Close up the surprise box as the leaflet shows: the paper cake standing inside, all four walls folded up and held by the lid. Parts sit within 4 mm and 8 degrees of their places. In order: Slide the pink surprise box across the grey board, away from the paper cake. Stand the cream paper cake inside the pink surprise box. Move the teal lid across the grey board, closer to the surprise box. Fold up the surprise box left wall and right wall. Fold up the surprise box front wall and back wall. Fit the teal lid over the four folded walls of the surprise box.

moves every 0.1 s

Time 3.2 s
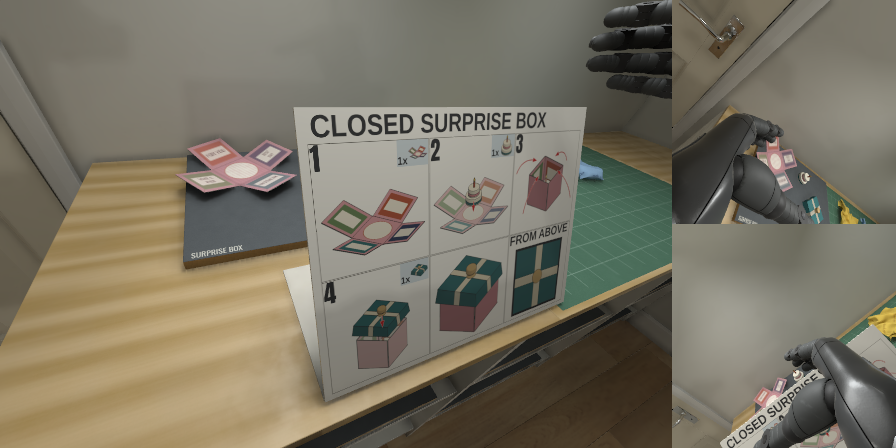C540 R555498306406522525525495597096t515488623i521606624m504606625r487607622l472604602e624561275 L416498302578513561562472426096t515512623i521394624m504394625r487393622l472396602e377558231 E479521

R500499499 L500499499
R500497498 L500496498
R501491496501500500500e502493495 L501491496501500500500e502493499
R501484495e502487493 L501484495e503487496
R501478495e502481492 L501477495e505480493
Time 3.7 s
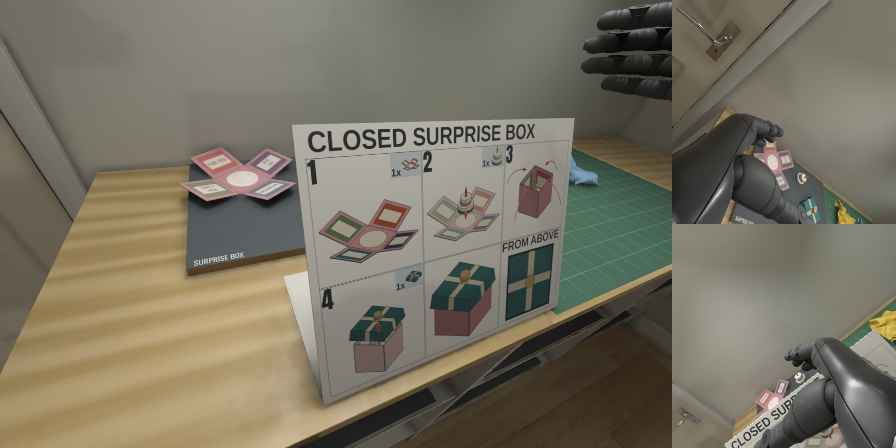C539 R554498308406522525524494597096t515488623i521606624m504606625r487607622l472604602e624563276 L415498303578513561562473426096t515512623i521394624m504394625r487393622l472396602e376560233 E479521

R500475496e503477490 L500474497e506476493
R500472498500500500500e505473487 L500471498e507473494
R500472499e505472487 L500472499500500500500e507472494
R500473499e504473489 L500473499e506474493
R500476499e502477492 L500477499e506476493
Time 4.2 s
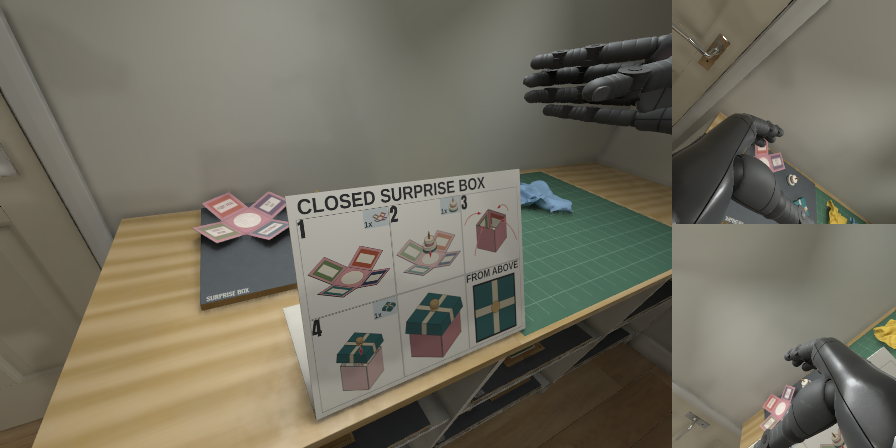C534 R550502319405522524523494597096t515488623i521606624m504606625r487607622l472604602e622567282 L411501313578512561562473426096t515512623i521394624m504394625r487393622l472396602e376564239 E479521

R500477500e501478493 L499478499e506477493
R500477500e501478493 L500477499e506477493
R499475499e503475491 L500476499e506475494
R499476499e503475491 L499476500e506476495
R500476500e503475491 L499477500e505476495
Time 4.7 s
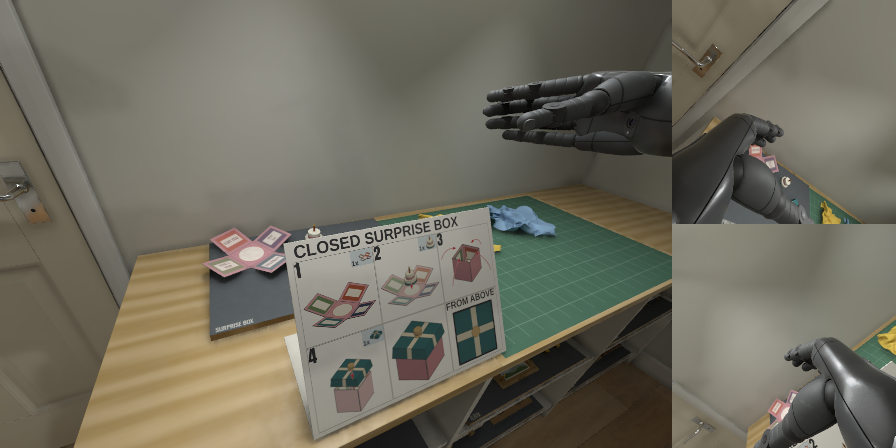C529 R546507329405522524523494597096t515488623i521606624m504606625r487607622l472604602e620570288 L407506322578512562562473427096t515512623i521394624m504394625r487393622l472396602e376567245 E479521

R500478500e503477492 L499479500e505477495
R499479500e503477492 L499479500e505478496
R499479499e503478493 L500479500e505479496
R499479500e503477492 L499480500e505479497
R499479500e503477493 L499481500e505480497
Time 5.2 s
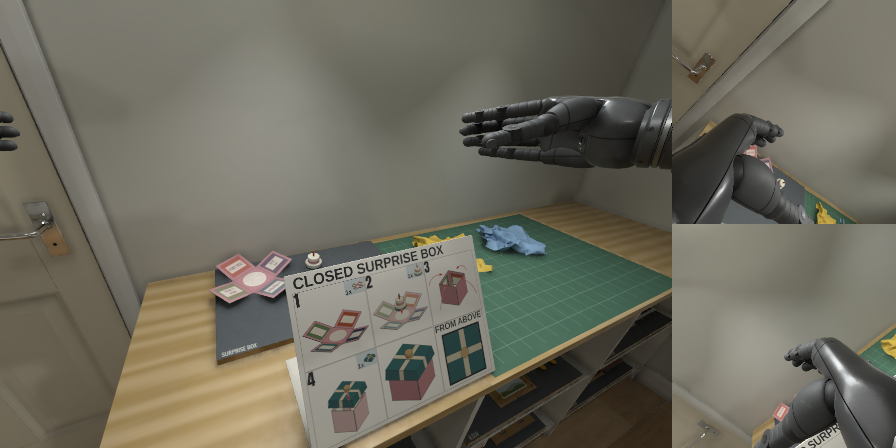C526 R543509337405522523523494597096t515488623i521606624m504606625r487607622l472604602e618572291 L404509330578513562563473427096t515512623i521394624m504394625r487393622l472396602e376569249 E479521

R499479500e504475491 L499479500e505478498
R499480500e504476491 L499480500499500500500e505479498
R500482501499500500500e503479493 L499483500e505481497
R500487501e500486496 L499489500e504487497
Re501492496 L499495501e503495499
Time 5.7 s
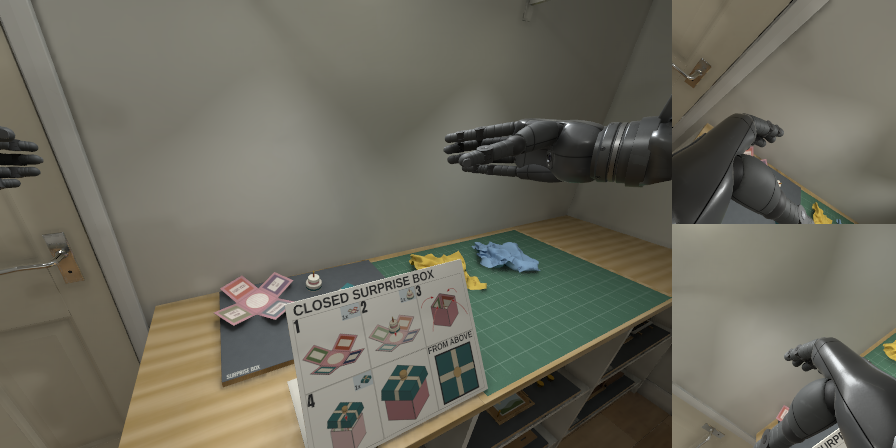C524 R541513343405522523522495597096t515488623i521606624m504606625r487607622l472604602e618573293 L402513336578513562563472427096t515512623i521394624m504394625r487393622l472396602e376572253 E479521

R498498500
hold
L500498499
hold
hold
E502501
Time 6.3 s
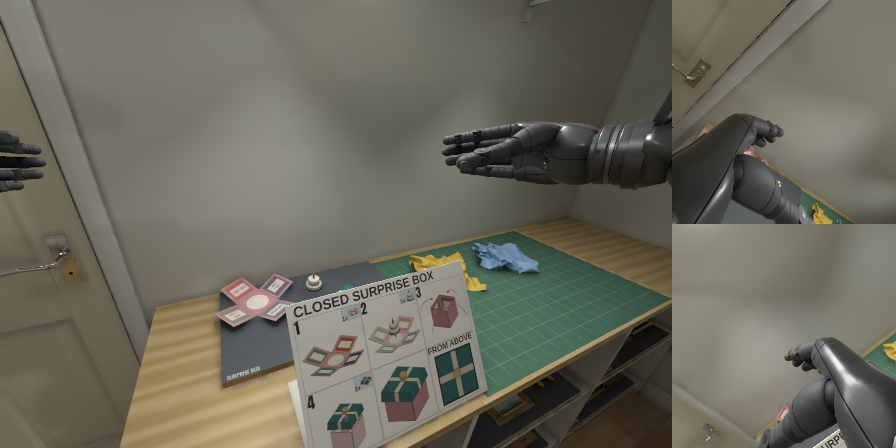C524 R540514343405522523523495597096t515488623i521606624m504606625r487607622l472604602e618572292 L402514336578513562563472427096t515512623i521394624m504394625r487393622l472396602e376572254 E479521

E517504
E543509
E575516
E606523
E631528
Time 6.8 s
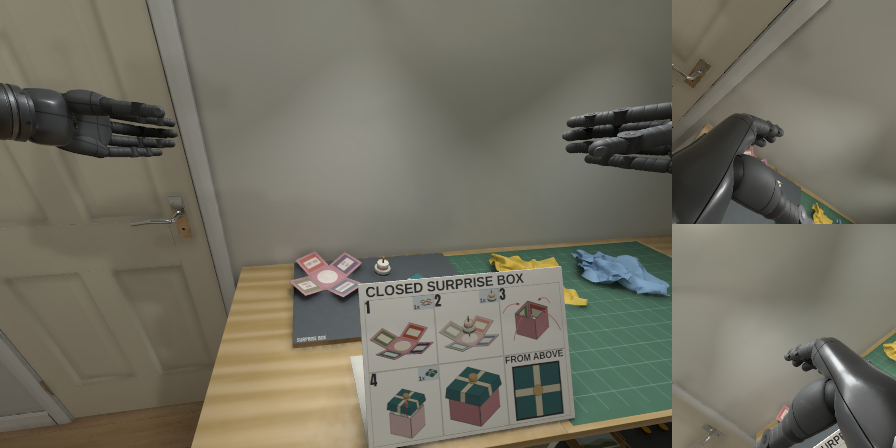C529 R576512323418522553554495584096t515488623i521606624m504606625r487607622l472604602e633570249 L443512362594513532535472411096t515512623i521394624m504394625r487393622l472396602e392570293 E499526

E647532
E653533
E648532
E634529
E610524
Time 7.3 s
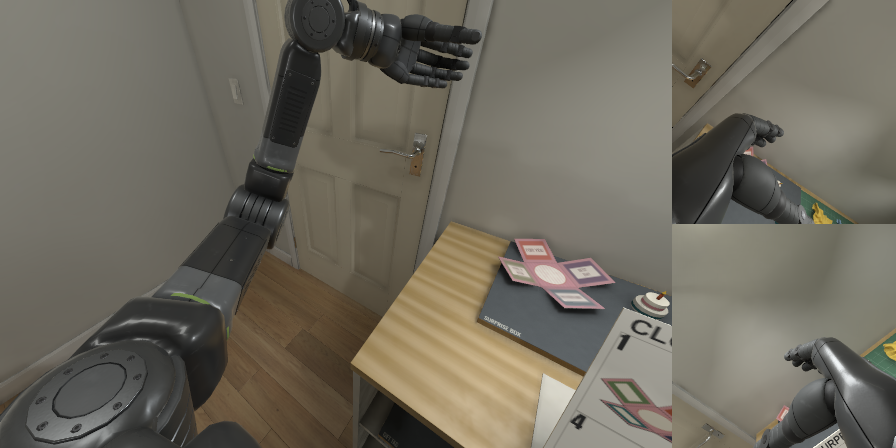C537 R621508241480522595598495522096t515488623i521606624m504606625r487607622l472604602e608567148 L554508363589513457461472412096t515512623i521394624m504394625r487393622l472396602e469567350 E544535

E578517
hold
hold
hold
hold
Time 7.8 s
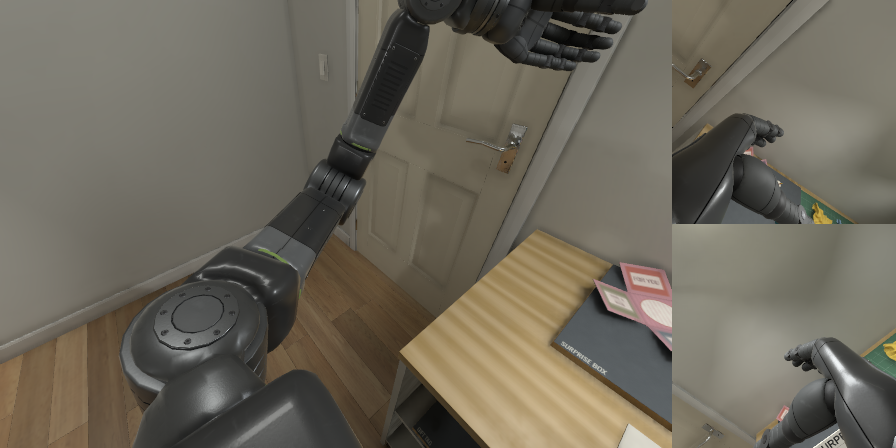C539 R620508216500522597600495501096t515488623i521606624m504606625r487607622l472604602e589566128 L581508349578513439444472422096t515512623i521394624m504394625r487393622l472396602e495566354 E556538

R499499500
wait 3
B499502497
B497505491
B496508485
B495511481
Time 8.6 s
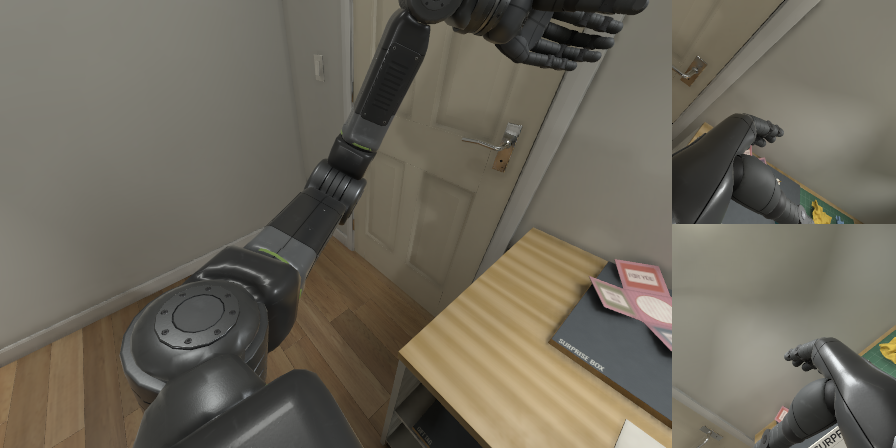C539 R620508216500522598600495501096t515488623i521606624m504606625r487607622l472604602e589566128 L581508349578513439444472422096t515512623i521394624m504394625r487393622l472396602e494566354 E556538

B493514476
B491517470
B490519465
B489522460
B488525455
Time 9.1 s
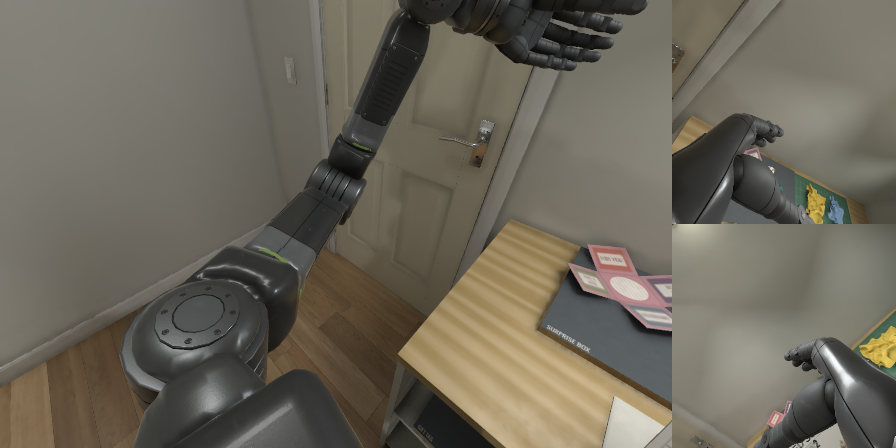C539 R620508216500522598600495501096t515488623i521606624m504606625r487607622l472604602e589566128 L581508349578513439444472422096t515512623i521394624m504394625r487393622l472396602e495566354 E556538

B487528451
B486530447
B485533442
B484535439
B483538434
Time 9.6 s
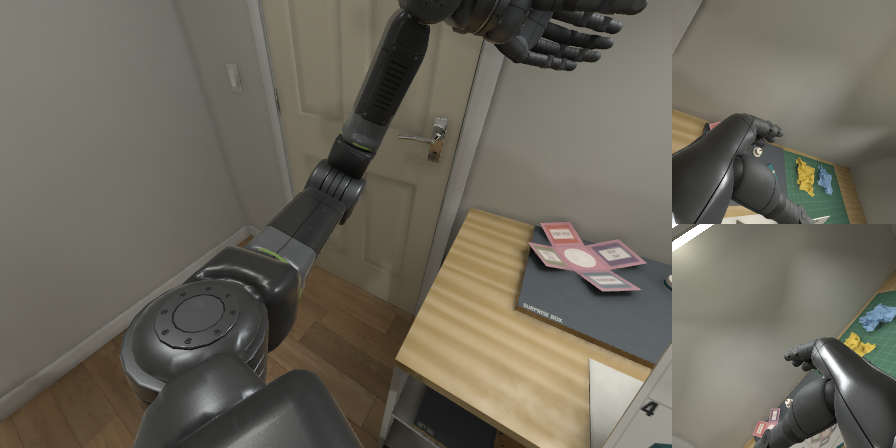C539 R620508216500522598600495501096t515488623i521606624m504606625r487607622l472604602e589566128 L581508349578513439444472422096t515512623i521394624m504394625r487393622l472396602e495566354 E556538

B482540431
B482541429
B481542426
B481544423
B480545421
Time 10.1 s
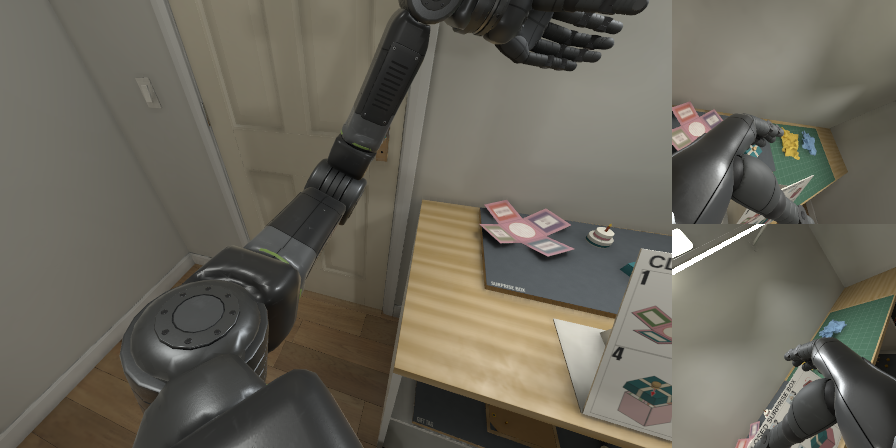C539 R620508216500522598600495501096t515488623i521606624m504606625r487607622l472604602e589566128 L581507349578513439444472422096t515512623i521394624m504394625r487393622l472396602e495566354 E556538

B479547418
B479548417
B479549415
B479548416
B479549415
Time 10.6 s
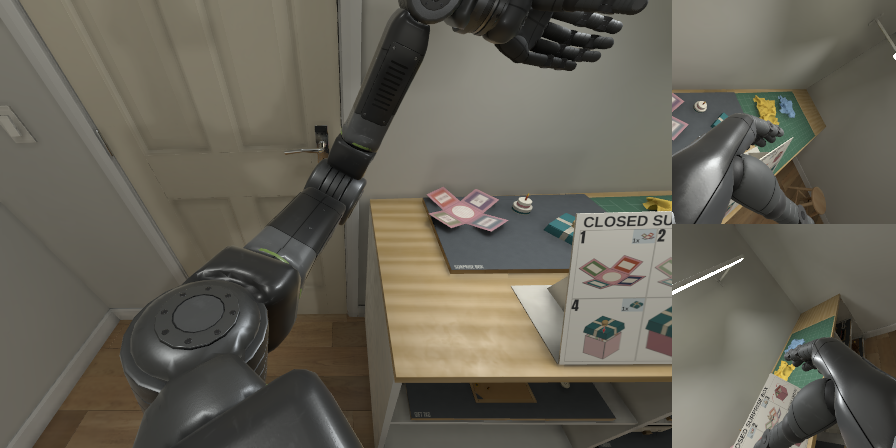C539 R620508216500522598600495501096t515488623i521606624m504606625r487607622l472604602e589566128 L581507349578513439444472422096t515512623i521394624m504394625r487393622l472396602e495566354 E556538

B479549415
B479549414
B479549414
B479549415
B479549416
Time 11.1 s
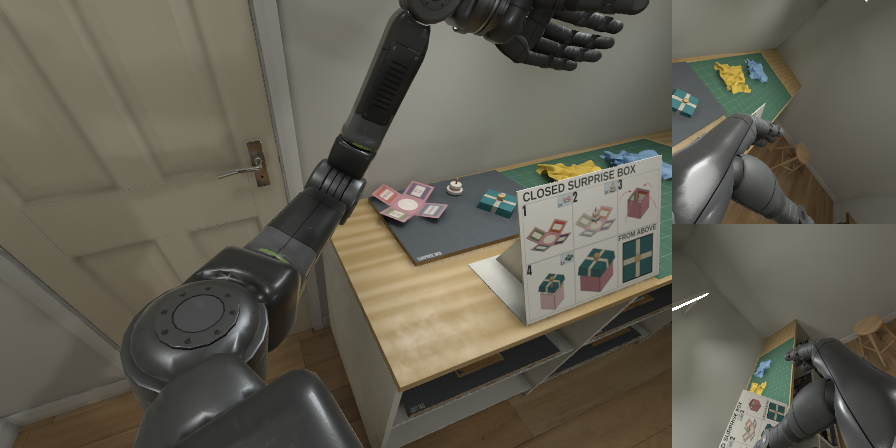C539 R620508216500522598600495501096t515488623i521606624m504606625r487607622l472604602e589566129 L581507349578513439444472422096t515512623i521394624m504394625r487393622l472396602e495566354 E556538

B480547419
B480546420
B480545422
B481543424
B482541427
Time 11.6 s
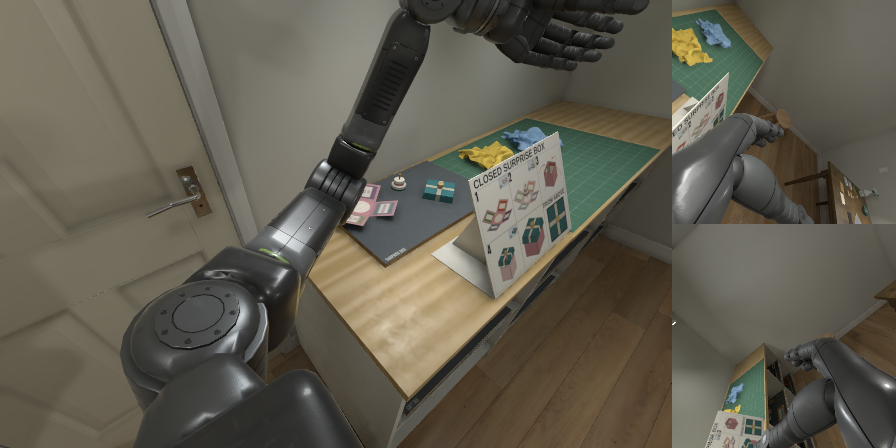C539 R620508216500522598600495501096t515488623i521606624m504606625r487607622l472604602e590566128 L581507349578513439444472422096t515512623i521394624m504394625r487393622l472396602e495566354 E556538

B482540430
B482539433
B484536438
B485534441
B485531444
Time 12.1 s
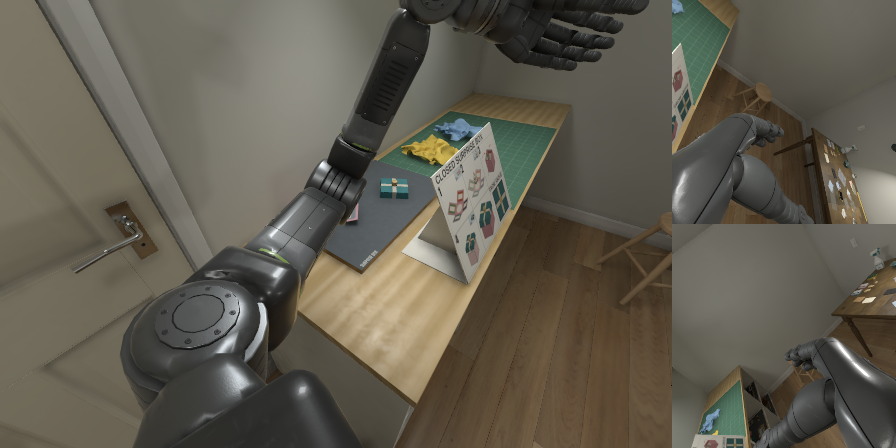C539 R620508216500522598600495501096t515488623i521606624m504606625r487607622l472604602e590566128 L581507349578513439444472422096t515512623i521394624m504394625r487393622l472396602e495566354 E556538

B486528449
B488526454
B489524458
B490521463
B491518469
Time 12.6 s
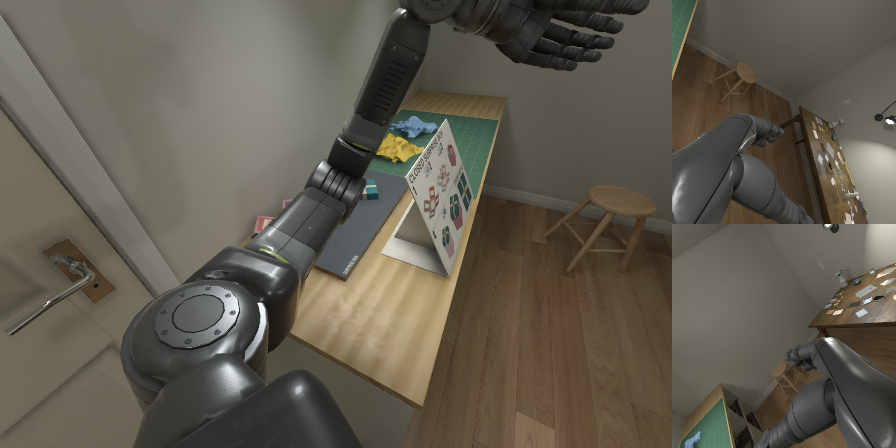C539 R620508216500522597600495501096t515488623i521606624m504606625r487607622l472604602e589566128 L581508349578513439444472422096t515512623i521394624m504394625r487393622l472396602e495566354 E556538

B493515473
B494511479
B495509484
B497506489
B499503494
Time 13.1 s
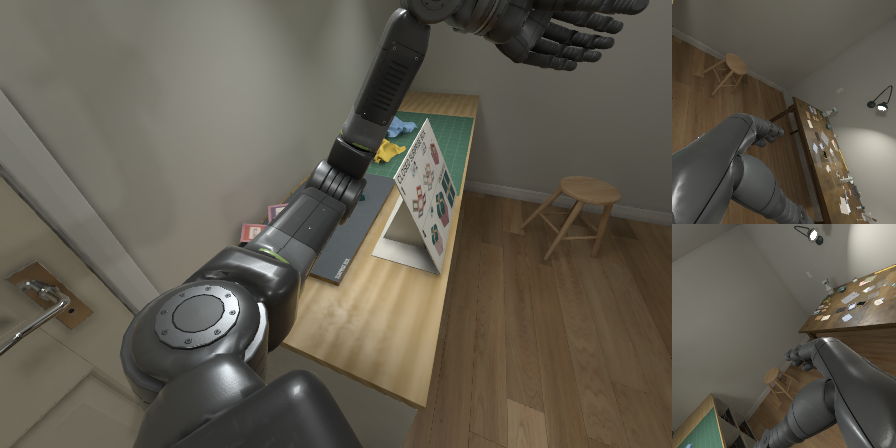C539 R620508216500522597600495501096t515488623i521606624m504606625r487607622l472604602e589566128 L581507349578513439444472422096t515512623i521394624m504394625r487393622l472396602e495566354 E556538

hold
hold
hold
hold
hold
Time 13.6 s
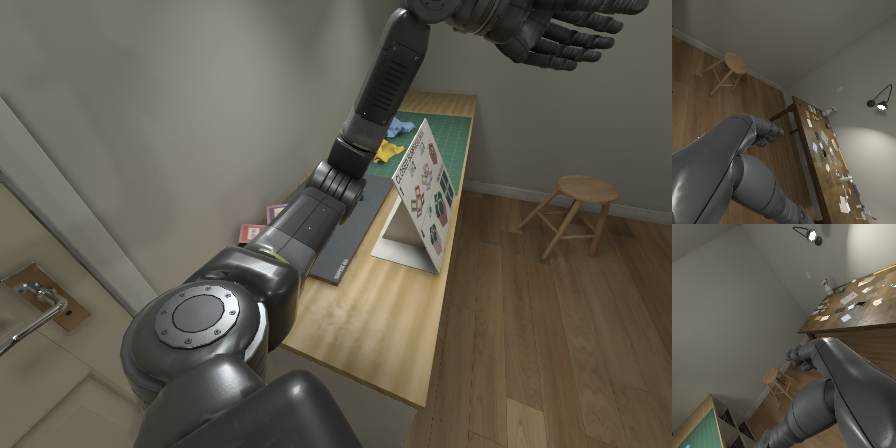C539 R620508216500522597600495501096t515488623i521606624m504606625r487607622l472604602e589566128 L581508349578513439444472422096t515512623i521394624m504394625r487393622l472396602e495566354 E556538

hold
Li499500500m500508500r500503501
Li497500500m500530494r500525500l501510505
Li495500500m501553474r501555484l504540505
Li495500500m502551453r502559458l507562483
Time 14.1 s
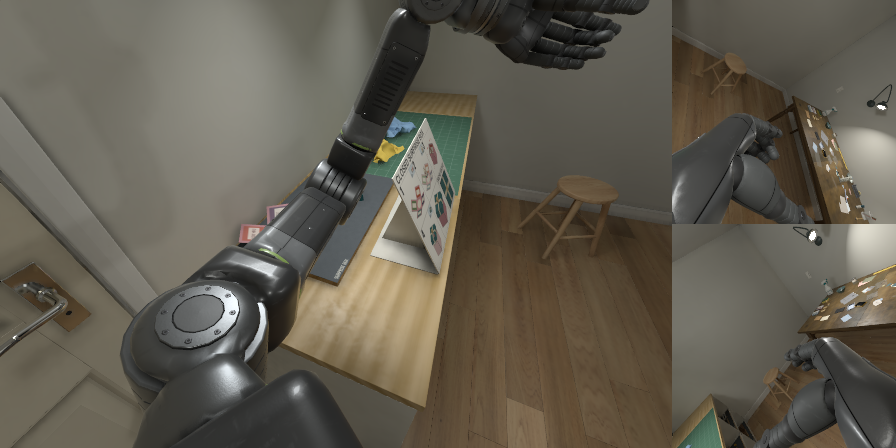C539 R620508216500522597600495501096t515488623i521606624m504606625r487607622l472604602e589566128 L581508349578513439444472422080t515512623i517395624m505438610r488436615l474423610e495566354 E556538

Lm502530457r502538446l506552457
Lr502513462l503524456
Ll500502473
Lr500499497l500500493
Lm500500499r500500499l501500498
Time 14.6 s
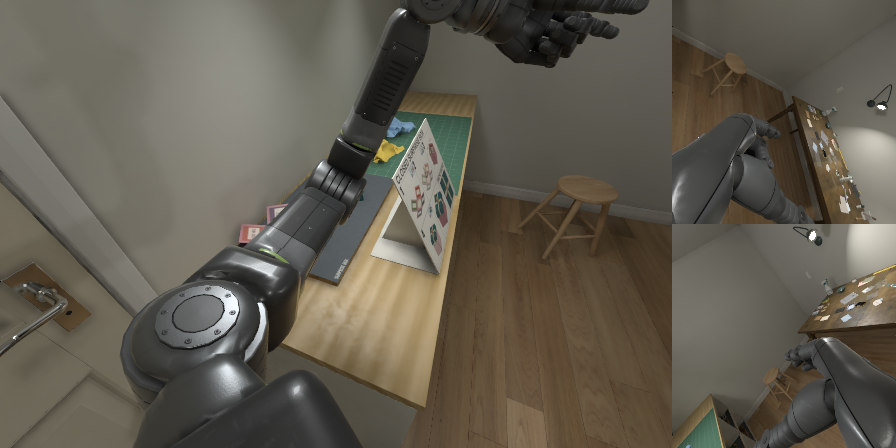C539 R620508216500522597600495501096t515488623i521606624m504606625r487607622l472604602e589566128 L581508349578513439444472422072t515512623i515395624m506456575r490460567l478462562e495566354 E556538

L496501503t500496501i500509502r500500499l501500498
L489505511500498500500t500491502i500515502r500500499
L480510521499495500500t500489501i500516501
L470514531499493501500t500487500i500512500
L464518537499493501500t500490500i500504500
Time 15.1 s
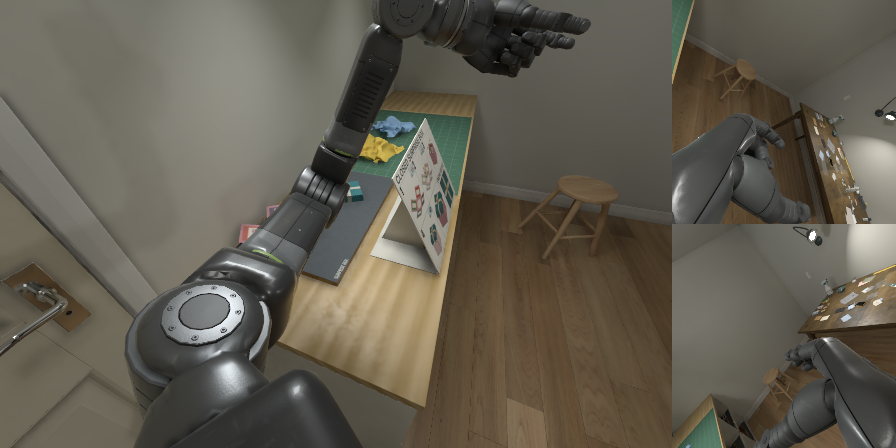C539 R620508216500522597600495501096t515488623i521606624m504606625r487607622l472604602e589566128 L572512359582513445450471418048t515498624i515413625m506456574r490460566l479461560e487569356 E556538

L461520538499493501500t500493500
L461522537499492502500t500490500i501512499m500500499r500500499l500500499
L461522536499491503500t500498500i500503500m499500500r500499500l499500500
L462523534499492503500t500494500i500505500m500501500r500500499l500500499
L462526532499492503500t499501500i499495500m500500501r500500501l500500501
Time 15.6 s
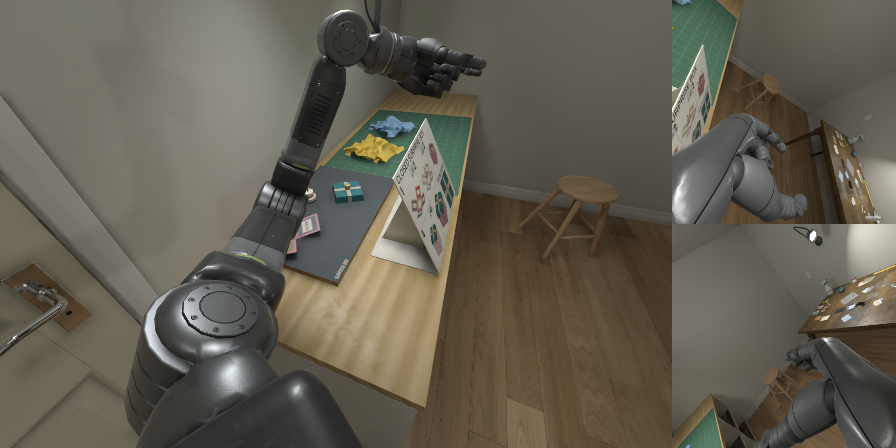C539 R620508216500522597600495501096t515488623i521606624m504606625r487607622l472604602e589566128 L553525378589515457463468413036t515489625i515419626m506457574r490460565l478461559e468577356 E556538

L462528531500491504500l501500500
L462529528500491505500t500502500
L462530527500491505500
L462531525500491505500
L462532524501490506500
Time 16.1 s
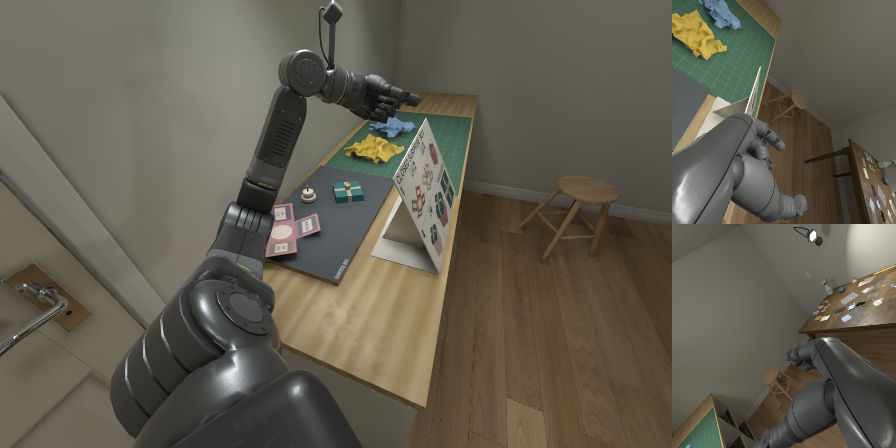C539 R620508216500522597600495501096t515488623i521606624m504606625r487607622l472604602e590566128 L533541393593522472481466408040t515491625i515416625m506456575r490460566l479461559e450584351 E556538

L462533522501490507500
L462534519501491508500
L461536517500491508500
L461536515500490508500
L461537514501490509500
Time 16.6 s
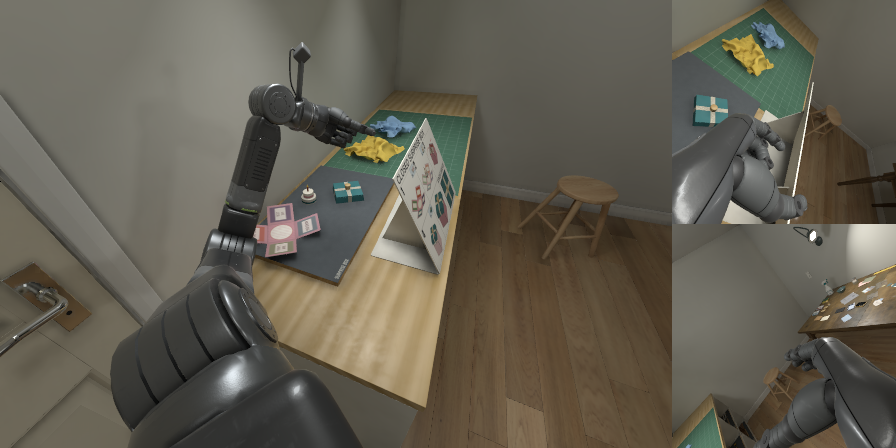C539 R620508216500522597600495501096t515488623i521606624m504606625r487607622l472604602e590566128 L512559403593535489501466406040t515491625i515416625m506456575r490460566l479461559e442594344 E556538

L461537512501491510500
L461537510501491510500
L461537508501491510500
L460537506502490511500
L459536504502490512500
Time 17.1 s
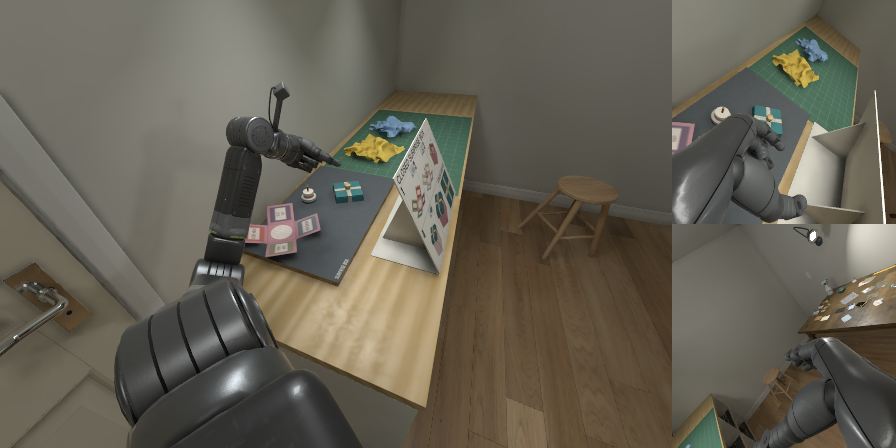C539 R620507216500522597600495501096t515488623i521606624m504606625r487607622l472604602e590566128 L491579408586551505523471407040t515491625i515416625m506456575r490460566l479461559e436604334 E556538

L458535502501491513500
L458534499501491514500
L457532497502490514500
L456531495502490515500
L456529493502491516500
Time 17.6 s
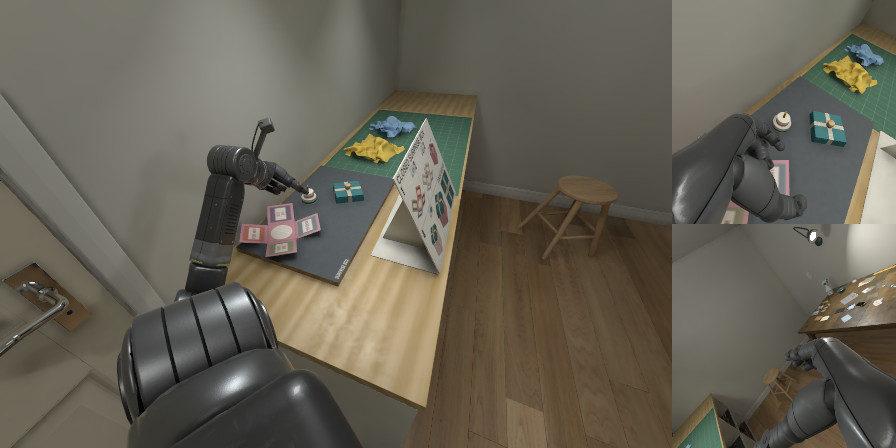C539 R620507216500522597600495501096t515488623i521606624m504606625r487607622l472604602e590566128 L468597408569570520544482412040t515491625i515416625m506456575r490460566l479461559e429611321 E556538

L456528491502491516500
L456528490502491516500
L460529491502491515500
L467534493501493513500
L477536496501495509500e496509473
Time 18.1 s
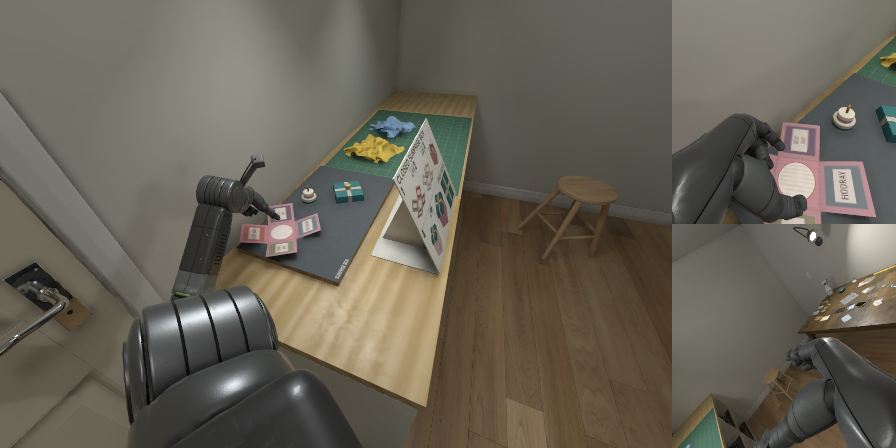C539 R620508216500522597600495501096t515488623i521606624m504606625r487607622l472604602e590566128 L446613404545584531559498419040t515491625i515416625m506456575r490460566l479461559e423616307 E556538

L489532498500497505500e499508480
L497523499
L500512500
hold
hold
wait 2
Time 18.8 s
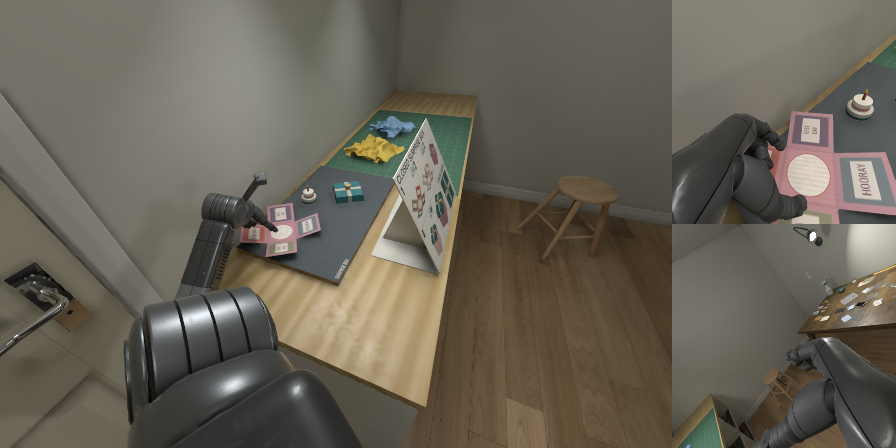C539 R620507216500522597600495501096t515488623i521606624m504606625r487607622l472604602e590566128 L444622403543585532560500420040t515491625i515416625m506456575r490460566l479461559e423619301 E556538

L502499501
L502498501
L502498501
hold
hold
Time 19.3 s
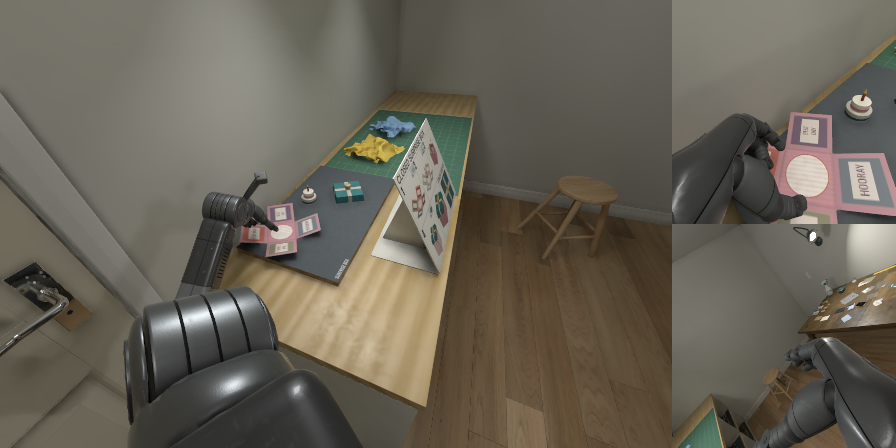C539 R620507216500522597600495501096t515488623i521606624m504606625r487607622l472604602e590566128 L444621404543585532560500420040t515491625i515416625m506456575r490460566l479461559e424619301 E556538

L503507504
L505515508501500501500
L507521511501499501500
L507522511501499501500
L507518509
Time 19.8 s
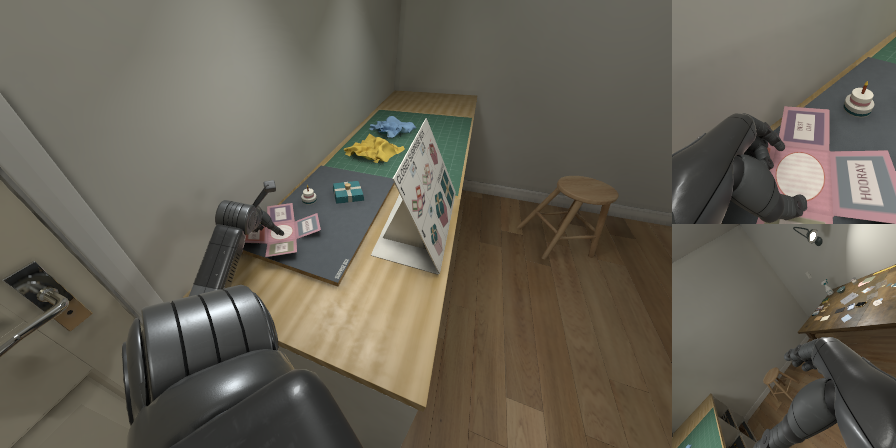C539 R620508216500522597600495501096t515488623i521606624m504606625r487607622l472604602e590566128 L447630408541585533561501421040t515491625i515416625m506456575r490460566l479461559e427621301 E556538

L506515507
L506511505
L505508504
L503504502
hold
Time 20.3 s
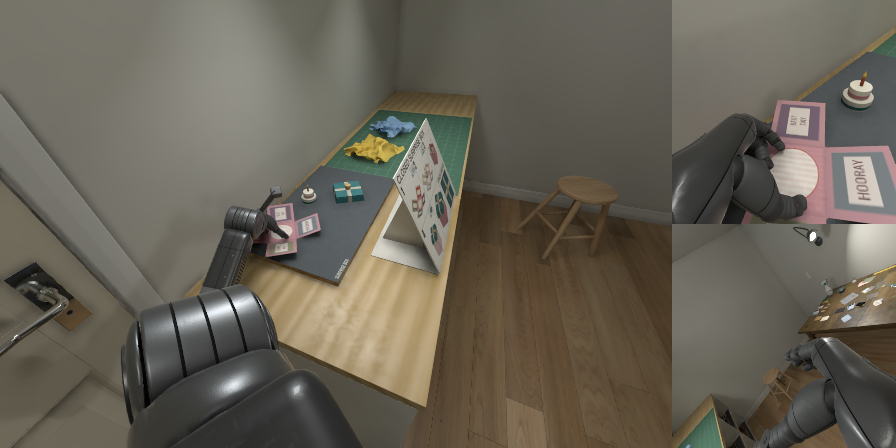C539 R620507216500522597600495501096t515488623i521606624m504606625r487607622l472604602e590566128 L449634410541585533561501421040t515491625i515416625m506456575r490460566l479461559e429622302 E556538

hold
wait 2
L501501501
L501502501
hold
L504502497
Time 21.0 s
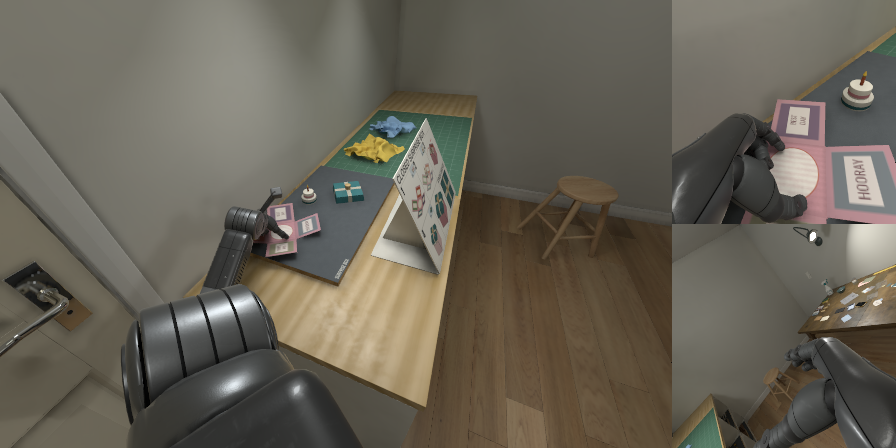C539 R620507216500522597600495501096t515488623i521606624m504606625r487607622l472604602e590566128 L449635410541585533561501421040t515491625i515416625m506456575r490460566l479461559e429622302 E556538

L509502492500502500500
L516502487500503500500
L520502484500504501500
L523502482500505501500t498502499
L524502481500505500500
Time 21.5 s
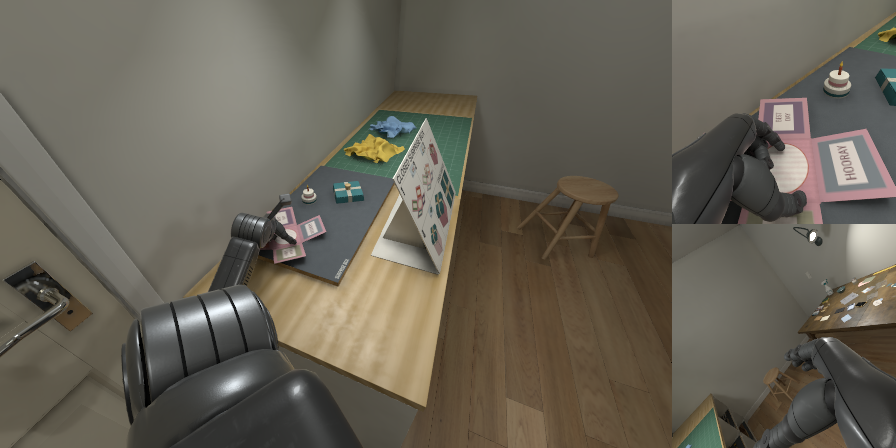C539 R620508216500522597600495501096t515488623i521606624m504606625r487607622l472604602e590566128 L457635402543585531556502417036t516487624i515416625m506456575r490460566l479461559e430624297 E556538

L524502480500505500500t497505500
L523502480500505500500t497506500
L523502480499506500500t497507500
L524502481499505500500t497508500
L524502481500505500500
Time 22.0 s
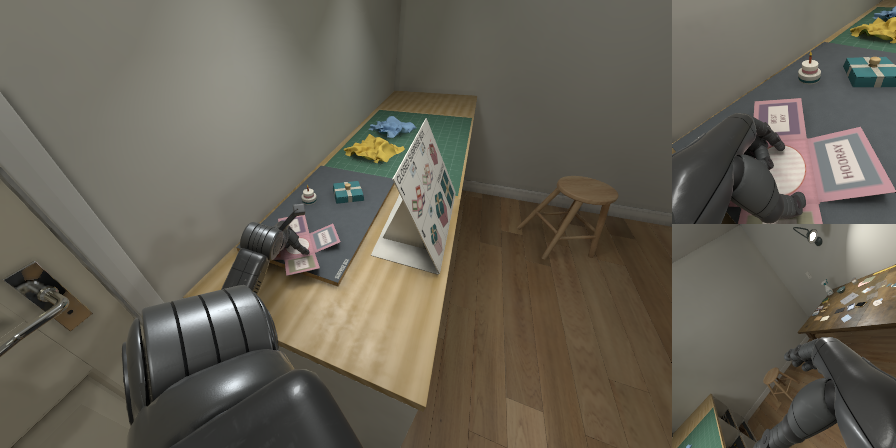C539 R620508216500522598600495501096t515488623i521606624m504606625r487607622l472604602e590566128 L468635392546585527549502413038t515489624i515416625m506456575r490460566l479461559e432627291 E556538

L524503480500505500500t497508500
L524503480499506500500t498507500
L524502480499506500500
L524502481500505500500t498507500
L522502482500504501500
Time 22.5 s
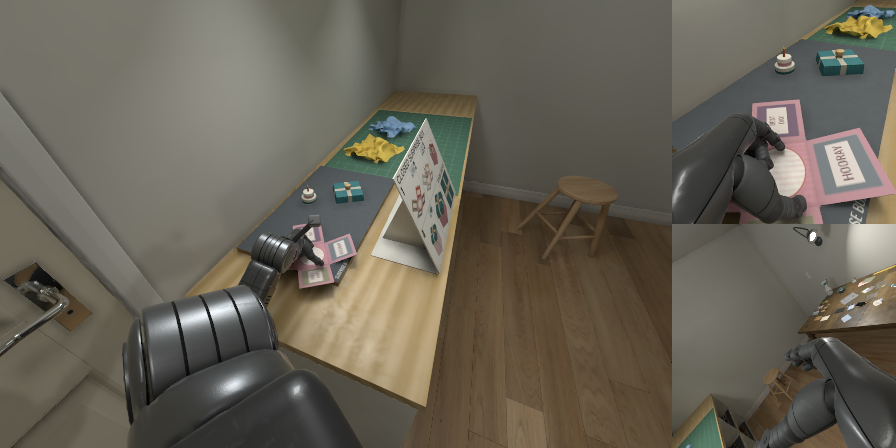C539 R620508216500522598600495501096t515488623i521606624m504606625r487607622l472604602e590566128 L480635382548585523541502409040t515491624i515416625m506456575r490460566l479461559e434629285 E556538

L520502484500504500500
L516502488500504500500
L510502492
L506502496
Lt499504500
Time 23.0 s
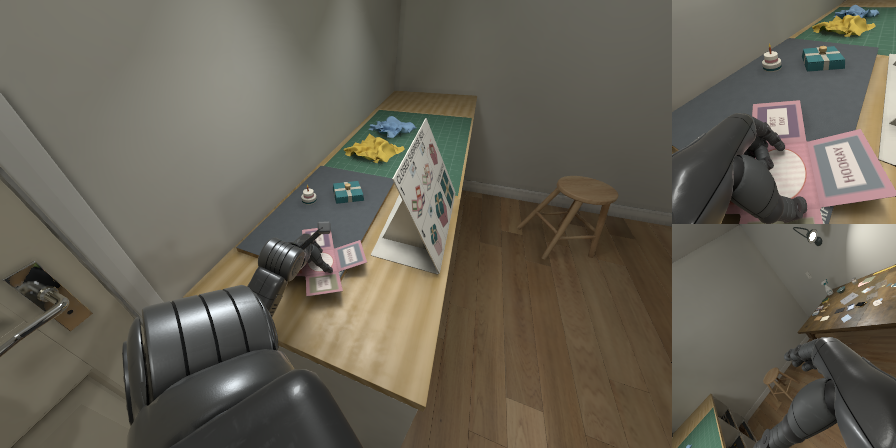C539 R620508216500522598600495501096t515488623i521606624m504606625r487607622l472604602e590566128 L485635378549585521537502407041t514493624i515416625m506456575r490460566l479461559e436630283 E556538

hold
hold
L495493504498501500500t499503500
L488485509496502499500t500502500
L473484518492504497500t500498500
L461489524488506495500t501496500
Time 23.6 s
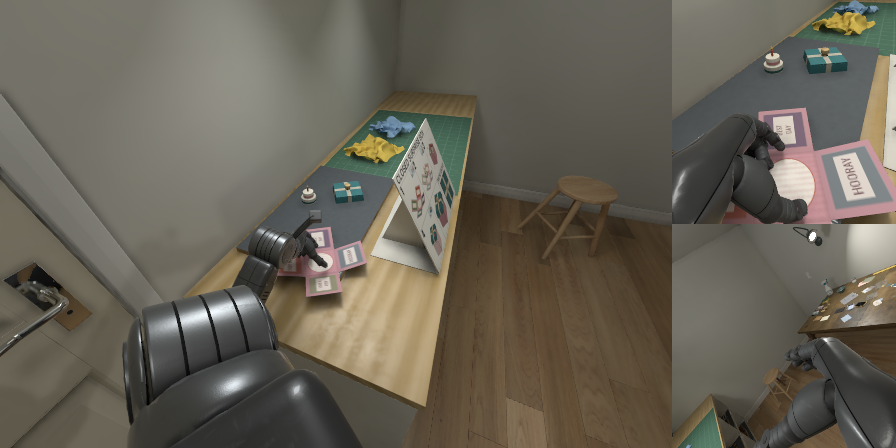C539 R620508216500522598600495501096t515488623i521606624m504606625r487607622l472604602e589566128 L479630381551585515535496406043t514494624i515416625m506456575r490460566l479461559e431627289 E556538

L460494526489506495500
L469500522492504497500
L485506516495502499500
L500507511
L509505508500500500500
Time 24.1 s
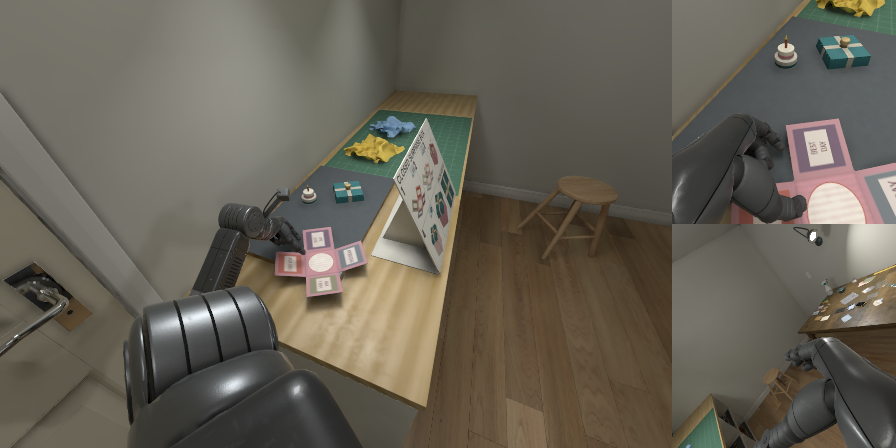C539 R620507216500522597600495501096t515488623i521606624m504606625r487607622l472604602e590566128 L468631390556583500528482406040t515491624i515416625m506456575r490460566l479461559e426621299 E556538

L513501508
L515500508
L515500508
L514500507
L513499507
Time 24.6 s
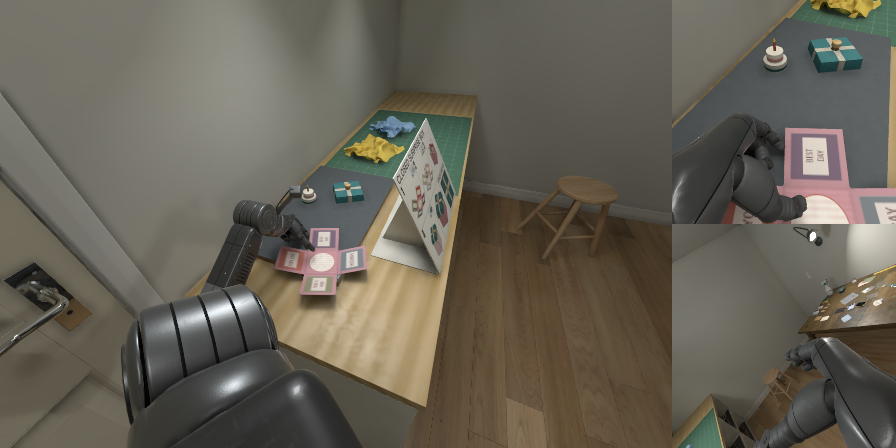C539 R620507216500522597600495501096t515488623i521606624m504606625r487607622l472604602e590566128 L474631393556583500528482406040t515491624i515416625m506456575r490460566l479461559e429621303 E556538

hold
L504499502
hold
hold
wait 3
L500501500
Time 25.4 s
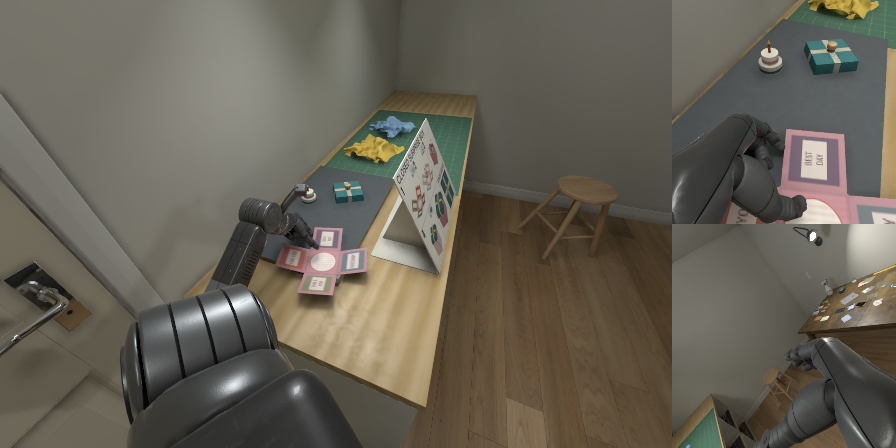C539 R620507216500522597600495501096t515488623i521606624m504606625r487607622l472604602e590566128 L476631395556583501528482406040t515491624i515416625m506456575r490460566l479461559e430621305 E556538

hold
hold
L501500501
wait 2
L494490503t500506500i500494500
L488481508501499500500t500511500i500488500
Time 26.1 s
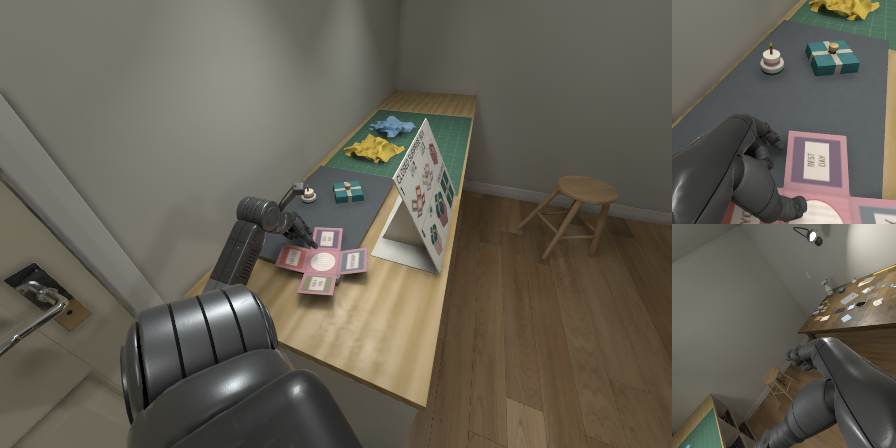C539 R620507216500522597600495501096t515488623i521606624m504606625r487607622l472604602e590566128 L474629395556583501528482406045t515494625i515413625m506456575r490460566l479461559e429621305 E556538

L486477523502496501500t500516500i500485500
L489480539504494501500t501516498i501486499
L492482550505492501500i501490498e504483534
L493484552505491501500
L493486550505491501500t500502500
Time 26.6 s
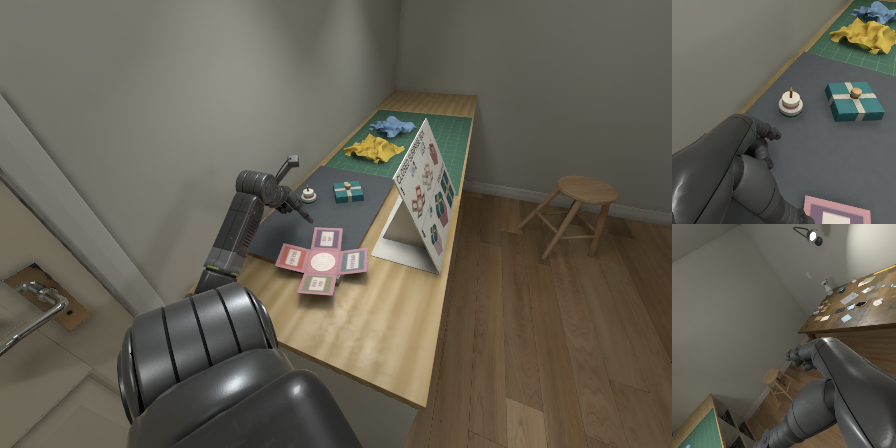C539 R620508216500522597600495501096t515488623i521606624m504606625r487607622l472604602e590566128 L469620417554583513539489409071t516512623i515396624m506456575r490460566l479461559e430614319 E556538

L493489548506491501500
L492492547506492502500
L491496545505492502500
L491499542505492501500
L491502539505493501500
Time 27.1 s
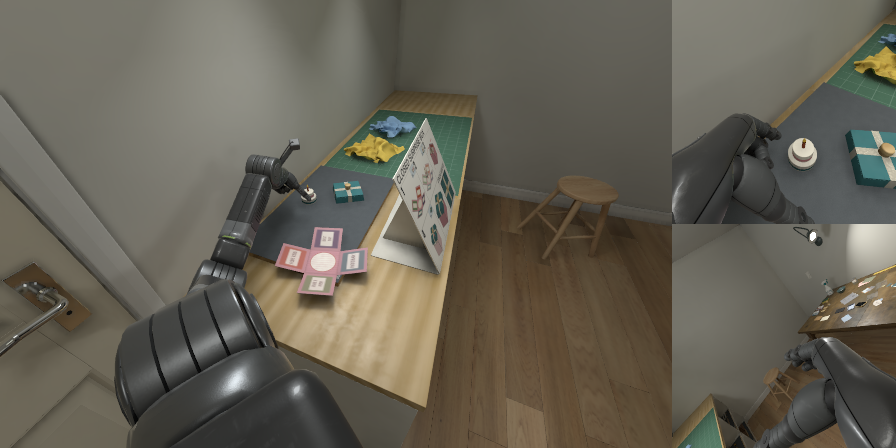C539 R620507216500522597600495501096t515488623i521606624m504606625r487607622l472604602e590566128 L464617440550582527552497414071t515512623i516396624m506456575r490460566l479461559e436605333 E556538

L493502531504494501500
L495501523503495501500
L498500513
L500500504
hold
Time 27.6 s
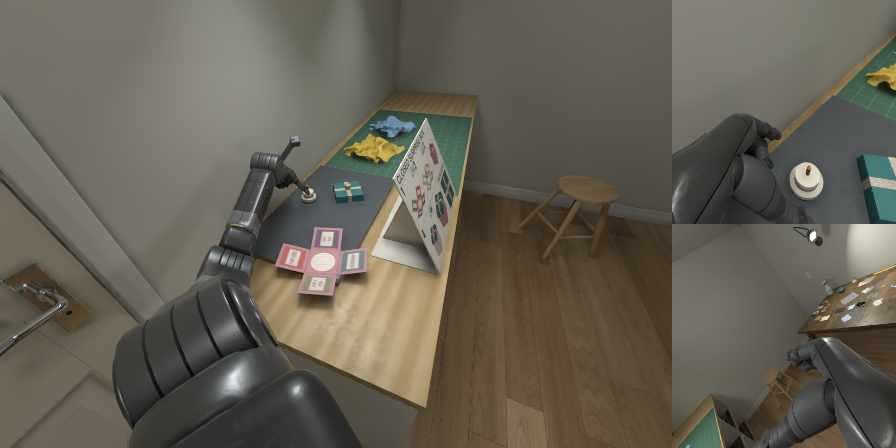C539 R620507216500522597600495501096t515488623i521606624m504606625r487607622l472604602e590566128 L462618449547582532556500417071t515512623i516396624m506456575r490460566l479461559e439601338 E556538

hold
hold
hold
L501499499
hold
hold
hold
hold
hold
L501499500
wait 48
L504505502t500494501i500502500
L507510504t500488501i500507501
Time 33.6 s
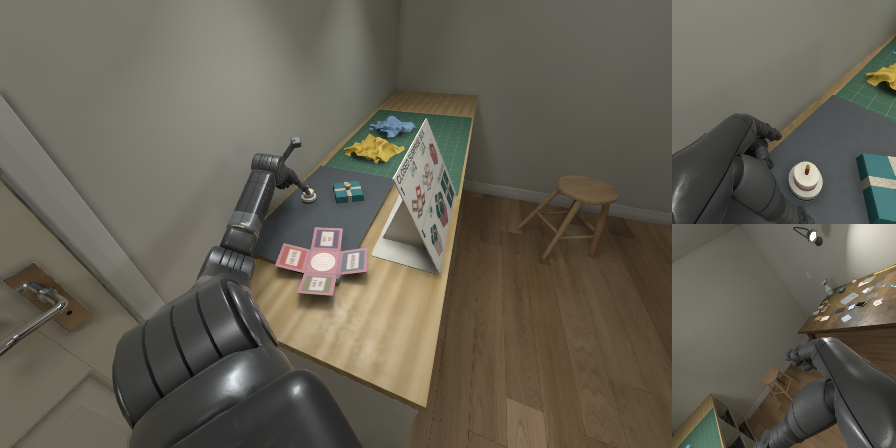C539 R620507216500522597600495501096t515488623i521606624m504606625r487607622l472604602e590566128 L463620449547582532556500417066t515509624i516399625m506456575r490460566l479461559e440601338 E556538

L509514505t500484501i500512501
L509514506t499487500
L509514506t499487500
L508512505t500486500i500506499
L507510504t500486500i499510499
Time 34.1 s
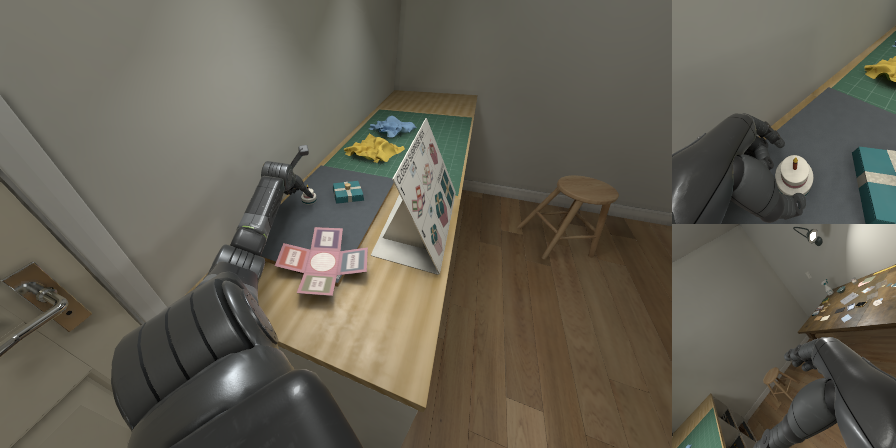C539 R620508216500522597600495501096t515488623i521606624m504606625r487607622l472604602e590566128 L467627452547582532556500417037t515487624i516413626m506456575r490460566l479461559e444602339 E556538

L506508503t500489500i499510500
L504504502t500491500i500511500
L502501500t500493500i500512500
Lt500499500i500511500
Lt500498500i500506500
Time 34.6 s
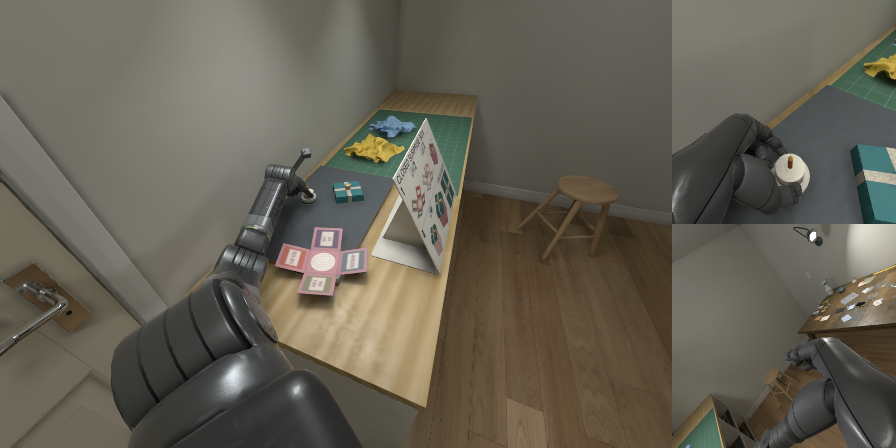C539 R620508216500522597600495501096t515488623i521606624m504606625r487607622l472604602e590566128 L468629453547582533556500417020t515477625i515428626m506456575r490460566l479461559e446602340 E556538

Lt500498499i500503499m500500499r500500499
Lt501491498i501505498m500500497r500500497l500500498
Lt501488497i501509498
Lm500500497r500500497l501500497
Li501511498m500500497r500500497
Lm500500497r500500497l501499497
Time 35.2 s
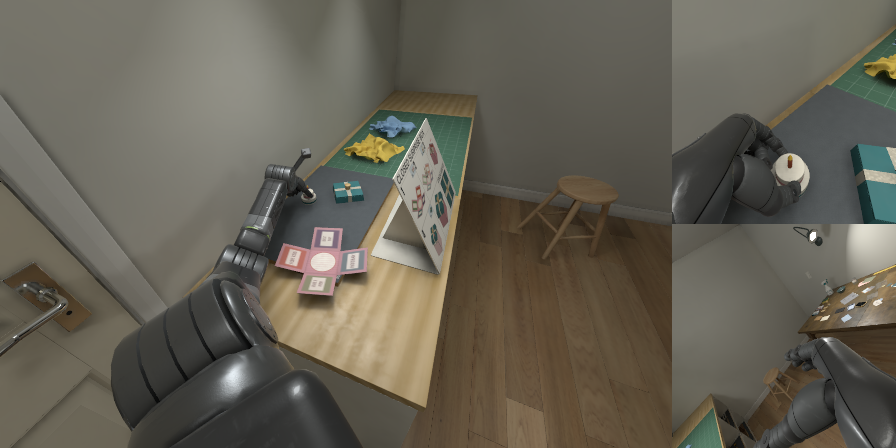C539 R620508216500522597600495501096t515488623i521606624m504606625r487607622l472604602e590566128 L468629453547582532556500417018t515475624i515428625m506456570r490460562l479461556e446602340 E556538

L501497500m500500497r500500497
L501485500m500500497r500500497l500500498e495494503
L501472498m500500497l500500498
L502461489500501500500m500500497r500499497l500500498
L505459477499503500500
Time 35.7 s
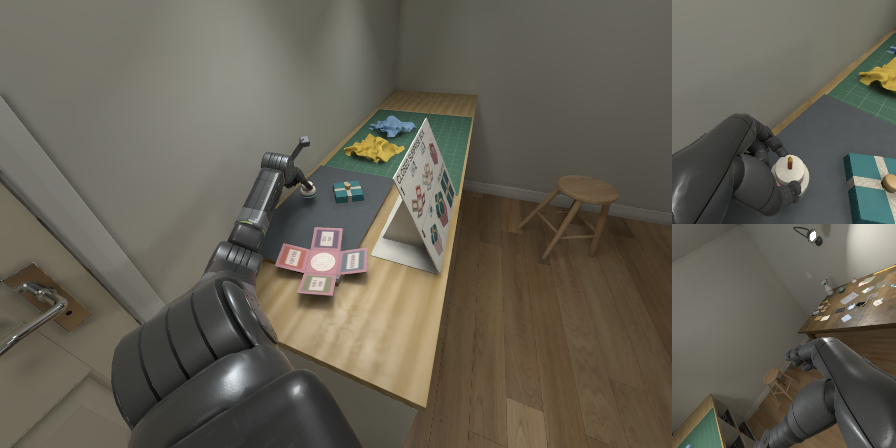C539 R620507216500522597600495501096t515488623i521606624m504606625r487607622l472604602e590566128 L468617450548582532555500417018t515475624i515428625m506456565r491460558l479460553e443600340 E556538

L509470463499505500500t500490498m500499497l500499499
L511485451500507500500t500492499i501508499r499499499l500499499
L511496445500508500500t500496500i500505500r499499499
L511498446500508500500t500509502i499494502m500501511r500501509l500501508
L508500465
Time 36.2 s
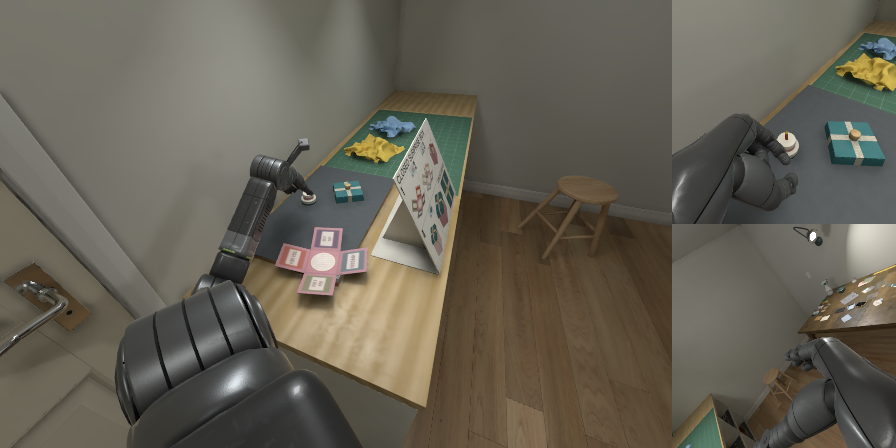C539 R620507216500522597600495501096t515488623i521606624m504606625r487607622l472604602e590566128 L473611425551582527546501411007t515469623i516437625m506457568r490460561l479460556e435610327 E556538

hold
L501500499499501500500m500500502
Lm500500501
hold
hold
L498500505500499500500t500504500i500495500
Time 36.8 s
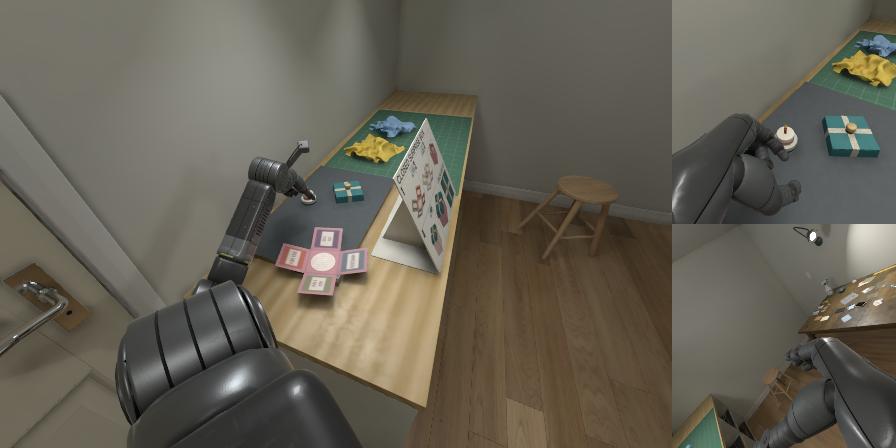C539 R620507216500522597600495501096t515488623i521606624m504606625r487607622l472604602e590566128 L474611424551582526545500411015t515475624i515432625m506457574r490460566l479460560e434611325 E556538

L495500511500498500500t500510500i500490500
L491501518500497500500t500515500i500485500
L488502523500496500500t500517500i500483500
L487504526500495500500t500514500i500486500
L487505525500495500500
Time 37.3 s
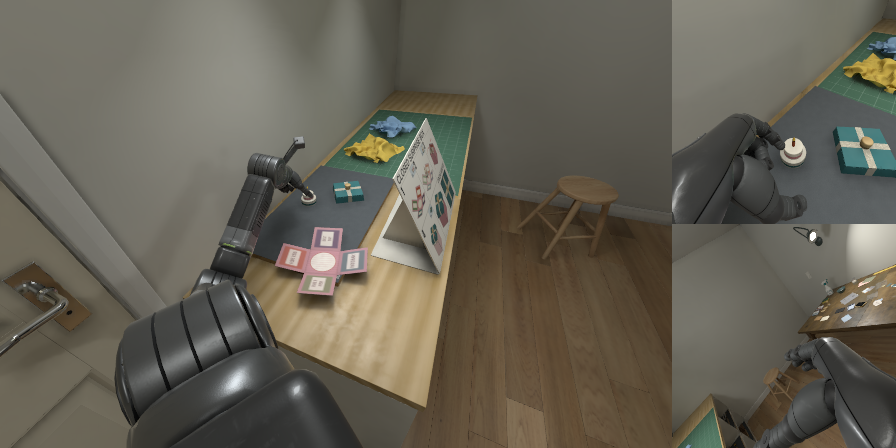C539 R620507216500522597600495501096t515488623i521606624m504606625r487607622l472604602e590566128 L469612433550582528550500413044t515493624i515412626m506457574r490460566l479460560e436608330 E556538

L489507523500496500500
L490508521501496501500
L491509518501496501500
L492509515500497500500
L494507511500498500500
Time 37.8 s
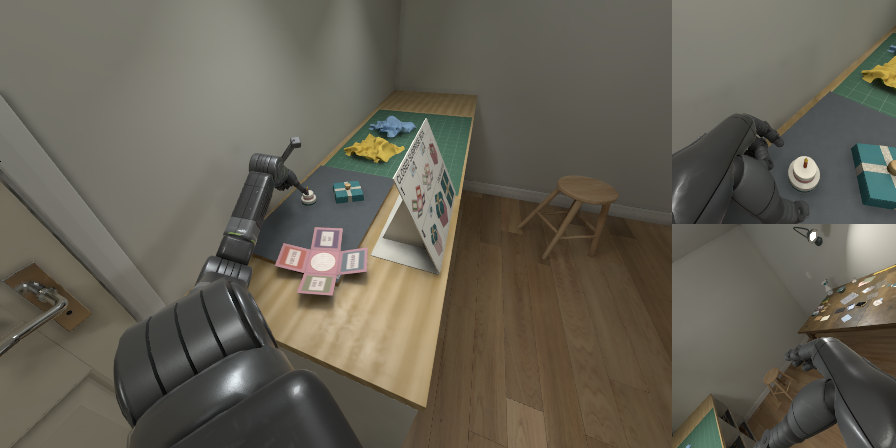C539 R620507216500522597600495501096t515488623i521606624m504606625r487607622l472604602e590566128 L463617444548582531555500417049t515497624i515409625m506457574r490460566l479460560e438604335 E556538

L496504508
L499502504
L500500501500499500500
hold
hold
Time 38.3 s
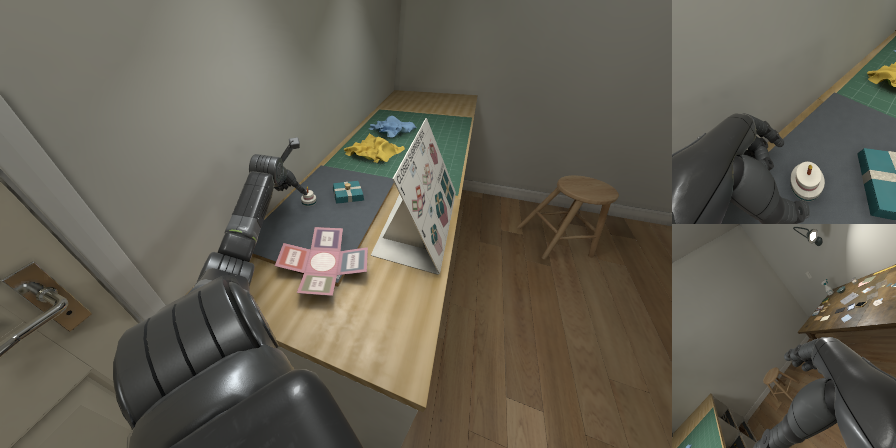C539 R620507216500522597600495501096t515488623i521606624m504606625r487607622l472604602e590566128 L462618446547582532556500417049t515497624i515409625m506457574r490460566l479460560e439604336 E556538

hold
L505504502t500492500i500505500
L508510504t500486500i500511500
L510514506t500486500i500512500
L510514506t500488500i500512500
L509513505t500491500i500512500
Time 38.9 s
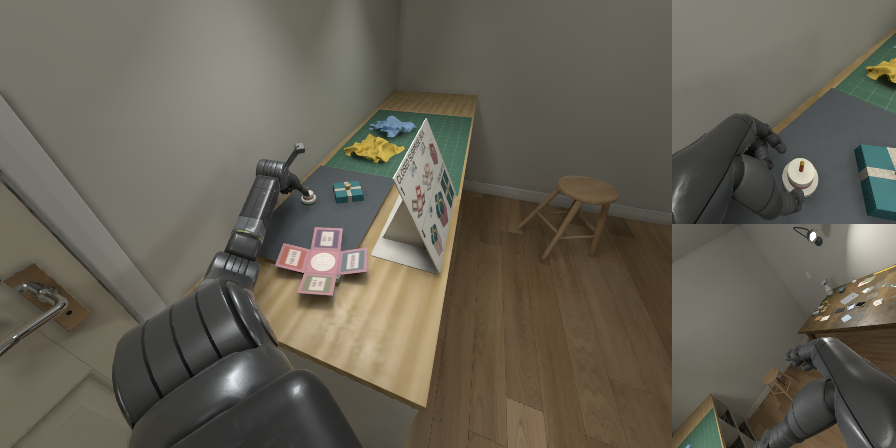C539 R620507216500522597600495501096t515488623i521606624m504606625r487607622l472604602e590566128 L465624448547582532556500417028t515483624i515422626m506457574r490460566l479460560e442604337 E556538

L508511505501501500500t500492500i500510500
L507509504t500499500i500506500
L506508503t500498500i500503500
L504505502t500501500
L502501501t500495499i500506498m500500499r500500499l500500499
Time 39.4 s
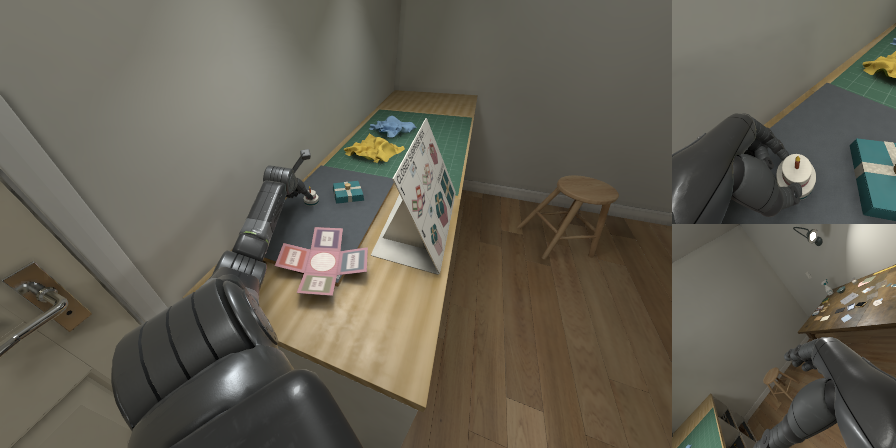C539 R620507216500522597600495501096t515488623i521606624m504606625r487607622l472604602e590566128 L468628450548582532556500417019t515477624i515431626m506457574r490460566l479460560e445605337 E556538

Li500507498m500500497r500500497l500500497
Lt500496499i500505499
Lt500495499m500500497r500500497
Lm500500497r500500497l501499498
Li501505499m500500497l501499498
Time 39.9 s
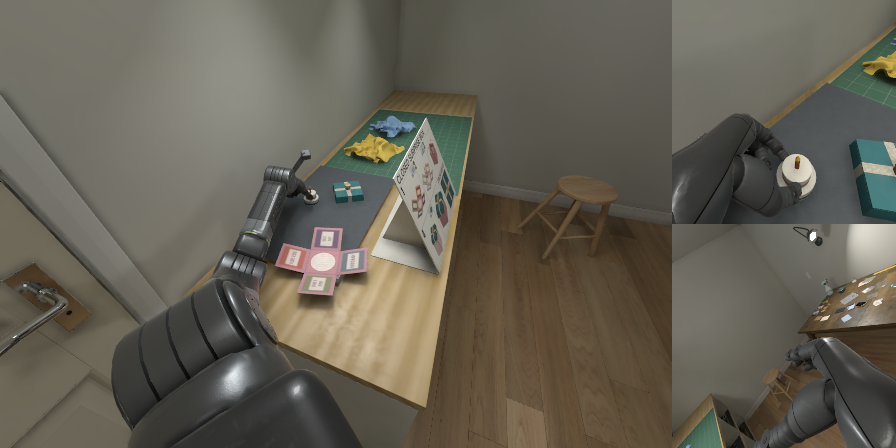C539 R620507216500522597600495501096t515488623i521606624m504606625r487607622l472604602e590566128 L468628450548582532556500417017t515477624i515432625m507457570r490460562l479460556e445605337 E556538

Lm500500497r500499498l500499498
Lt500494499i501506499l500500498
Lm500499498r499499498
Lm500499498
L500499500i501506499r500499498l500500499
Lt501493499i501507499
Lm500500499r500499499l500499499
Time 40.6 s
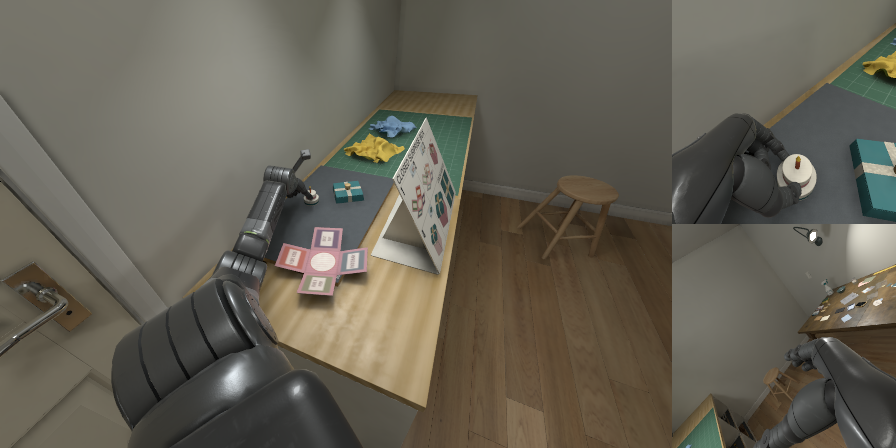C539 R620507216500522597600495501096t515488623i521606624m504606625r487607622l472604602e590566128 L468628450548582532556500417017t515476624i515433625m507456566r490458558l478460553e445605337 E556538

Lt501492499
Lt499502501i499494501m500501505r500501504l500501504
Lt499504501
Lr500501504
Lm500500502l500500502
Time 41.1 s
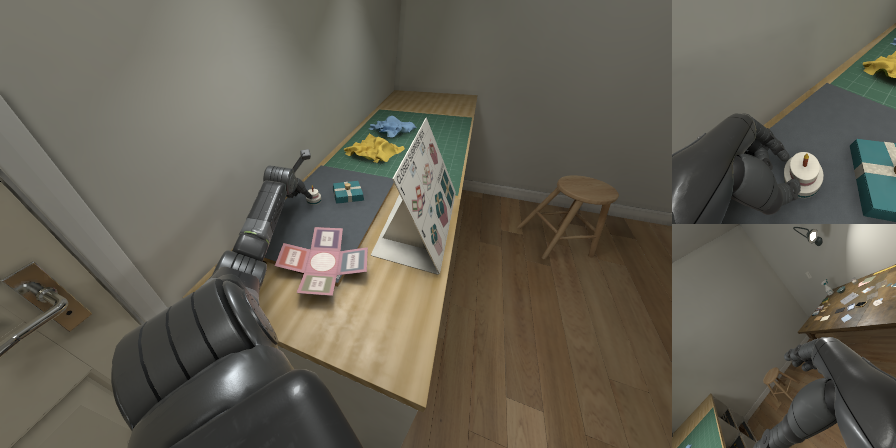C539 R620507216500522597600495501096t515488623i521606624m504606625r487607622l472604602e590566128 L468628450548582532556500417014t515474624i515432626m507457570r490459562l478460557e445605337 E556538

L500499499499499500500m500500502r500500502
Lr500500502l501500502
Lm500500502r500500502
Lt500501501i500499500m499500502r500500502
L500498499t500507501i500494500l500501501
L499497499t500512500i500488500m500499502
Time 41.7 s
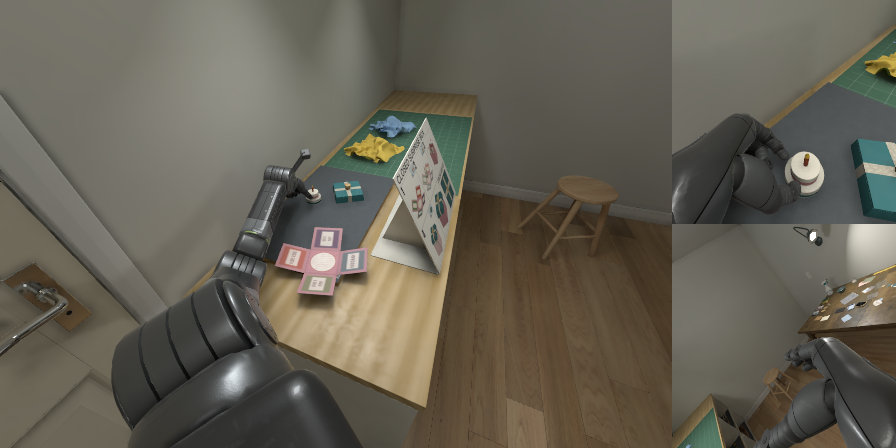C539 R620507216500522597600495501096t515488623i521606624m504606625r487607622l472604602e590566128 L468628450548582532556500417018t515476625i515430626m506457573r490459565l479461559e445605338 E556538

L499496499t500514500i500487500
L499495499
L499496498
hold
L502500500
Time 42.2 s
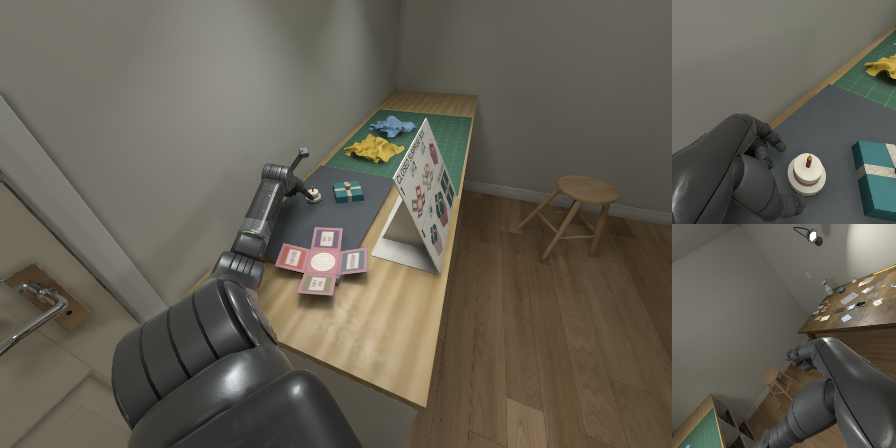C539 R620507216500522597600495501096t515488623i521606624m504606625r487607622l472604602e590566128 L467627449548582532556500417038t515490625i515417626m507456574r490459566l478461560e444605337 E556538

L504501502
L507501503500501500500
L509501504
L511502504501502500500
L511502505
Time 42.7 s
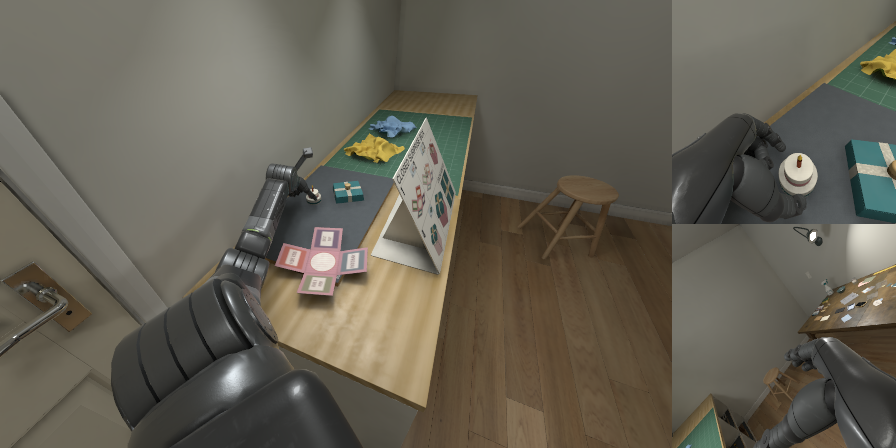C539 R620507216500522597600495501096t515488623i521606624m504606625r487607622l472604602e590566128 L470628451548582532555500417038t515490625i515417626m507456574r490459566l478461560e446604339 E556538

L508501503
L504500501500501501500
hold
L500499500500500500500
hold
Lt501496500i500503500
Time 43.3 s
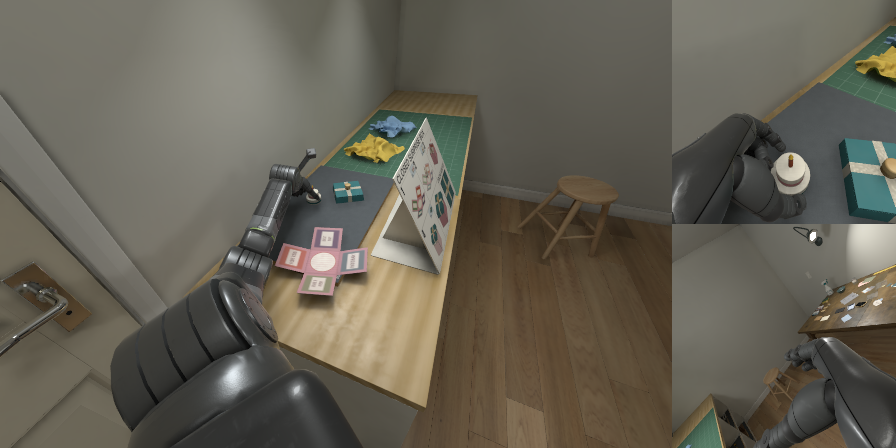C539 R620507216500522597600495501096t515488623i521606624m504606625r487607622l472604602e590566128 L472629452548582531554500416038t515490625i515417626m507456574r490459566l478461560e448604339 E556538

Lt501490500i500509500
L501498500t500488500i500511500
Lt500489500i500512500
Lt500497500i500506500
L500499500i500502500
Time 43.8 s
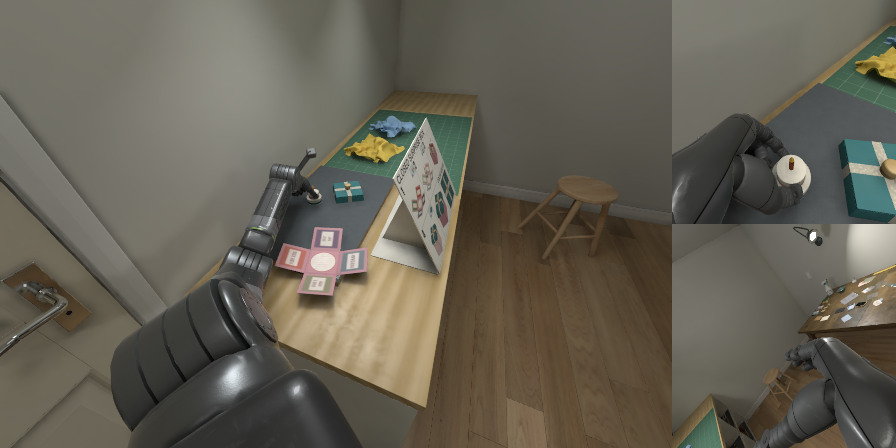C539 R620507216500522597600495501096t515488623i521606624m504606625r487607622l472604602e590566128 L472628452548582531554500416022t515479625i515429626m507456574r490459566l478461560e448603339 E556538

Lt500496499i500505499m500500499
Lt500491498i501509498m500500497r500500498l501499498
Lt500487497i501512497r500500497
Lm500500497l501499497
Lt501488497i501513497m500500497r500500497
Li502513497m500500497r500500497l500500498
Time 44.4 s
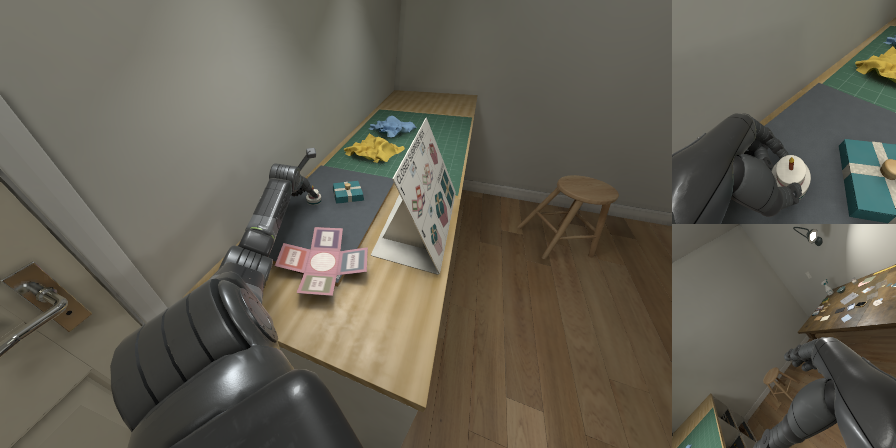C539 R620507216500522597600495501096t515488623i521606624m504606625r487607622l472604602e590566128 L472628452548582531554500416019t515477624i515430625m507456570r490459562l479460557e448603340 E556538

Lm500500497l500500498
Lt501488498m500500497r500500497l500500498
L501490500
L501478499m500500497r500499497l500499498
L501466491500501499500
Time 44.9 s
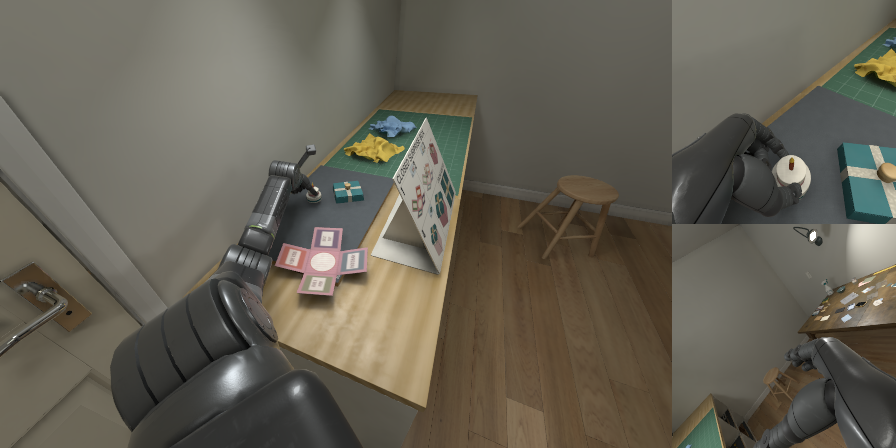C539 R620507216500522597600495501096t515488623i521606624m504606625r487607622l472604602e590566128 L472625452548582531554500416019t515477624i515431626m507456566r490459559l479460554e447602340 E556538

L503461480500502499500m500500497l500499498
L506470466500504500500m500499498r499499498l500499498
L508484455500506500500
L508495448500507500500
L508498446500508500500
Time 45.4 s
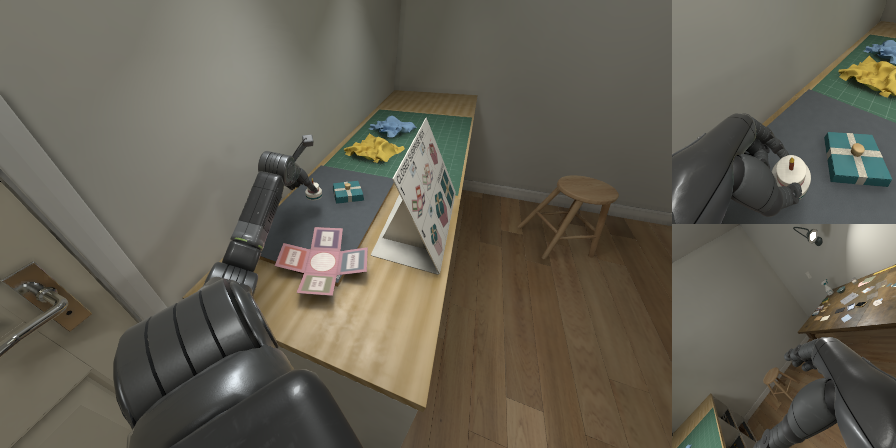C539 R620507216500522597600495501096t515488623i521606624m504606625r487607622l472604602e590566128 L474612434551581529548501412019t515477624i515431626m507455563r490458556l478458551e440609331 E556538

L509499446499508500500e485520467
L509500446499507500500e486518468
L509500447499507500500e488517467
L509500447499508499500e490516467
L509499447500508499500
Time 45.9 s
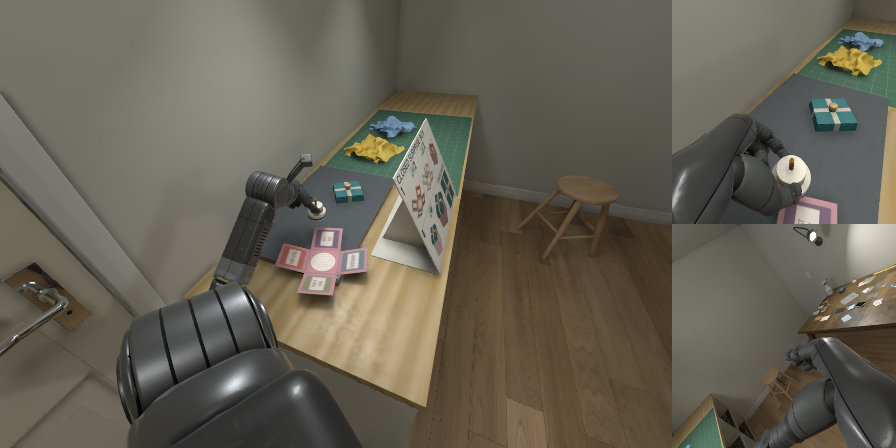C539 R620507216500522597600495501096t515488623i521606624m504606625r487607622l472604602e590566128 L478612407554581522537501407019t515477624i515431626m507455563r490458556l478458551e434619315 E556538

L509500447500507500500
L509503449499507500500
L508506452499507500500
L507515461499506500500
L505525474499504500500
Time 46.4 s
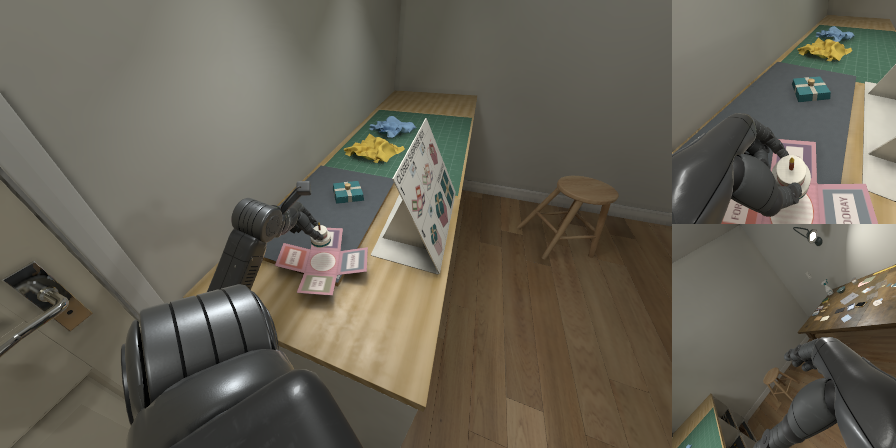C539 R620507216500522598600495501096t515488623i521606624m504606625r487607622l472604602e590566128 L482614382556581516526501404019t515477624i515431626m507455563r490458556l478458551e431625296 E556538

L504528486
L502524495
L501515499500501500500
hold
hold
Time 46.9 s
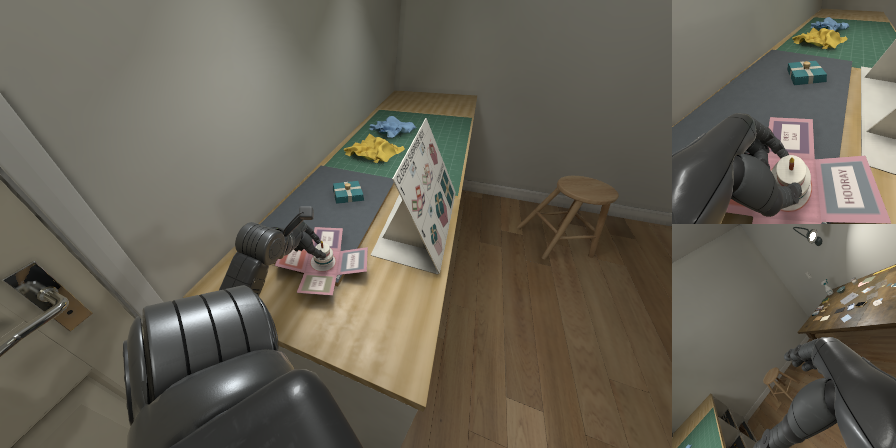C539 R620508216500522597600495501096t515488623i521606624m504606625r487607622l472604602e590566128 L483624378556581515524501403019t515477624i515431626m507455563r490458556l478458551e432627287 E556538

L500500501t502488497r500499500
hold
L500501501
L500503502
L499505502
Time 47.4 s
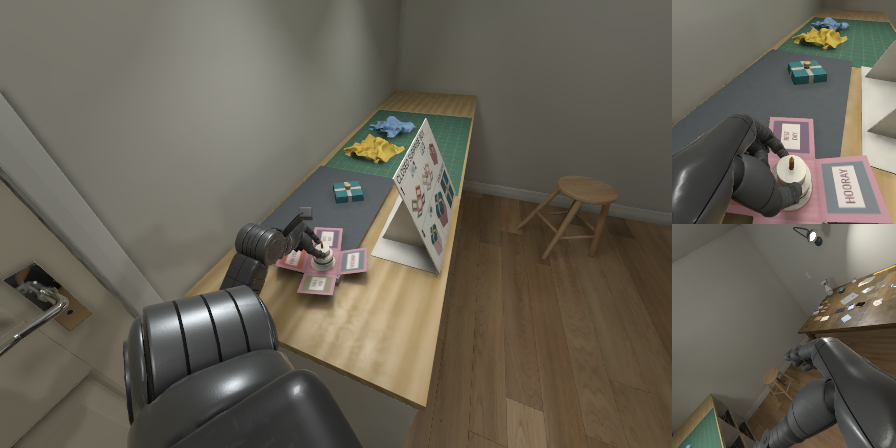C539 R620507216500522598600495501096t515488623i521606624m504606625r487607622l472604602e590566128 L483625378556581515524501403019t515477624i515431626m507455563r490457556l478458551e432627286 E556538

L499505502
L499505501
L500505501
L500504501
L500503501
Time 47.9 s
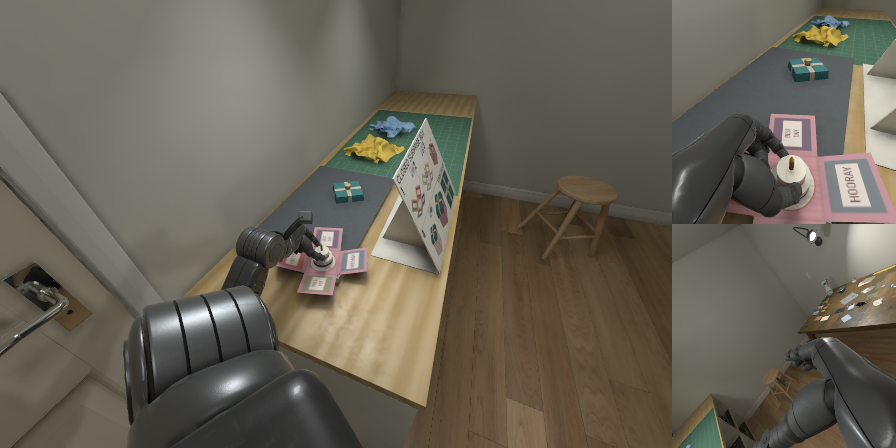C539 R620508216500522598600495501096t515488623i521606624m504606625r487607622l472604602e590566128 L482627378556581515524501403019t515477624i515431626m507455563r490457556l478458551e432628285 E556538

L500503501
hold
hold
L501500500501500500500
hold
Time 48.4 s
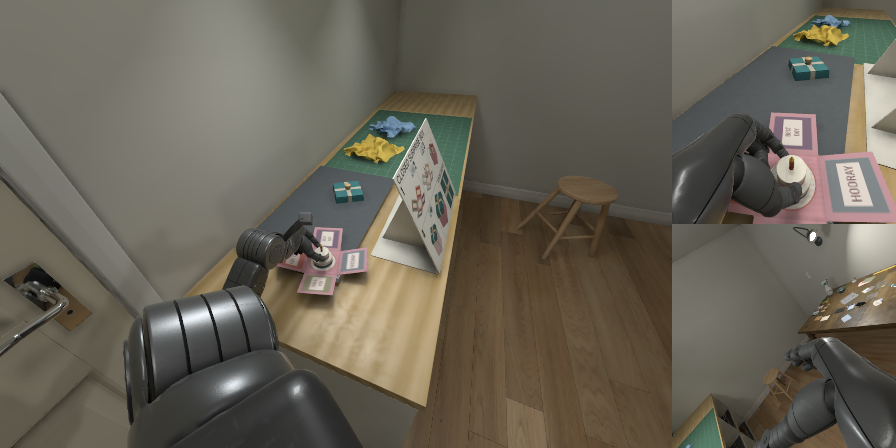C539 R620507216500522598600495501096t515488623i521606624m504606625r487607622l472604602e590566128 L482628378556581515524501403019t515477624i515431626m507455563r490457556l478458551e432628284 E556538

hold
hold
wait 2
L500500502
hold
L501500502
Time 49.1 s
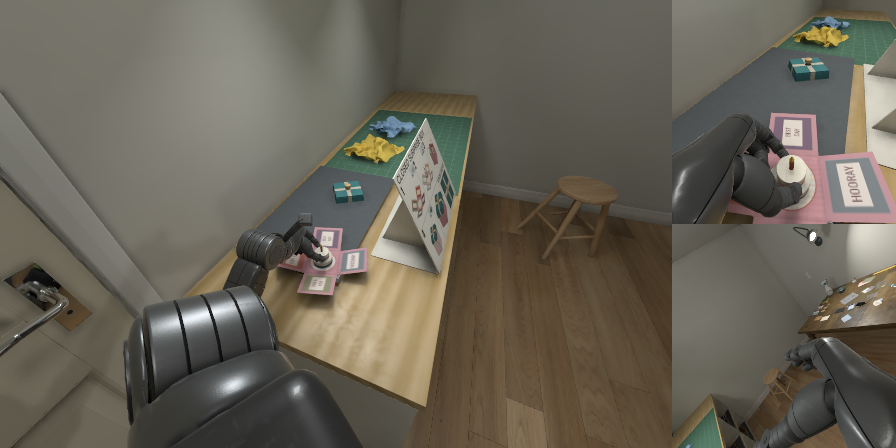C539 R620508216500522598600495501096t515488623i521606624m504606625r487607622l472604602e590566128 L482628378556581515524502403019t515477624i515431626m507455563r490457556l478458551e432628284 E556538

hold
hold
L500500500
L500501499
L500501499
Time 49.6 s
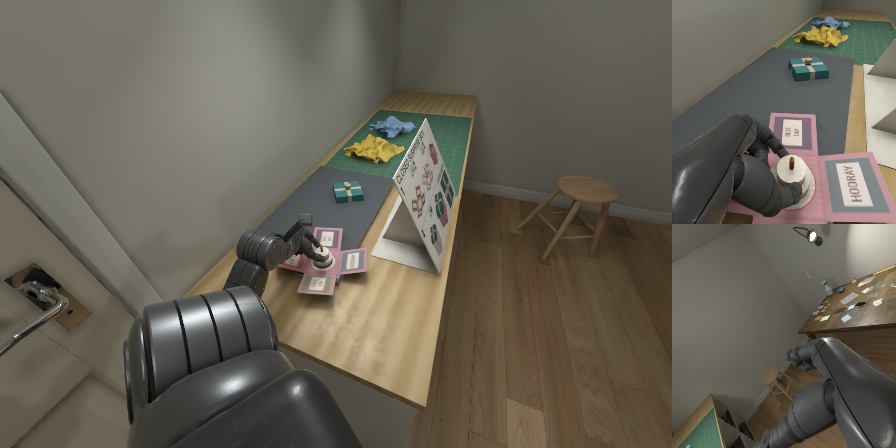C539 R620508216500522598600495501096t515488623i521606624m504606625r487607622l472604602e590566128 L482628378556581515524502403019t516477624i515431626m507455563r490457556l478458551e432628284 E556538

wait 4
Lt500492499i501510498
Lt500497500i500503500
Lt500501500i500499500
Lt500501500i500499500
Lt500502500i500498500
Lt500502500i500498500
Lt500506500i500494500m500501502r500501501l500501501
Lt500511500i500489500m500501505r500501502l500500503
Lt500515500i500485500m500502507r500502506l500501503
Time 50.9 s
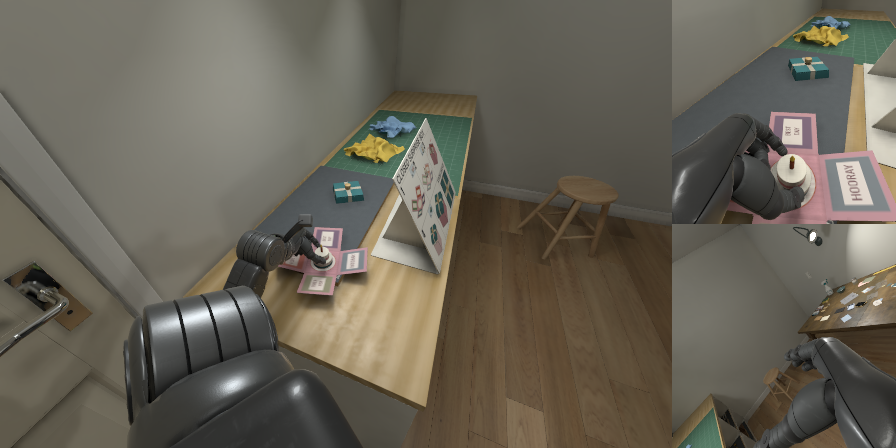C539 R620508216500522598600495501096t515488623i521606624m504606625r487607622l472604602e590566128 L482629378556581515524502403030t516484624i515422626m507456565r490458557l478459552e432628283 E556538

Lm500501507r500501504l501502506
Lt499506500m499500506r500503504
Lr500502503l500500503
Lr500501503l500500502
Lm500500501
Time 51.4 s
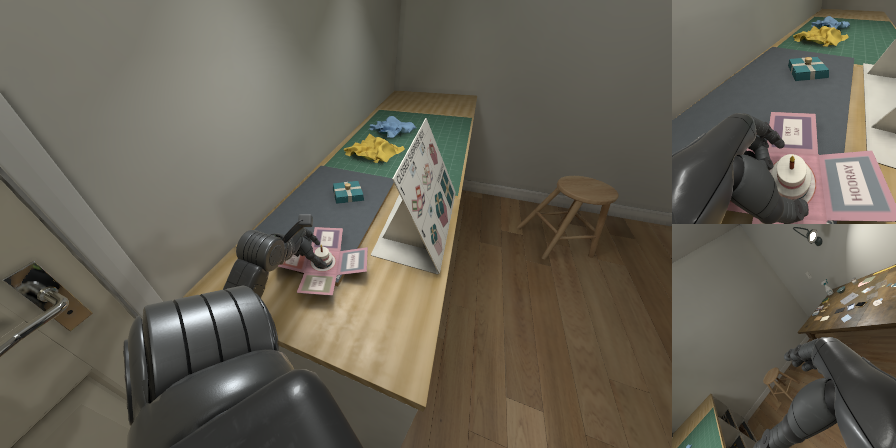C539 R620507216500522598600495501096t515488623i521606624m504606625r487607622l472604602e590566128 L482629378556581515524502403047t515495624i515411626m506457574r490461564l478460559e432628283 E556538

L499498500
L494490499r500499501l501500501
L488481498r500499501
L483472501500499500500r500499501
L483468508499498500500e485488521
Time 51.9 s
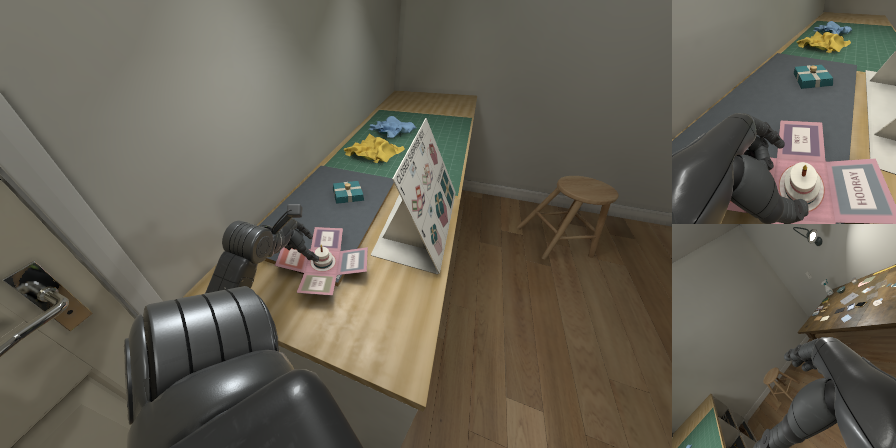C539 R620507216500522598600495501096t515488623i521606624m504606625r487607622l472604602e590566128 L477620378556581516525502403046t515495624i515411626m506457574r490460565l479461560e429626285 E556538

L494475525499496500500r500500501e493489536
L506486542499495500500
L514493551500494501500
L516494552500494501500
L516495550500493500500
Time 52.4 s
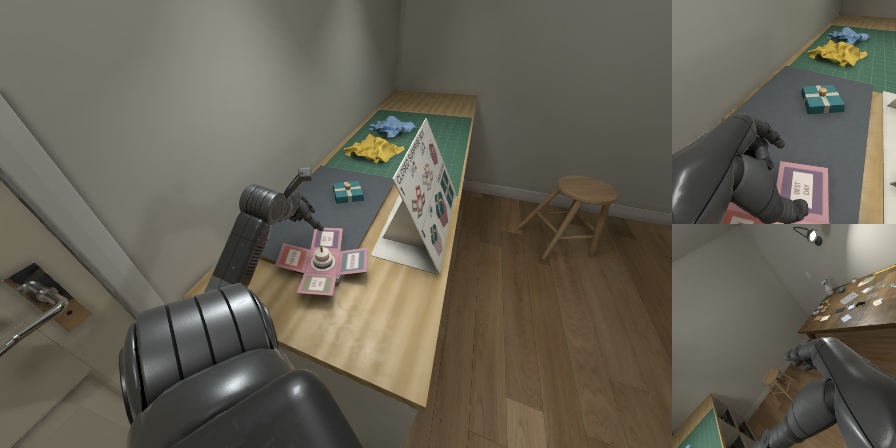C539 R621508216500522597600495501096t515488623i521606624m504606625r487607622l472604602e590566128 L480614399554582520534500406046t515495624i515411626m506457574r490460566l479461560e431621307 E556538

L515495549500493500500
L515496548500494500500
L515497547500494501500
L514500546500494501500
L514502544500494500500
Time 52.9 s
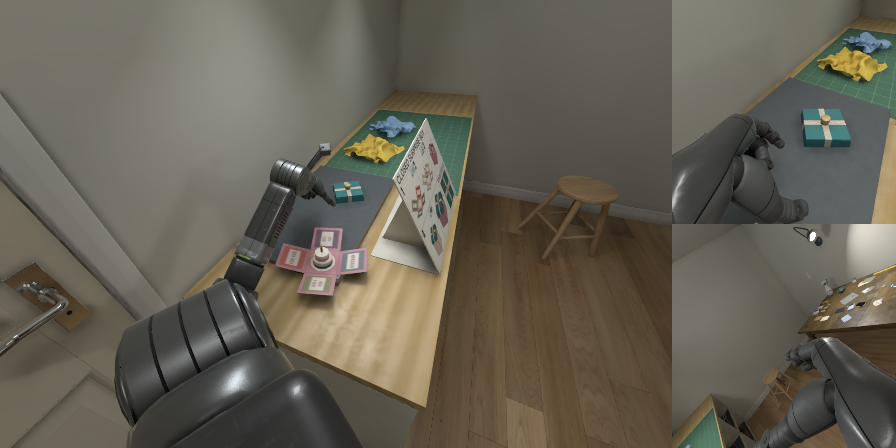C539 R620508216500522597600495501096t515488623i521606624m504606625r487607622l472604602e590566128 L487613424552582525544500410046t515495624i515411626m506457574r490460566l479461560e440613327 E556538

L514504542500494500500e519484527
L513505540501494500500e519484525
L513506540501495500500
L513506540501495500500
L514506539500495500500
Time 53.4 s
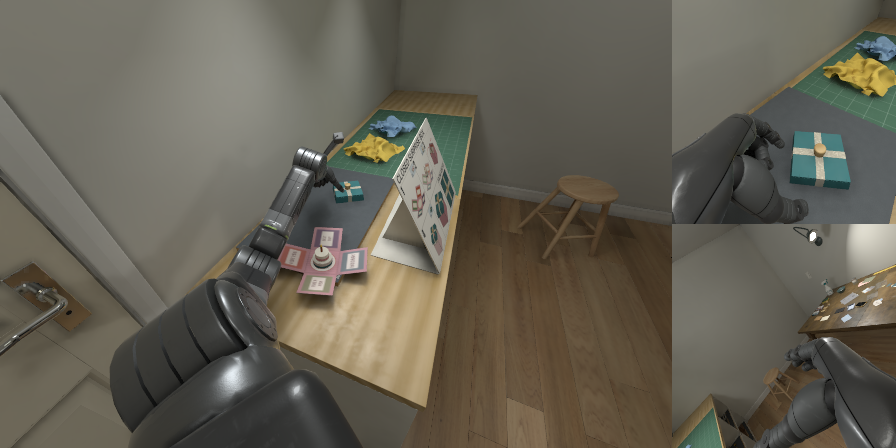C539 R620507216500522597600495501096t515488623i521606624m504606625r487607622l472604602e590566128 L493615445549582529552499414046t515495624i515411626m506457574r490460566l479461560e451604340 E556538

L513506537500495500500
L511505530501496501500
L508504521501497501500
L505502511
hold
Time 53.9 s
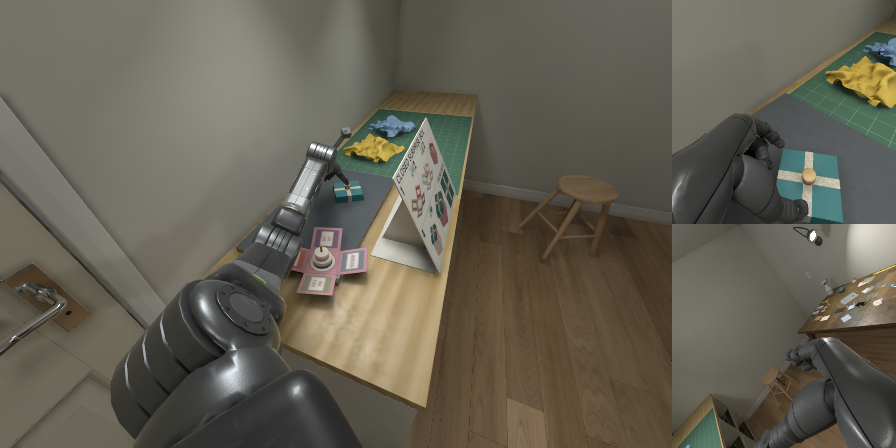C539 R620507216500522597600495501096t515488623i521606624m504606625r487607622l472604602e589566128 L497617456547582531556499417046t515495624i515411626m506457574r490460566l479461560e463596347 E556538

hold
L501499499
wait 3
L501499499
hold
L500499499
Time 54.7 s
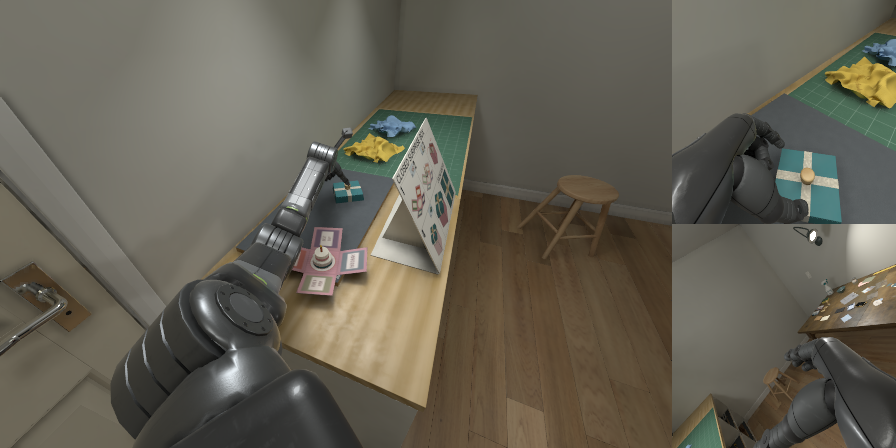C539 R620507216500522597600495501096t515488623i521606624m504606625r487607622l472604602e589566128 L497617456547582532556500417046t515495624i515411626m506457574r490460566l479461560e463596347 E556538

hold
hold
L502501500t500498500i500501500
L504504502t500496500i500503500
L506507503t500496500
L507509504t500496500i500503500
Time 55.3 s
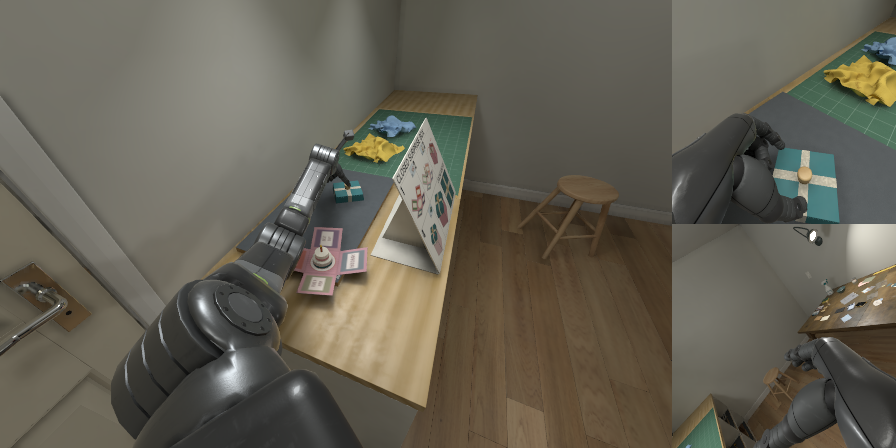C539 R620507216500522597600495501096t515488623i521606624m504606625r487607622l472604602e589566128 L499620457547582532556500417042t515492624i515414626m506457574r490460566l479461560e465596348 E556538

L507509503501500499500t500496500i500503500
L506509503i500503500
L505508503t500496500i500503500
L505506503i500503500
L505506503t500497500i500504500
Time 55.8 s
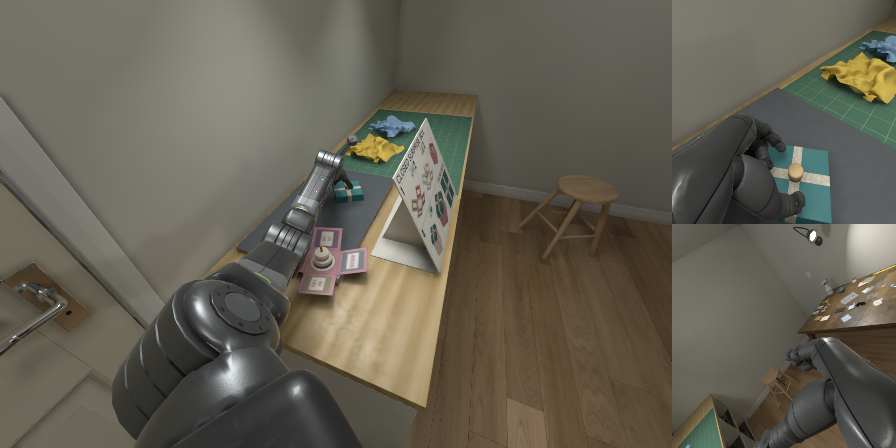C539 R620507216500522597600495501096t515488623i521606624m504606625r487607622l472604602e589566128 L502624459548582532556500417034t515487624i515418626m506457574r490460566l479461560e468596348 E556538

L504507502t501497500i500504500
L504506502t501496500i500505500
L503504502t500496500i500505500
Lt500496500i500506500
Lt500496500i500506500
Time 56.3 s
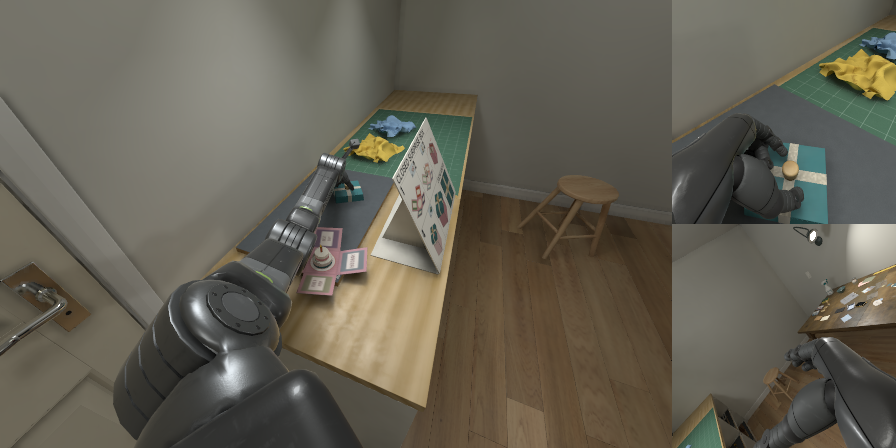C539 R620507216500522597600495501096t515488623i521606624m504606625r487607622l472604602e589566128 L503627460548582532556500417025t515482624i515426626m506457574r490460566l479461560e470595348 E556538

Lt500496500i500507500
Lt500496500i500507500
Lt500496500i500507500
Lt500496500i500507500
Lt499495500i500507500
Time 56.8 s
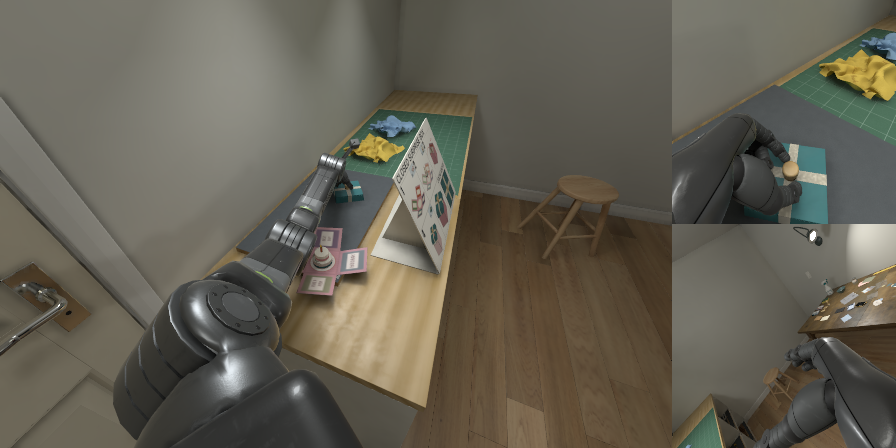C539 R620507216500522597600495501096t515488623i521606624m504606625r487607622l472604602e589566128 L503627460548582532556500417014t515476625i515436626m506457574r490460566l479461560e470595348 E556538

Lt499495500i500508500
Lt500495500i501508499
Lt500495500i500503499
Lt500495499i501508498
L500492499t502484495i503517494m500500498r500499498l500500498
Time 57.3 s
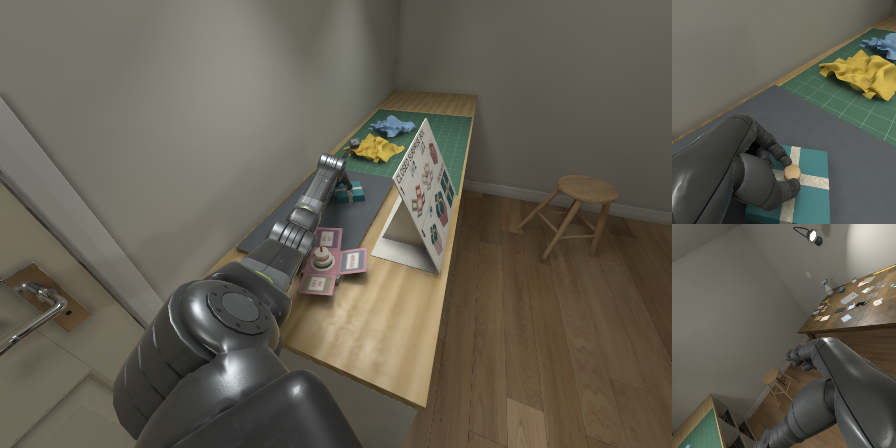C539 R620507216500522597600495501096t515488623i521606624m504606625r487607622l472604602e589566128 L503627460548582532556500417008t515472625i516442626m506457574r490460566l479461560e470595348 E556538

L498479497t503475491i505527488m500500497r500500497
L488472490t503471489i505529486m500500497r500500497l501500497
L473477478t503471489i505529486m500500497r500500497
L462486468499500500500m500500497r500500497l501500498
L457493463m500500497r500500497l500500498
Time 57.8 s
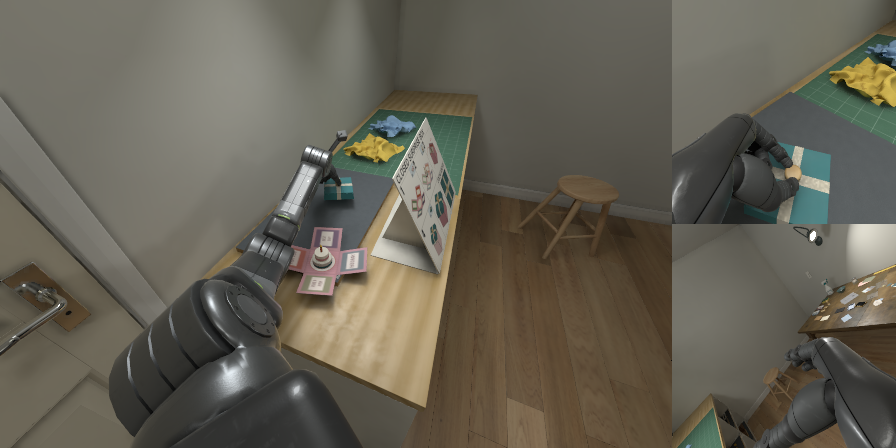C539 R620507216500522597600495501096t515488623i521606624m504606625r487607622l472604602e589566128 L492617451547582532557500417005t514470624i517444626m506456569r490460562l479460556e458600344 E556538

L455497462t505471489m500500497r500500497l500500498
L455499461
L456499462m500500497r500499497l500499498e460516468
L456500462
L456501463m500500497l500499498
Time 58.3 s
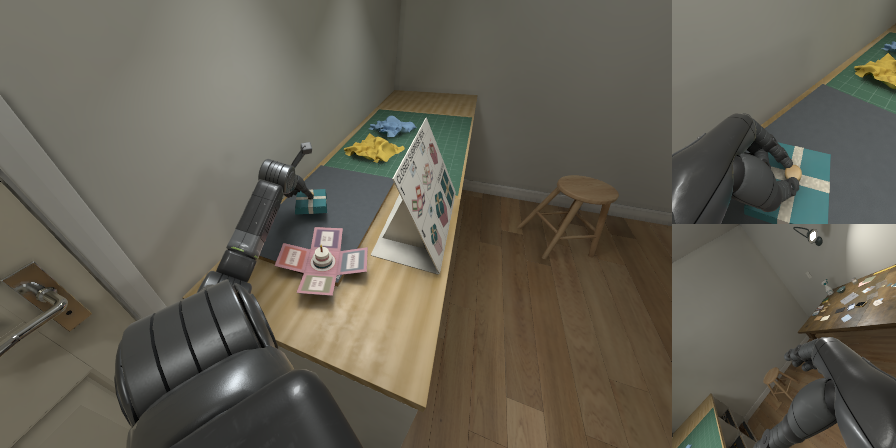C539 R620507216500522597600495501096t515488623i521606624m504606625r487607622l472604602e590566128 L469617431548582533556500417005t514470624i517444626m506456565r490459558l479459553e438610329 E556538

L457503464
L466510471m500499498r499499499l500499498
L481522483
L493526494
L499521499r500499499
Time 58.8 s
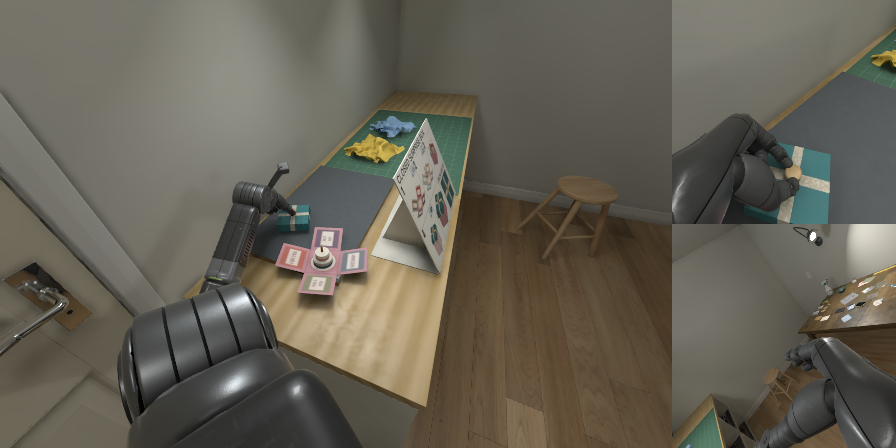C539 R620507216500522597600495501096t515488623i521606624m504606625r487607622l472604602e590566128 L457625422548582532556500417006t514470624i517444626m506455563r490459557l478458551e431617315 E556538

L501512500
hold
hold
hold
hold
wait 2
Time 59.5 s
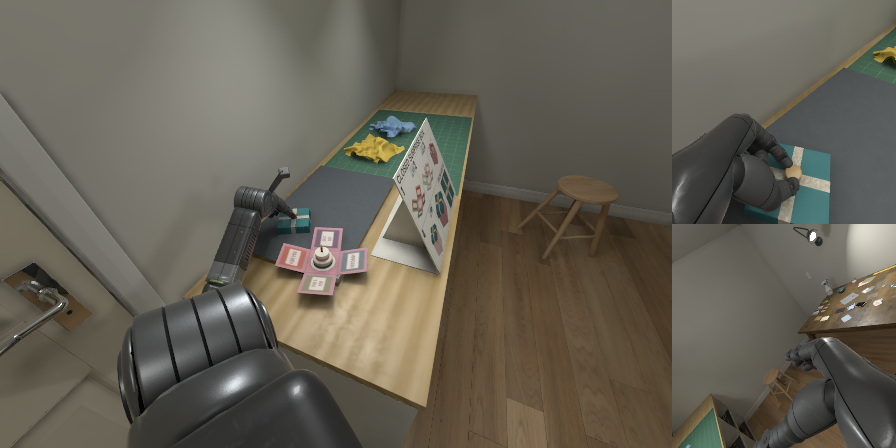C539 R620507216500522597600495501096t515488623i521606624m504606625r487607622l472604602e590566128 L457627421548582532556499417006t515470624i517444626m506455563r490458556l478458551e432618314 E556538

Lt506471488r500499500
L501500501
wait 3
Lt502485496i502515495
L501501500t499500500i500501500
Lt500501500i500499500
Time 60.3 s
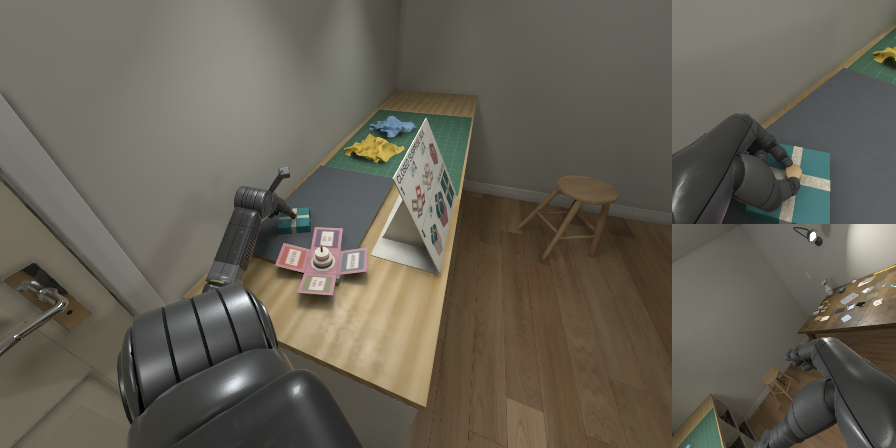C539 R620507216500522597600495501096t515488623i521606624m504606625r487607622l472604602e590566128 L457627422548582532556500417007t515471624i516443626m506455563r490457556l478458551e432618314 E556538

Lt500501500i500499500
Lt501501499i500499499
L500499500t500502499i500498499
L497495499t500508500i499489499m500501504r500502503l500501503
L495488497t500512500i499483499r500503504
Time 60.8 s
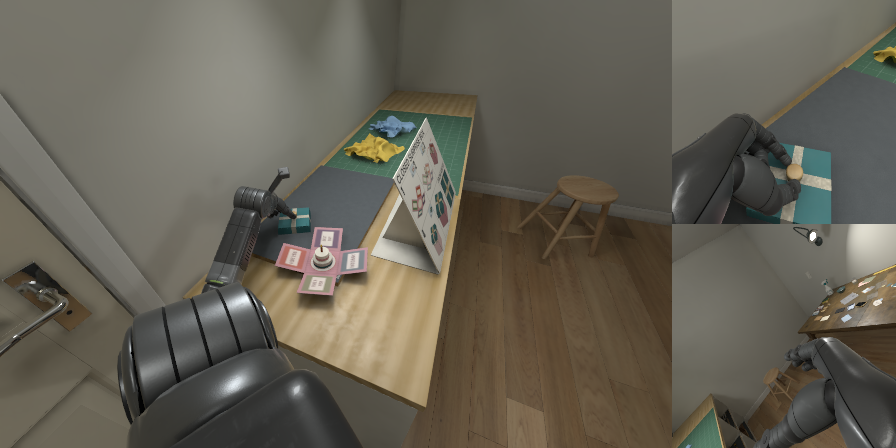C539 R620507216500522597600495501096t515488623i521606624m504606625r487607622l472604602e590566128 L456627421548582532556499417013t515475624i516438626m506456564r490458557l478459551e431618314 E556538

L493483495t500515501i499481500m500502505r500502506l501502506e490494499
L492479494t500516500i500483500m500500506
L493478494500501501500t500517500i500484500m500500506r500500502l500500503
L495478496t500516500i500485500m500499505r500500502l500500502
L497482498t500509500r500500502l500500502
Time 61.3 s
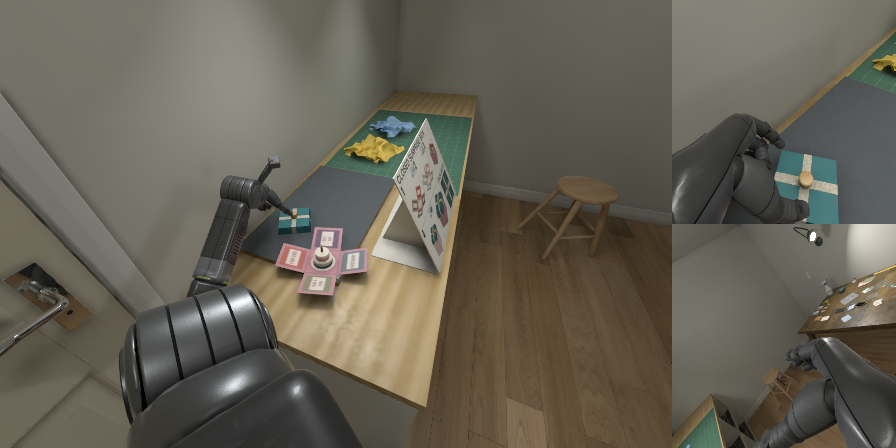C539 R620507216500522597600495501096t515488623i521606624m504606625r487607622l472604602e590566128 L453617418547582532556500417052t515500625i515410626m506457573r490460563l478460557e427615315 E556538

L498487499t500502500r500500502
L499493499r500500502
hold
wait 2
L502500501
L503500501 B500500501
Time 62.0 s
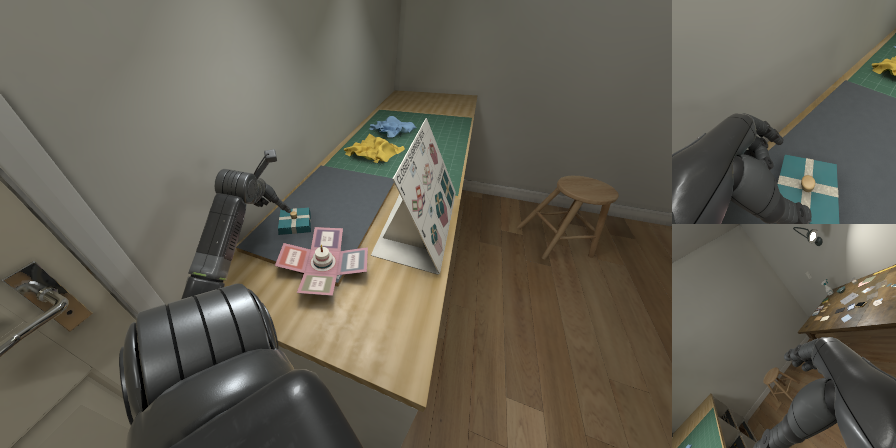C539 R620507216500522597600495501096t515488623i521606624m504606625r487607622l472604602e590566128 L452614418547582532556500417056t515502625i515405626m506456574r490460566l478461559e427614315 E556538

L505499501 B500500503
L507499502500501500500 B500500504
L509499502 B500500505
L510500502500502500500 B500500506
L512500502 B500500508
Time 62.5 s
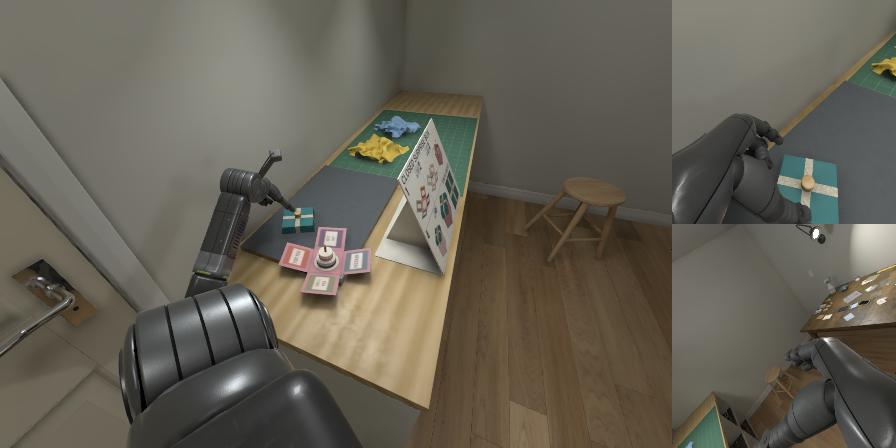C539 R620507216500522597600495501096t515488623i521606624m504606625r487607622l472604602e589566128 L455614419548582531554500416056t515502625i515405626m506456574r490460566l478461559e428614317 E556538

L513499503500502500500 B500500509
L515499503500502500500 B501501510
L517500503500502500500 B501501511
L519500504500503500500 B500500512
L520499504500503500500 B500500514
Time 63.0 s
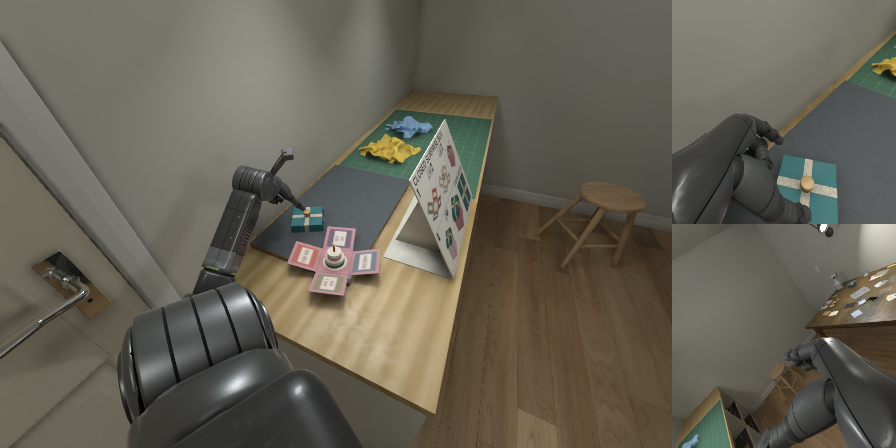C539 R620507216500522597600495501096t515488623i521606624m504606625r487607622l472604602e589566127 L464614420549582529550500414056t515502625i515405626m506456574r490460566l478461559e430613319 E556538

L521499502500503500500 B500500515
L523500502500503500500 B500501515
L525500503500504500500e504496508 B501501516
L526499504500504500500 B501500518
L527499504500504500500 B500500519
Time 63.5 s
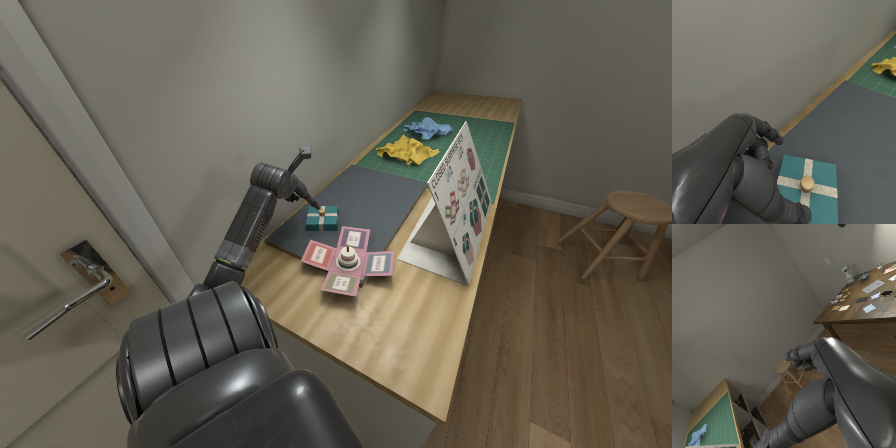C539 R620508216500522597600495501096t515488623i521606624m504606625r487607622l472604602e589566127 L476614421551582526545500411056t515502625i515405626m506456574r490460566l478461559e433612323 E556538

L529499502500504500500 B500501520
L529499501500504500500 B501501520
L530500501500505500500 B501500521
L532500501500505500500 B500500521
L533499500500505500500 B500501522
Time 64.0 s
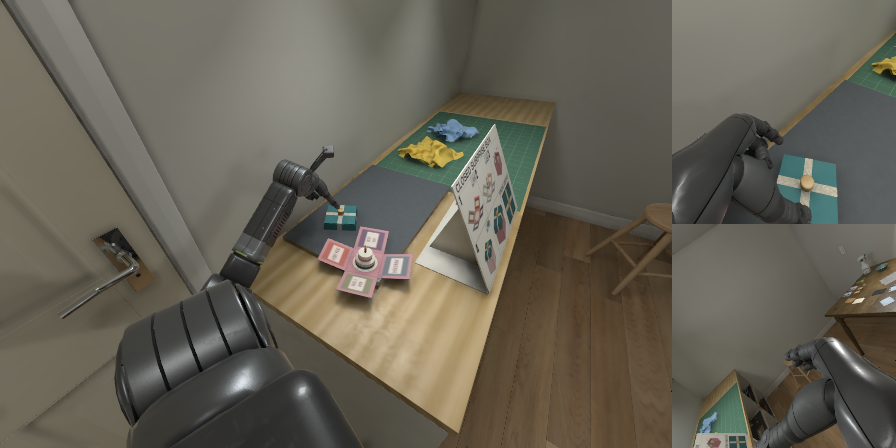C539 R620508216500522597600495501096t515488623i521606624m504606625r487607622l472604602e589566127 L491614422553582521538500407056t515502625i515405626m506456574r490460566l478461559e438611328 E556538

L532499500500505500500 B501501523
L533499500500505499500e511496510 B501501523
L534500499500505499500e511496510 B500501523
L535500498500505500500 B500501524
L534499497500505500500 B501500525
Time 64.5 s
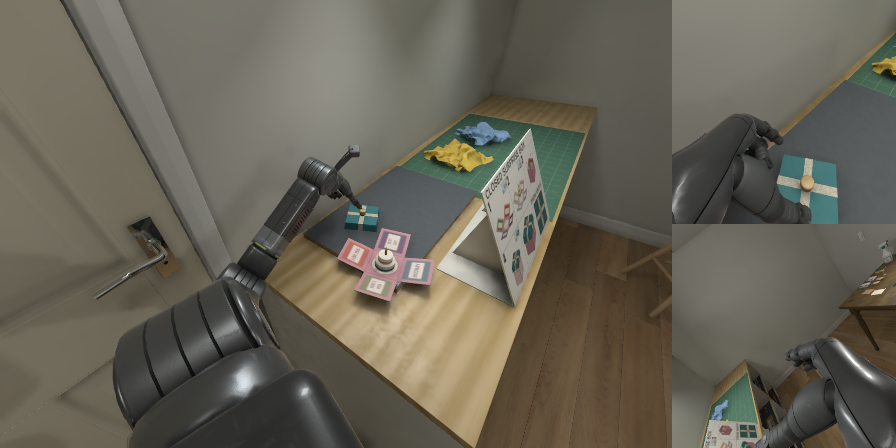C539 R620508216500522597600495501096t515488623i521606624m504606625r487607622l472604602e589566127 L509614421555582517529500404056t515502625i515405626m506456574r490460566l478461559e445610333 E556538

L535498497500505500500 B501500525
L536499496500505500500 B501501524
L536500495500505500500 B500501524
L535500495500506500500 B500501525
L534500494500506500500 B501500525
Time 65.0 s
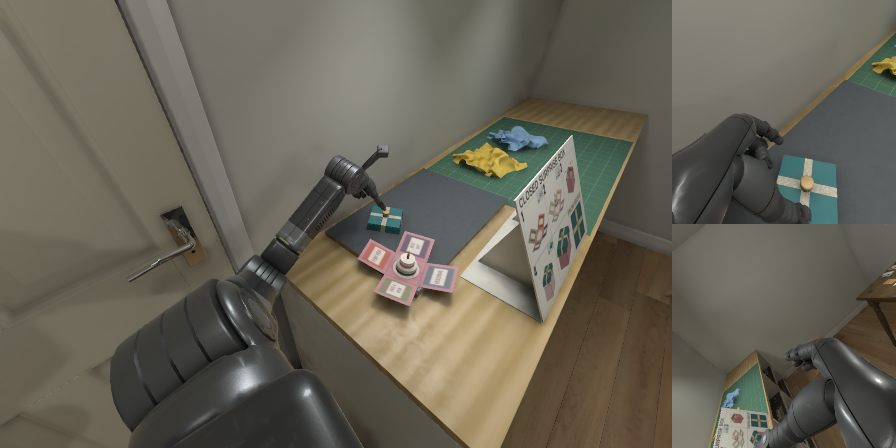C539 R620508216500522597600495501096t515488623i521606624m504606625r487607622l472604602e588566127 L527614418556582511520500402056t515502625i515405626m506456574r490460566l478461559e455609337 E556538

L534499493500505499500 B501500525
L535499492500505499500 B500501524
L534499492500505500500 B500501524
L533499492500505500500e518497505 B501501524
L532500491500505500500 B501501524
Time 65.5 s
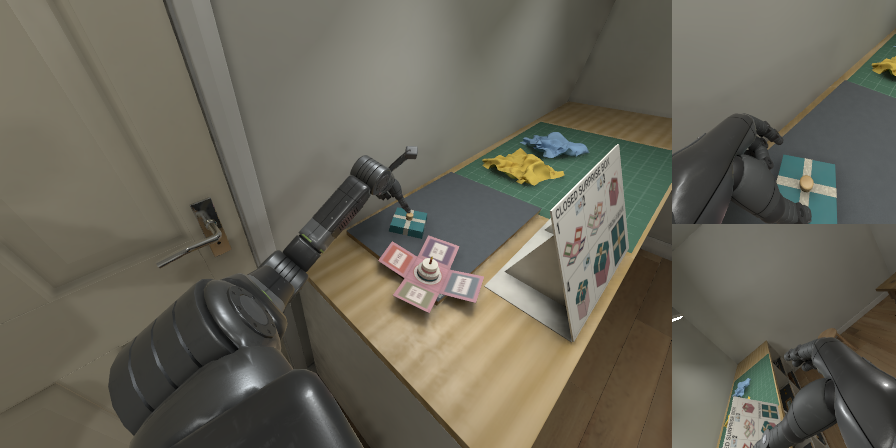C539 R620508216500522597600495501096t515488623i521606624m504606625r487607622l472604602e588566127 L544614414557582506511500401056t515502625i515405626m506456574r490460566l478461559e465608339 E556538

L532500491500505500500 B501501523
L531499491500505500500 B500500523
L529499490500505500500 B500500522
L528498489500505500500 B501500521
L527499489500504499500 B501501520
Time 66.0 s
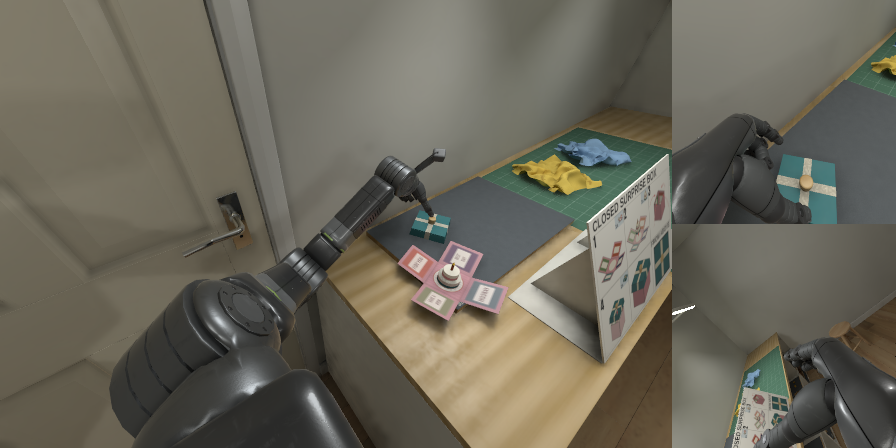C539 R620507216500522597600495501096t515488623i521606624m504606625r487607622l472604602e589566127 L560613408557582501502499400056t515502625i515405626m506456574r490460566l478461559e475608340 E556538

L527500490500504499500 B500501520
L525500490500504500500 B500501520
L523498491500504500500 B501500519
L522499490500504500500 B501500517
L521499490501503500500 B500500516
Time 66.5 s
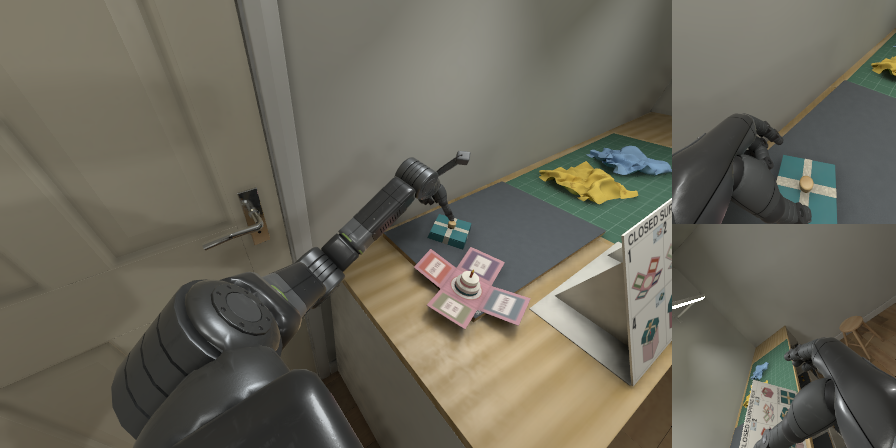C539 R620508216500522597600495501096t515488623i521606624m504606625r487607622l472604602e588566127 L572614403557582497495499400056t515502625i515405626m506456574r490460566l478461559e484607339 E556538

L520499490500503500500 B500501515
L517499492500503500500 B500501514
L515500492500503500500 B500500513
L514499492500503499500 B500500512
L513498493500502499500 B501500511
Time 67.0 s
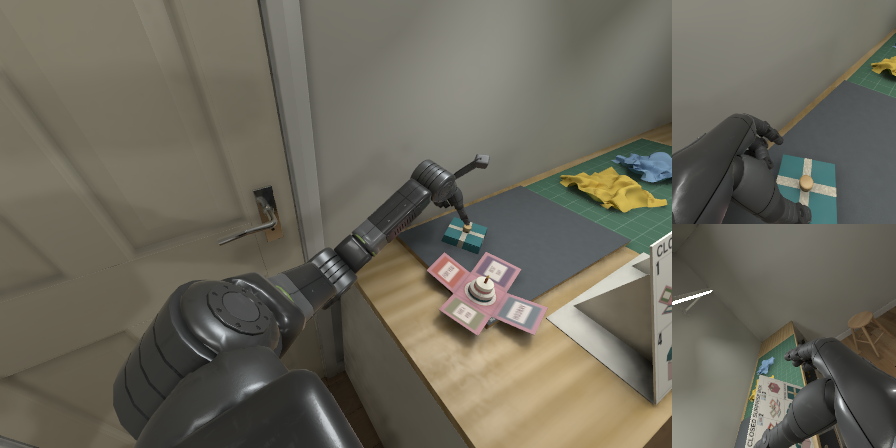C539 R620508216500522597600495501096t515488623i521606624m504606625r487607622l472604602e589566128 L581613399557582494490500400056t515502625i515405626m506456574r490460566l478461559e490606338 E556538

L512499494500502500500 B501500510
L510500495500502500500 B500500509
L509499495 B500501507
L506499495500501500500 B500501506
L505499497500501500500 B500500505
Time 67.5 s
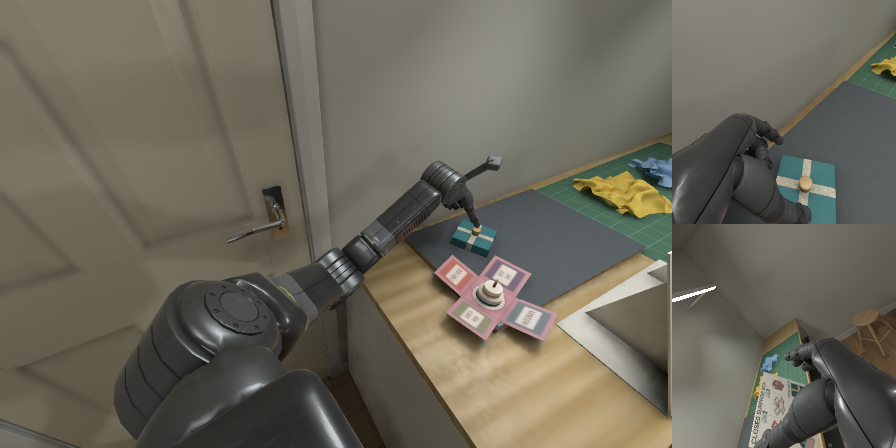C539 R620508216500522597600495501096t515488623i521606624m504606625r487607622l472604602e589566128 L586614396557582493488500401056t515502625i515405626m506456574r490460566l478461559e493606337 E556538

L503500498
B500500502
L500499499
hold
hold
hold
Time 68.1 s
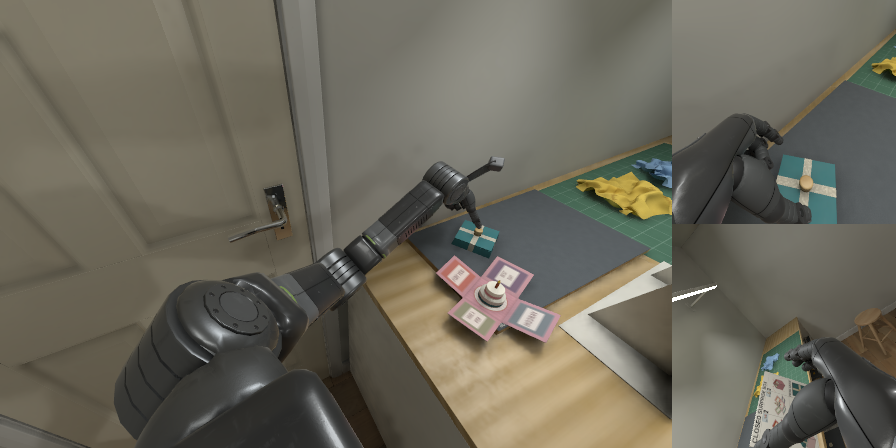C539 R620508216500522597600495501096t515488623i521606624m504606625r487607622l472604602e589566128 L587614395557582493487500401056t515502625i515405626m506456574r490460566l478461559e494606336 E556538

hold
E492501
E469504
E437508
E408511
E394512
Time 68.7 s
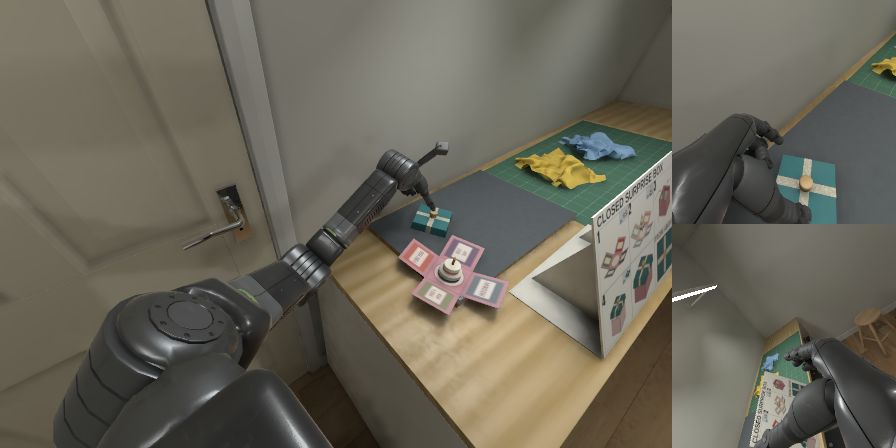C541 R620507242479522595597495522096t515488623i521606624m504606625r487607622l472604602e609565150 L549613411557582505509500400056t515502625i515405626m506456574r490460566l478461559e471605333 E544540

E401511
E427508
hold
hold
hold
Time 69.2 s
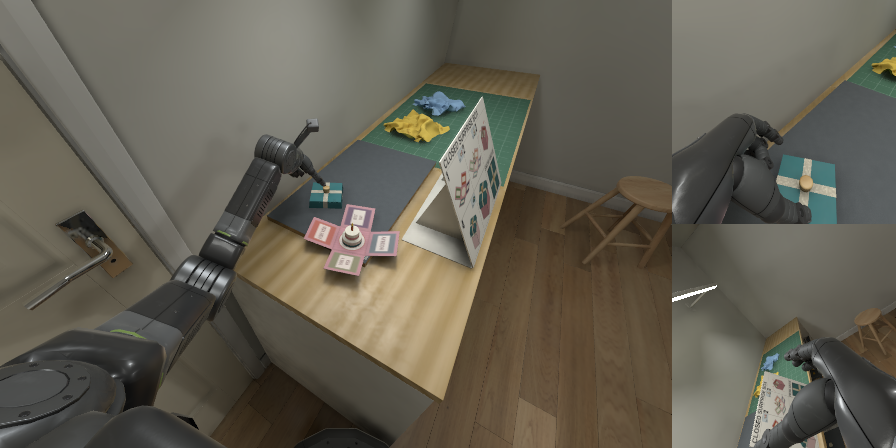C544 R608506286446522581583495556096t515488623i521606624m504606625r487607622l472604602e630564196 L480612417551582525544500410056t515502625i515405626m506456574r490460566l478461559e435604317 E522542

hold
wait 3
Rm500499500
Ri498500500m500485500r500492501l500499501
Ri496500500m500453485r500462496l502480507
Ri495500500m501445465r502437471l505448498
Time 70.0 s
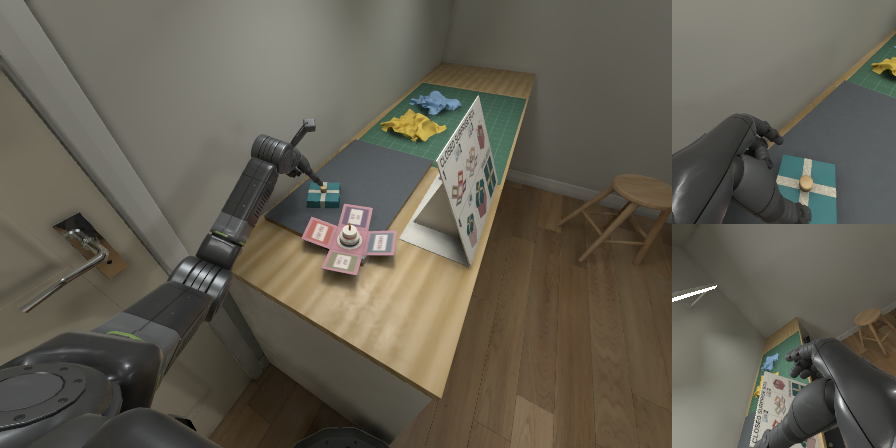C545 R607506287446522581582495556086t515488623i518605624m504572619r487581621l473592608e630564197 L479612417551582525545500411056t515502625i515405626m506456574r490460566l478461559e435604317 E522542

Rm502458453r502447450l507438471
Ri498500500m502482464r502474451l505459452
Rr501495473l502486462
Rl500500482
hold
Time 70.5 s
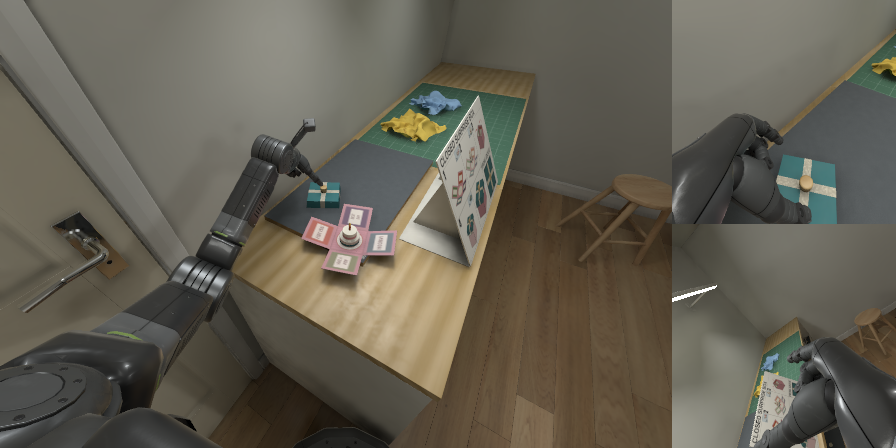C545 R607506287446522581582495556072t515488623i516605624m506543575r490540568l478538561e630564197 L479612417551582525545500411056t515502625i515405626m506456574r490460566l478461559e435604317 E522542

Rr500500498l501500498
R497499501501499502500l501501499
R494498504502497505500r500501499
R491498508503495508500
R488498511504493512500e500505505
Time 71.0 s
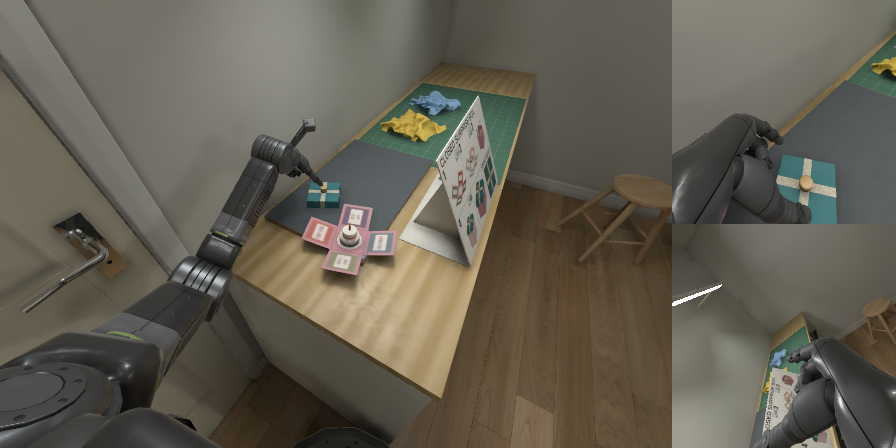C545 R605505289440515579580500560072t515488623i515606624m506543575r490540566l479539560e630566198 L479612417551582525545500411056t515502625i515405626m506456574r490460566l478461559e435604317 E522542

R485498513504491516500e500506507
R483496515505490520500e500508510
R480495517506487524500e499511514
R478494518506485528500e499514515
R478494518505483532500e498514518
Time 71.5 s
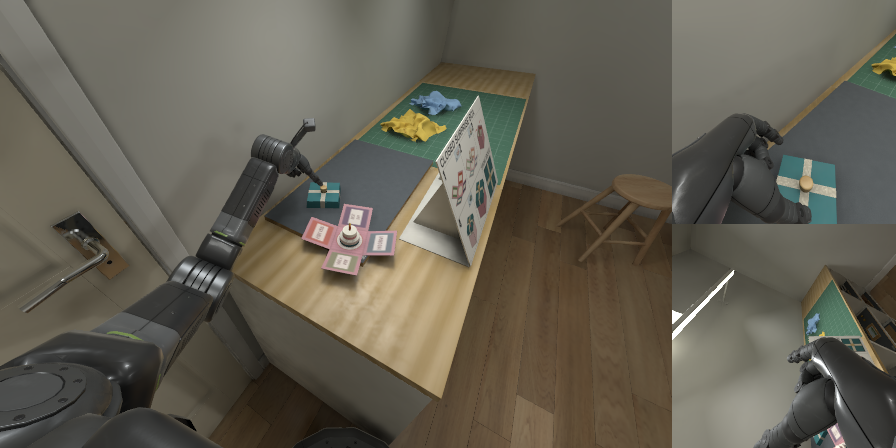C545 R595502297425480563559523577072t515488623i515606624m506543575r490540566l479539560e630570204 L479612417551582525545500411056t515502625i515405626m506456574r490460566l478461559e435604317 E522542

R478493518504482535500e498515518
R478492518503480539500e496515522
R480492518502478543500e495517523
R482493518500476546500e494517524
R485495519498474549500e493517525
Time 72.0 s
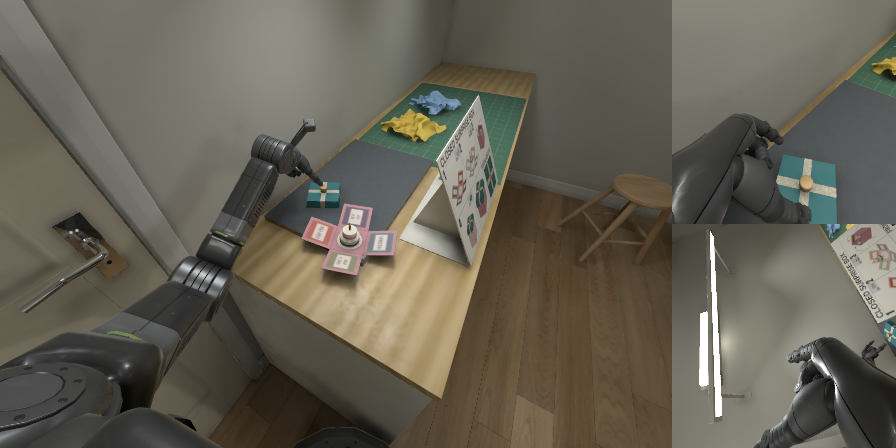C545 R586497306444425535498544590072t515488623i515606624m506543575r490540566l479539560e628578215 L479612417551582525545500411056t515502625i515405626m506456574r490460566l478461559e435604316 E522542

R488497520496472551500e491517527
R491502522495471552500e489517527
R493508525493470554500e488517528
R493514529491469555500e486517529
R492521532490469555500e484517530
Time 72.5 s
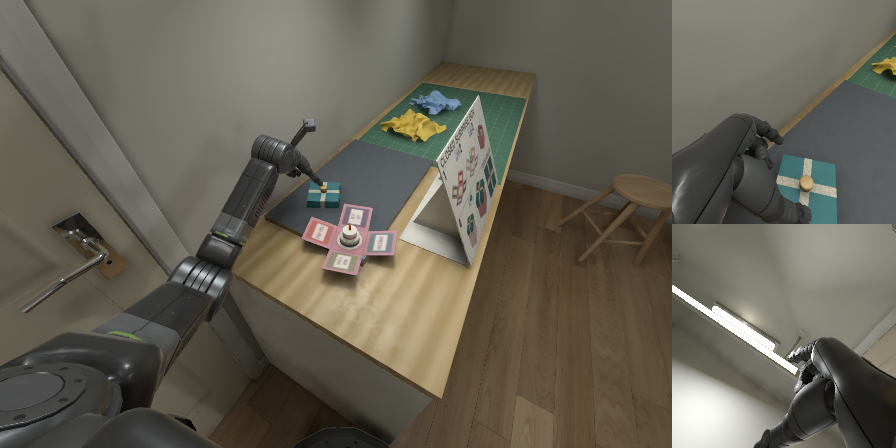C545 R585500320514407534423511563072t515488623i515606624m506543575r490540566l479539560e623587229 L479612417551582525545500411056t515502625i515405626m506456574r490460566l478461559e435604316 E522542

R490527533490469555500e483515530
R488535534489471554500e482514529
R483541534489472554500e481512528
R478547532488474553500e480511527
R473552530488476552500e479510527
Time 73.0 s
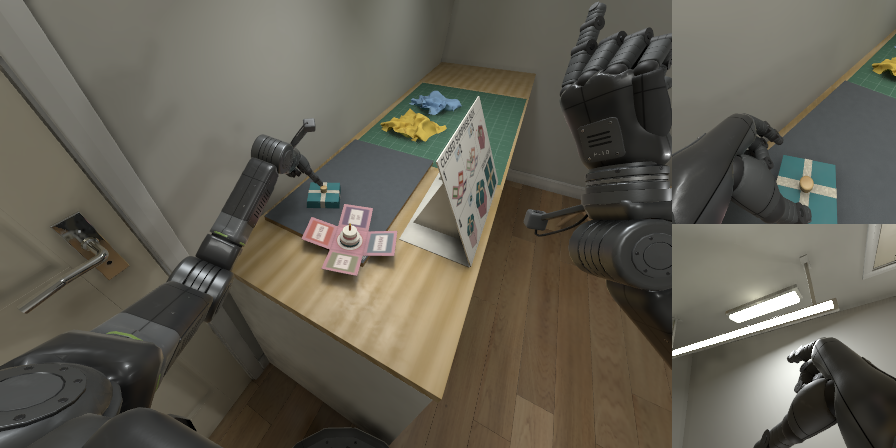C545 R578523339559457569425439526072t515488623i515606624m506543575r490540566l479539560e613594244 L479612417551582525545500411056t515502625i515405626m506456574r490460566l478461559e435604316 E522542

R469556526488479550500e478509526
R465557521488483547500e478507524
R462558514488486544500e478506523
R460557508488489541500e478506522
R461554503489492538500e478505520
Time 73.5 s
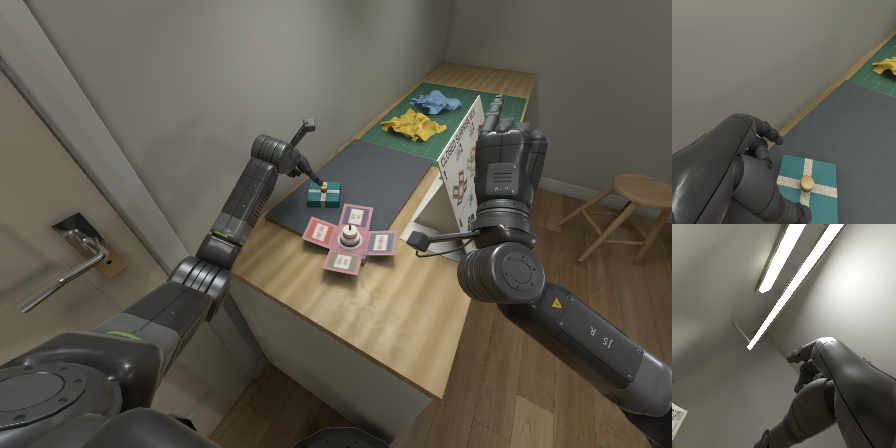C545 R559555349547519586484406529072t515488623i515606624m506543575r490540566l479539560e602598256 L479612417551582525545500411056t515502625i515405626m506456574r490460566l478461559e435604316 E522542

R463551498489495534500e478503519
R465547493490498530500e479502517
R467544489490500527500e480502516
R472538487491501523500e482501514
R476534486492502519500e484501512
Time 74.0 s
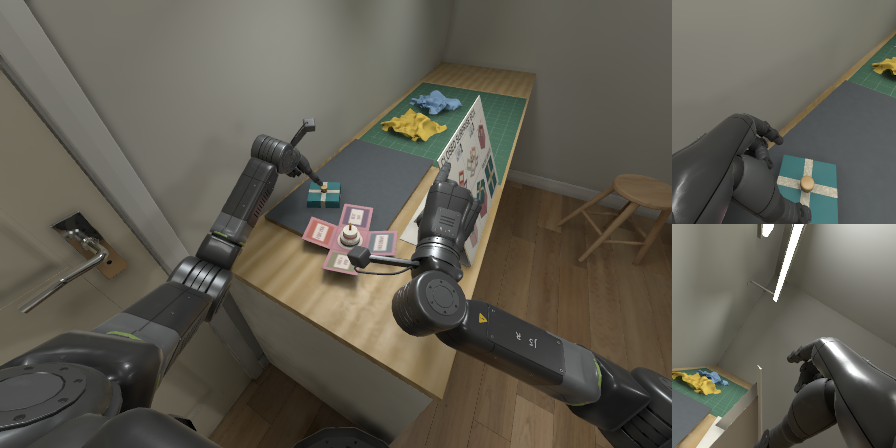C545 R541580345527551582529415544072t515488623i515606624m506543575r490540566l479539560e592599264 L479612417551582525545500411056t515502625i515405626m506456574r490460566l478461559e435604316 E522542

R480529486494503516500e485500510
R483524486495503513500e486500509
R486520487495503510500e488500507
R490515489496503508500e490500506
R493510491497503506500e493499505
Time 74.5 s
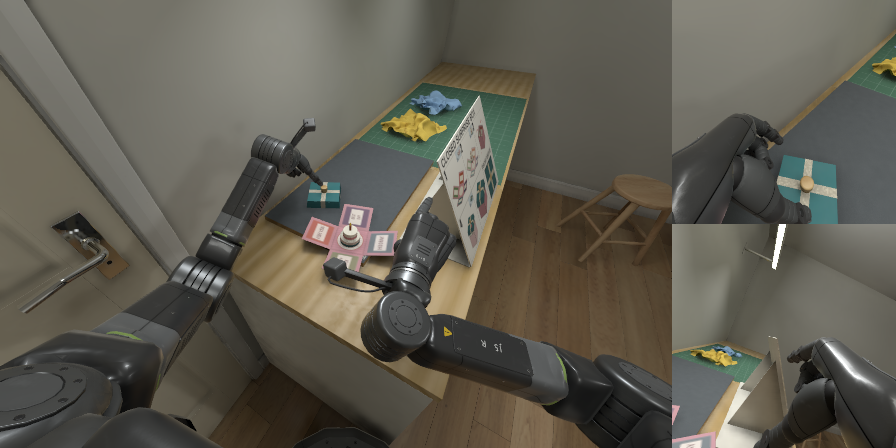C545 R533592339520562576547426548072t515488623i515606624m506543575r490540566l479539560e586600268 L479612417551582525545500411056t515502625i515405626m506456574r490460566l478461559e435604316 E522542

R496506493e496500503
R498502496e498500501
R500500498500500501500e499500500
hold
hold
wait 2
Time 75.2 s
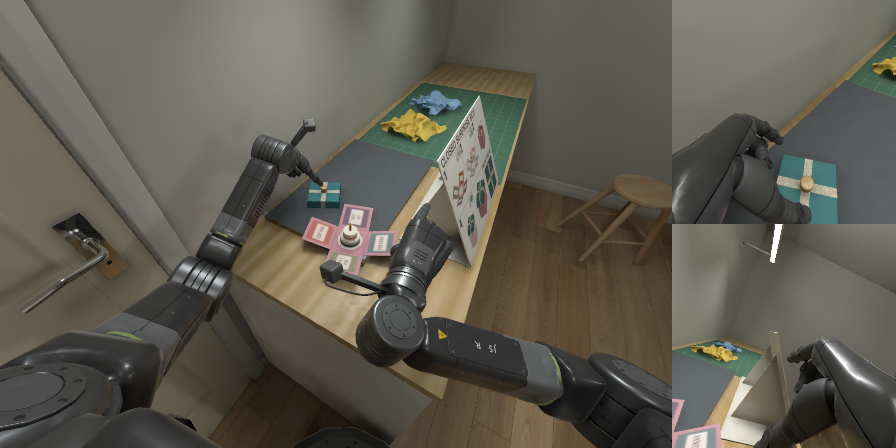C545 R532593337519563575549427548072t515488623i515606624m506543575r490540566l479539560e585600269 L479612417551582525545500411056t515502625i515405626m506456574r490460566l478461559e435604316 E522542

hold
R501498498
hold
R501498498
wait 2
R498501499t500505501i500496501 L503499497500504501500
R495503500499500501500 L506499495500509503500
R491505501498500502500t500505501i500496501 L508499494500513504500
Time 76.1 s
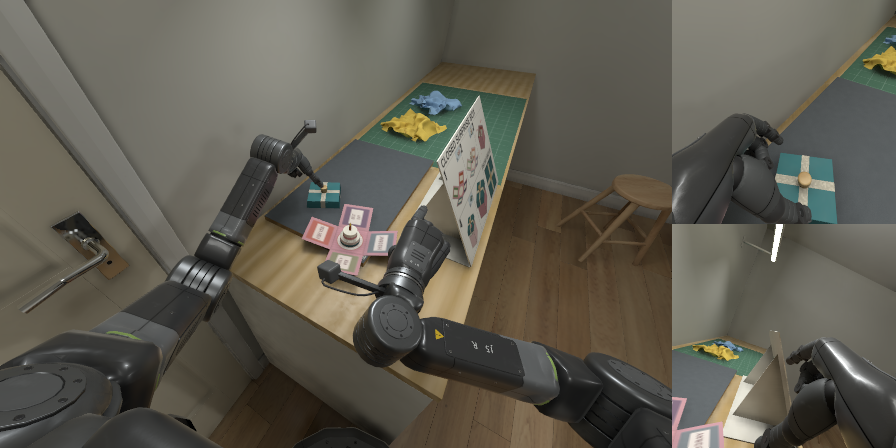C545 R531594338519564575550428549065t515492624i516602625m506543575r490540566l479539560e584600269 L481612416551583521537501407056t515502625i515405626m506456574r490460566l478461559e435604316 E522542

R489506502498500502500i500497501 L510499493500516505500
R486508503498500502500 L511500492500517505500
R484510503497500503500t500501500 L512499491500518505500
R482510503497500504500e482504505 L512500491500518506500
R482510504497500503500 L511500491500518506500
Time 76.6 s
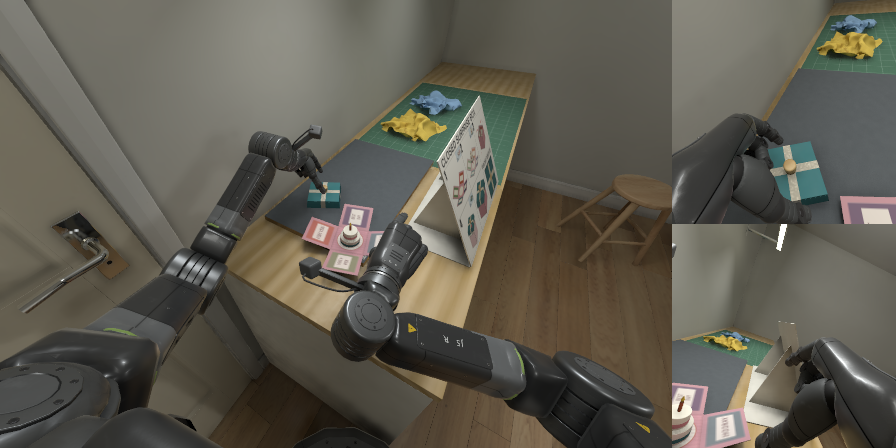C545 R523599340516568572553433552062t515494624i516599626m506543575r490540566l479539560e577603270 L486613412546588505507502400056t515502625i515405626m506456574r490460566l478461559e433601318 E522542

R482511504497500503500 L511499491500517505500
R482511504497500503500 L512499491500517505500
R482511503497500504500 L512500492500518506500
R482511503497499504500 L512500492500518506500
R482511504497499504500e483502503 L513500491499518505500
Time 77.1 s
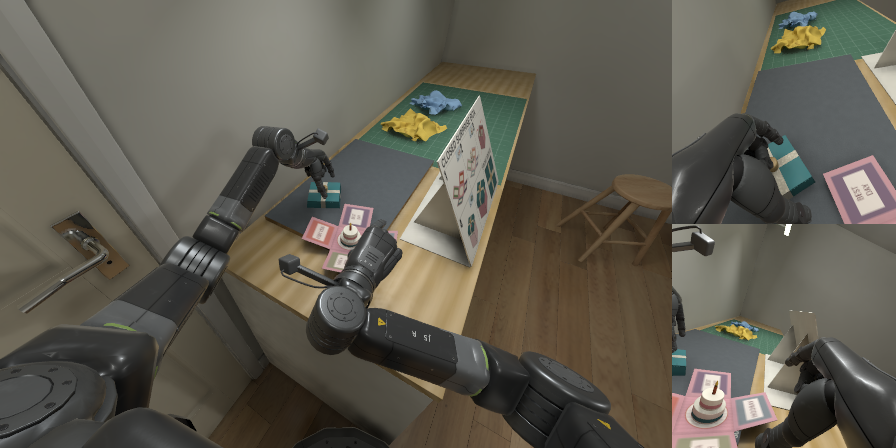C545 R513606342511573567557440556062t515494624i516599626m506543575r490540566l479539560e567605271 L492614407537593492475501403056t515502625i515405626m506456574r490460566l478461559e434596321 E522542

R483510504497500503500 L513499491499517505500
R484511504497500503500 L512500491500517506500
R484512503497500503500e486497504 L512500491500518506500
R486512503497500503500e490493507 L512500490500518505500
R489512503498500502500e492495505 L512500491500517505500
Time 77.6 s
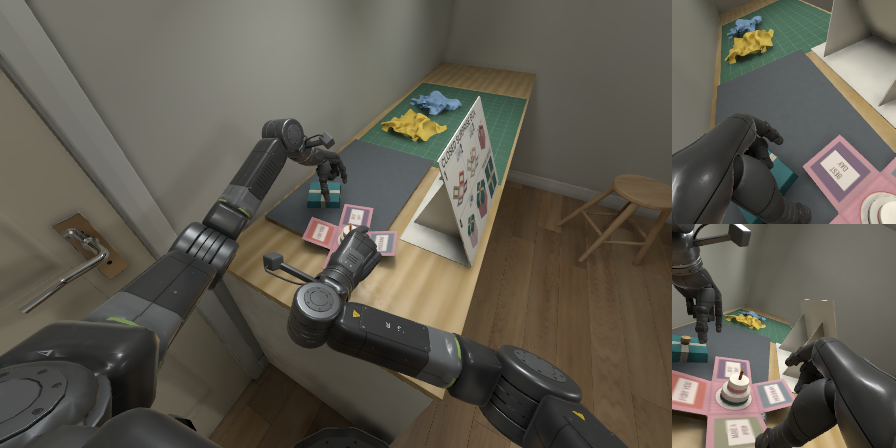C545 R505613345508577563560446558062t515494624i516599626m506543575r490540566l479539560e560604274 L497615403523595482446497416056t515502625i515405626m506456574r490460566l478461559e439591325 E522542

R493513502e493501500 L513503491500517506500
R496513502499500501500e495503498 L513504491500518506500
R498512501 L512511491499517505500
R499510500 L511517493499515505500
R500507500 L507519496500509503500
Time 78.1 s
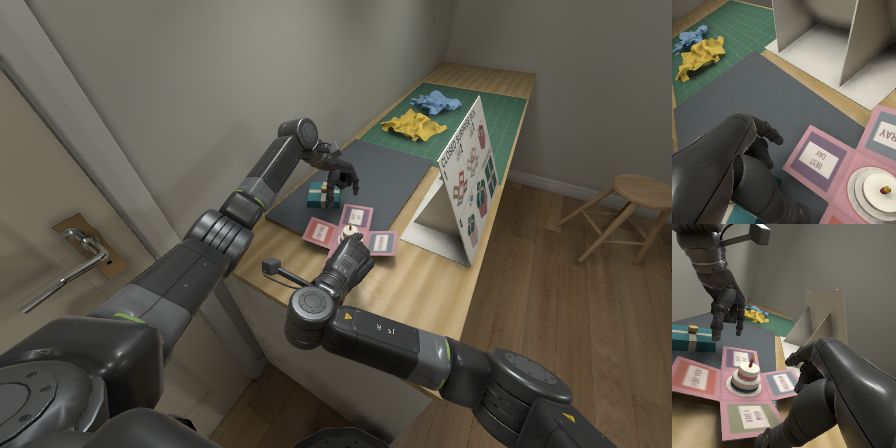C545 R503619346507578562561447559062t515494624i516599626m506543575r490540566l479539560e557606273 L503621399508597476425490435056t515502625i515405626m506456574r490460566l478461559e446587327 E522542

R500504500 L504518498501504501500
R500502499 L501511499
L501504499500500500500
hold
hold
hold
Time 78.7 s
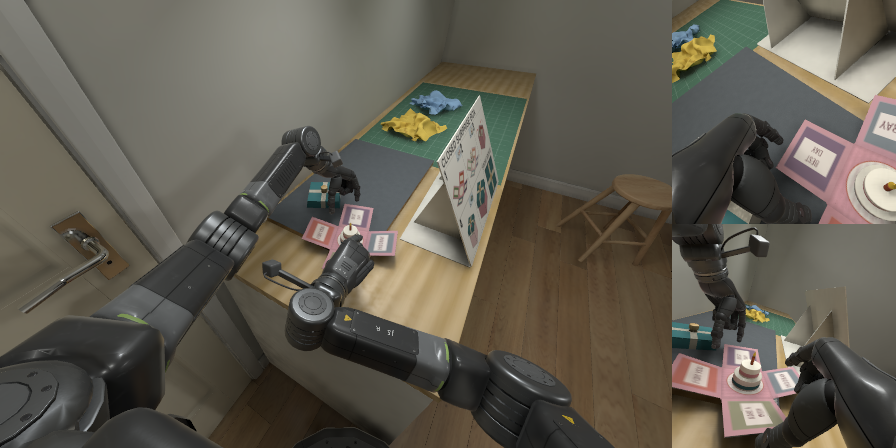C545 R503620346507578562561447559062t515494624i516599626m506543575r490540566l479539560e557606272 L503626399507597476424490436056t515502625i515405626m506456574r490460566l478461559e448588327 E522542

hold
L500498498
L500497497
L500497497
hold
hold
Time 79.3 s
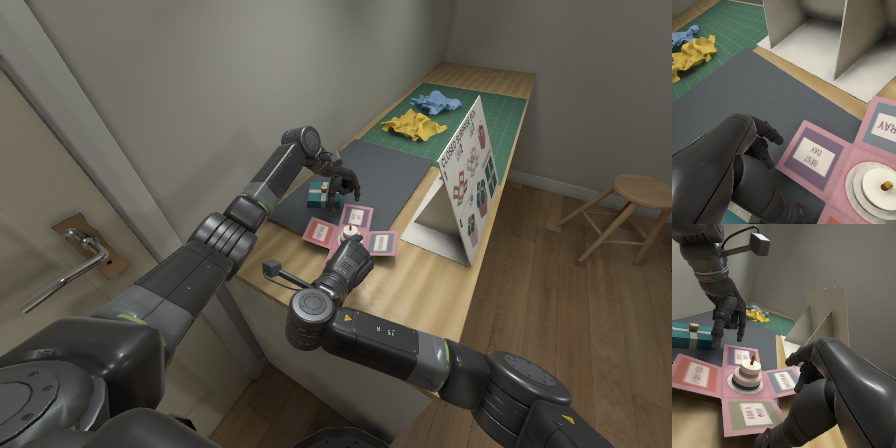C545 R503620346507578562561447559062t515494624i516599626m506543575r490540566l479539560e557606272 L503625398507597476424490436056t515502625i515405626m506456574r490460566l478461559e447588327 E522542

R502504501500499501500 L501505499500501501500
R503509503 L501511500
R503511504 L501513498
R502509504 L499509496
R501505504 L498505493
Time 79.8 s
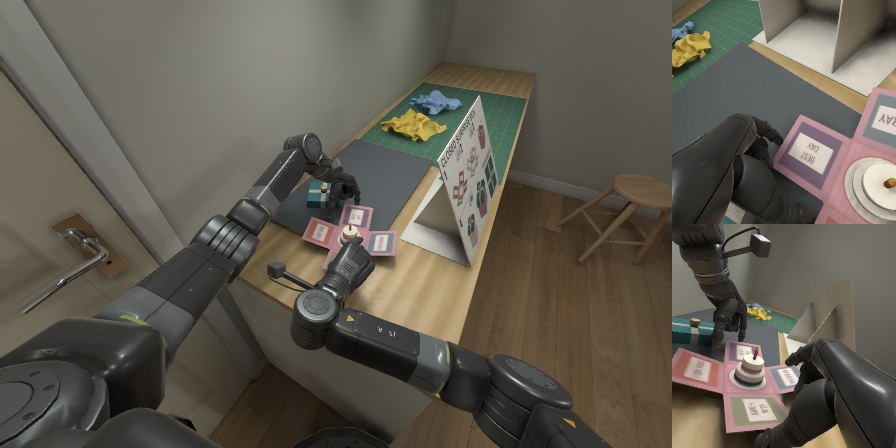C545 R503625348506578562561448560062t515494624i516599626m506543575r490540566l479539560e558607271 L503630398506597476424489436056t515502625i515405626m506456574r490460566l478461559e448589326 E522542

R501501504 L498500492
R502497504 L499496493
R502494505 L500492495
R503491506 L499489494
R503487508 L499486492
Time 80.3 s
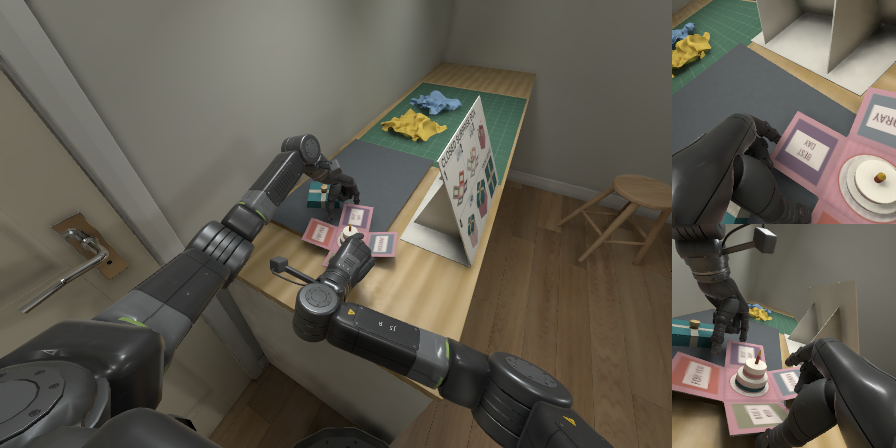C545 R504624351506578562561448560062t515494624i516599626m506543575r490540566l479539560e558606272 L502628395506597476424489436056t515502625i515405625m506456574r490460566l478461559e445592325 E522542

R504485510e501488509 L498483489
R504484513e502482514 L497482485
R505484517e503478516 L496482482
R505485519e503477516 L495485479500500500500
R505488519e502477515 L495488476i500501500
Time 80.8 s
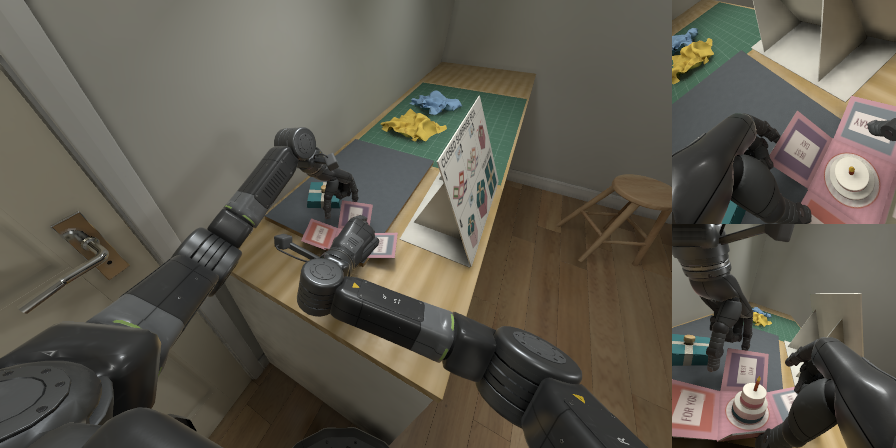C545 R506616359506578562561448560062t515494624i516599626m506543575r490540566l479539560e559598279 L500620388507597477424490436056t515502625i515404625m506456574r490460566l478461559e438594323 E522542

R506491519e500483511 L494492474
R506495519e498489506 L495496475
R506498518t500501501 L496500479
R505500515 L496503483
R504501512 L497503486
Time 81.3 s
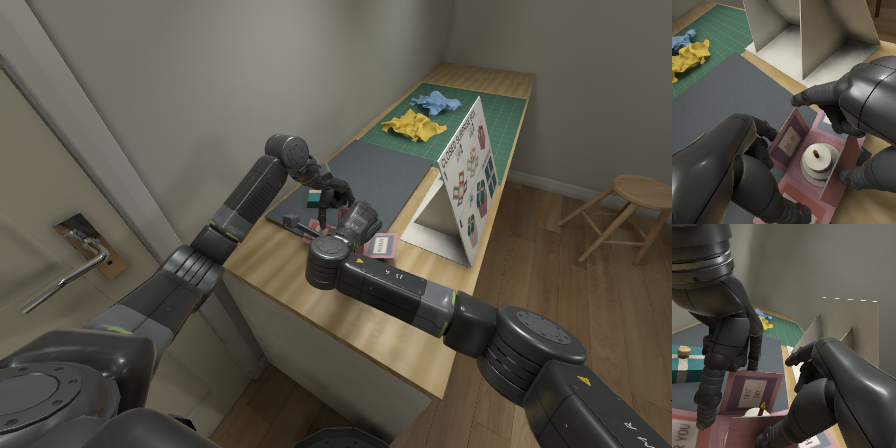C545 R509615369506578562561448560062t515494625i516599626m506543575r490540566l479539560e558592282 L497620377507597477424490436056t515502625i515405625m506456574r490460566l478461559e431600318 E522542

R503500507 L499502490
Rt500501500
R499499493 L502500504
R497499484 L504499513
R494500475 L506499521
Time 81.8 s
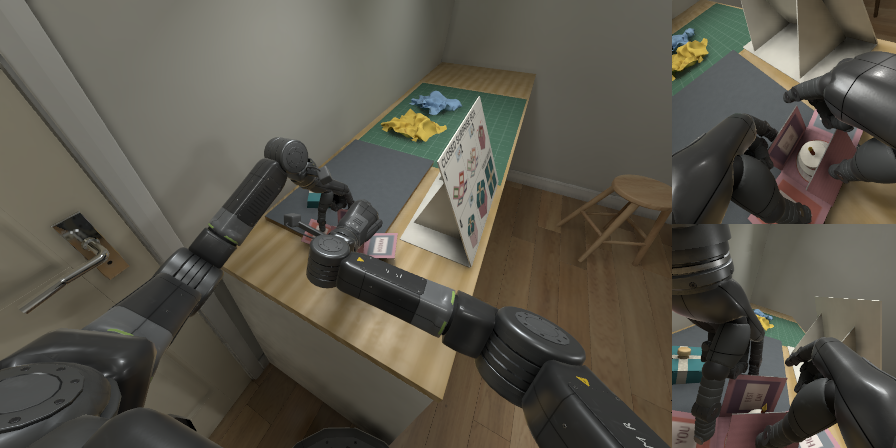C545 R509615369506578562561448560061t515495625i516599626m506543575r490540566l479539560e559593282 L498621378507597476424490436056t515502625i515405625m506456574r490460566l478461559e431600318 E522542

R493500471t500499500e504506496 L508499526
R494499472 L508498528
R497497474 L506496528501499500500
R505497472498500503500 L495495526502495497500
R516497472497500506500 L483495521503490494500
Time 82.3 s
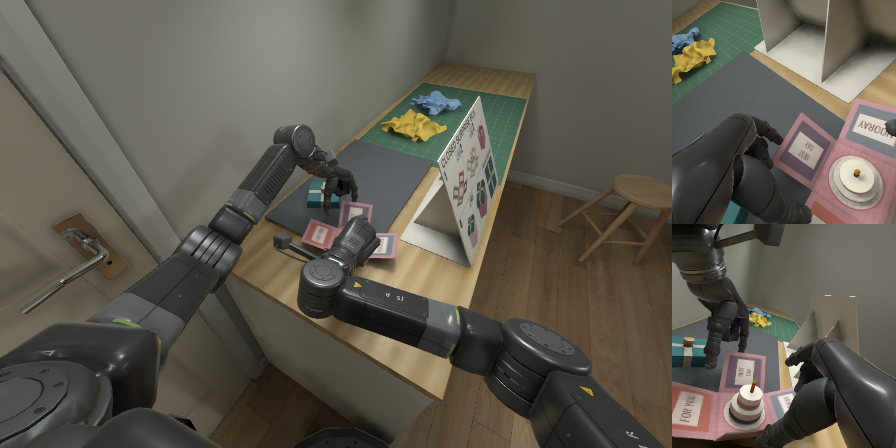C545 R506615355504578562561449560062t515494625i516599626m506543575r490540566l479539560e562597279 L500620392508597476425491435056t515502625i515405625m506456574r490460566l478461559e440593324 E522542

R532499480495501509500e535507488 L471496512504486492500
R542501491494501511500e541504486 L468497502505485492500
R547502500494501512500e542502484 L469500496504484491500
R545504506495501511500e536502484 L473501494504484491500
R540507513497502507500e526500488 L476504493504484491500
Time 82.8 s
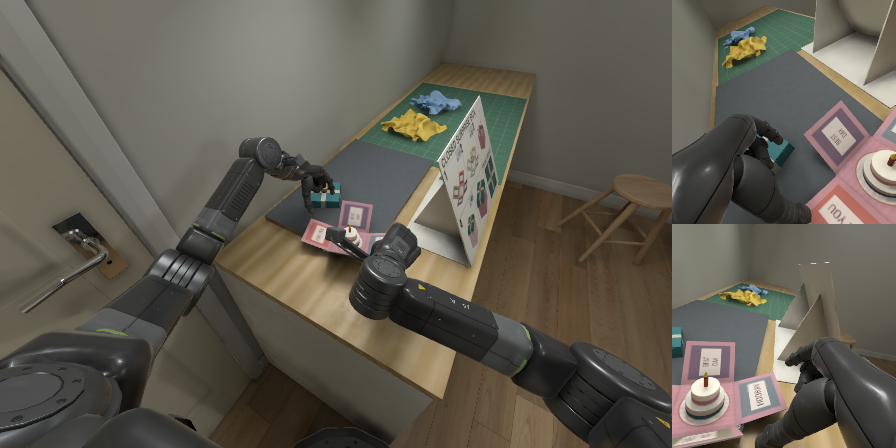C545 R525616351490583554570467563062t515494625i516599626m506543575r490540566l479539560e581599271 L486619395528595488445506417056t515502625i515405625m506456574r490460566l478461559e425601316 E522542

R535509518498503505500e517498492 L478505492504484491500e473517473
R530509522499504503500e509497496 L481506491504485491500e477516472
R527510524499504502500e505497499 L482506491504485491500
R526510524500503501500e502497501 L484507491503485492500
R524509523500503501500e501497502 L486507491503486493500
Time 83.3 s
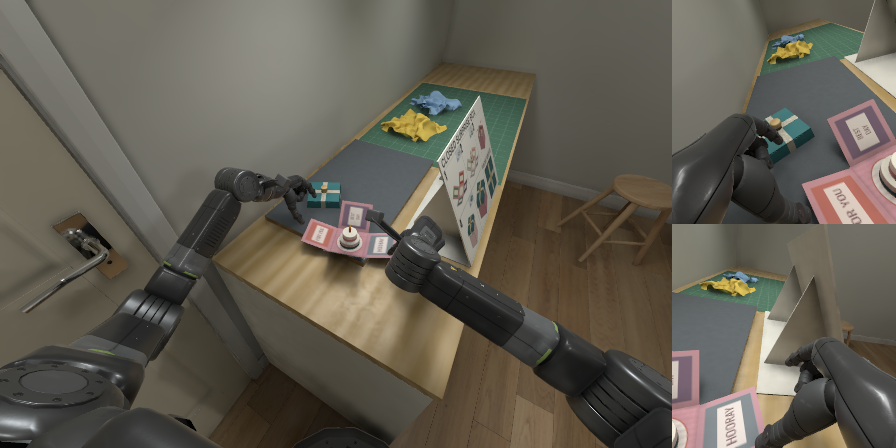C545 R541622362489584553575472560062t515494625i516599626m506543575r490540566l479539560e587598269 L476623392544590504472518406056t515502625i515405625m506456574r490460566l478461559e414610301 E522542

R519506518 L491505492503490494500
R513505511500502501500 L494503494502493496500
R507502505 L496500497
R503500501
hold
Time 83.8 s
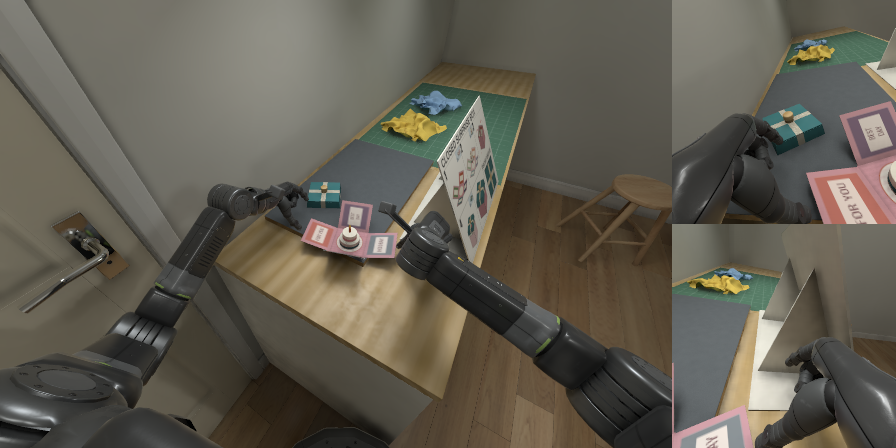C545 R547624368489584553577473558062t515494625i516599626m506543575r490540566l479539560e587597270 L473625390548587512484523404056t515502625i515405625m506456574r490460566l478461559e412614294 E522542

hold
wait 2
R499504495i499498500 L502504495500500499500t500498500i500503500
R497510491501500499500t500506500i499493500 L503510492t500496500i500505500
R496512492t500510500i500491500 L504512492t500496500i500505500
R496509497i500498499 L505509496t500496500
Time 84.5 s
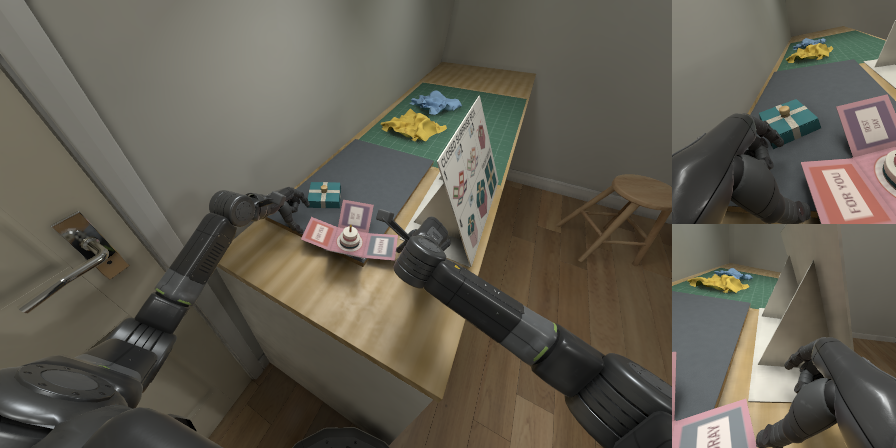C545 R546628366490584554577472558053t515500625i515592626m506543575r490540566l479539560e586599268 L473628388549586512484522404050t516498625i515410625m506456574r490460566l478461559e412616292 E522542

R495506501t500501499i500498499 L506506497t500494500i500507500
R494502501t500501499i500498499 L507502498t500499500i500501500
R495496500t500505500i500492501m500500499r500500499l500500499 L506497497i500499500
R496492500t501516500i501484500m500500497r500500497l500500497 L506493497
R495488500t501500500i500501500m500501500r500499500l500499500e497494506 L507490497t500501500
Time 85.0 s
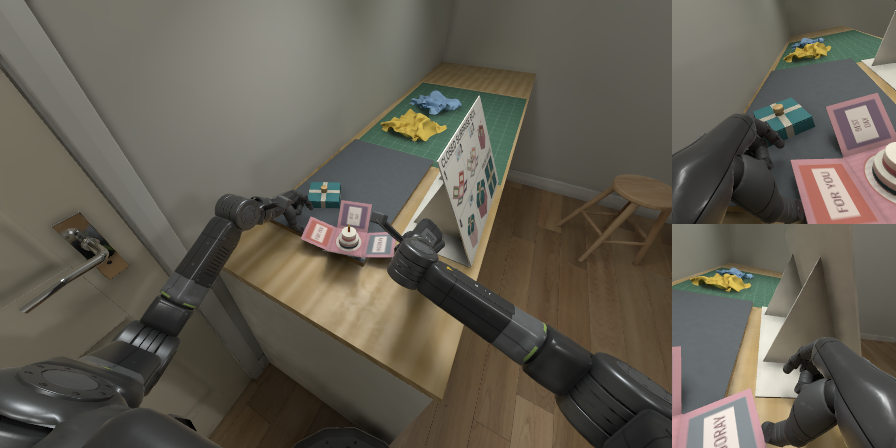C545 R543628367490584554577472558039t515509625i515583626m506543573r490540565l479540559e584600269 L476629387549586512484523404047t515496625i515411625m506456574r490460566l478461559e414617292 E522542

R493486501t500495500m500500501r500500501e496493508 L509488497
R490485502t500490500l500500502e493493509 L512485496
R487485502t500493499e489494510 L516484495
R483485503t501495499e486494511 L519485494
R479488504t501496499e482495512 L522486493
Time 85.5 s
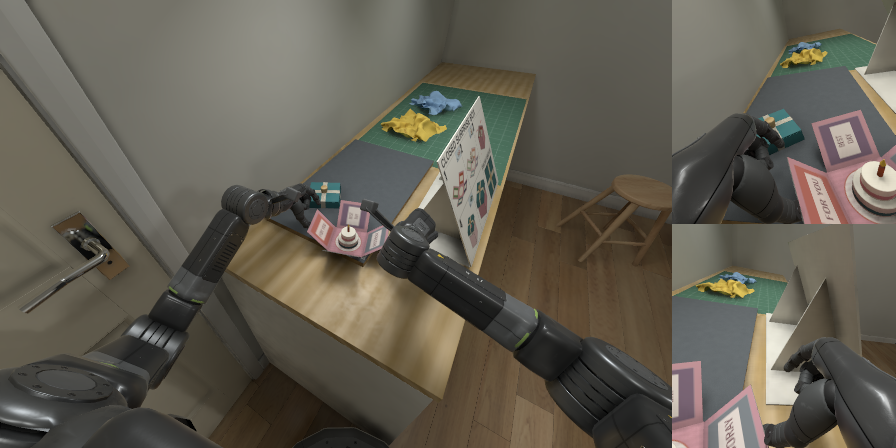C545 R537621368490584554577472558048t514503624i515589625m506543574r490540566l479539560e580597273 L483622386549586512484522404047t514496625i515411625m506456574r490460566l478461559e417617295 E522542

R477491505e479495512 L522489494
R475492505t501499500e478495512 L521490494
R476496505e480491512 L519494494
R478499504t501500500e483488513 L517498494t502500499
R483499504t501501500e487487511 L513498496
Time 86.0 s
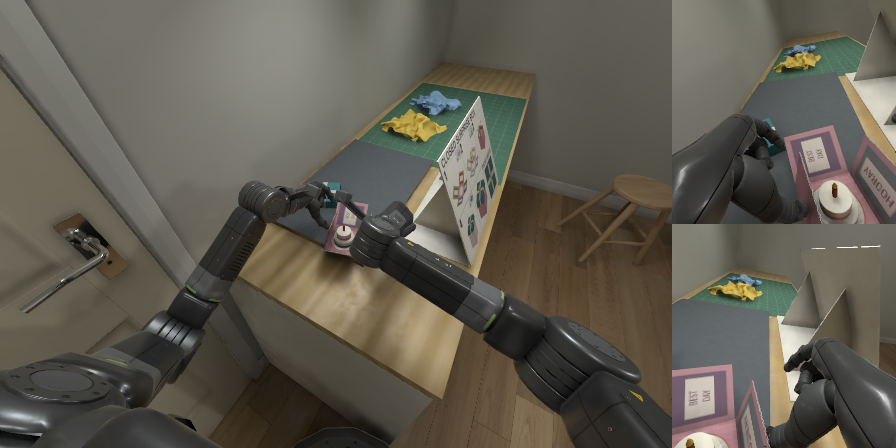C545 R525619371490584554577472558049t515502624i515589625m506543574r490540566l479539560e571593279 L493619383549586512484522404047t514496624i515411625m506456574r490460566l478461559e424618297 E522542

R487500502e489491508 L511499496
R491499501t500501500e492492506 L508499497t501500500
R494499500t500501501e495493505 L505500497
Rt500501501e498495503 L503499498
hold
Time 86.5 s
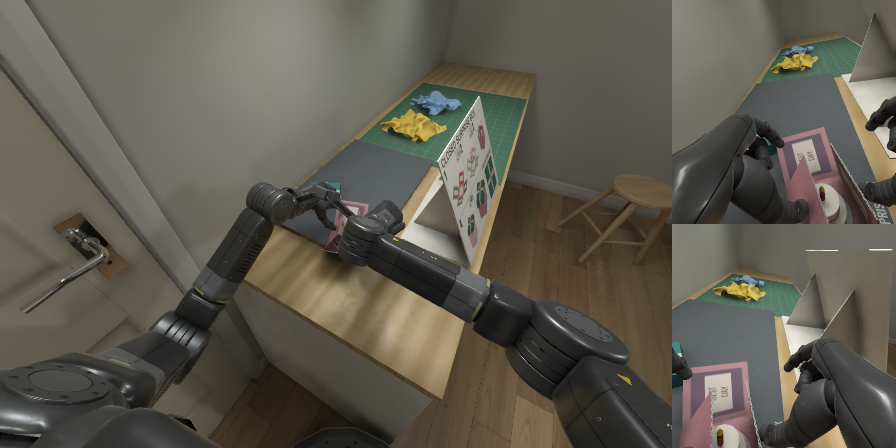C545 R521619373490584554577472558047t515504625i515589625m506543574r490540566l479539560e568589282 L496620382549586512484522404047t515496624i515411625m506456574r490460566l478461559e426619297 E522542

hold
L500499499
Rt501500500 Lt500500501
R506498498e505497501 L497499500
R515498495500501500500e514495499 L491500501
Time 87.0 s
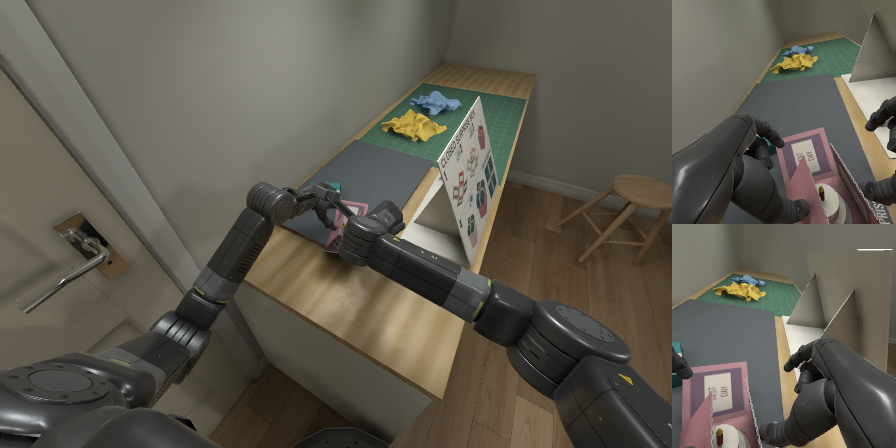C545 R521619372490584554577472558047t515505625i515589625m506543574r490540566l479539560e569588282 L496619382549586512484522404047t515496624i515411625m506456574r490460566l478461559e426619297 E522542

R524499493t501500499e521497496 L484500503t500499500
R528500492 L476500505
R528500492t500499500 L472499506
R526499492t499499500 L470497507t500501500
R523499495502501503500 L473494512499496499500
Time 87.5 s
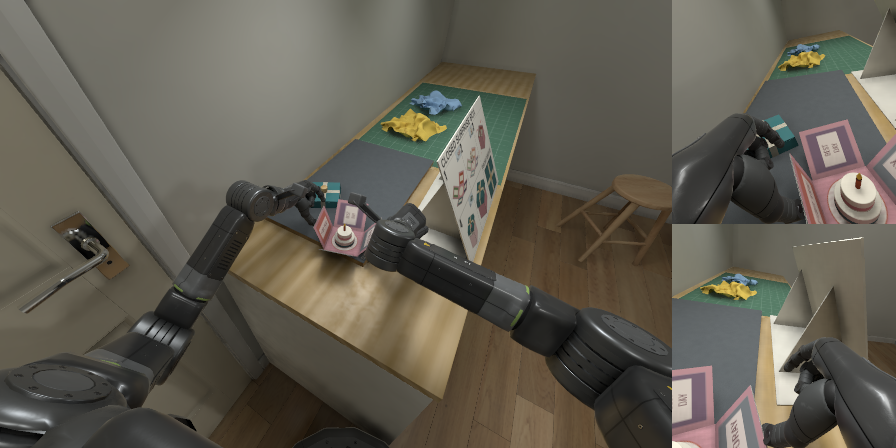C545 R534619369491584554577472557047t515504624i515589625m506543574r490540566l479539560e581588278 L484620385549586512484522404046t515495625i515411625m506456574r490460566l478461559e418616296 E522542

R520501498505503507500 L478489523496491498500
R516502502507504510500e512507490 L487486531494487496500
R512503504509505511500e507508492 L495486534493485495500
R509503505510505511500 L501489534493484495500
R507504505510505511500 L503493533493483496500
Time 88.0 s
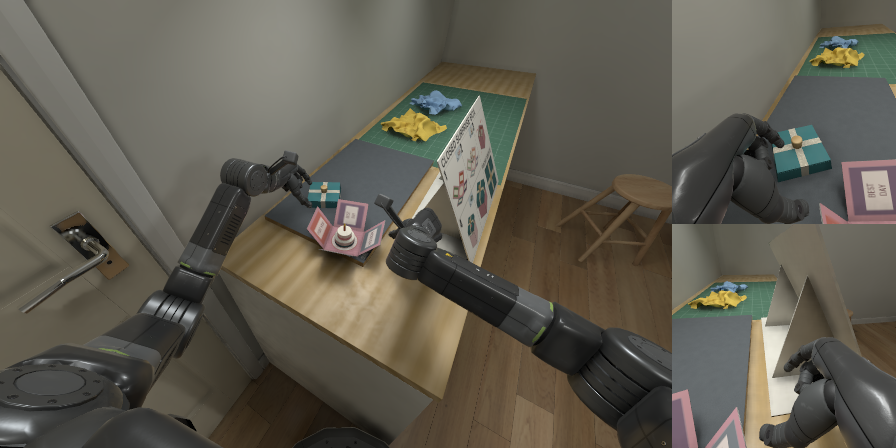C545 R541621371482574565585479548047t515504624i515589625m506543574r490540566l479539560e586593273 L478614401552584514506512401047t515496625i515411625m506456574r490460566l478461559e424612305 E522542

R507502505509504511500 L503498532494483496500
R506502504508504510500 L503502530494484496500
R505501503507503508500 L504503525495487496500
R503501502505503506500 L503503518496490497500
R503500500503502503500 L502502510498494499500
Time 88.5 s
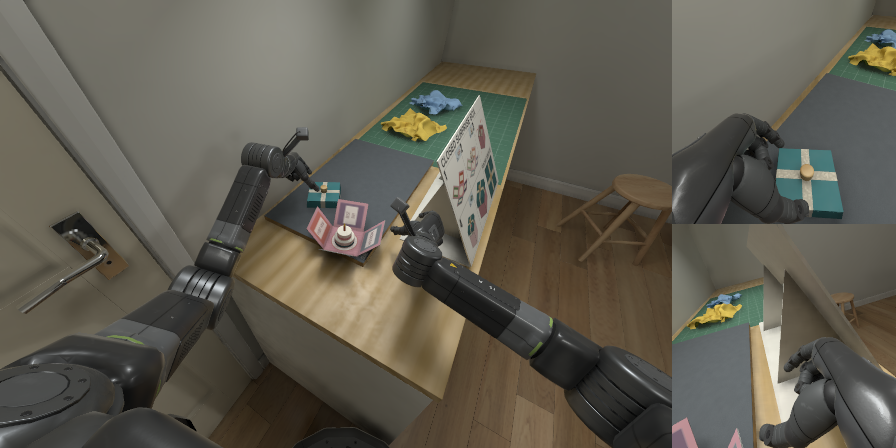C545 R544622374476562575591487540047t515504624i515589625m506543574r490540566l479539560e586597270 L479616415554582518531500405047t515496625i515411625m506456574r490460566l478461559e436607314 E522542

L501500504
hold
hold
hold
L503501499500499500500t500496500i500505500
L505504499
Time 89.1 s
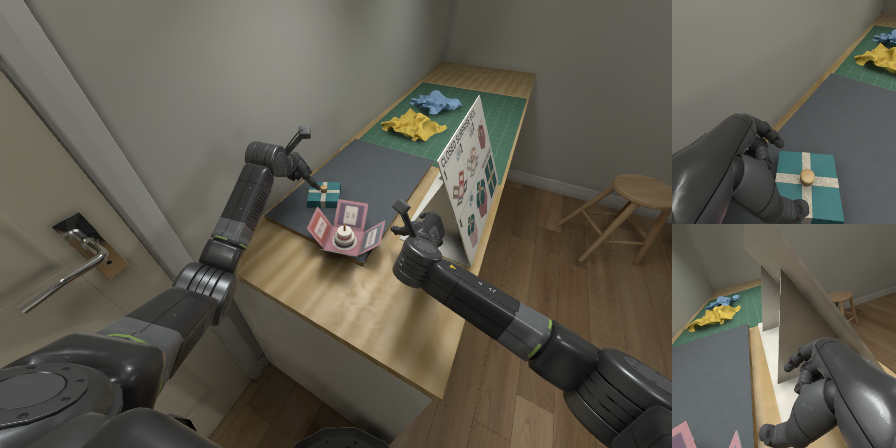C545 R544622374476561576591487540047t515504624i515589625m506543574r490540566l479539560e586598269 L479616417554582519534500406046t515495625i515412625m506456574r490460566l478461559e438606315 E522542

L507507500500499500500i500505500
L508509500501499500500t500497500i500505500
L508509501501498500500t500497500i500505500
L507508501t500497500i500505500
L507507501t500497500i500505500
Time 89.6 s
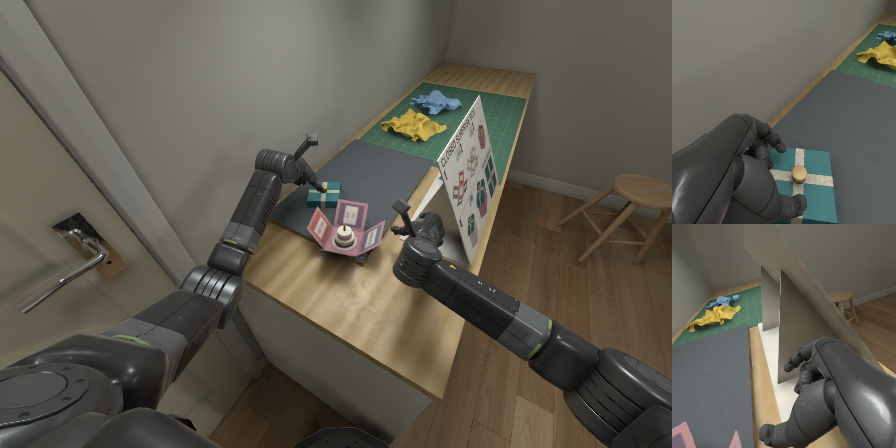C545 R544622374476561576591487540047t515504624i515589625m506543574r490540566l479539560e586598269 L483621418553582521536500407037t515490625i515420625m506456574r490460566l478461559e440607314 E522542

L507507500t500496500i500505500
L506507500i500505500
L505506501t500496500i500505500
L504505501t500496500i500505500
L504503500t500495500i500505500
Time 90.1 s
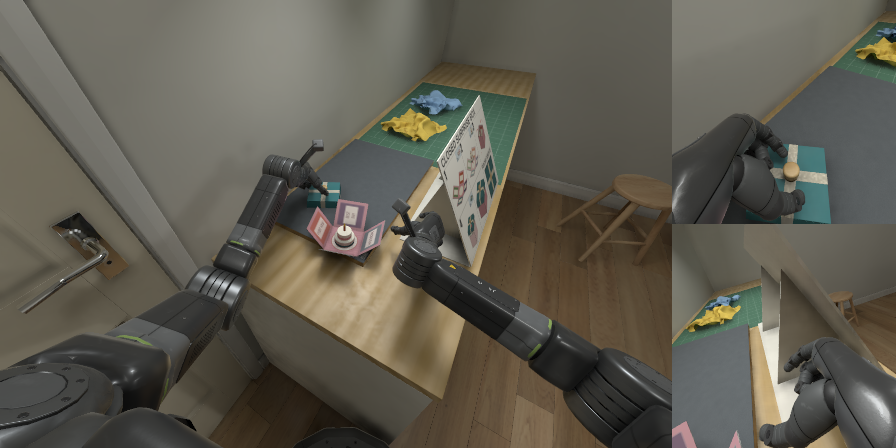C545 R544622374476561576591487540047t515504624i515589625m506543574r490540566l479539560e586598269 L486625419553582521536500407028t515485625i515428625m506456574r490460566l478461559e443608314 E522542

Lt500495500i500505500
Lt500495500i500505500
Lt500495500i500505500
Lt500495500i500505500
L500499499t500495500i500505500
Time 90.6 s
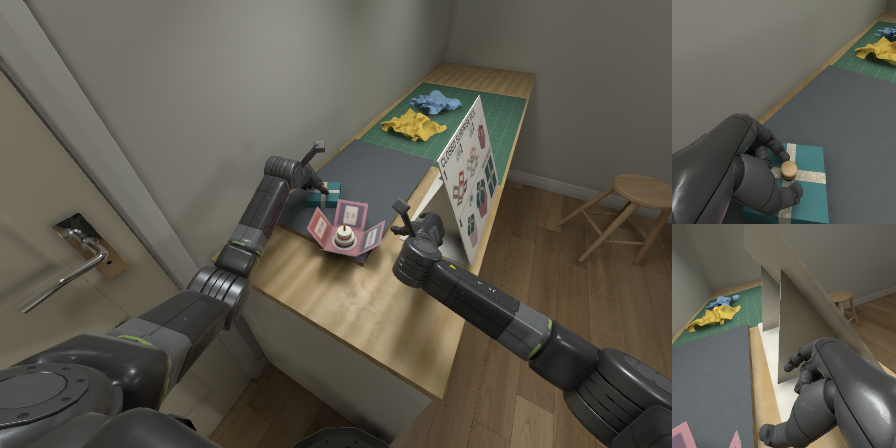C545 R544622374476561576591487540047t515504624i515589625m506543574r490540566l479539560e586598269 L486626419553582521536500407017t515477625i516435626m506456574r490460566l478461559e443608314 E522542

Lt500495500i500505500
Lt499495500i500506500
Lt500494500i500500499
Lt500494500i500499500
Lt501490497i502511496m500500499r500500499
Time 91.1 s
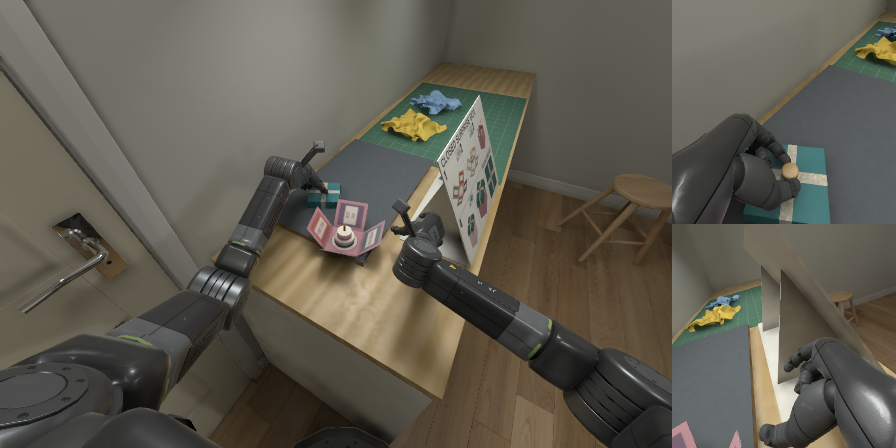C545 R544622374476561576591487540047t515504624i515589625m506543574r490540566l479539560e586598269 L486626419554582521536500407009t515471625i515438626m506456574r490460566l478461559e443608314 E522542

Lt502482494i504523492m500500497r500500497l501500498
Lt503474489i506531486
L501498499m500500497r500500497l501500497
Lt502472489i504528487m500500497r500500497
L501499499t503472489m500500497l500500498
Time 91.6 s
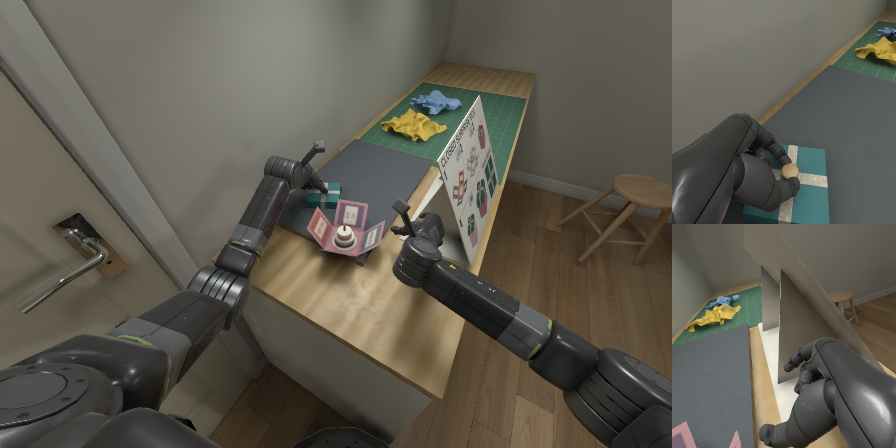C545 R544622374476561576591487540047t515504624i515589625m506543574r490540566l479539560e586598269 L486626419553582521536500407007t515470624i516442625m506456570r490460562l479460556e443608314 E522542

Lm500500497r500500497l500500498
hold
Lm500500497r500499497l500499498
L501497499
L501488499m500500497l500499498
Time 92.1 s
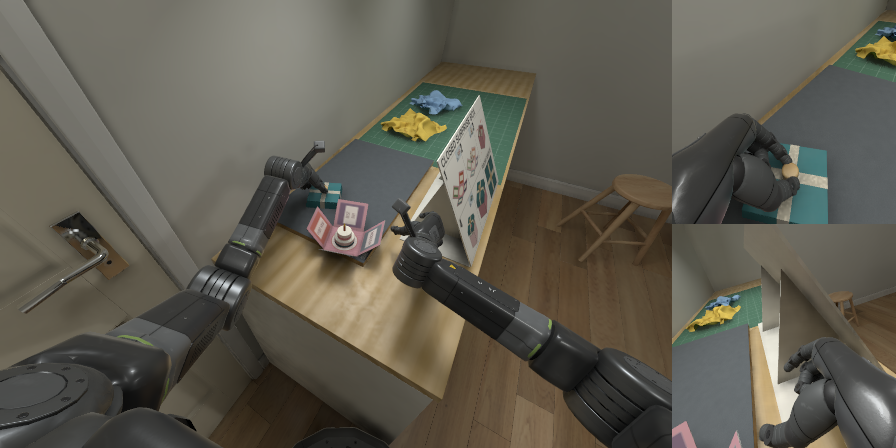C545 R544622374476561576591487540047t515504624i515589625m506543574r490540566l479539560e586598269 L486626419553582521536500407006t515470624i517441626m506456565r490459558l479459553e443608314 E522542

L501476499499500500500
L501463496498501499500m500499498r499499499l500499498
L502457492496502498500
L503464485491503496500
L505476479487504494500t504473490r500499499
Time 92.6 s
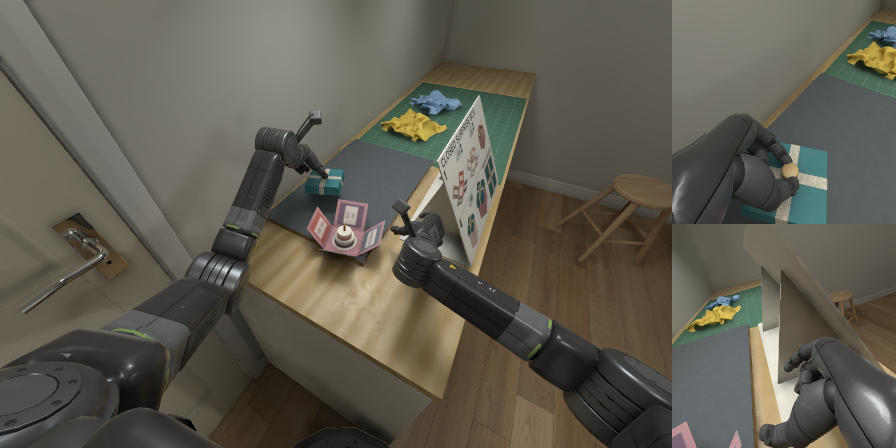C545 R544622374476561576591487540047t515504624i515589625m506543574r490540566l479539560e586598269 L487609415558581512533490406007t515470624i517441626m506455563r490458557l478458551e443603318 E522542

L506484477485505494500
L506487476485505493500
L506490476485505493500
R499499499 L506493476485505493500
R496498500 L506495478485505494500t505473489r500499500
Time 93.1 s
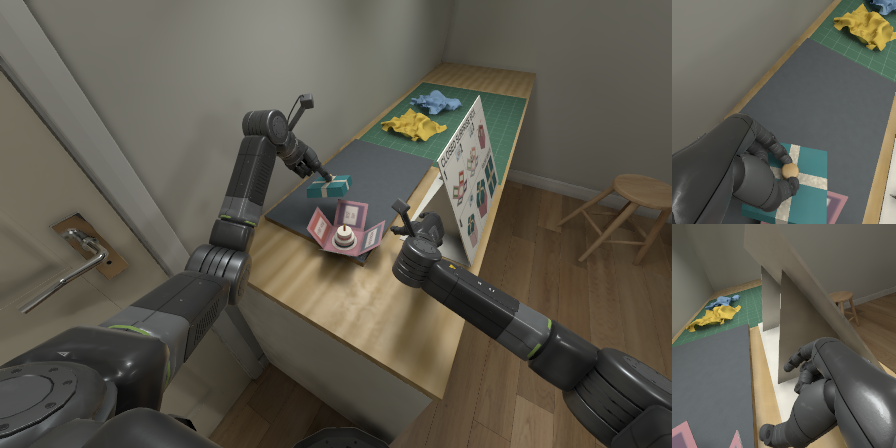C545 R543622374476561576591487540047t515504624i515589625m506543574r490540566l479539560e585598269 L491604402567573486522462410007t515470624i517441626m506455563r490458556l478458551e444599320 E522542

R492497502501500501500 L506498479487505495500
R491497502501501501500e492497506 L505500484490504496500
R491497501 L503501489493502497500
R494497500 L502500494
L501499497
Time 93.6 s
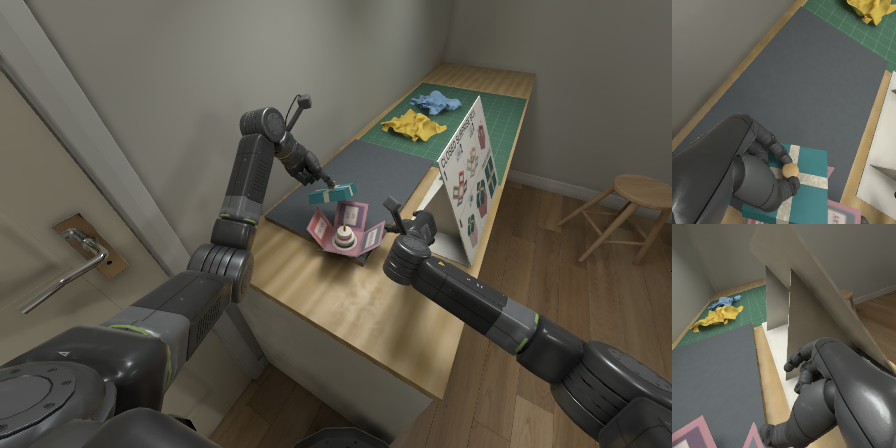C545 R540621375476560576591487539047t515504624i515589625m506543574r490540566l479539560e582597272 L492605396570567474516449415007t515470624i517441626m506455563r490457556l478458551e446599321 E522542

L501498498500501500500
hold
hold
L500507499499499501500
L500514499499498502500
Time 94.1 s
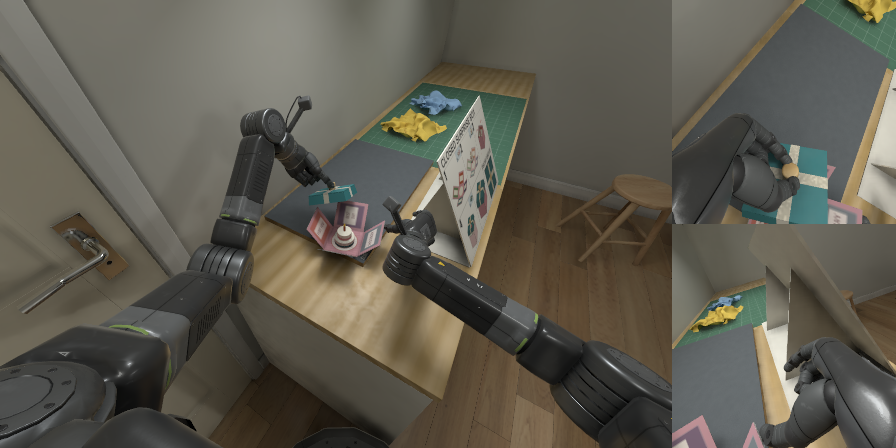C545 R540621375476560576591487539047t515504624i515589625m506543574r490540566l479539560e582597272 L492607396569567473517449416007t515470624i517441626m506455563r490457556l478458551e445599321 E522542

R501500498500501500500 L500517498
R500500498 L501514498
R497499499 L503508498t505473490
R493498501 L505501497
R489498502 L509496496
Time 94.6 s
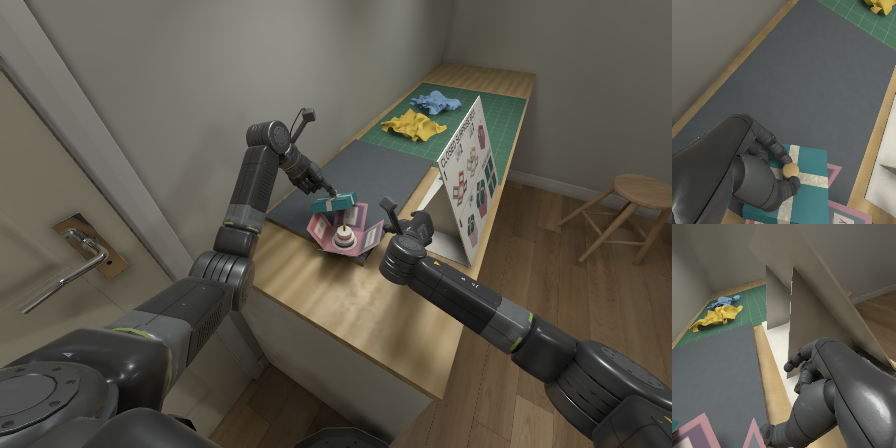C545 R538621375477560576592487538047t515504624i515589625m506543574r490540566l479539560e581598272 L493612395569567474518449416007t516470624i517441626m506455563r490457556l478458551e446602319 E522542

R486499503 L513493495
R485499503 L515492495501500501500
R485499503 L516493494501500502500
R485498503 L516495494501501503500
R486498503e487496508 L515496495501501504500
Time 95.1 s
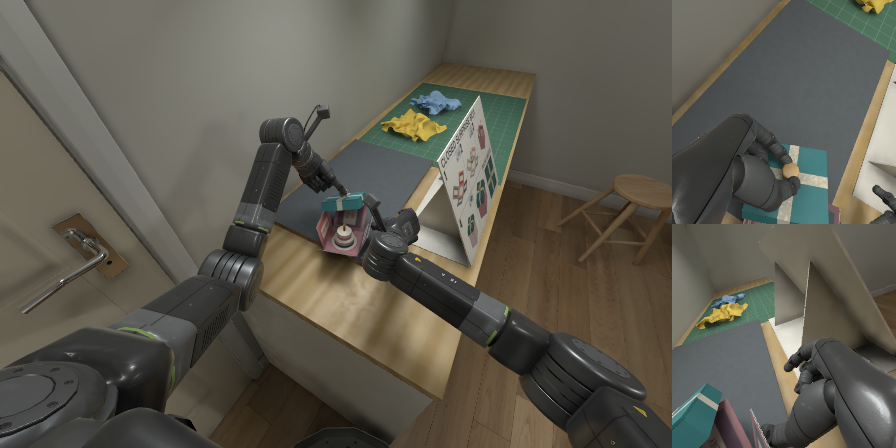C545 R530621378476560576592488538047t515504624i515589625m506543574r490540566l479539560e574598275 L501609393567570474519450415007t516470624i517441626m506455563r490457556l478458551e450602319 E522542

R487498502e489493508 L515497495502501506500
R489499502e492493507 L514498495502502508500
R494498501500500500500t501500500 L511500495503503511500
R498499499 L508502495504503513500
L506501496504503512500
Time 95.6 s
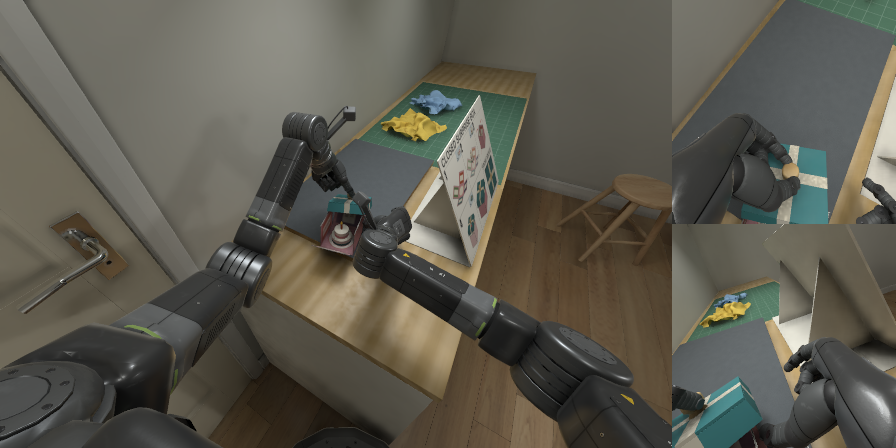C545 R526621379477560576592487538047t515504624i515589625m506543574r490540566l479539560e570595278 L506610391552582476524459412007t516470624i517441626m506455563r490457556l478458551e453599320 E522542

R501499497 L504501497503502510500
R505499490 L502500498502501506500
R508500481 Lt505473489i504527487
R503501468 L501499498
R494500458e514511487 L501500498
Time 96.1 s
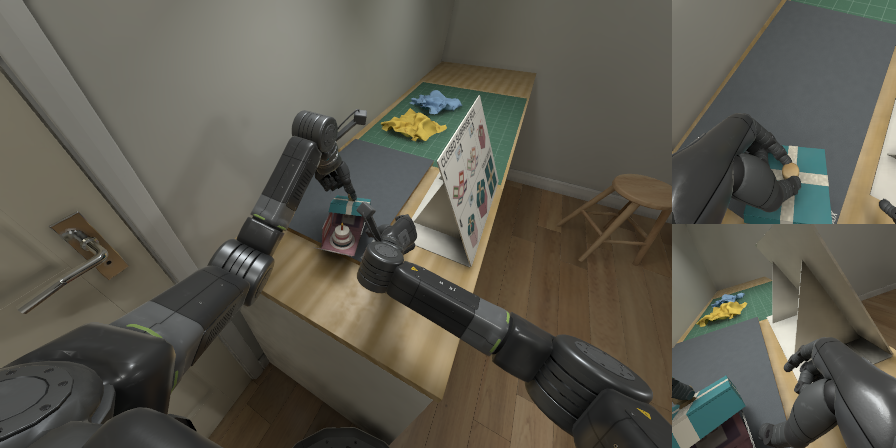C545 R527622369476560576592488538047t515504624i515589625m506543574r490540566l479539560e575598274 L506611391546586477525462411007t518470624i516441625m506455563r490457556l478458551e454598320 E522542

R488500453e510511488 L500501498
R486499453e506511489
R485500454e502512489 L500501498
R483500458e497512491
R477501473e486509498
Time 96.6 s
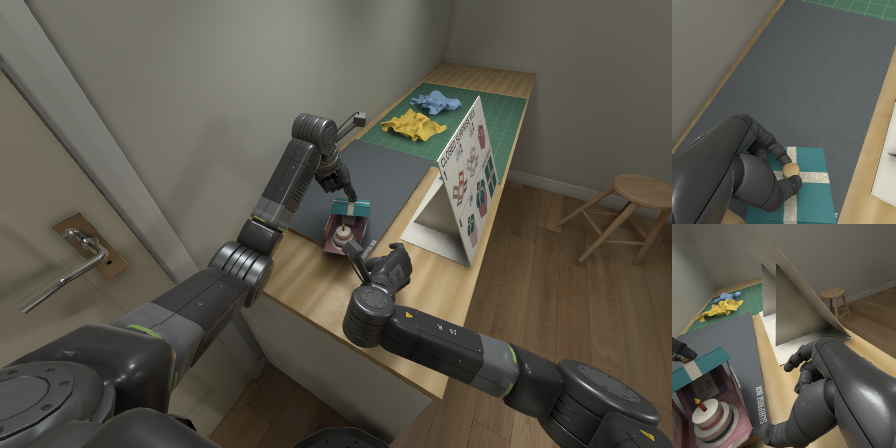C545 R519622347477560576592487538047t515504624i515589625m506543574r490540566l479539560e578604268 L506612391546586477525462411007t519470624i516441625m506455563r490457556l478458551e454599320 E522542

R472502491e476505505 L500499499
R474502502e475502508 Lt501473490
R481502504
R490500503
hold
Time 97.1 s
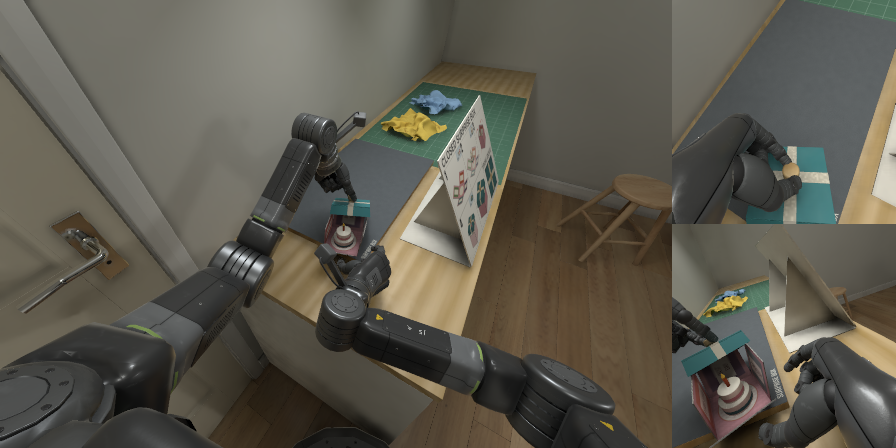C545 R509623348477560576592487538047t515504624i515589625m506543574r490540566l479539560e569606271 L506612391546586477525462411007t518470624i516441625m506455563r490457556l478458551e454599320 E522542

hold
hold
hold
R502499503500499500500 L500499499502504500500
R503499506500498500500 L499499499503507499500
R504499508 L499499499504508499500
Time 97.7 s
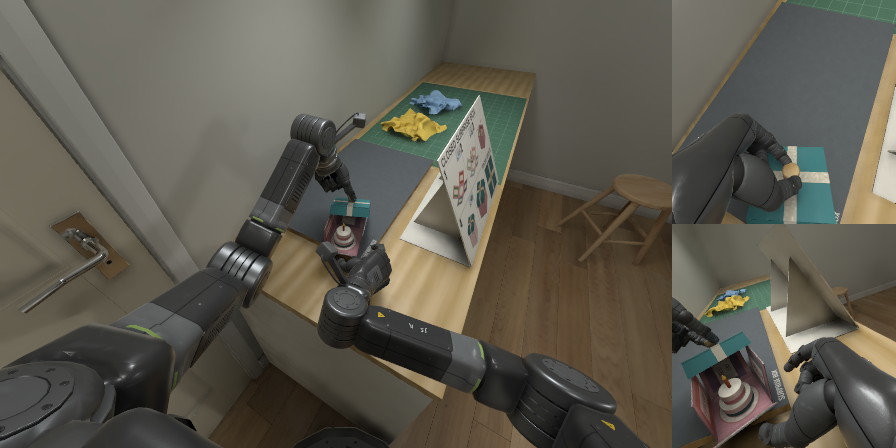C545 R510623350476560576591487539047t515504624i515589625m506543574r490540566l479539560e569605271 L506612391545586476521464409007t518470624i516441625m506455563r490457556l478458551e453600320 E522542

R504499509500498500500 L499499499504508498500t500473490
R504499511 L499497498504505499500
R505499513 L498496494
R504498512e499493505 L498494489502500500500
R504498511 L496492485502500499500
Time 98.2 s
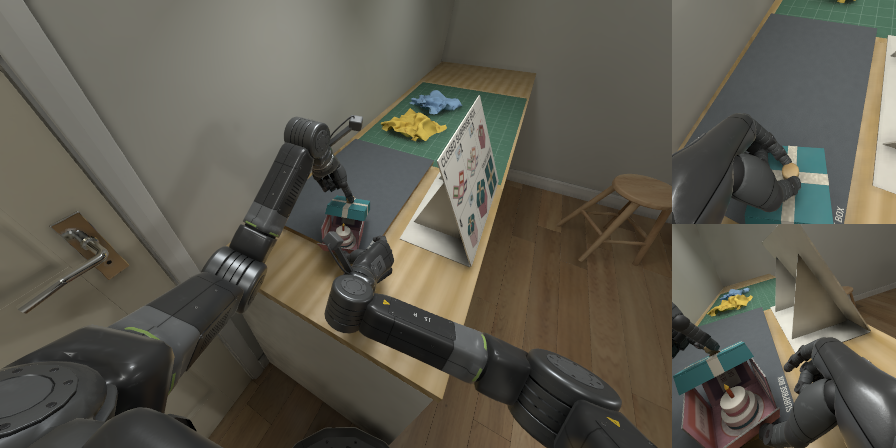C545 R512623356475560576591487541047t515504624i515589625m506543574r490540566l479539560e570604272 L505611389545587478513469406007t517470624i516441625m506455563r490457556l478458551e450602319 E522542

R502498509 L495490481504500499500
R502499507 L495491480504500499500e487511492
R502499506 L495492479505501499500
R503499506 L495493479505501498500
R502498505 L496495480505500498500
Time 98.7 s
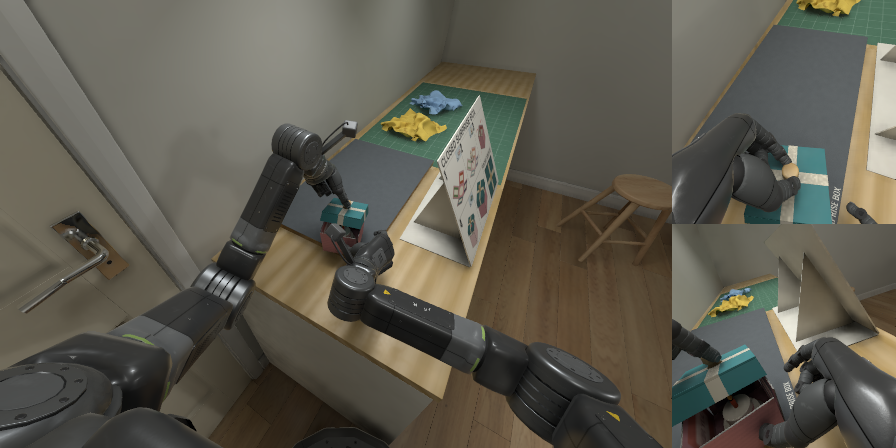C545 R513623360474560575590487541047t515504624i515589625m506543574r490540566l479539560e569602273 L502608380547587485512476404007t516470624i516442625m506455563r490457556l478458551e444608314 E522542

R502498503 L497497483504500499500
L498498488503500500500
R501499500t500501500 L498499492502500500500
L499499495
Rt499501500
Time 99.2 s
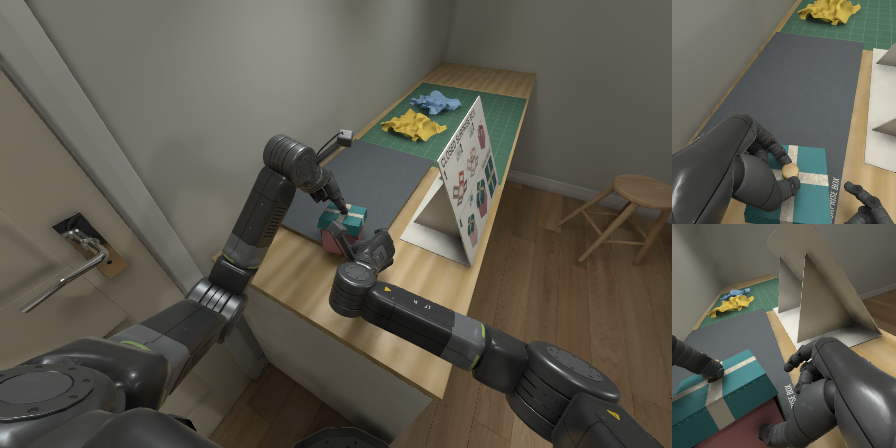C545 R513623362474560575590487541047t515504624i515589625m506543574r490540566l479539560e569602274 L501607375548587490513481403007t516470624i516442625m506455563r490457556l478458551e441612310 E522542

hold
hold
L501500498501500499500
L500502496504498498500
L499503494507496498500
L499503494508497498500
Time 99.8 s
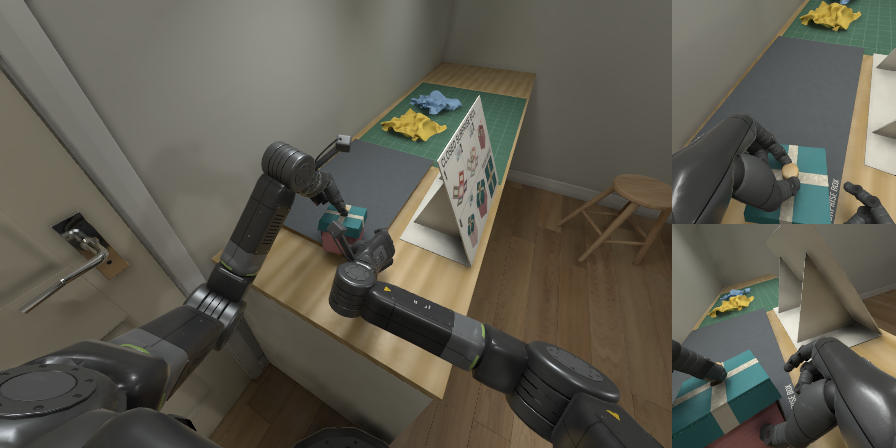C545 R513623362474560575590487541047t515504624i515589625m506543574r490540566l479539560e569602274 L500608374550587495515486402007t516470624i516442625m506455563r490457556l478458551e440614307 E522542

R500499498 L499503494510498497500
R500499498 L499503495510499497500
R500499497t501500500 L499504496509500497500
R500499497 L500503497507500498500
R501499497 L500503498
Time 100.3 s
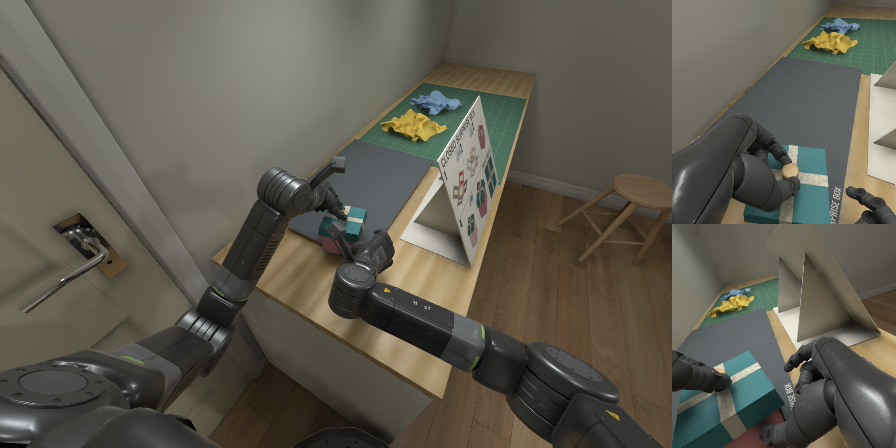C545 R513623361474560575590487541047t515504624i515589625m506543574r490540566l479539560e569602274 L500610373554584509516500401007t516470624i516442625m506455563r490457556l478458551e436620299 E522542

L501502499
L501502499
L501502499
R500499499
L501502499
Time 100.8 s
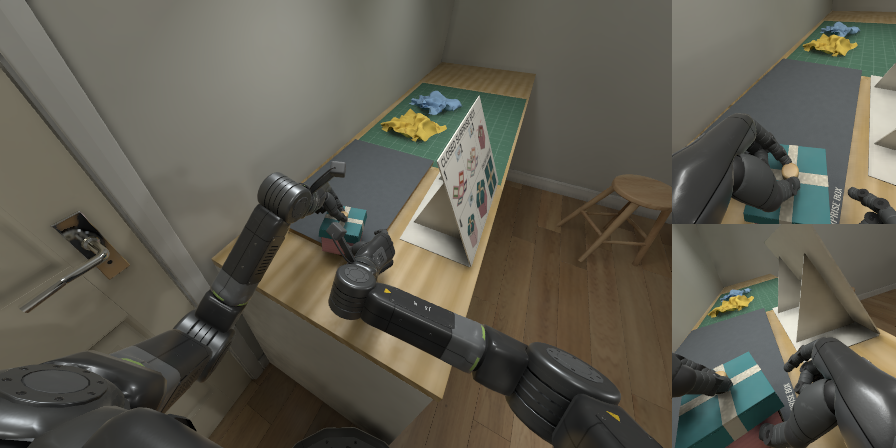C545 R513623361474560576590487541047t515504624i515589625m506543574r490540566l479539560e569602274 L500611373554583510516501401007t516470624i516442625m506455563r490457556l478458551e435621298 E522542

hold
L501499499500500500500
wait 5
L500499498
L499499497
hold
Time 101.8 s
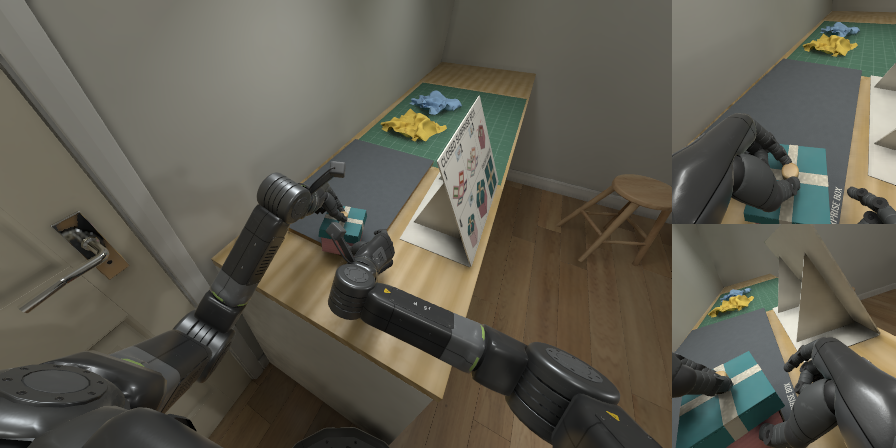C545 R513623361474560575590487541047t515504624i515589625m506543574r490540566l479539560e569602274 L500611373554583510516501401007t516470624i516442625m506455563r490457556l478458551e435621298 E522542

hold
hold
Lt501479493i504521491
Lt500493498i501508498
Lt500501500i499500500
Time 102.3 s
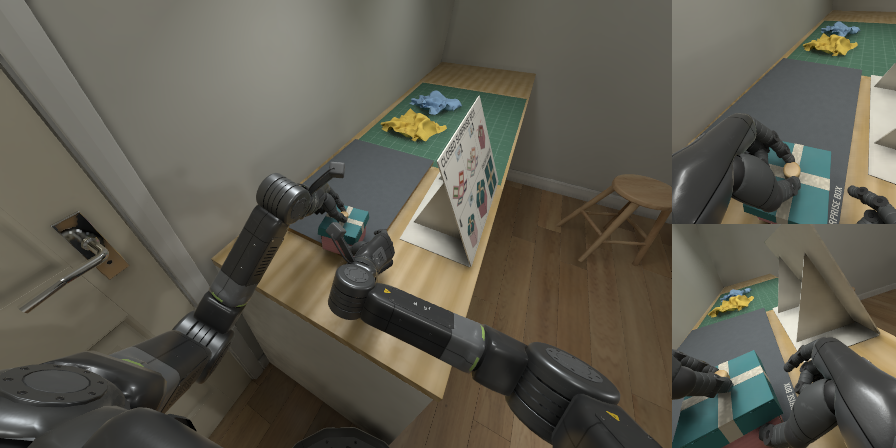C545 R513623361474560576590487541047t515504624i515589625m506543574r490540566l479539560e569602274 L500611372554583510516501401008t516471624i519440626m506455563r490457556l478458551e435621298 E522542

Lt499502500i496499499
Lt500502500i499499499
Lt500502500i499498500
Lt500505500i498493500m500500502r500501501l500501501
Lt500509500i498486500m500499504r500500503
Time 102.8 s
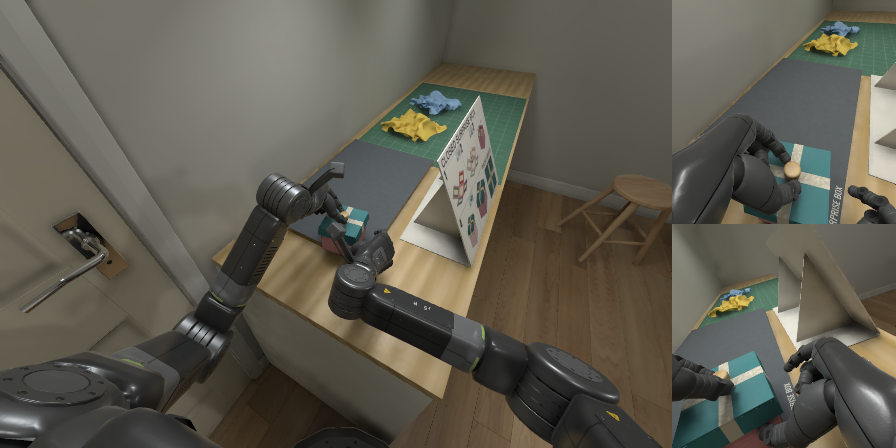C545 R513623361474560575590487541047t515504624i515589625m506543574r490540566l479539560e569602274 L500612372554583510516501401016t515476624i516435626m506455564r490458557l478459551e435621298 E522542

Lt500509500m500500505r500501504l501502505
Lt500505500m500502507r500501503l501501504
Lm500502507r500503504
Lr500502504l500500502
R501499497 L499497499
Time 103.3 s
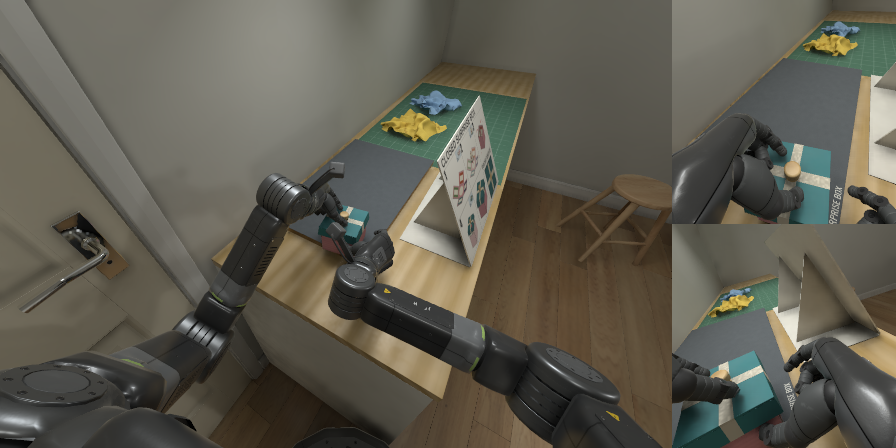C545 R513623361474560576590487541047t515504624i515589625m506543574r490540566l479539560e569602274 L500612372554583510516501401027t515482624i515424626m506457573r490460563l478460556e435621298 E522542

R502498489500502500500 L494489497m500500501r500500502l500500502
R504497480500503500500 L487479496r500500502l500500502
R512491472 L480471495
R520486467501502500500e525502489 L474468494r500500502l500500502
R526483466e530500488 L467472492
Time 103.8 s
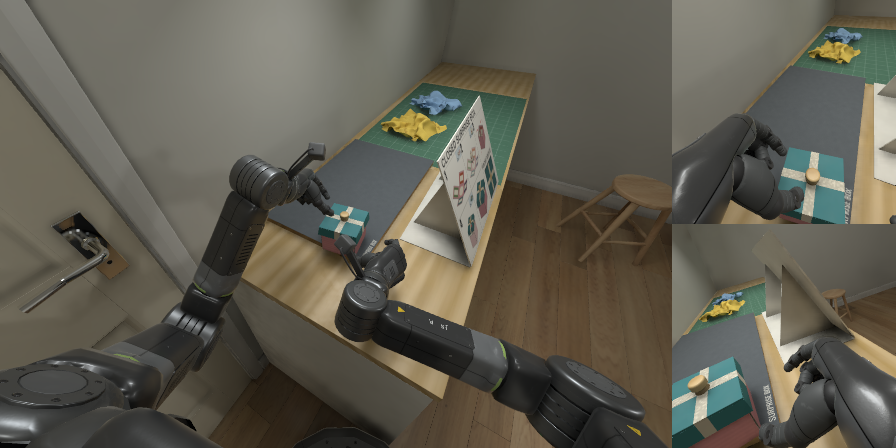C545 R519619349477560577592487537047t515504624i515589625m506543574r490540566l479539560e575604270 L490600371554583510516502401027t515482624i515424626m506457574r490460566l478460559e431618301 E522542

R526483469e529498487 L463479492
R522485476e524499489 L468487493
R515489483e516498492 L477492495
R508495491 L489496497
hold
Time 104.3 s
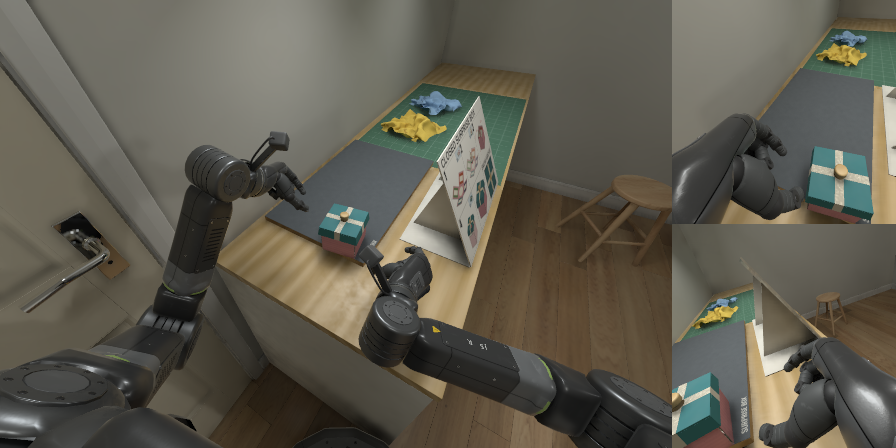C545 R527614340477560577592487537047t515504624i515589625m506543574r490540566l479539560e585604265 L478595369554583510516501401027t515482624i515424626m506457574r490460566l478460559e423616300 E522542

R501499499 L500499499
R501499499
hold
hold
hold
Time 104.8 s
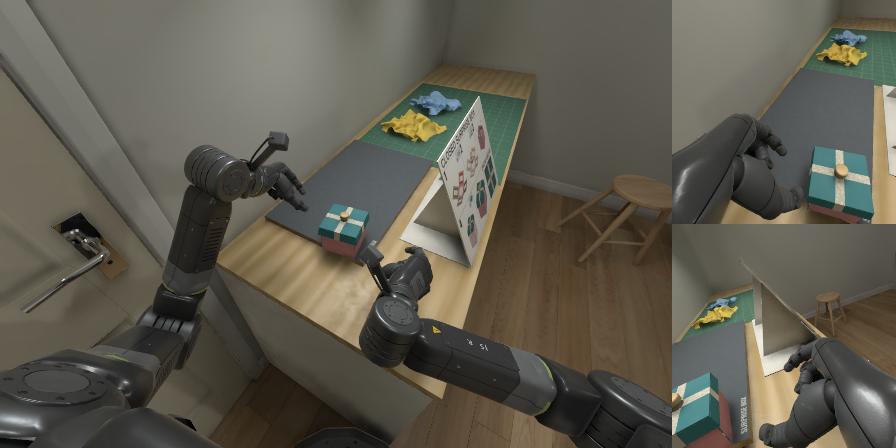C545 R527614340477560577592487537047t515504624i515589625m506543574r490540566l479539560e585604265 L478595369554583510516501401027t515482624i515424626m506457574r490460566l478460559e423616300 E522542

hold
hold
hold
hold
hold
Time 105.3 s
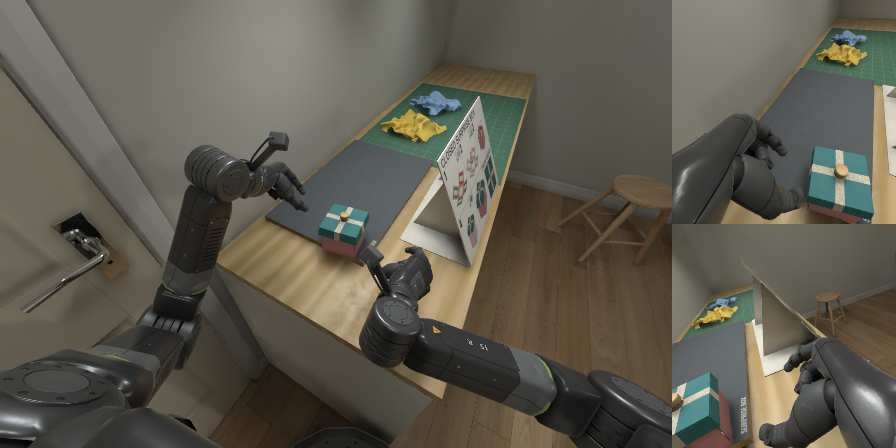C545 R527614340477560577592487537047t515504624i515589625m506543574r490540566l479539560e585604265 L478595369554583510516501401027t515482624i515424626m506457574r490460566l478460559e423616300 E522542

done
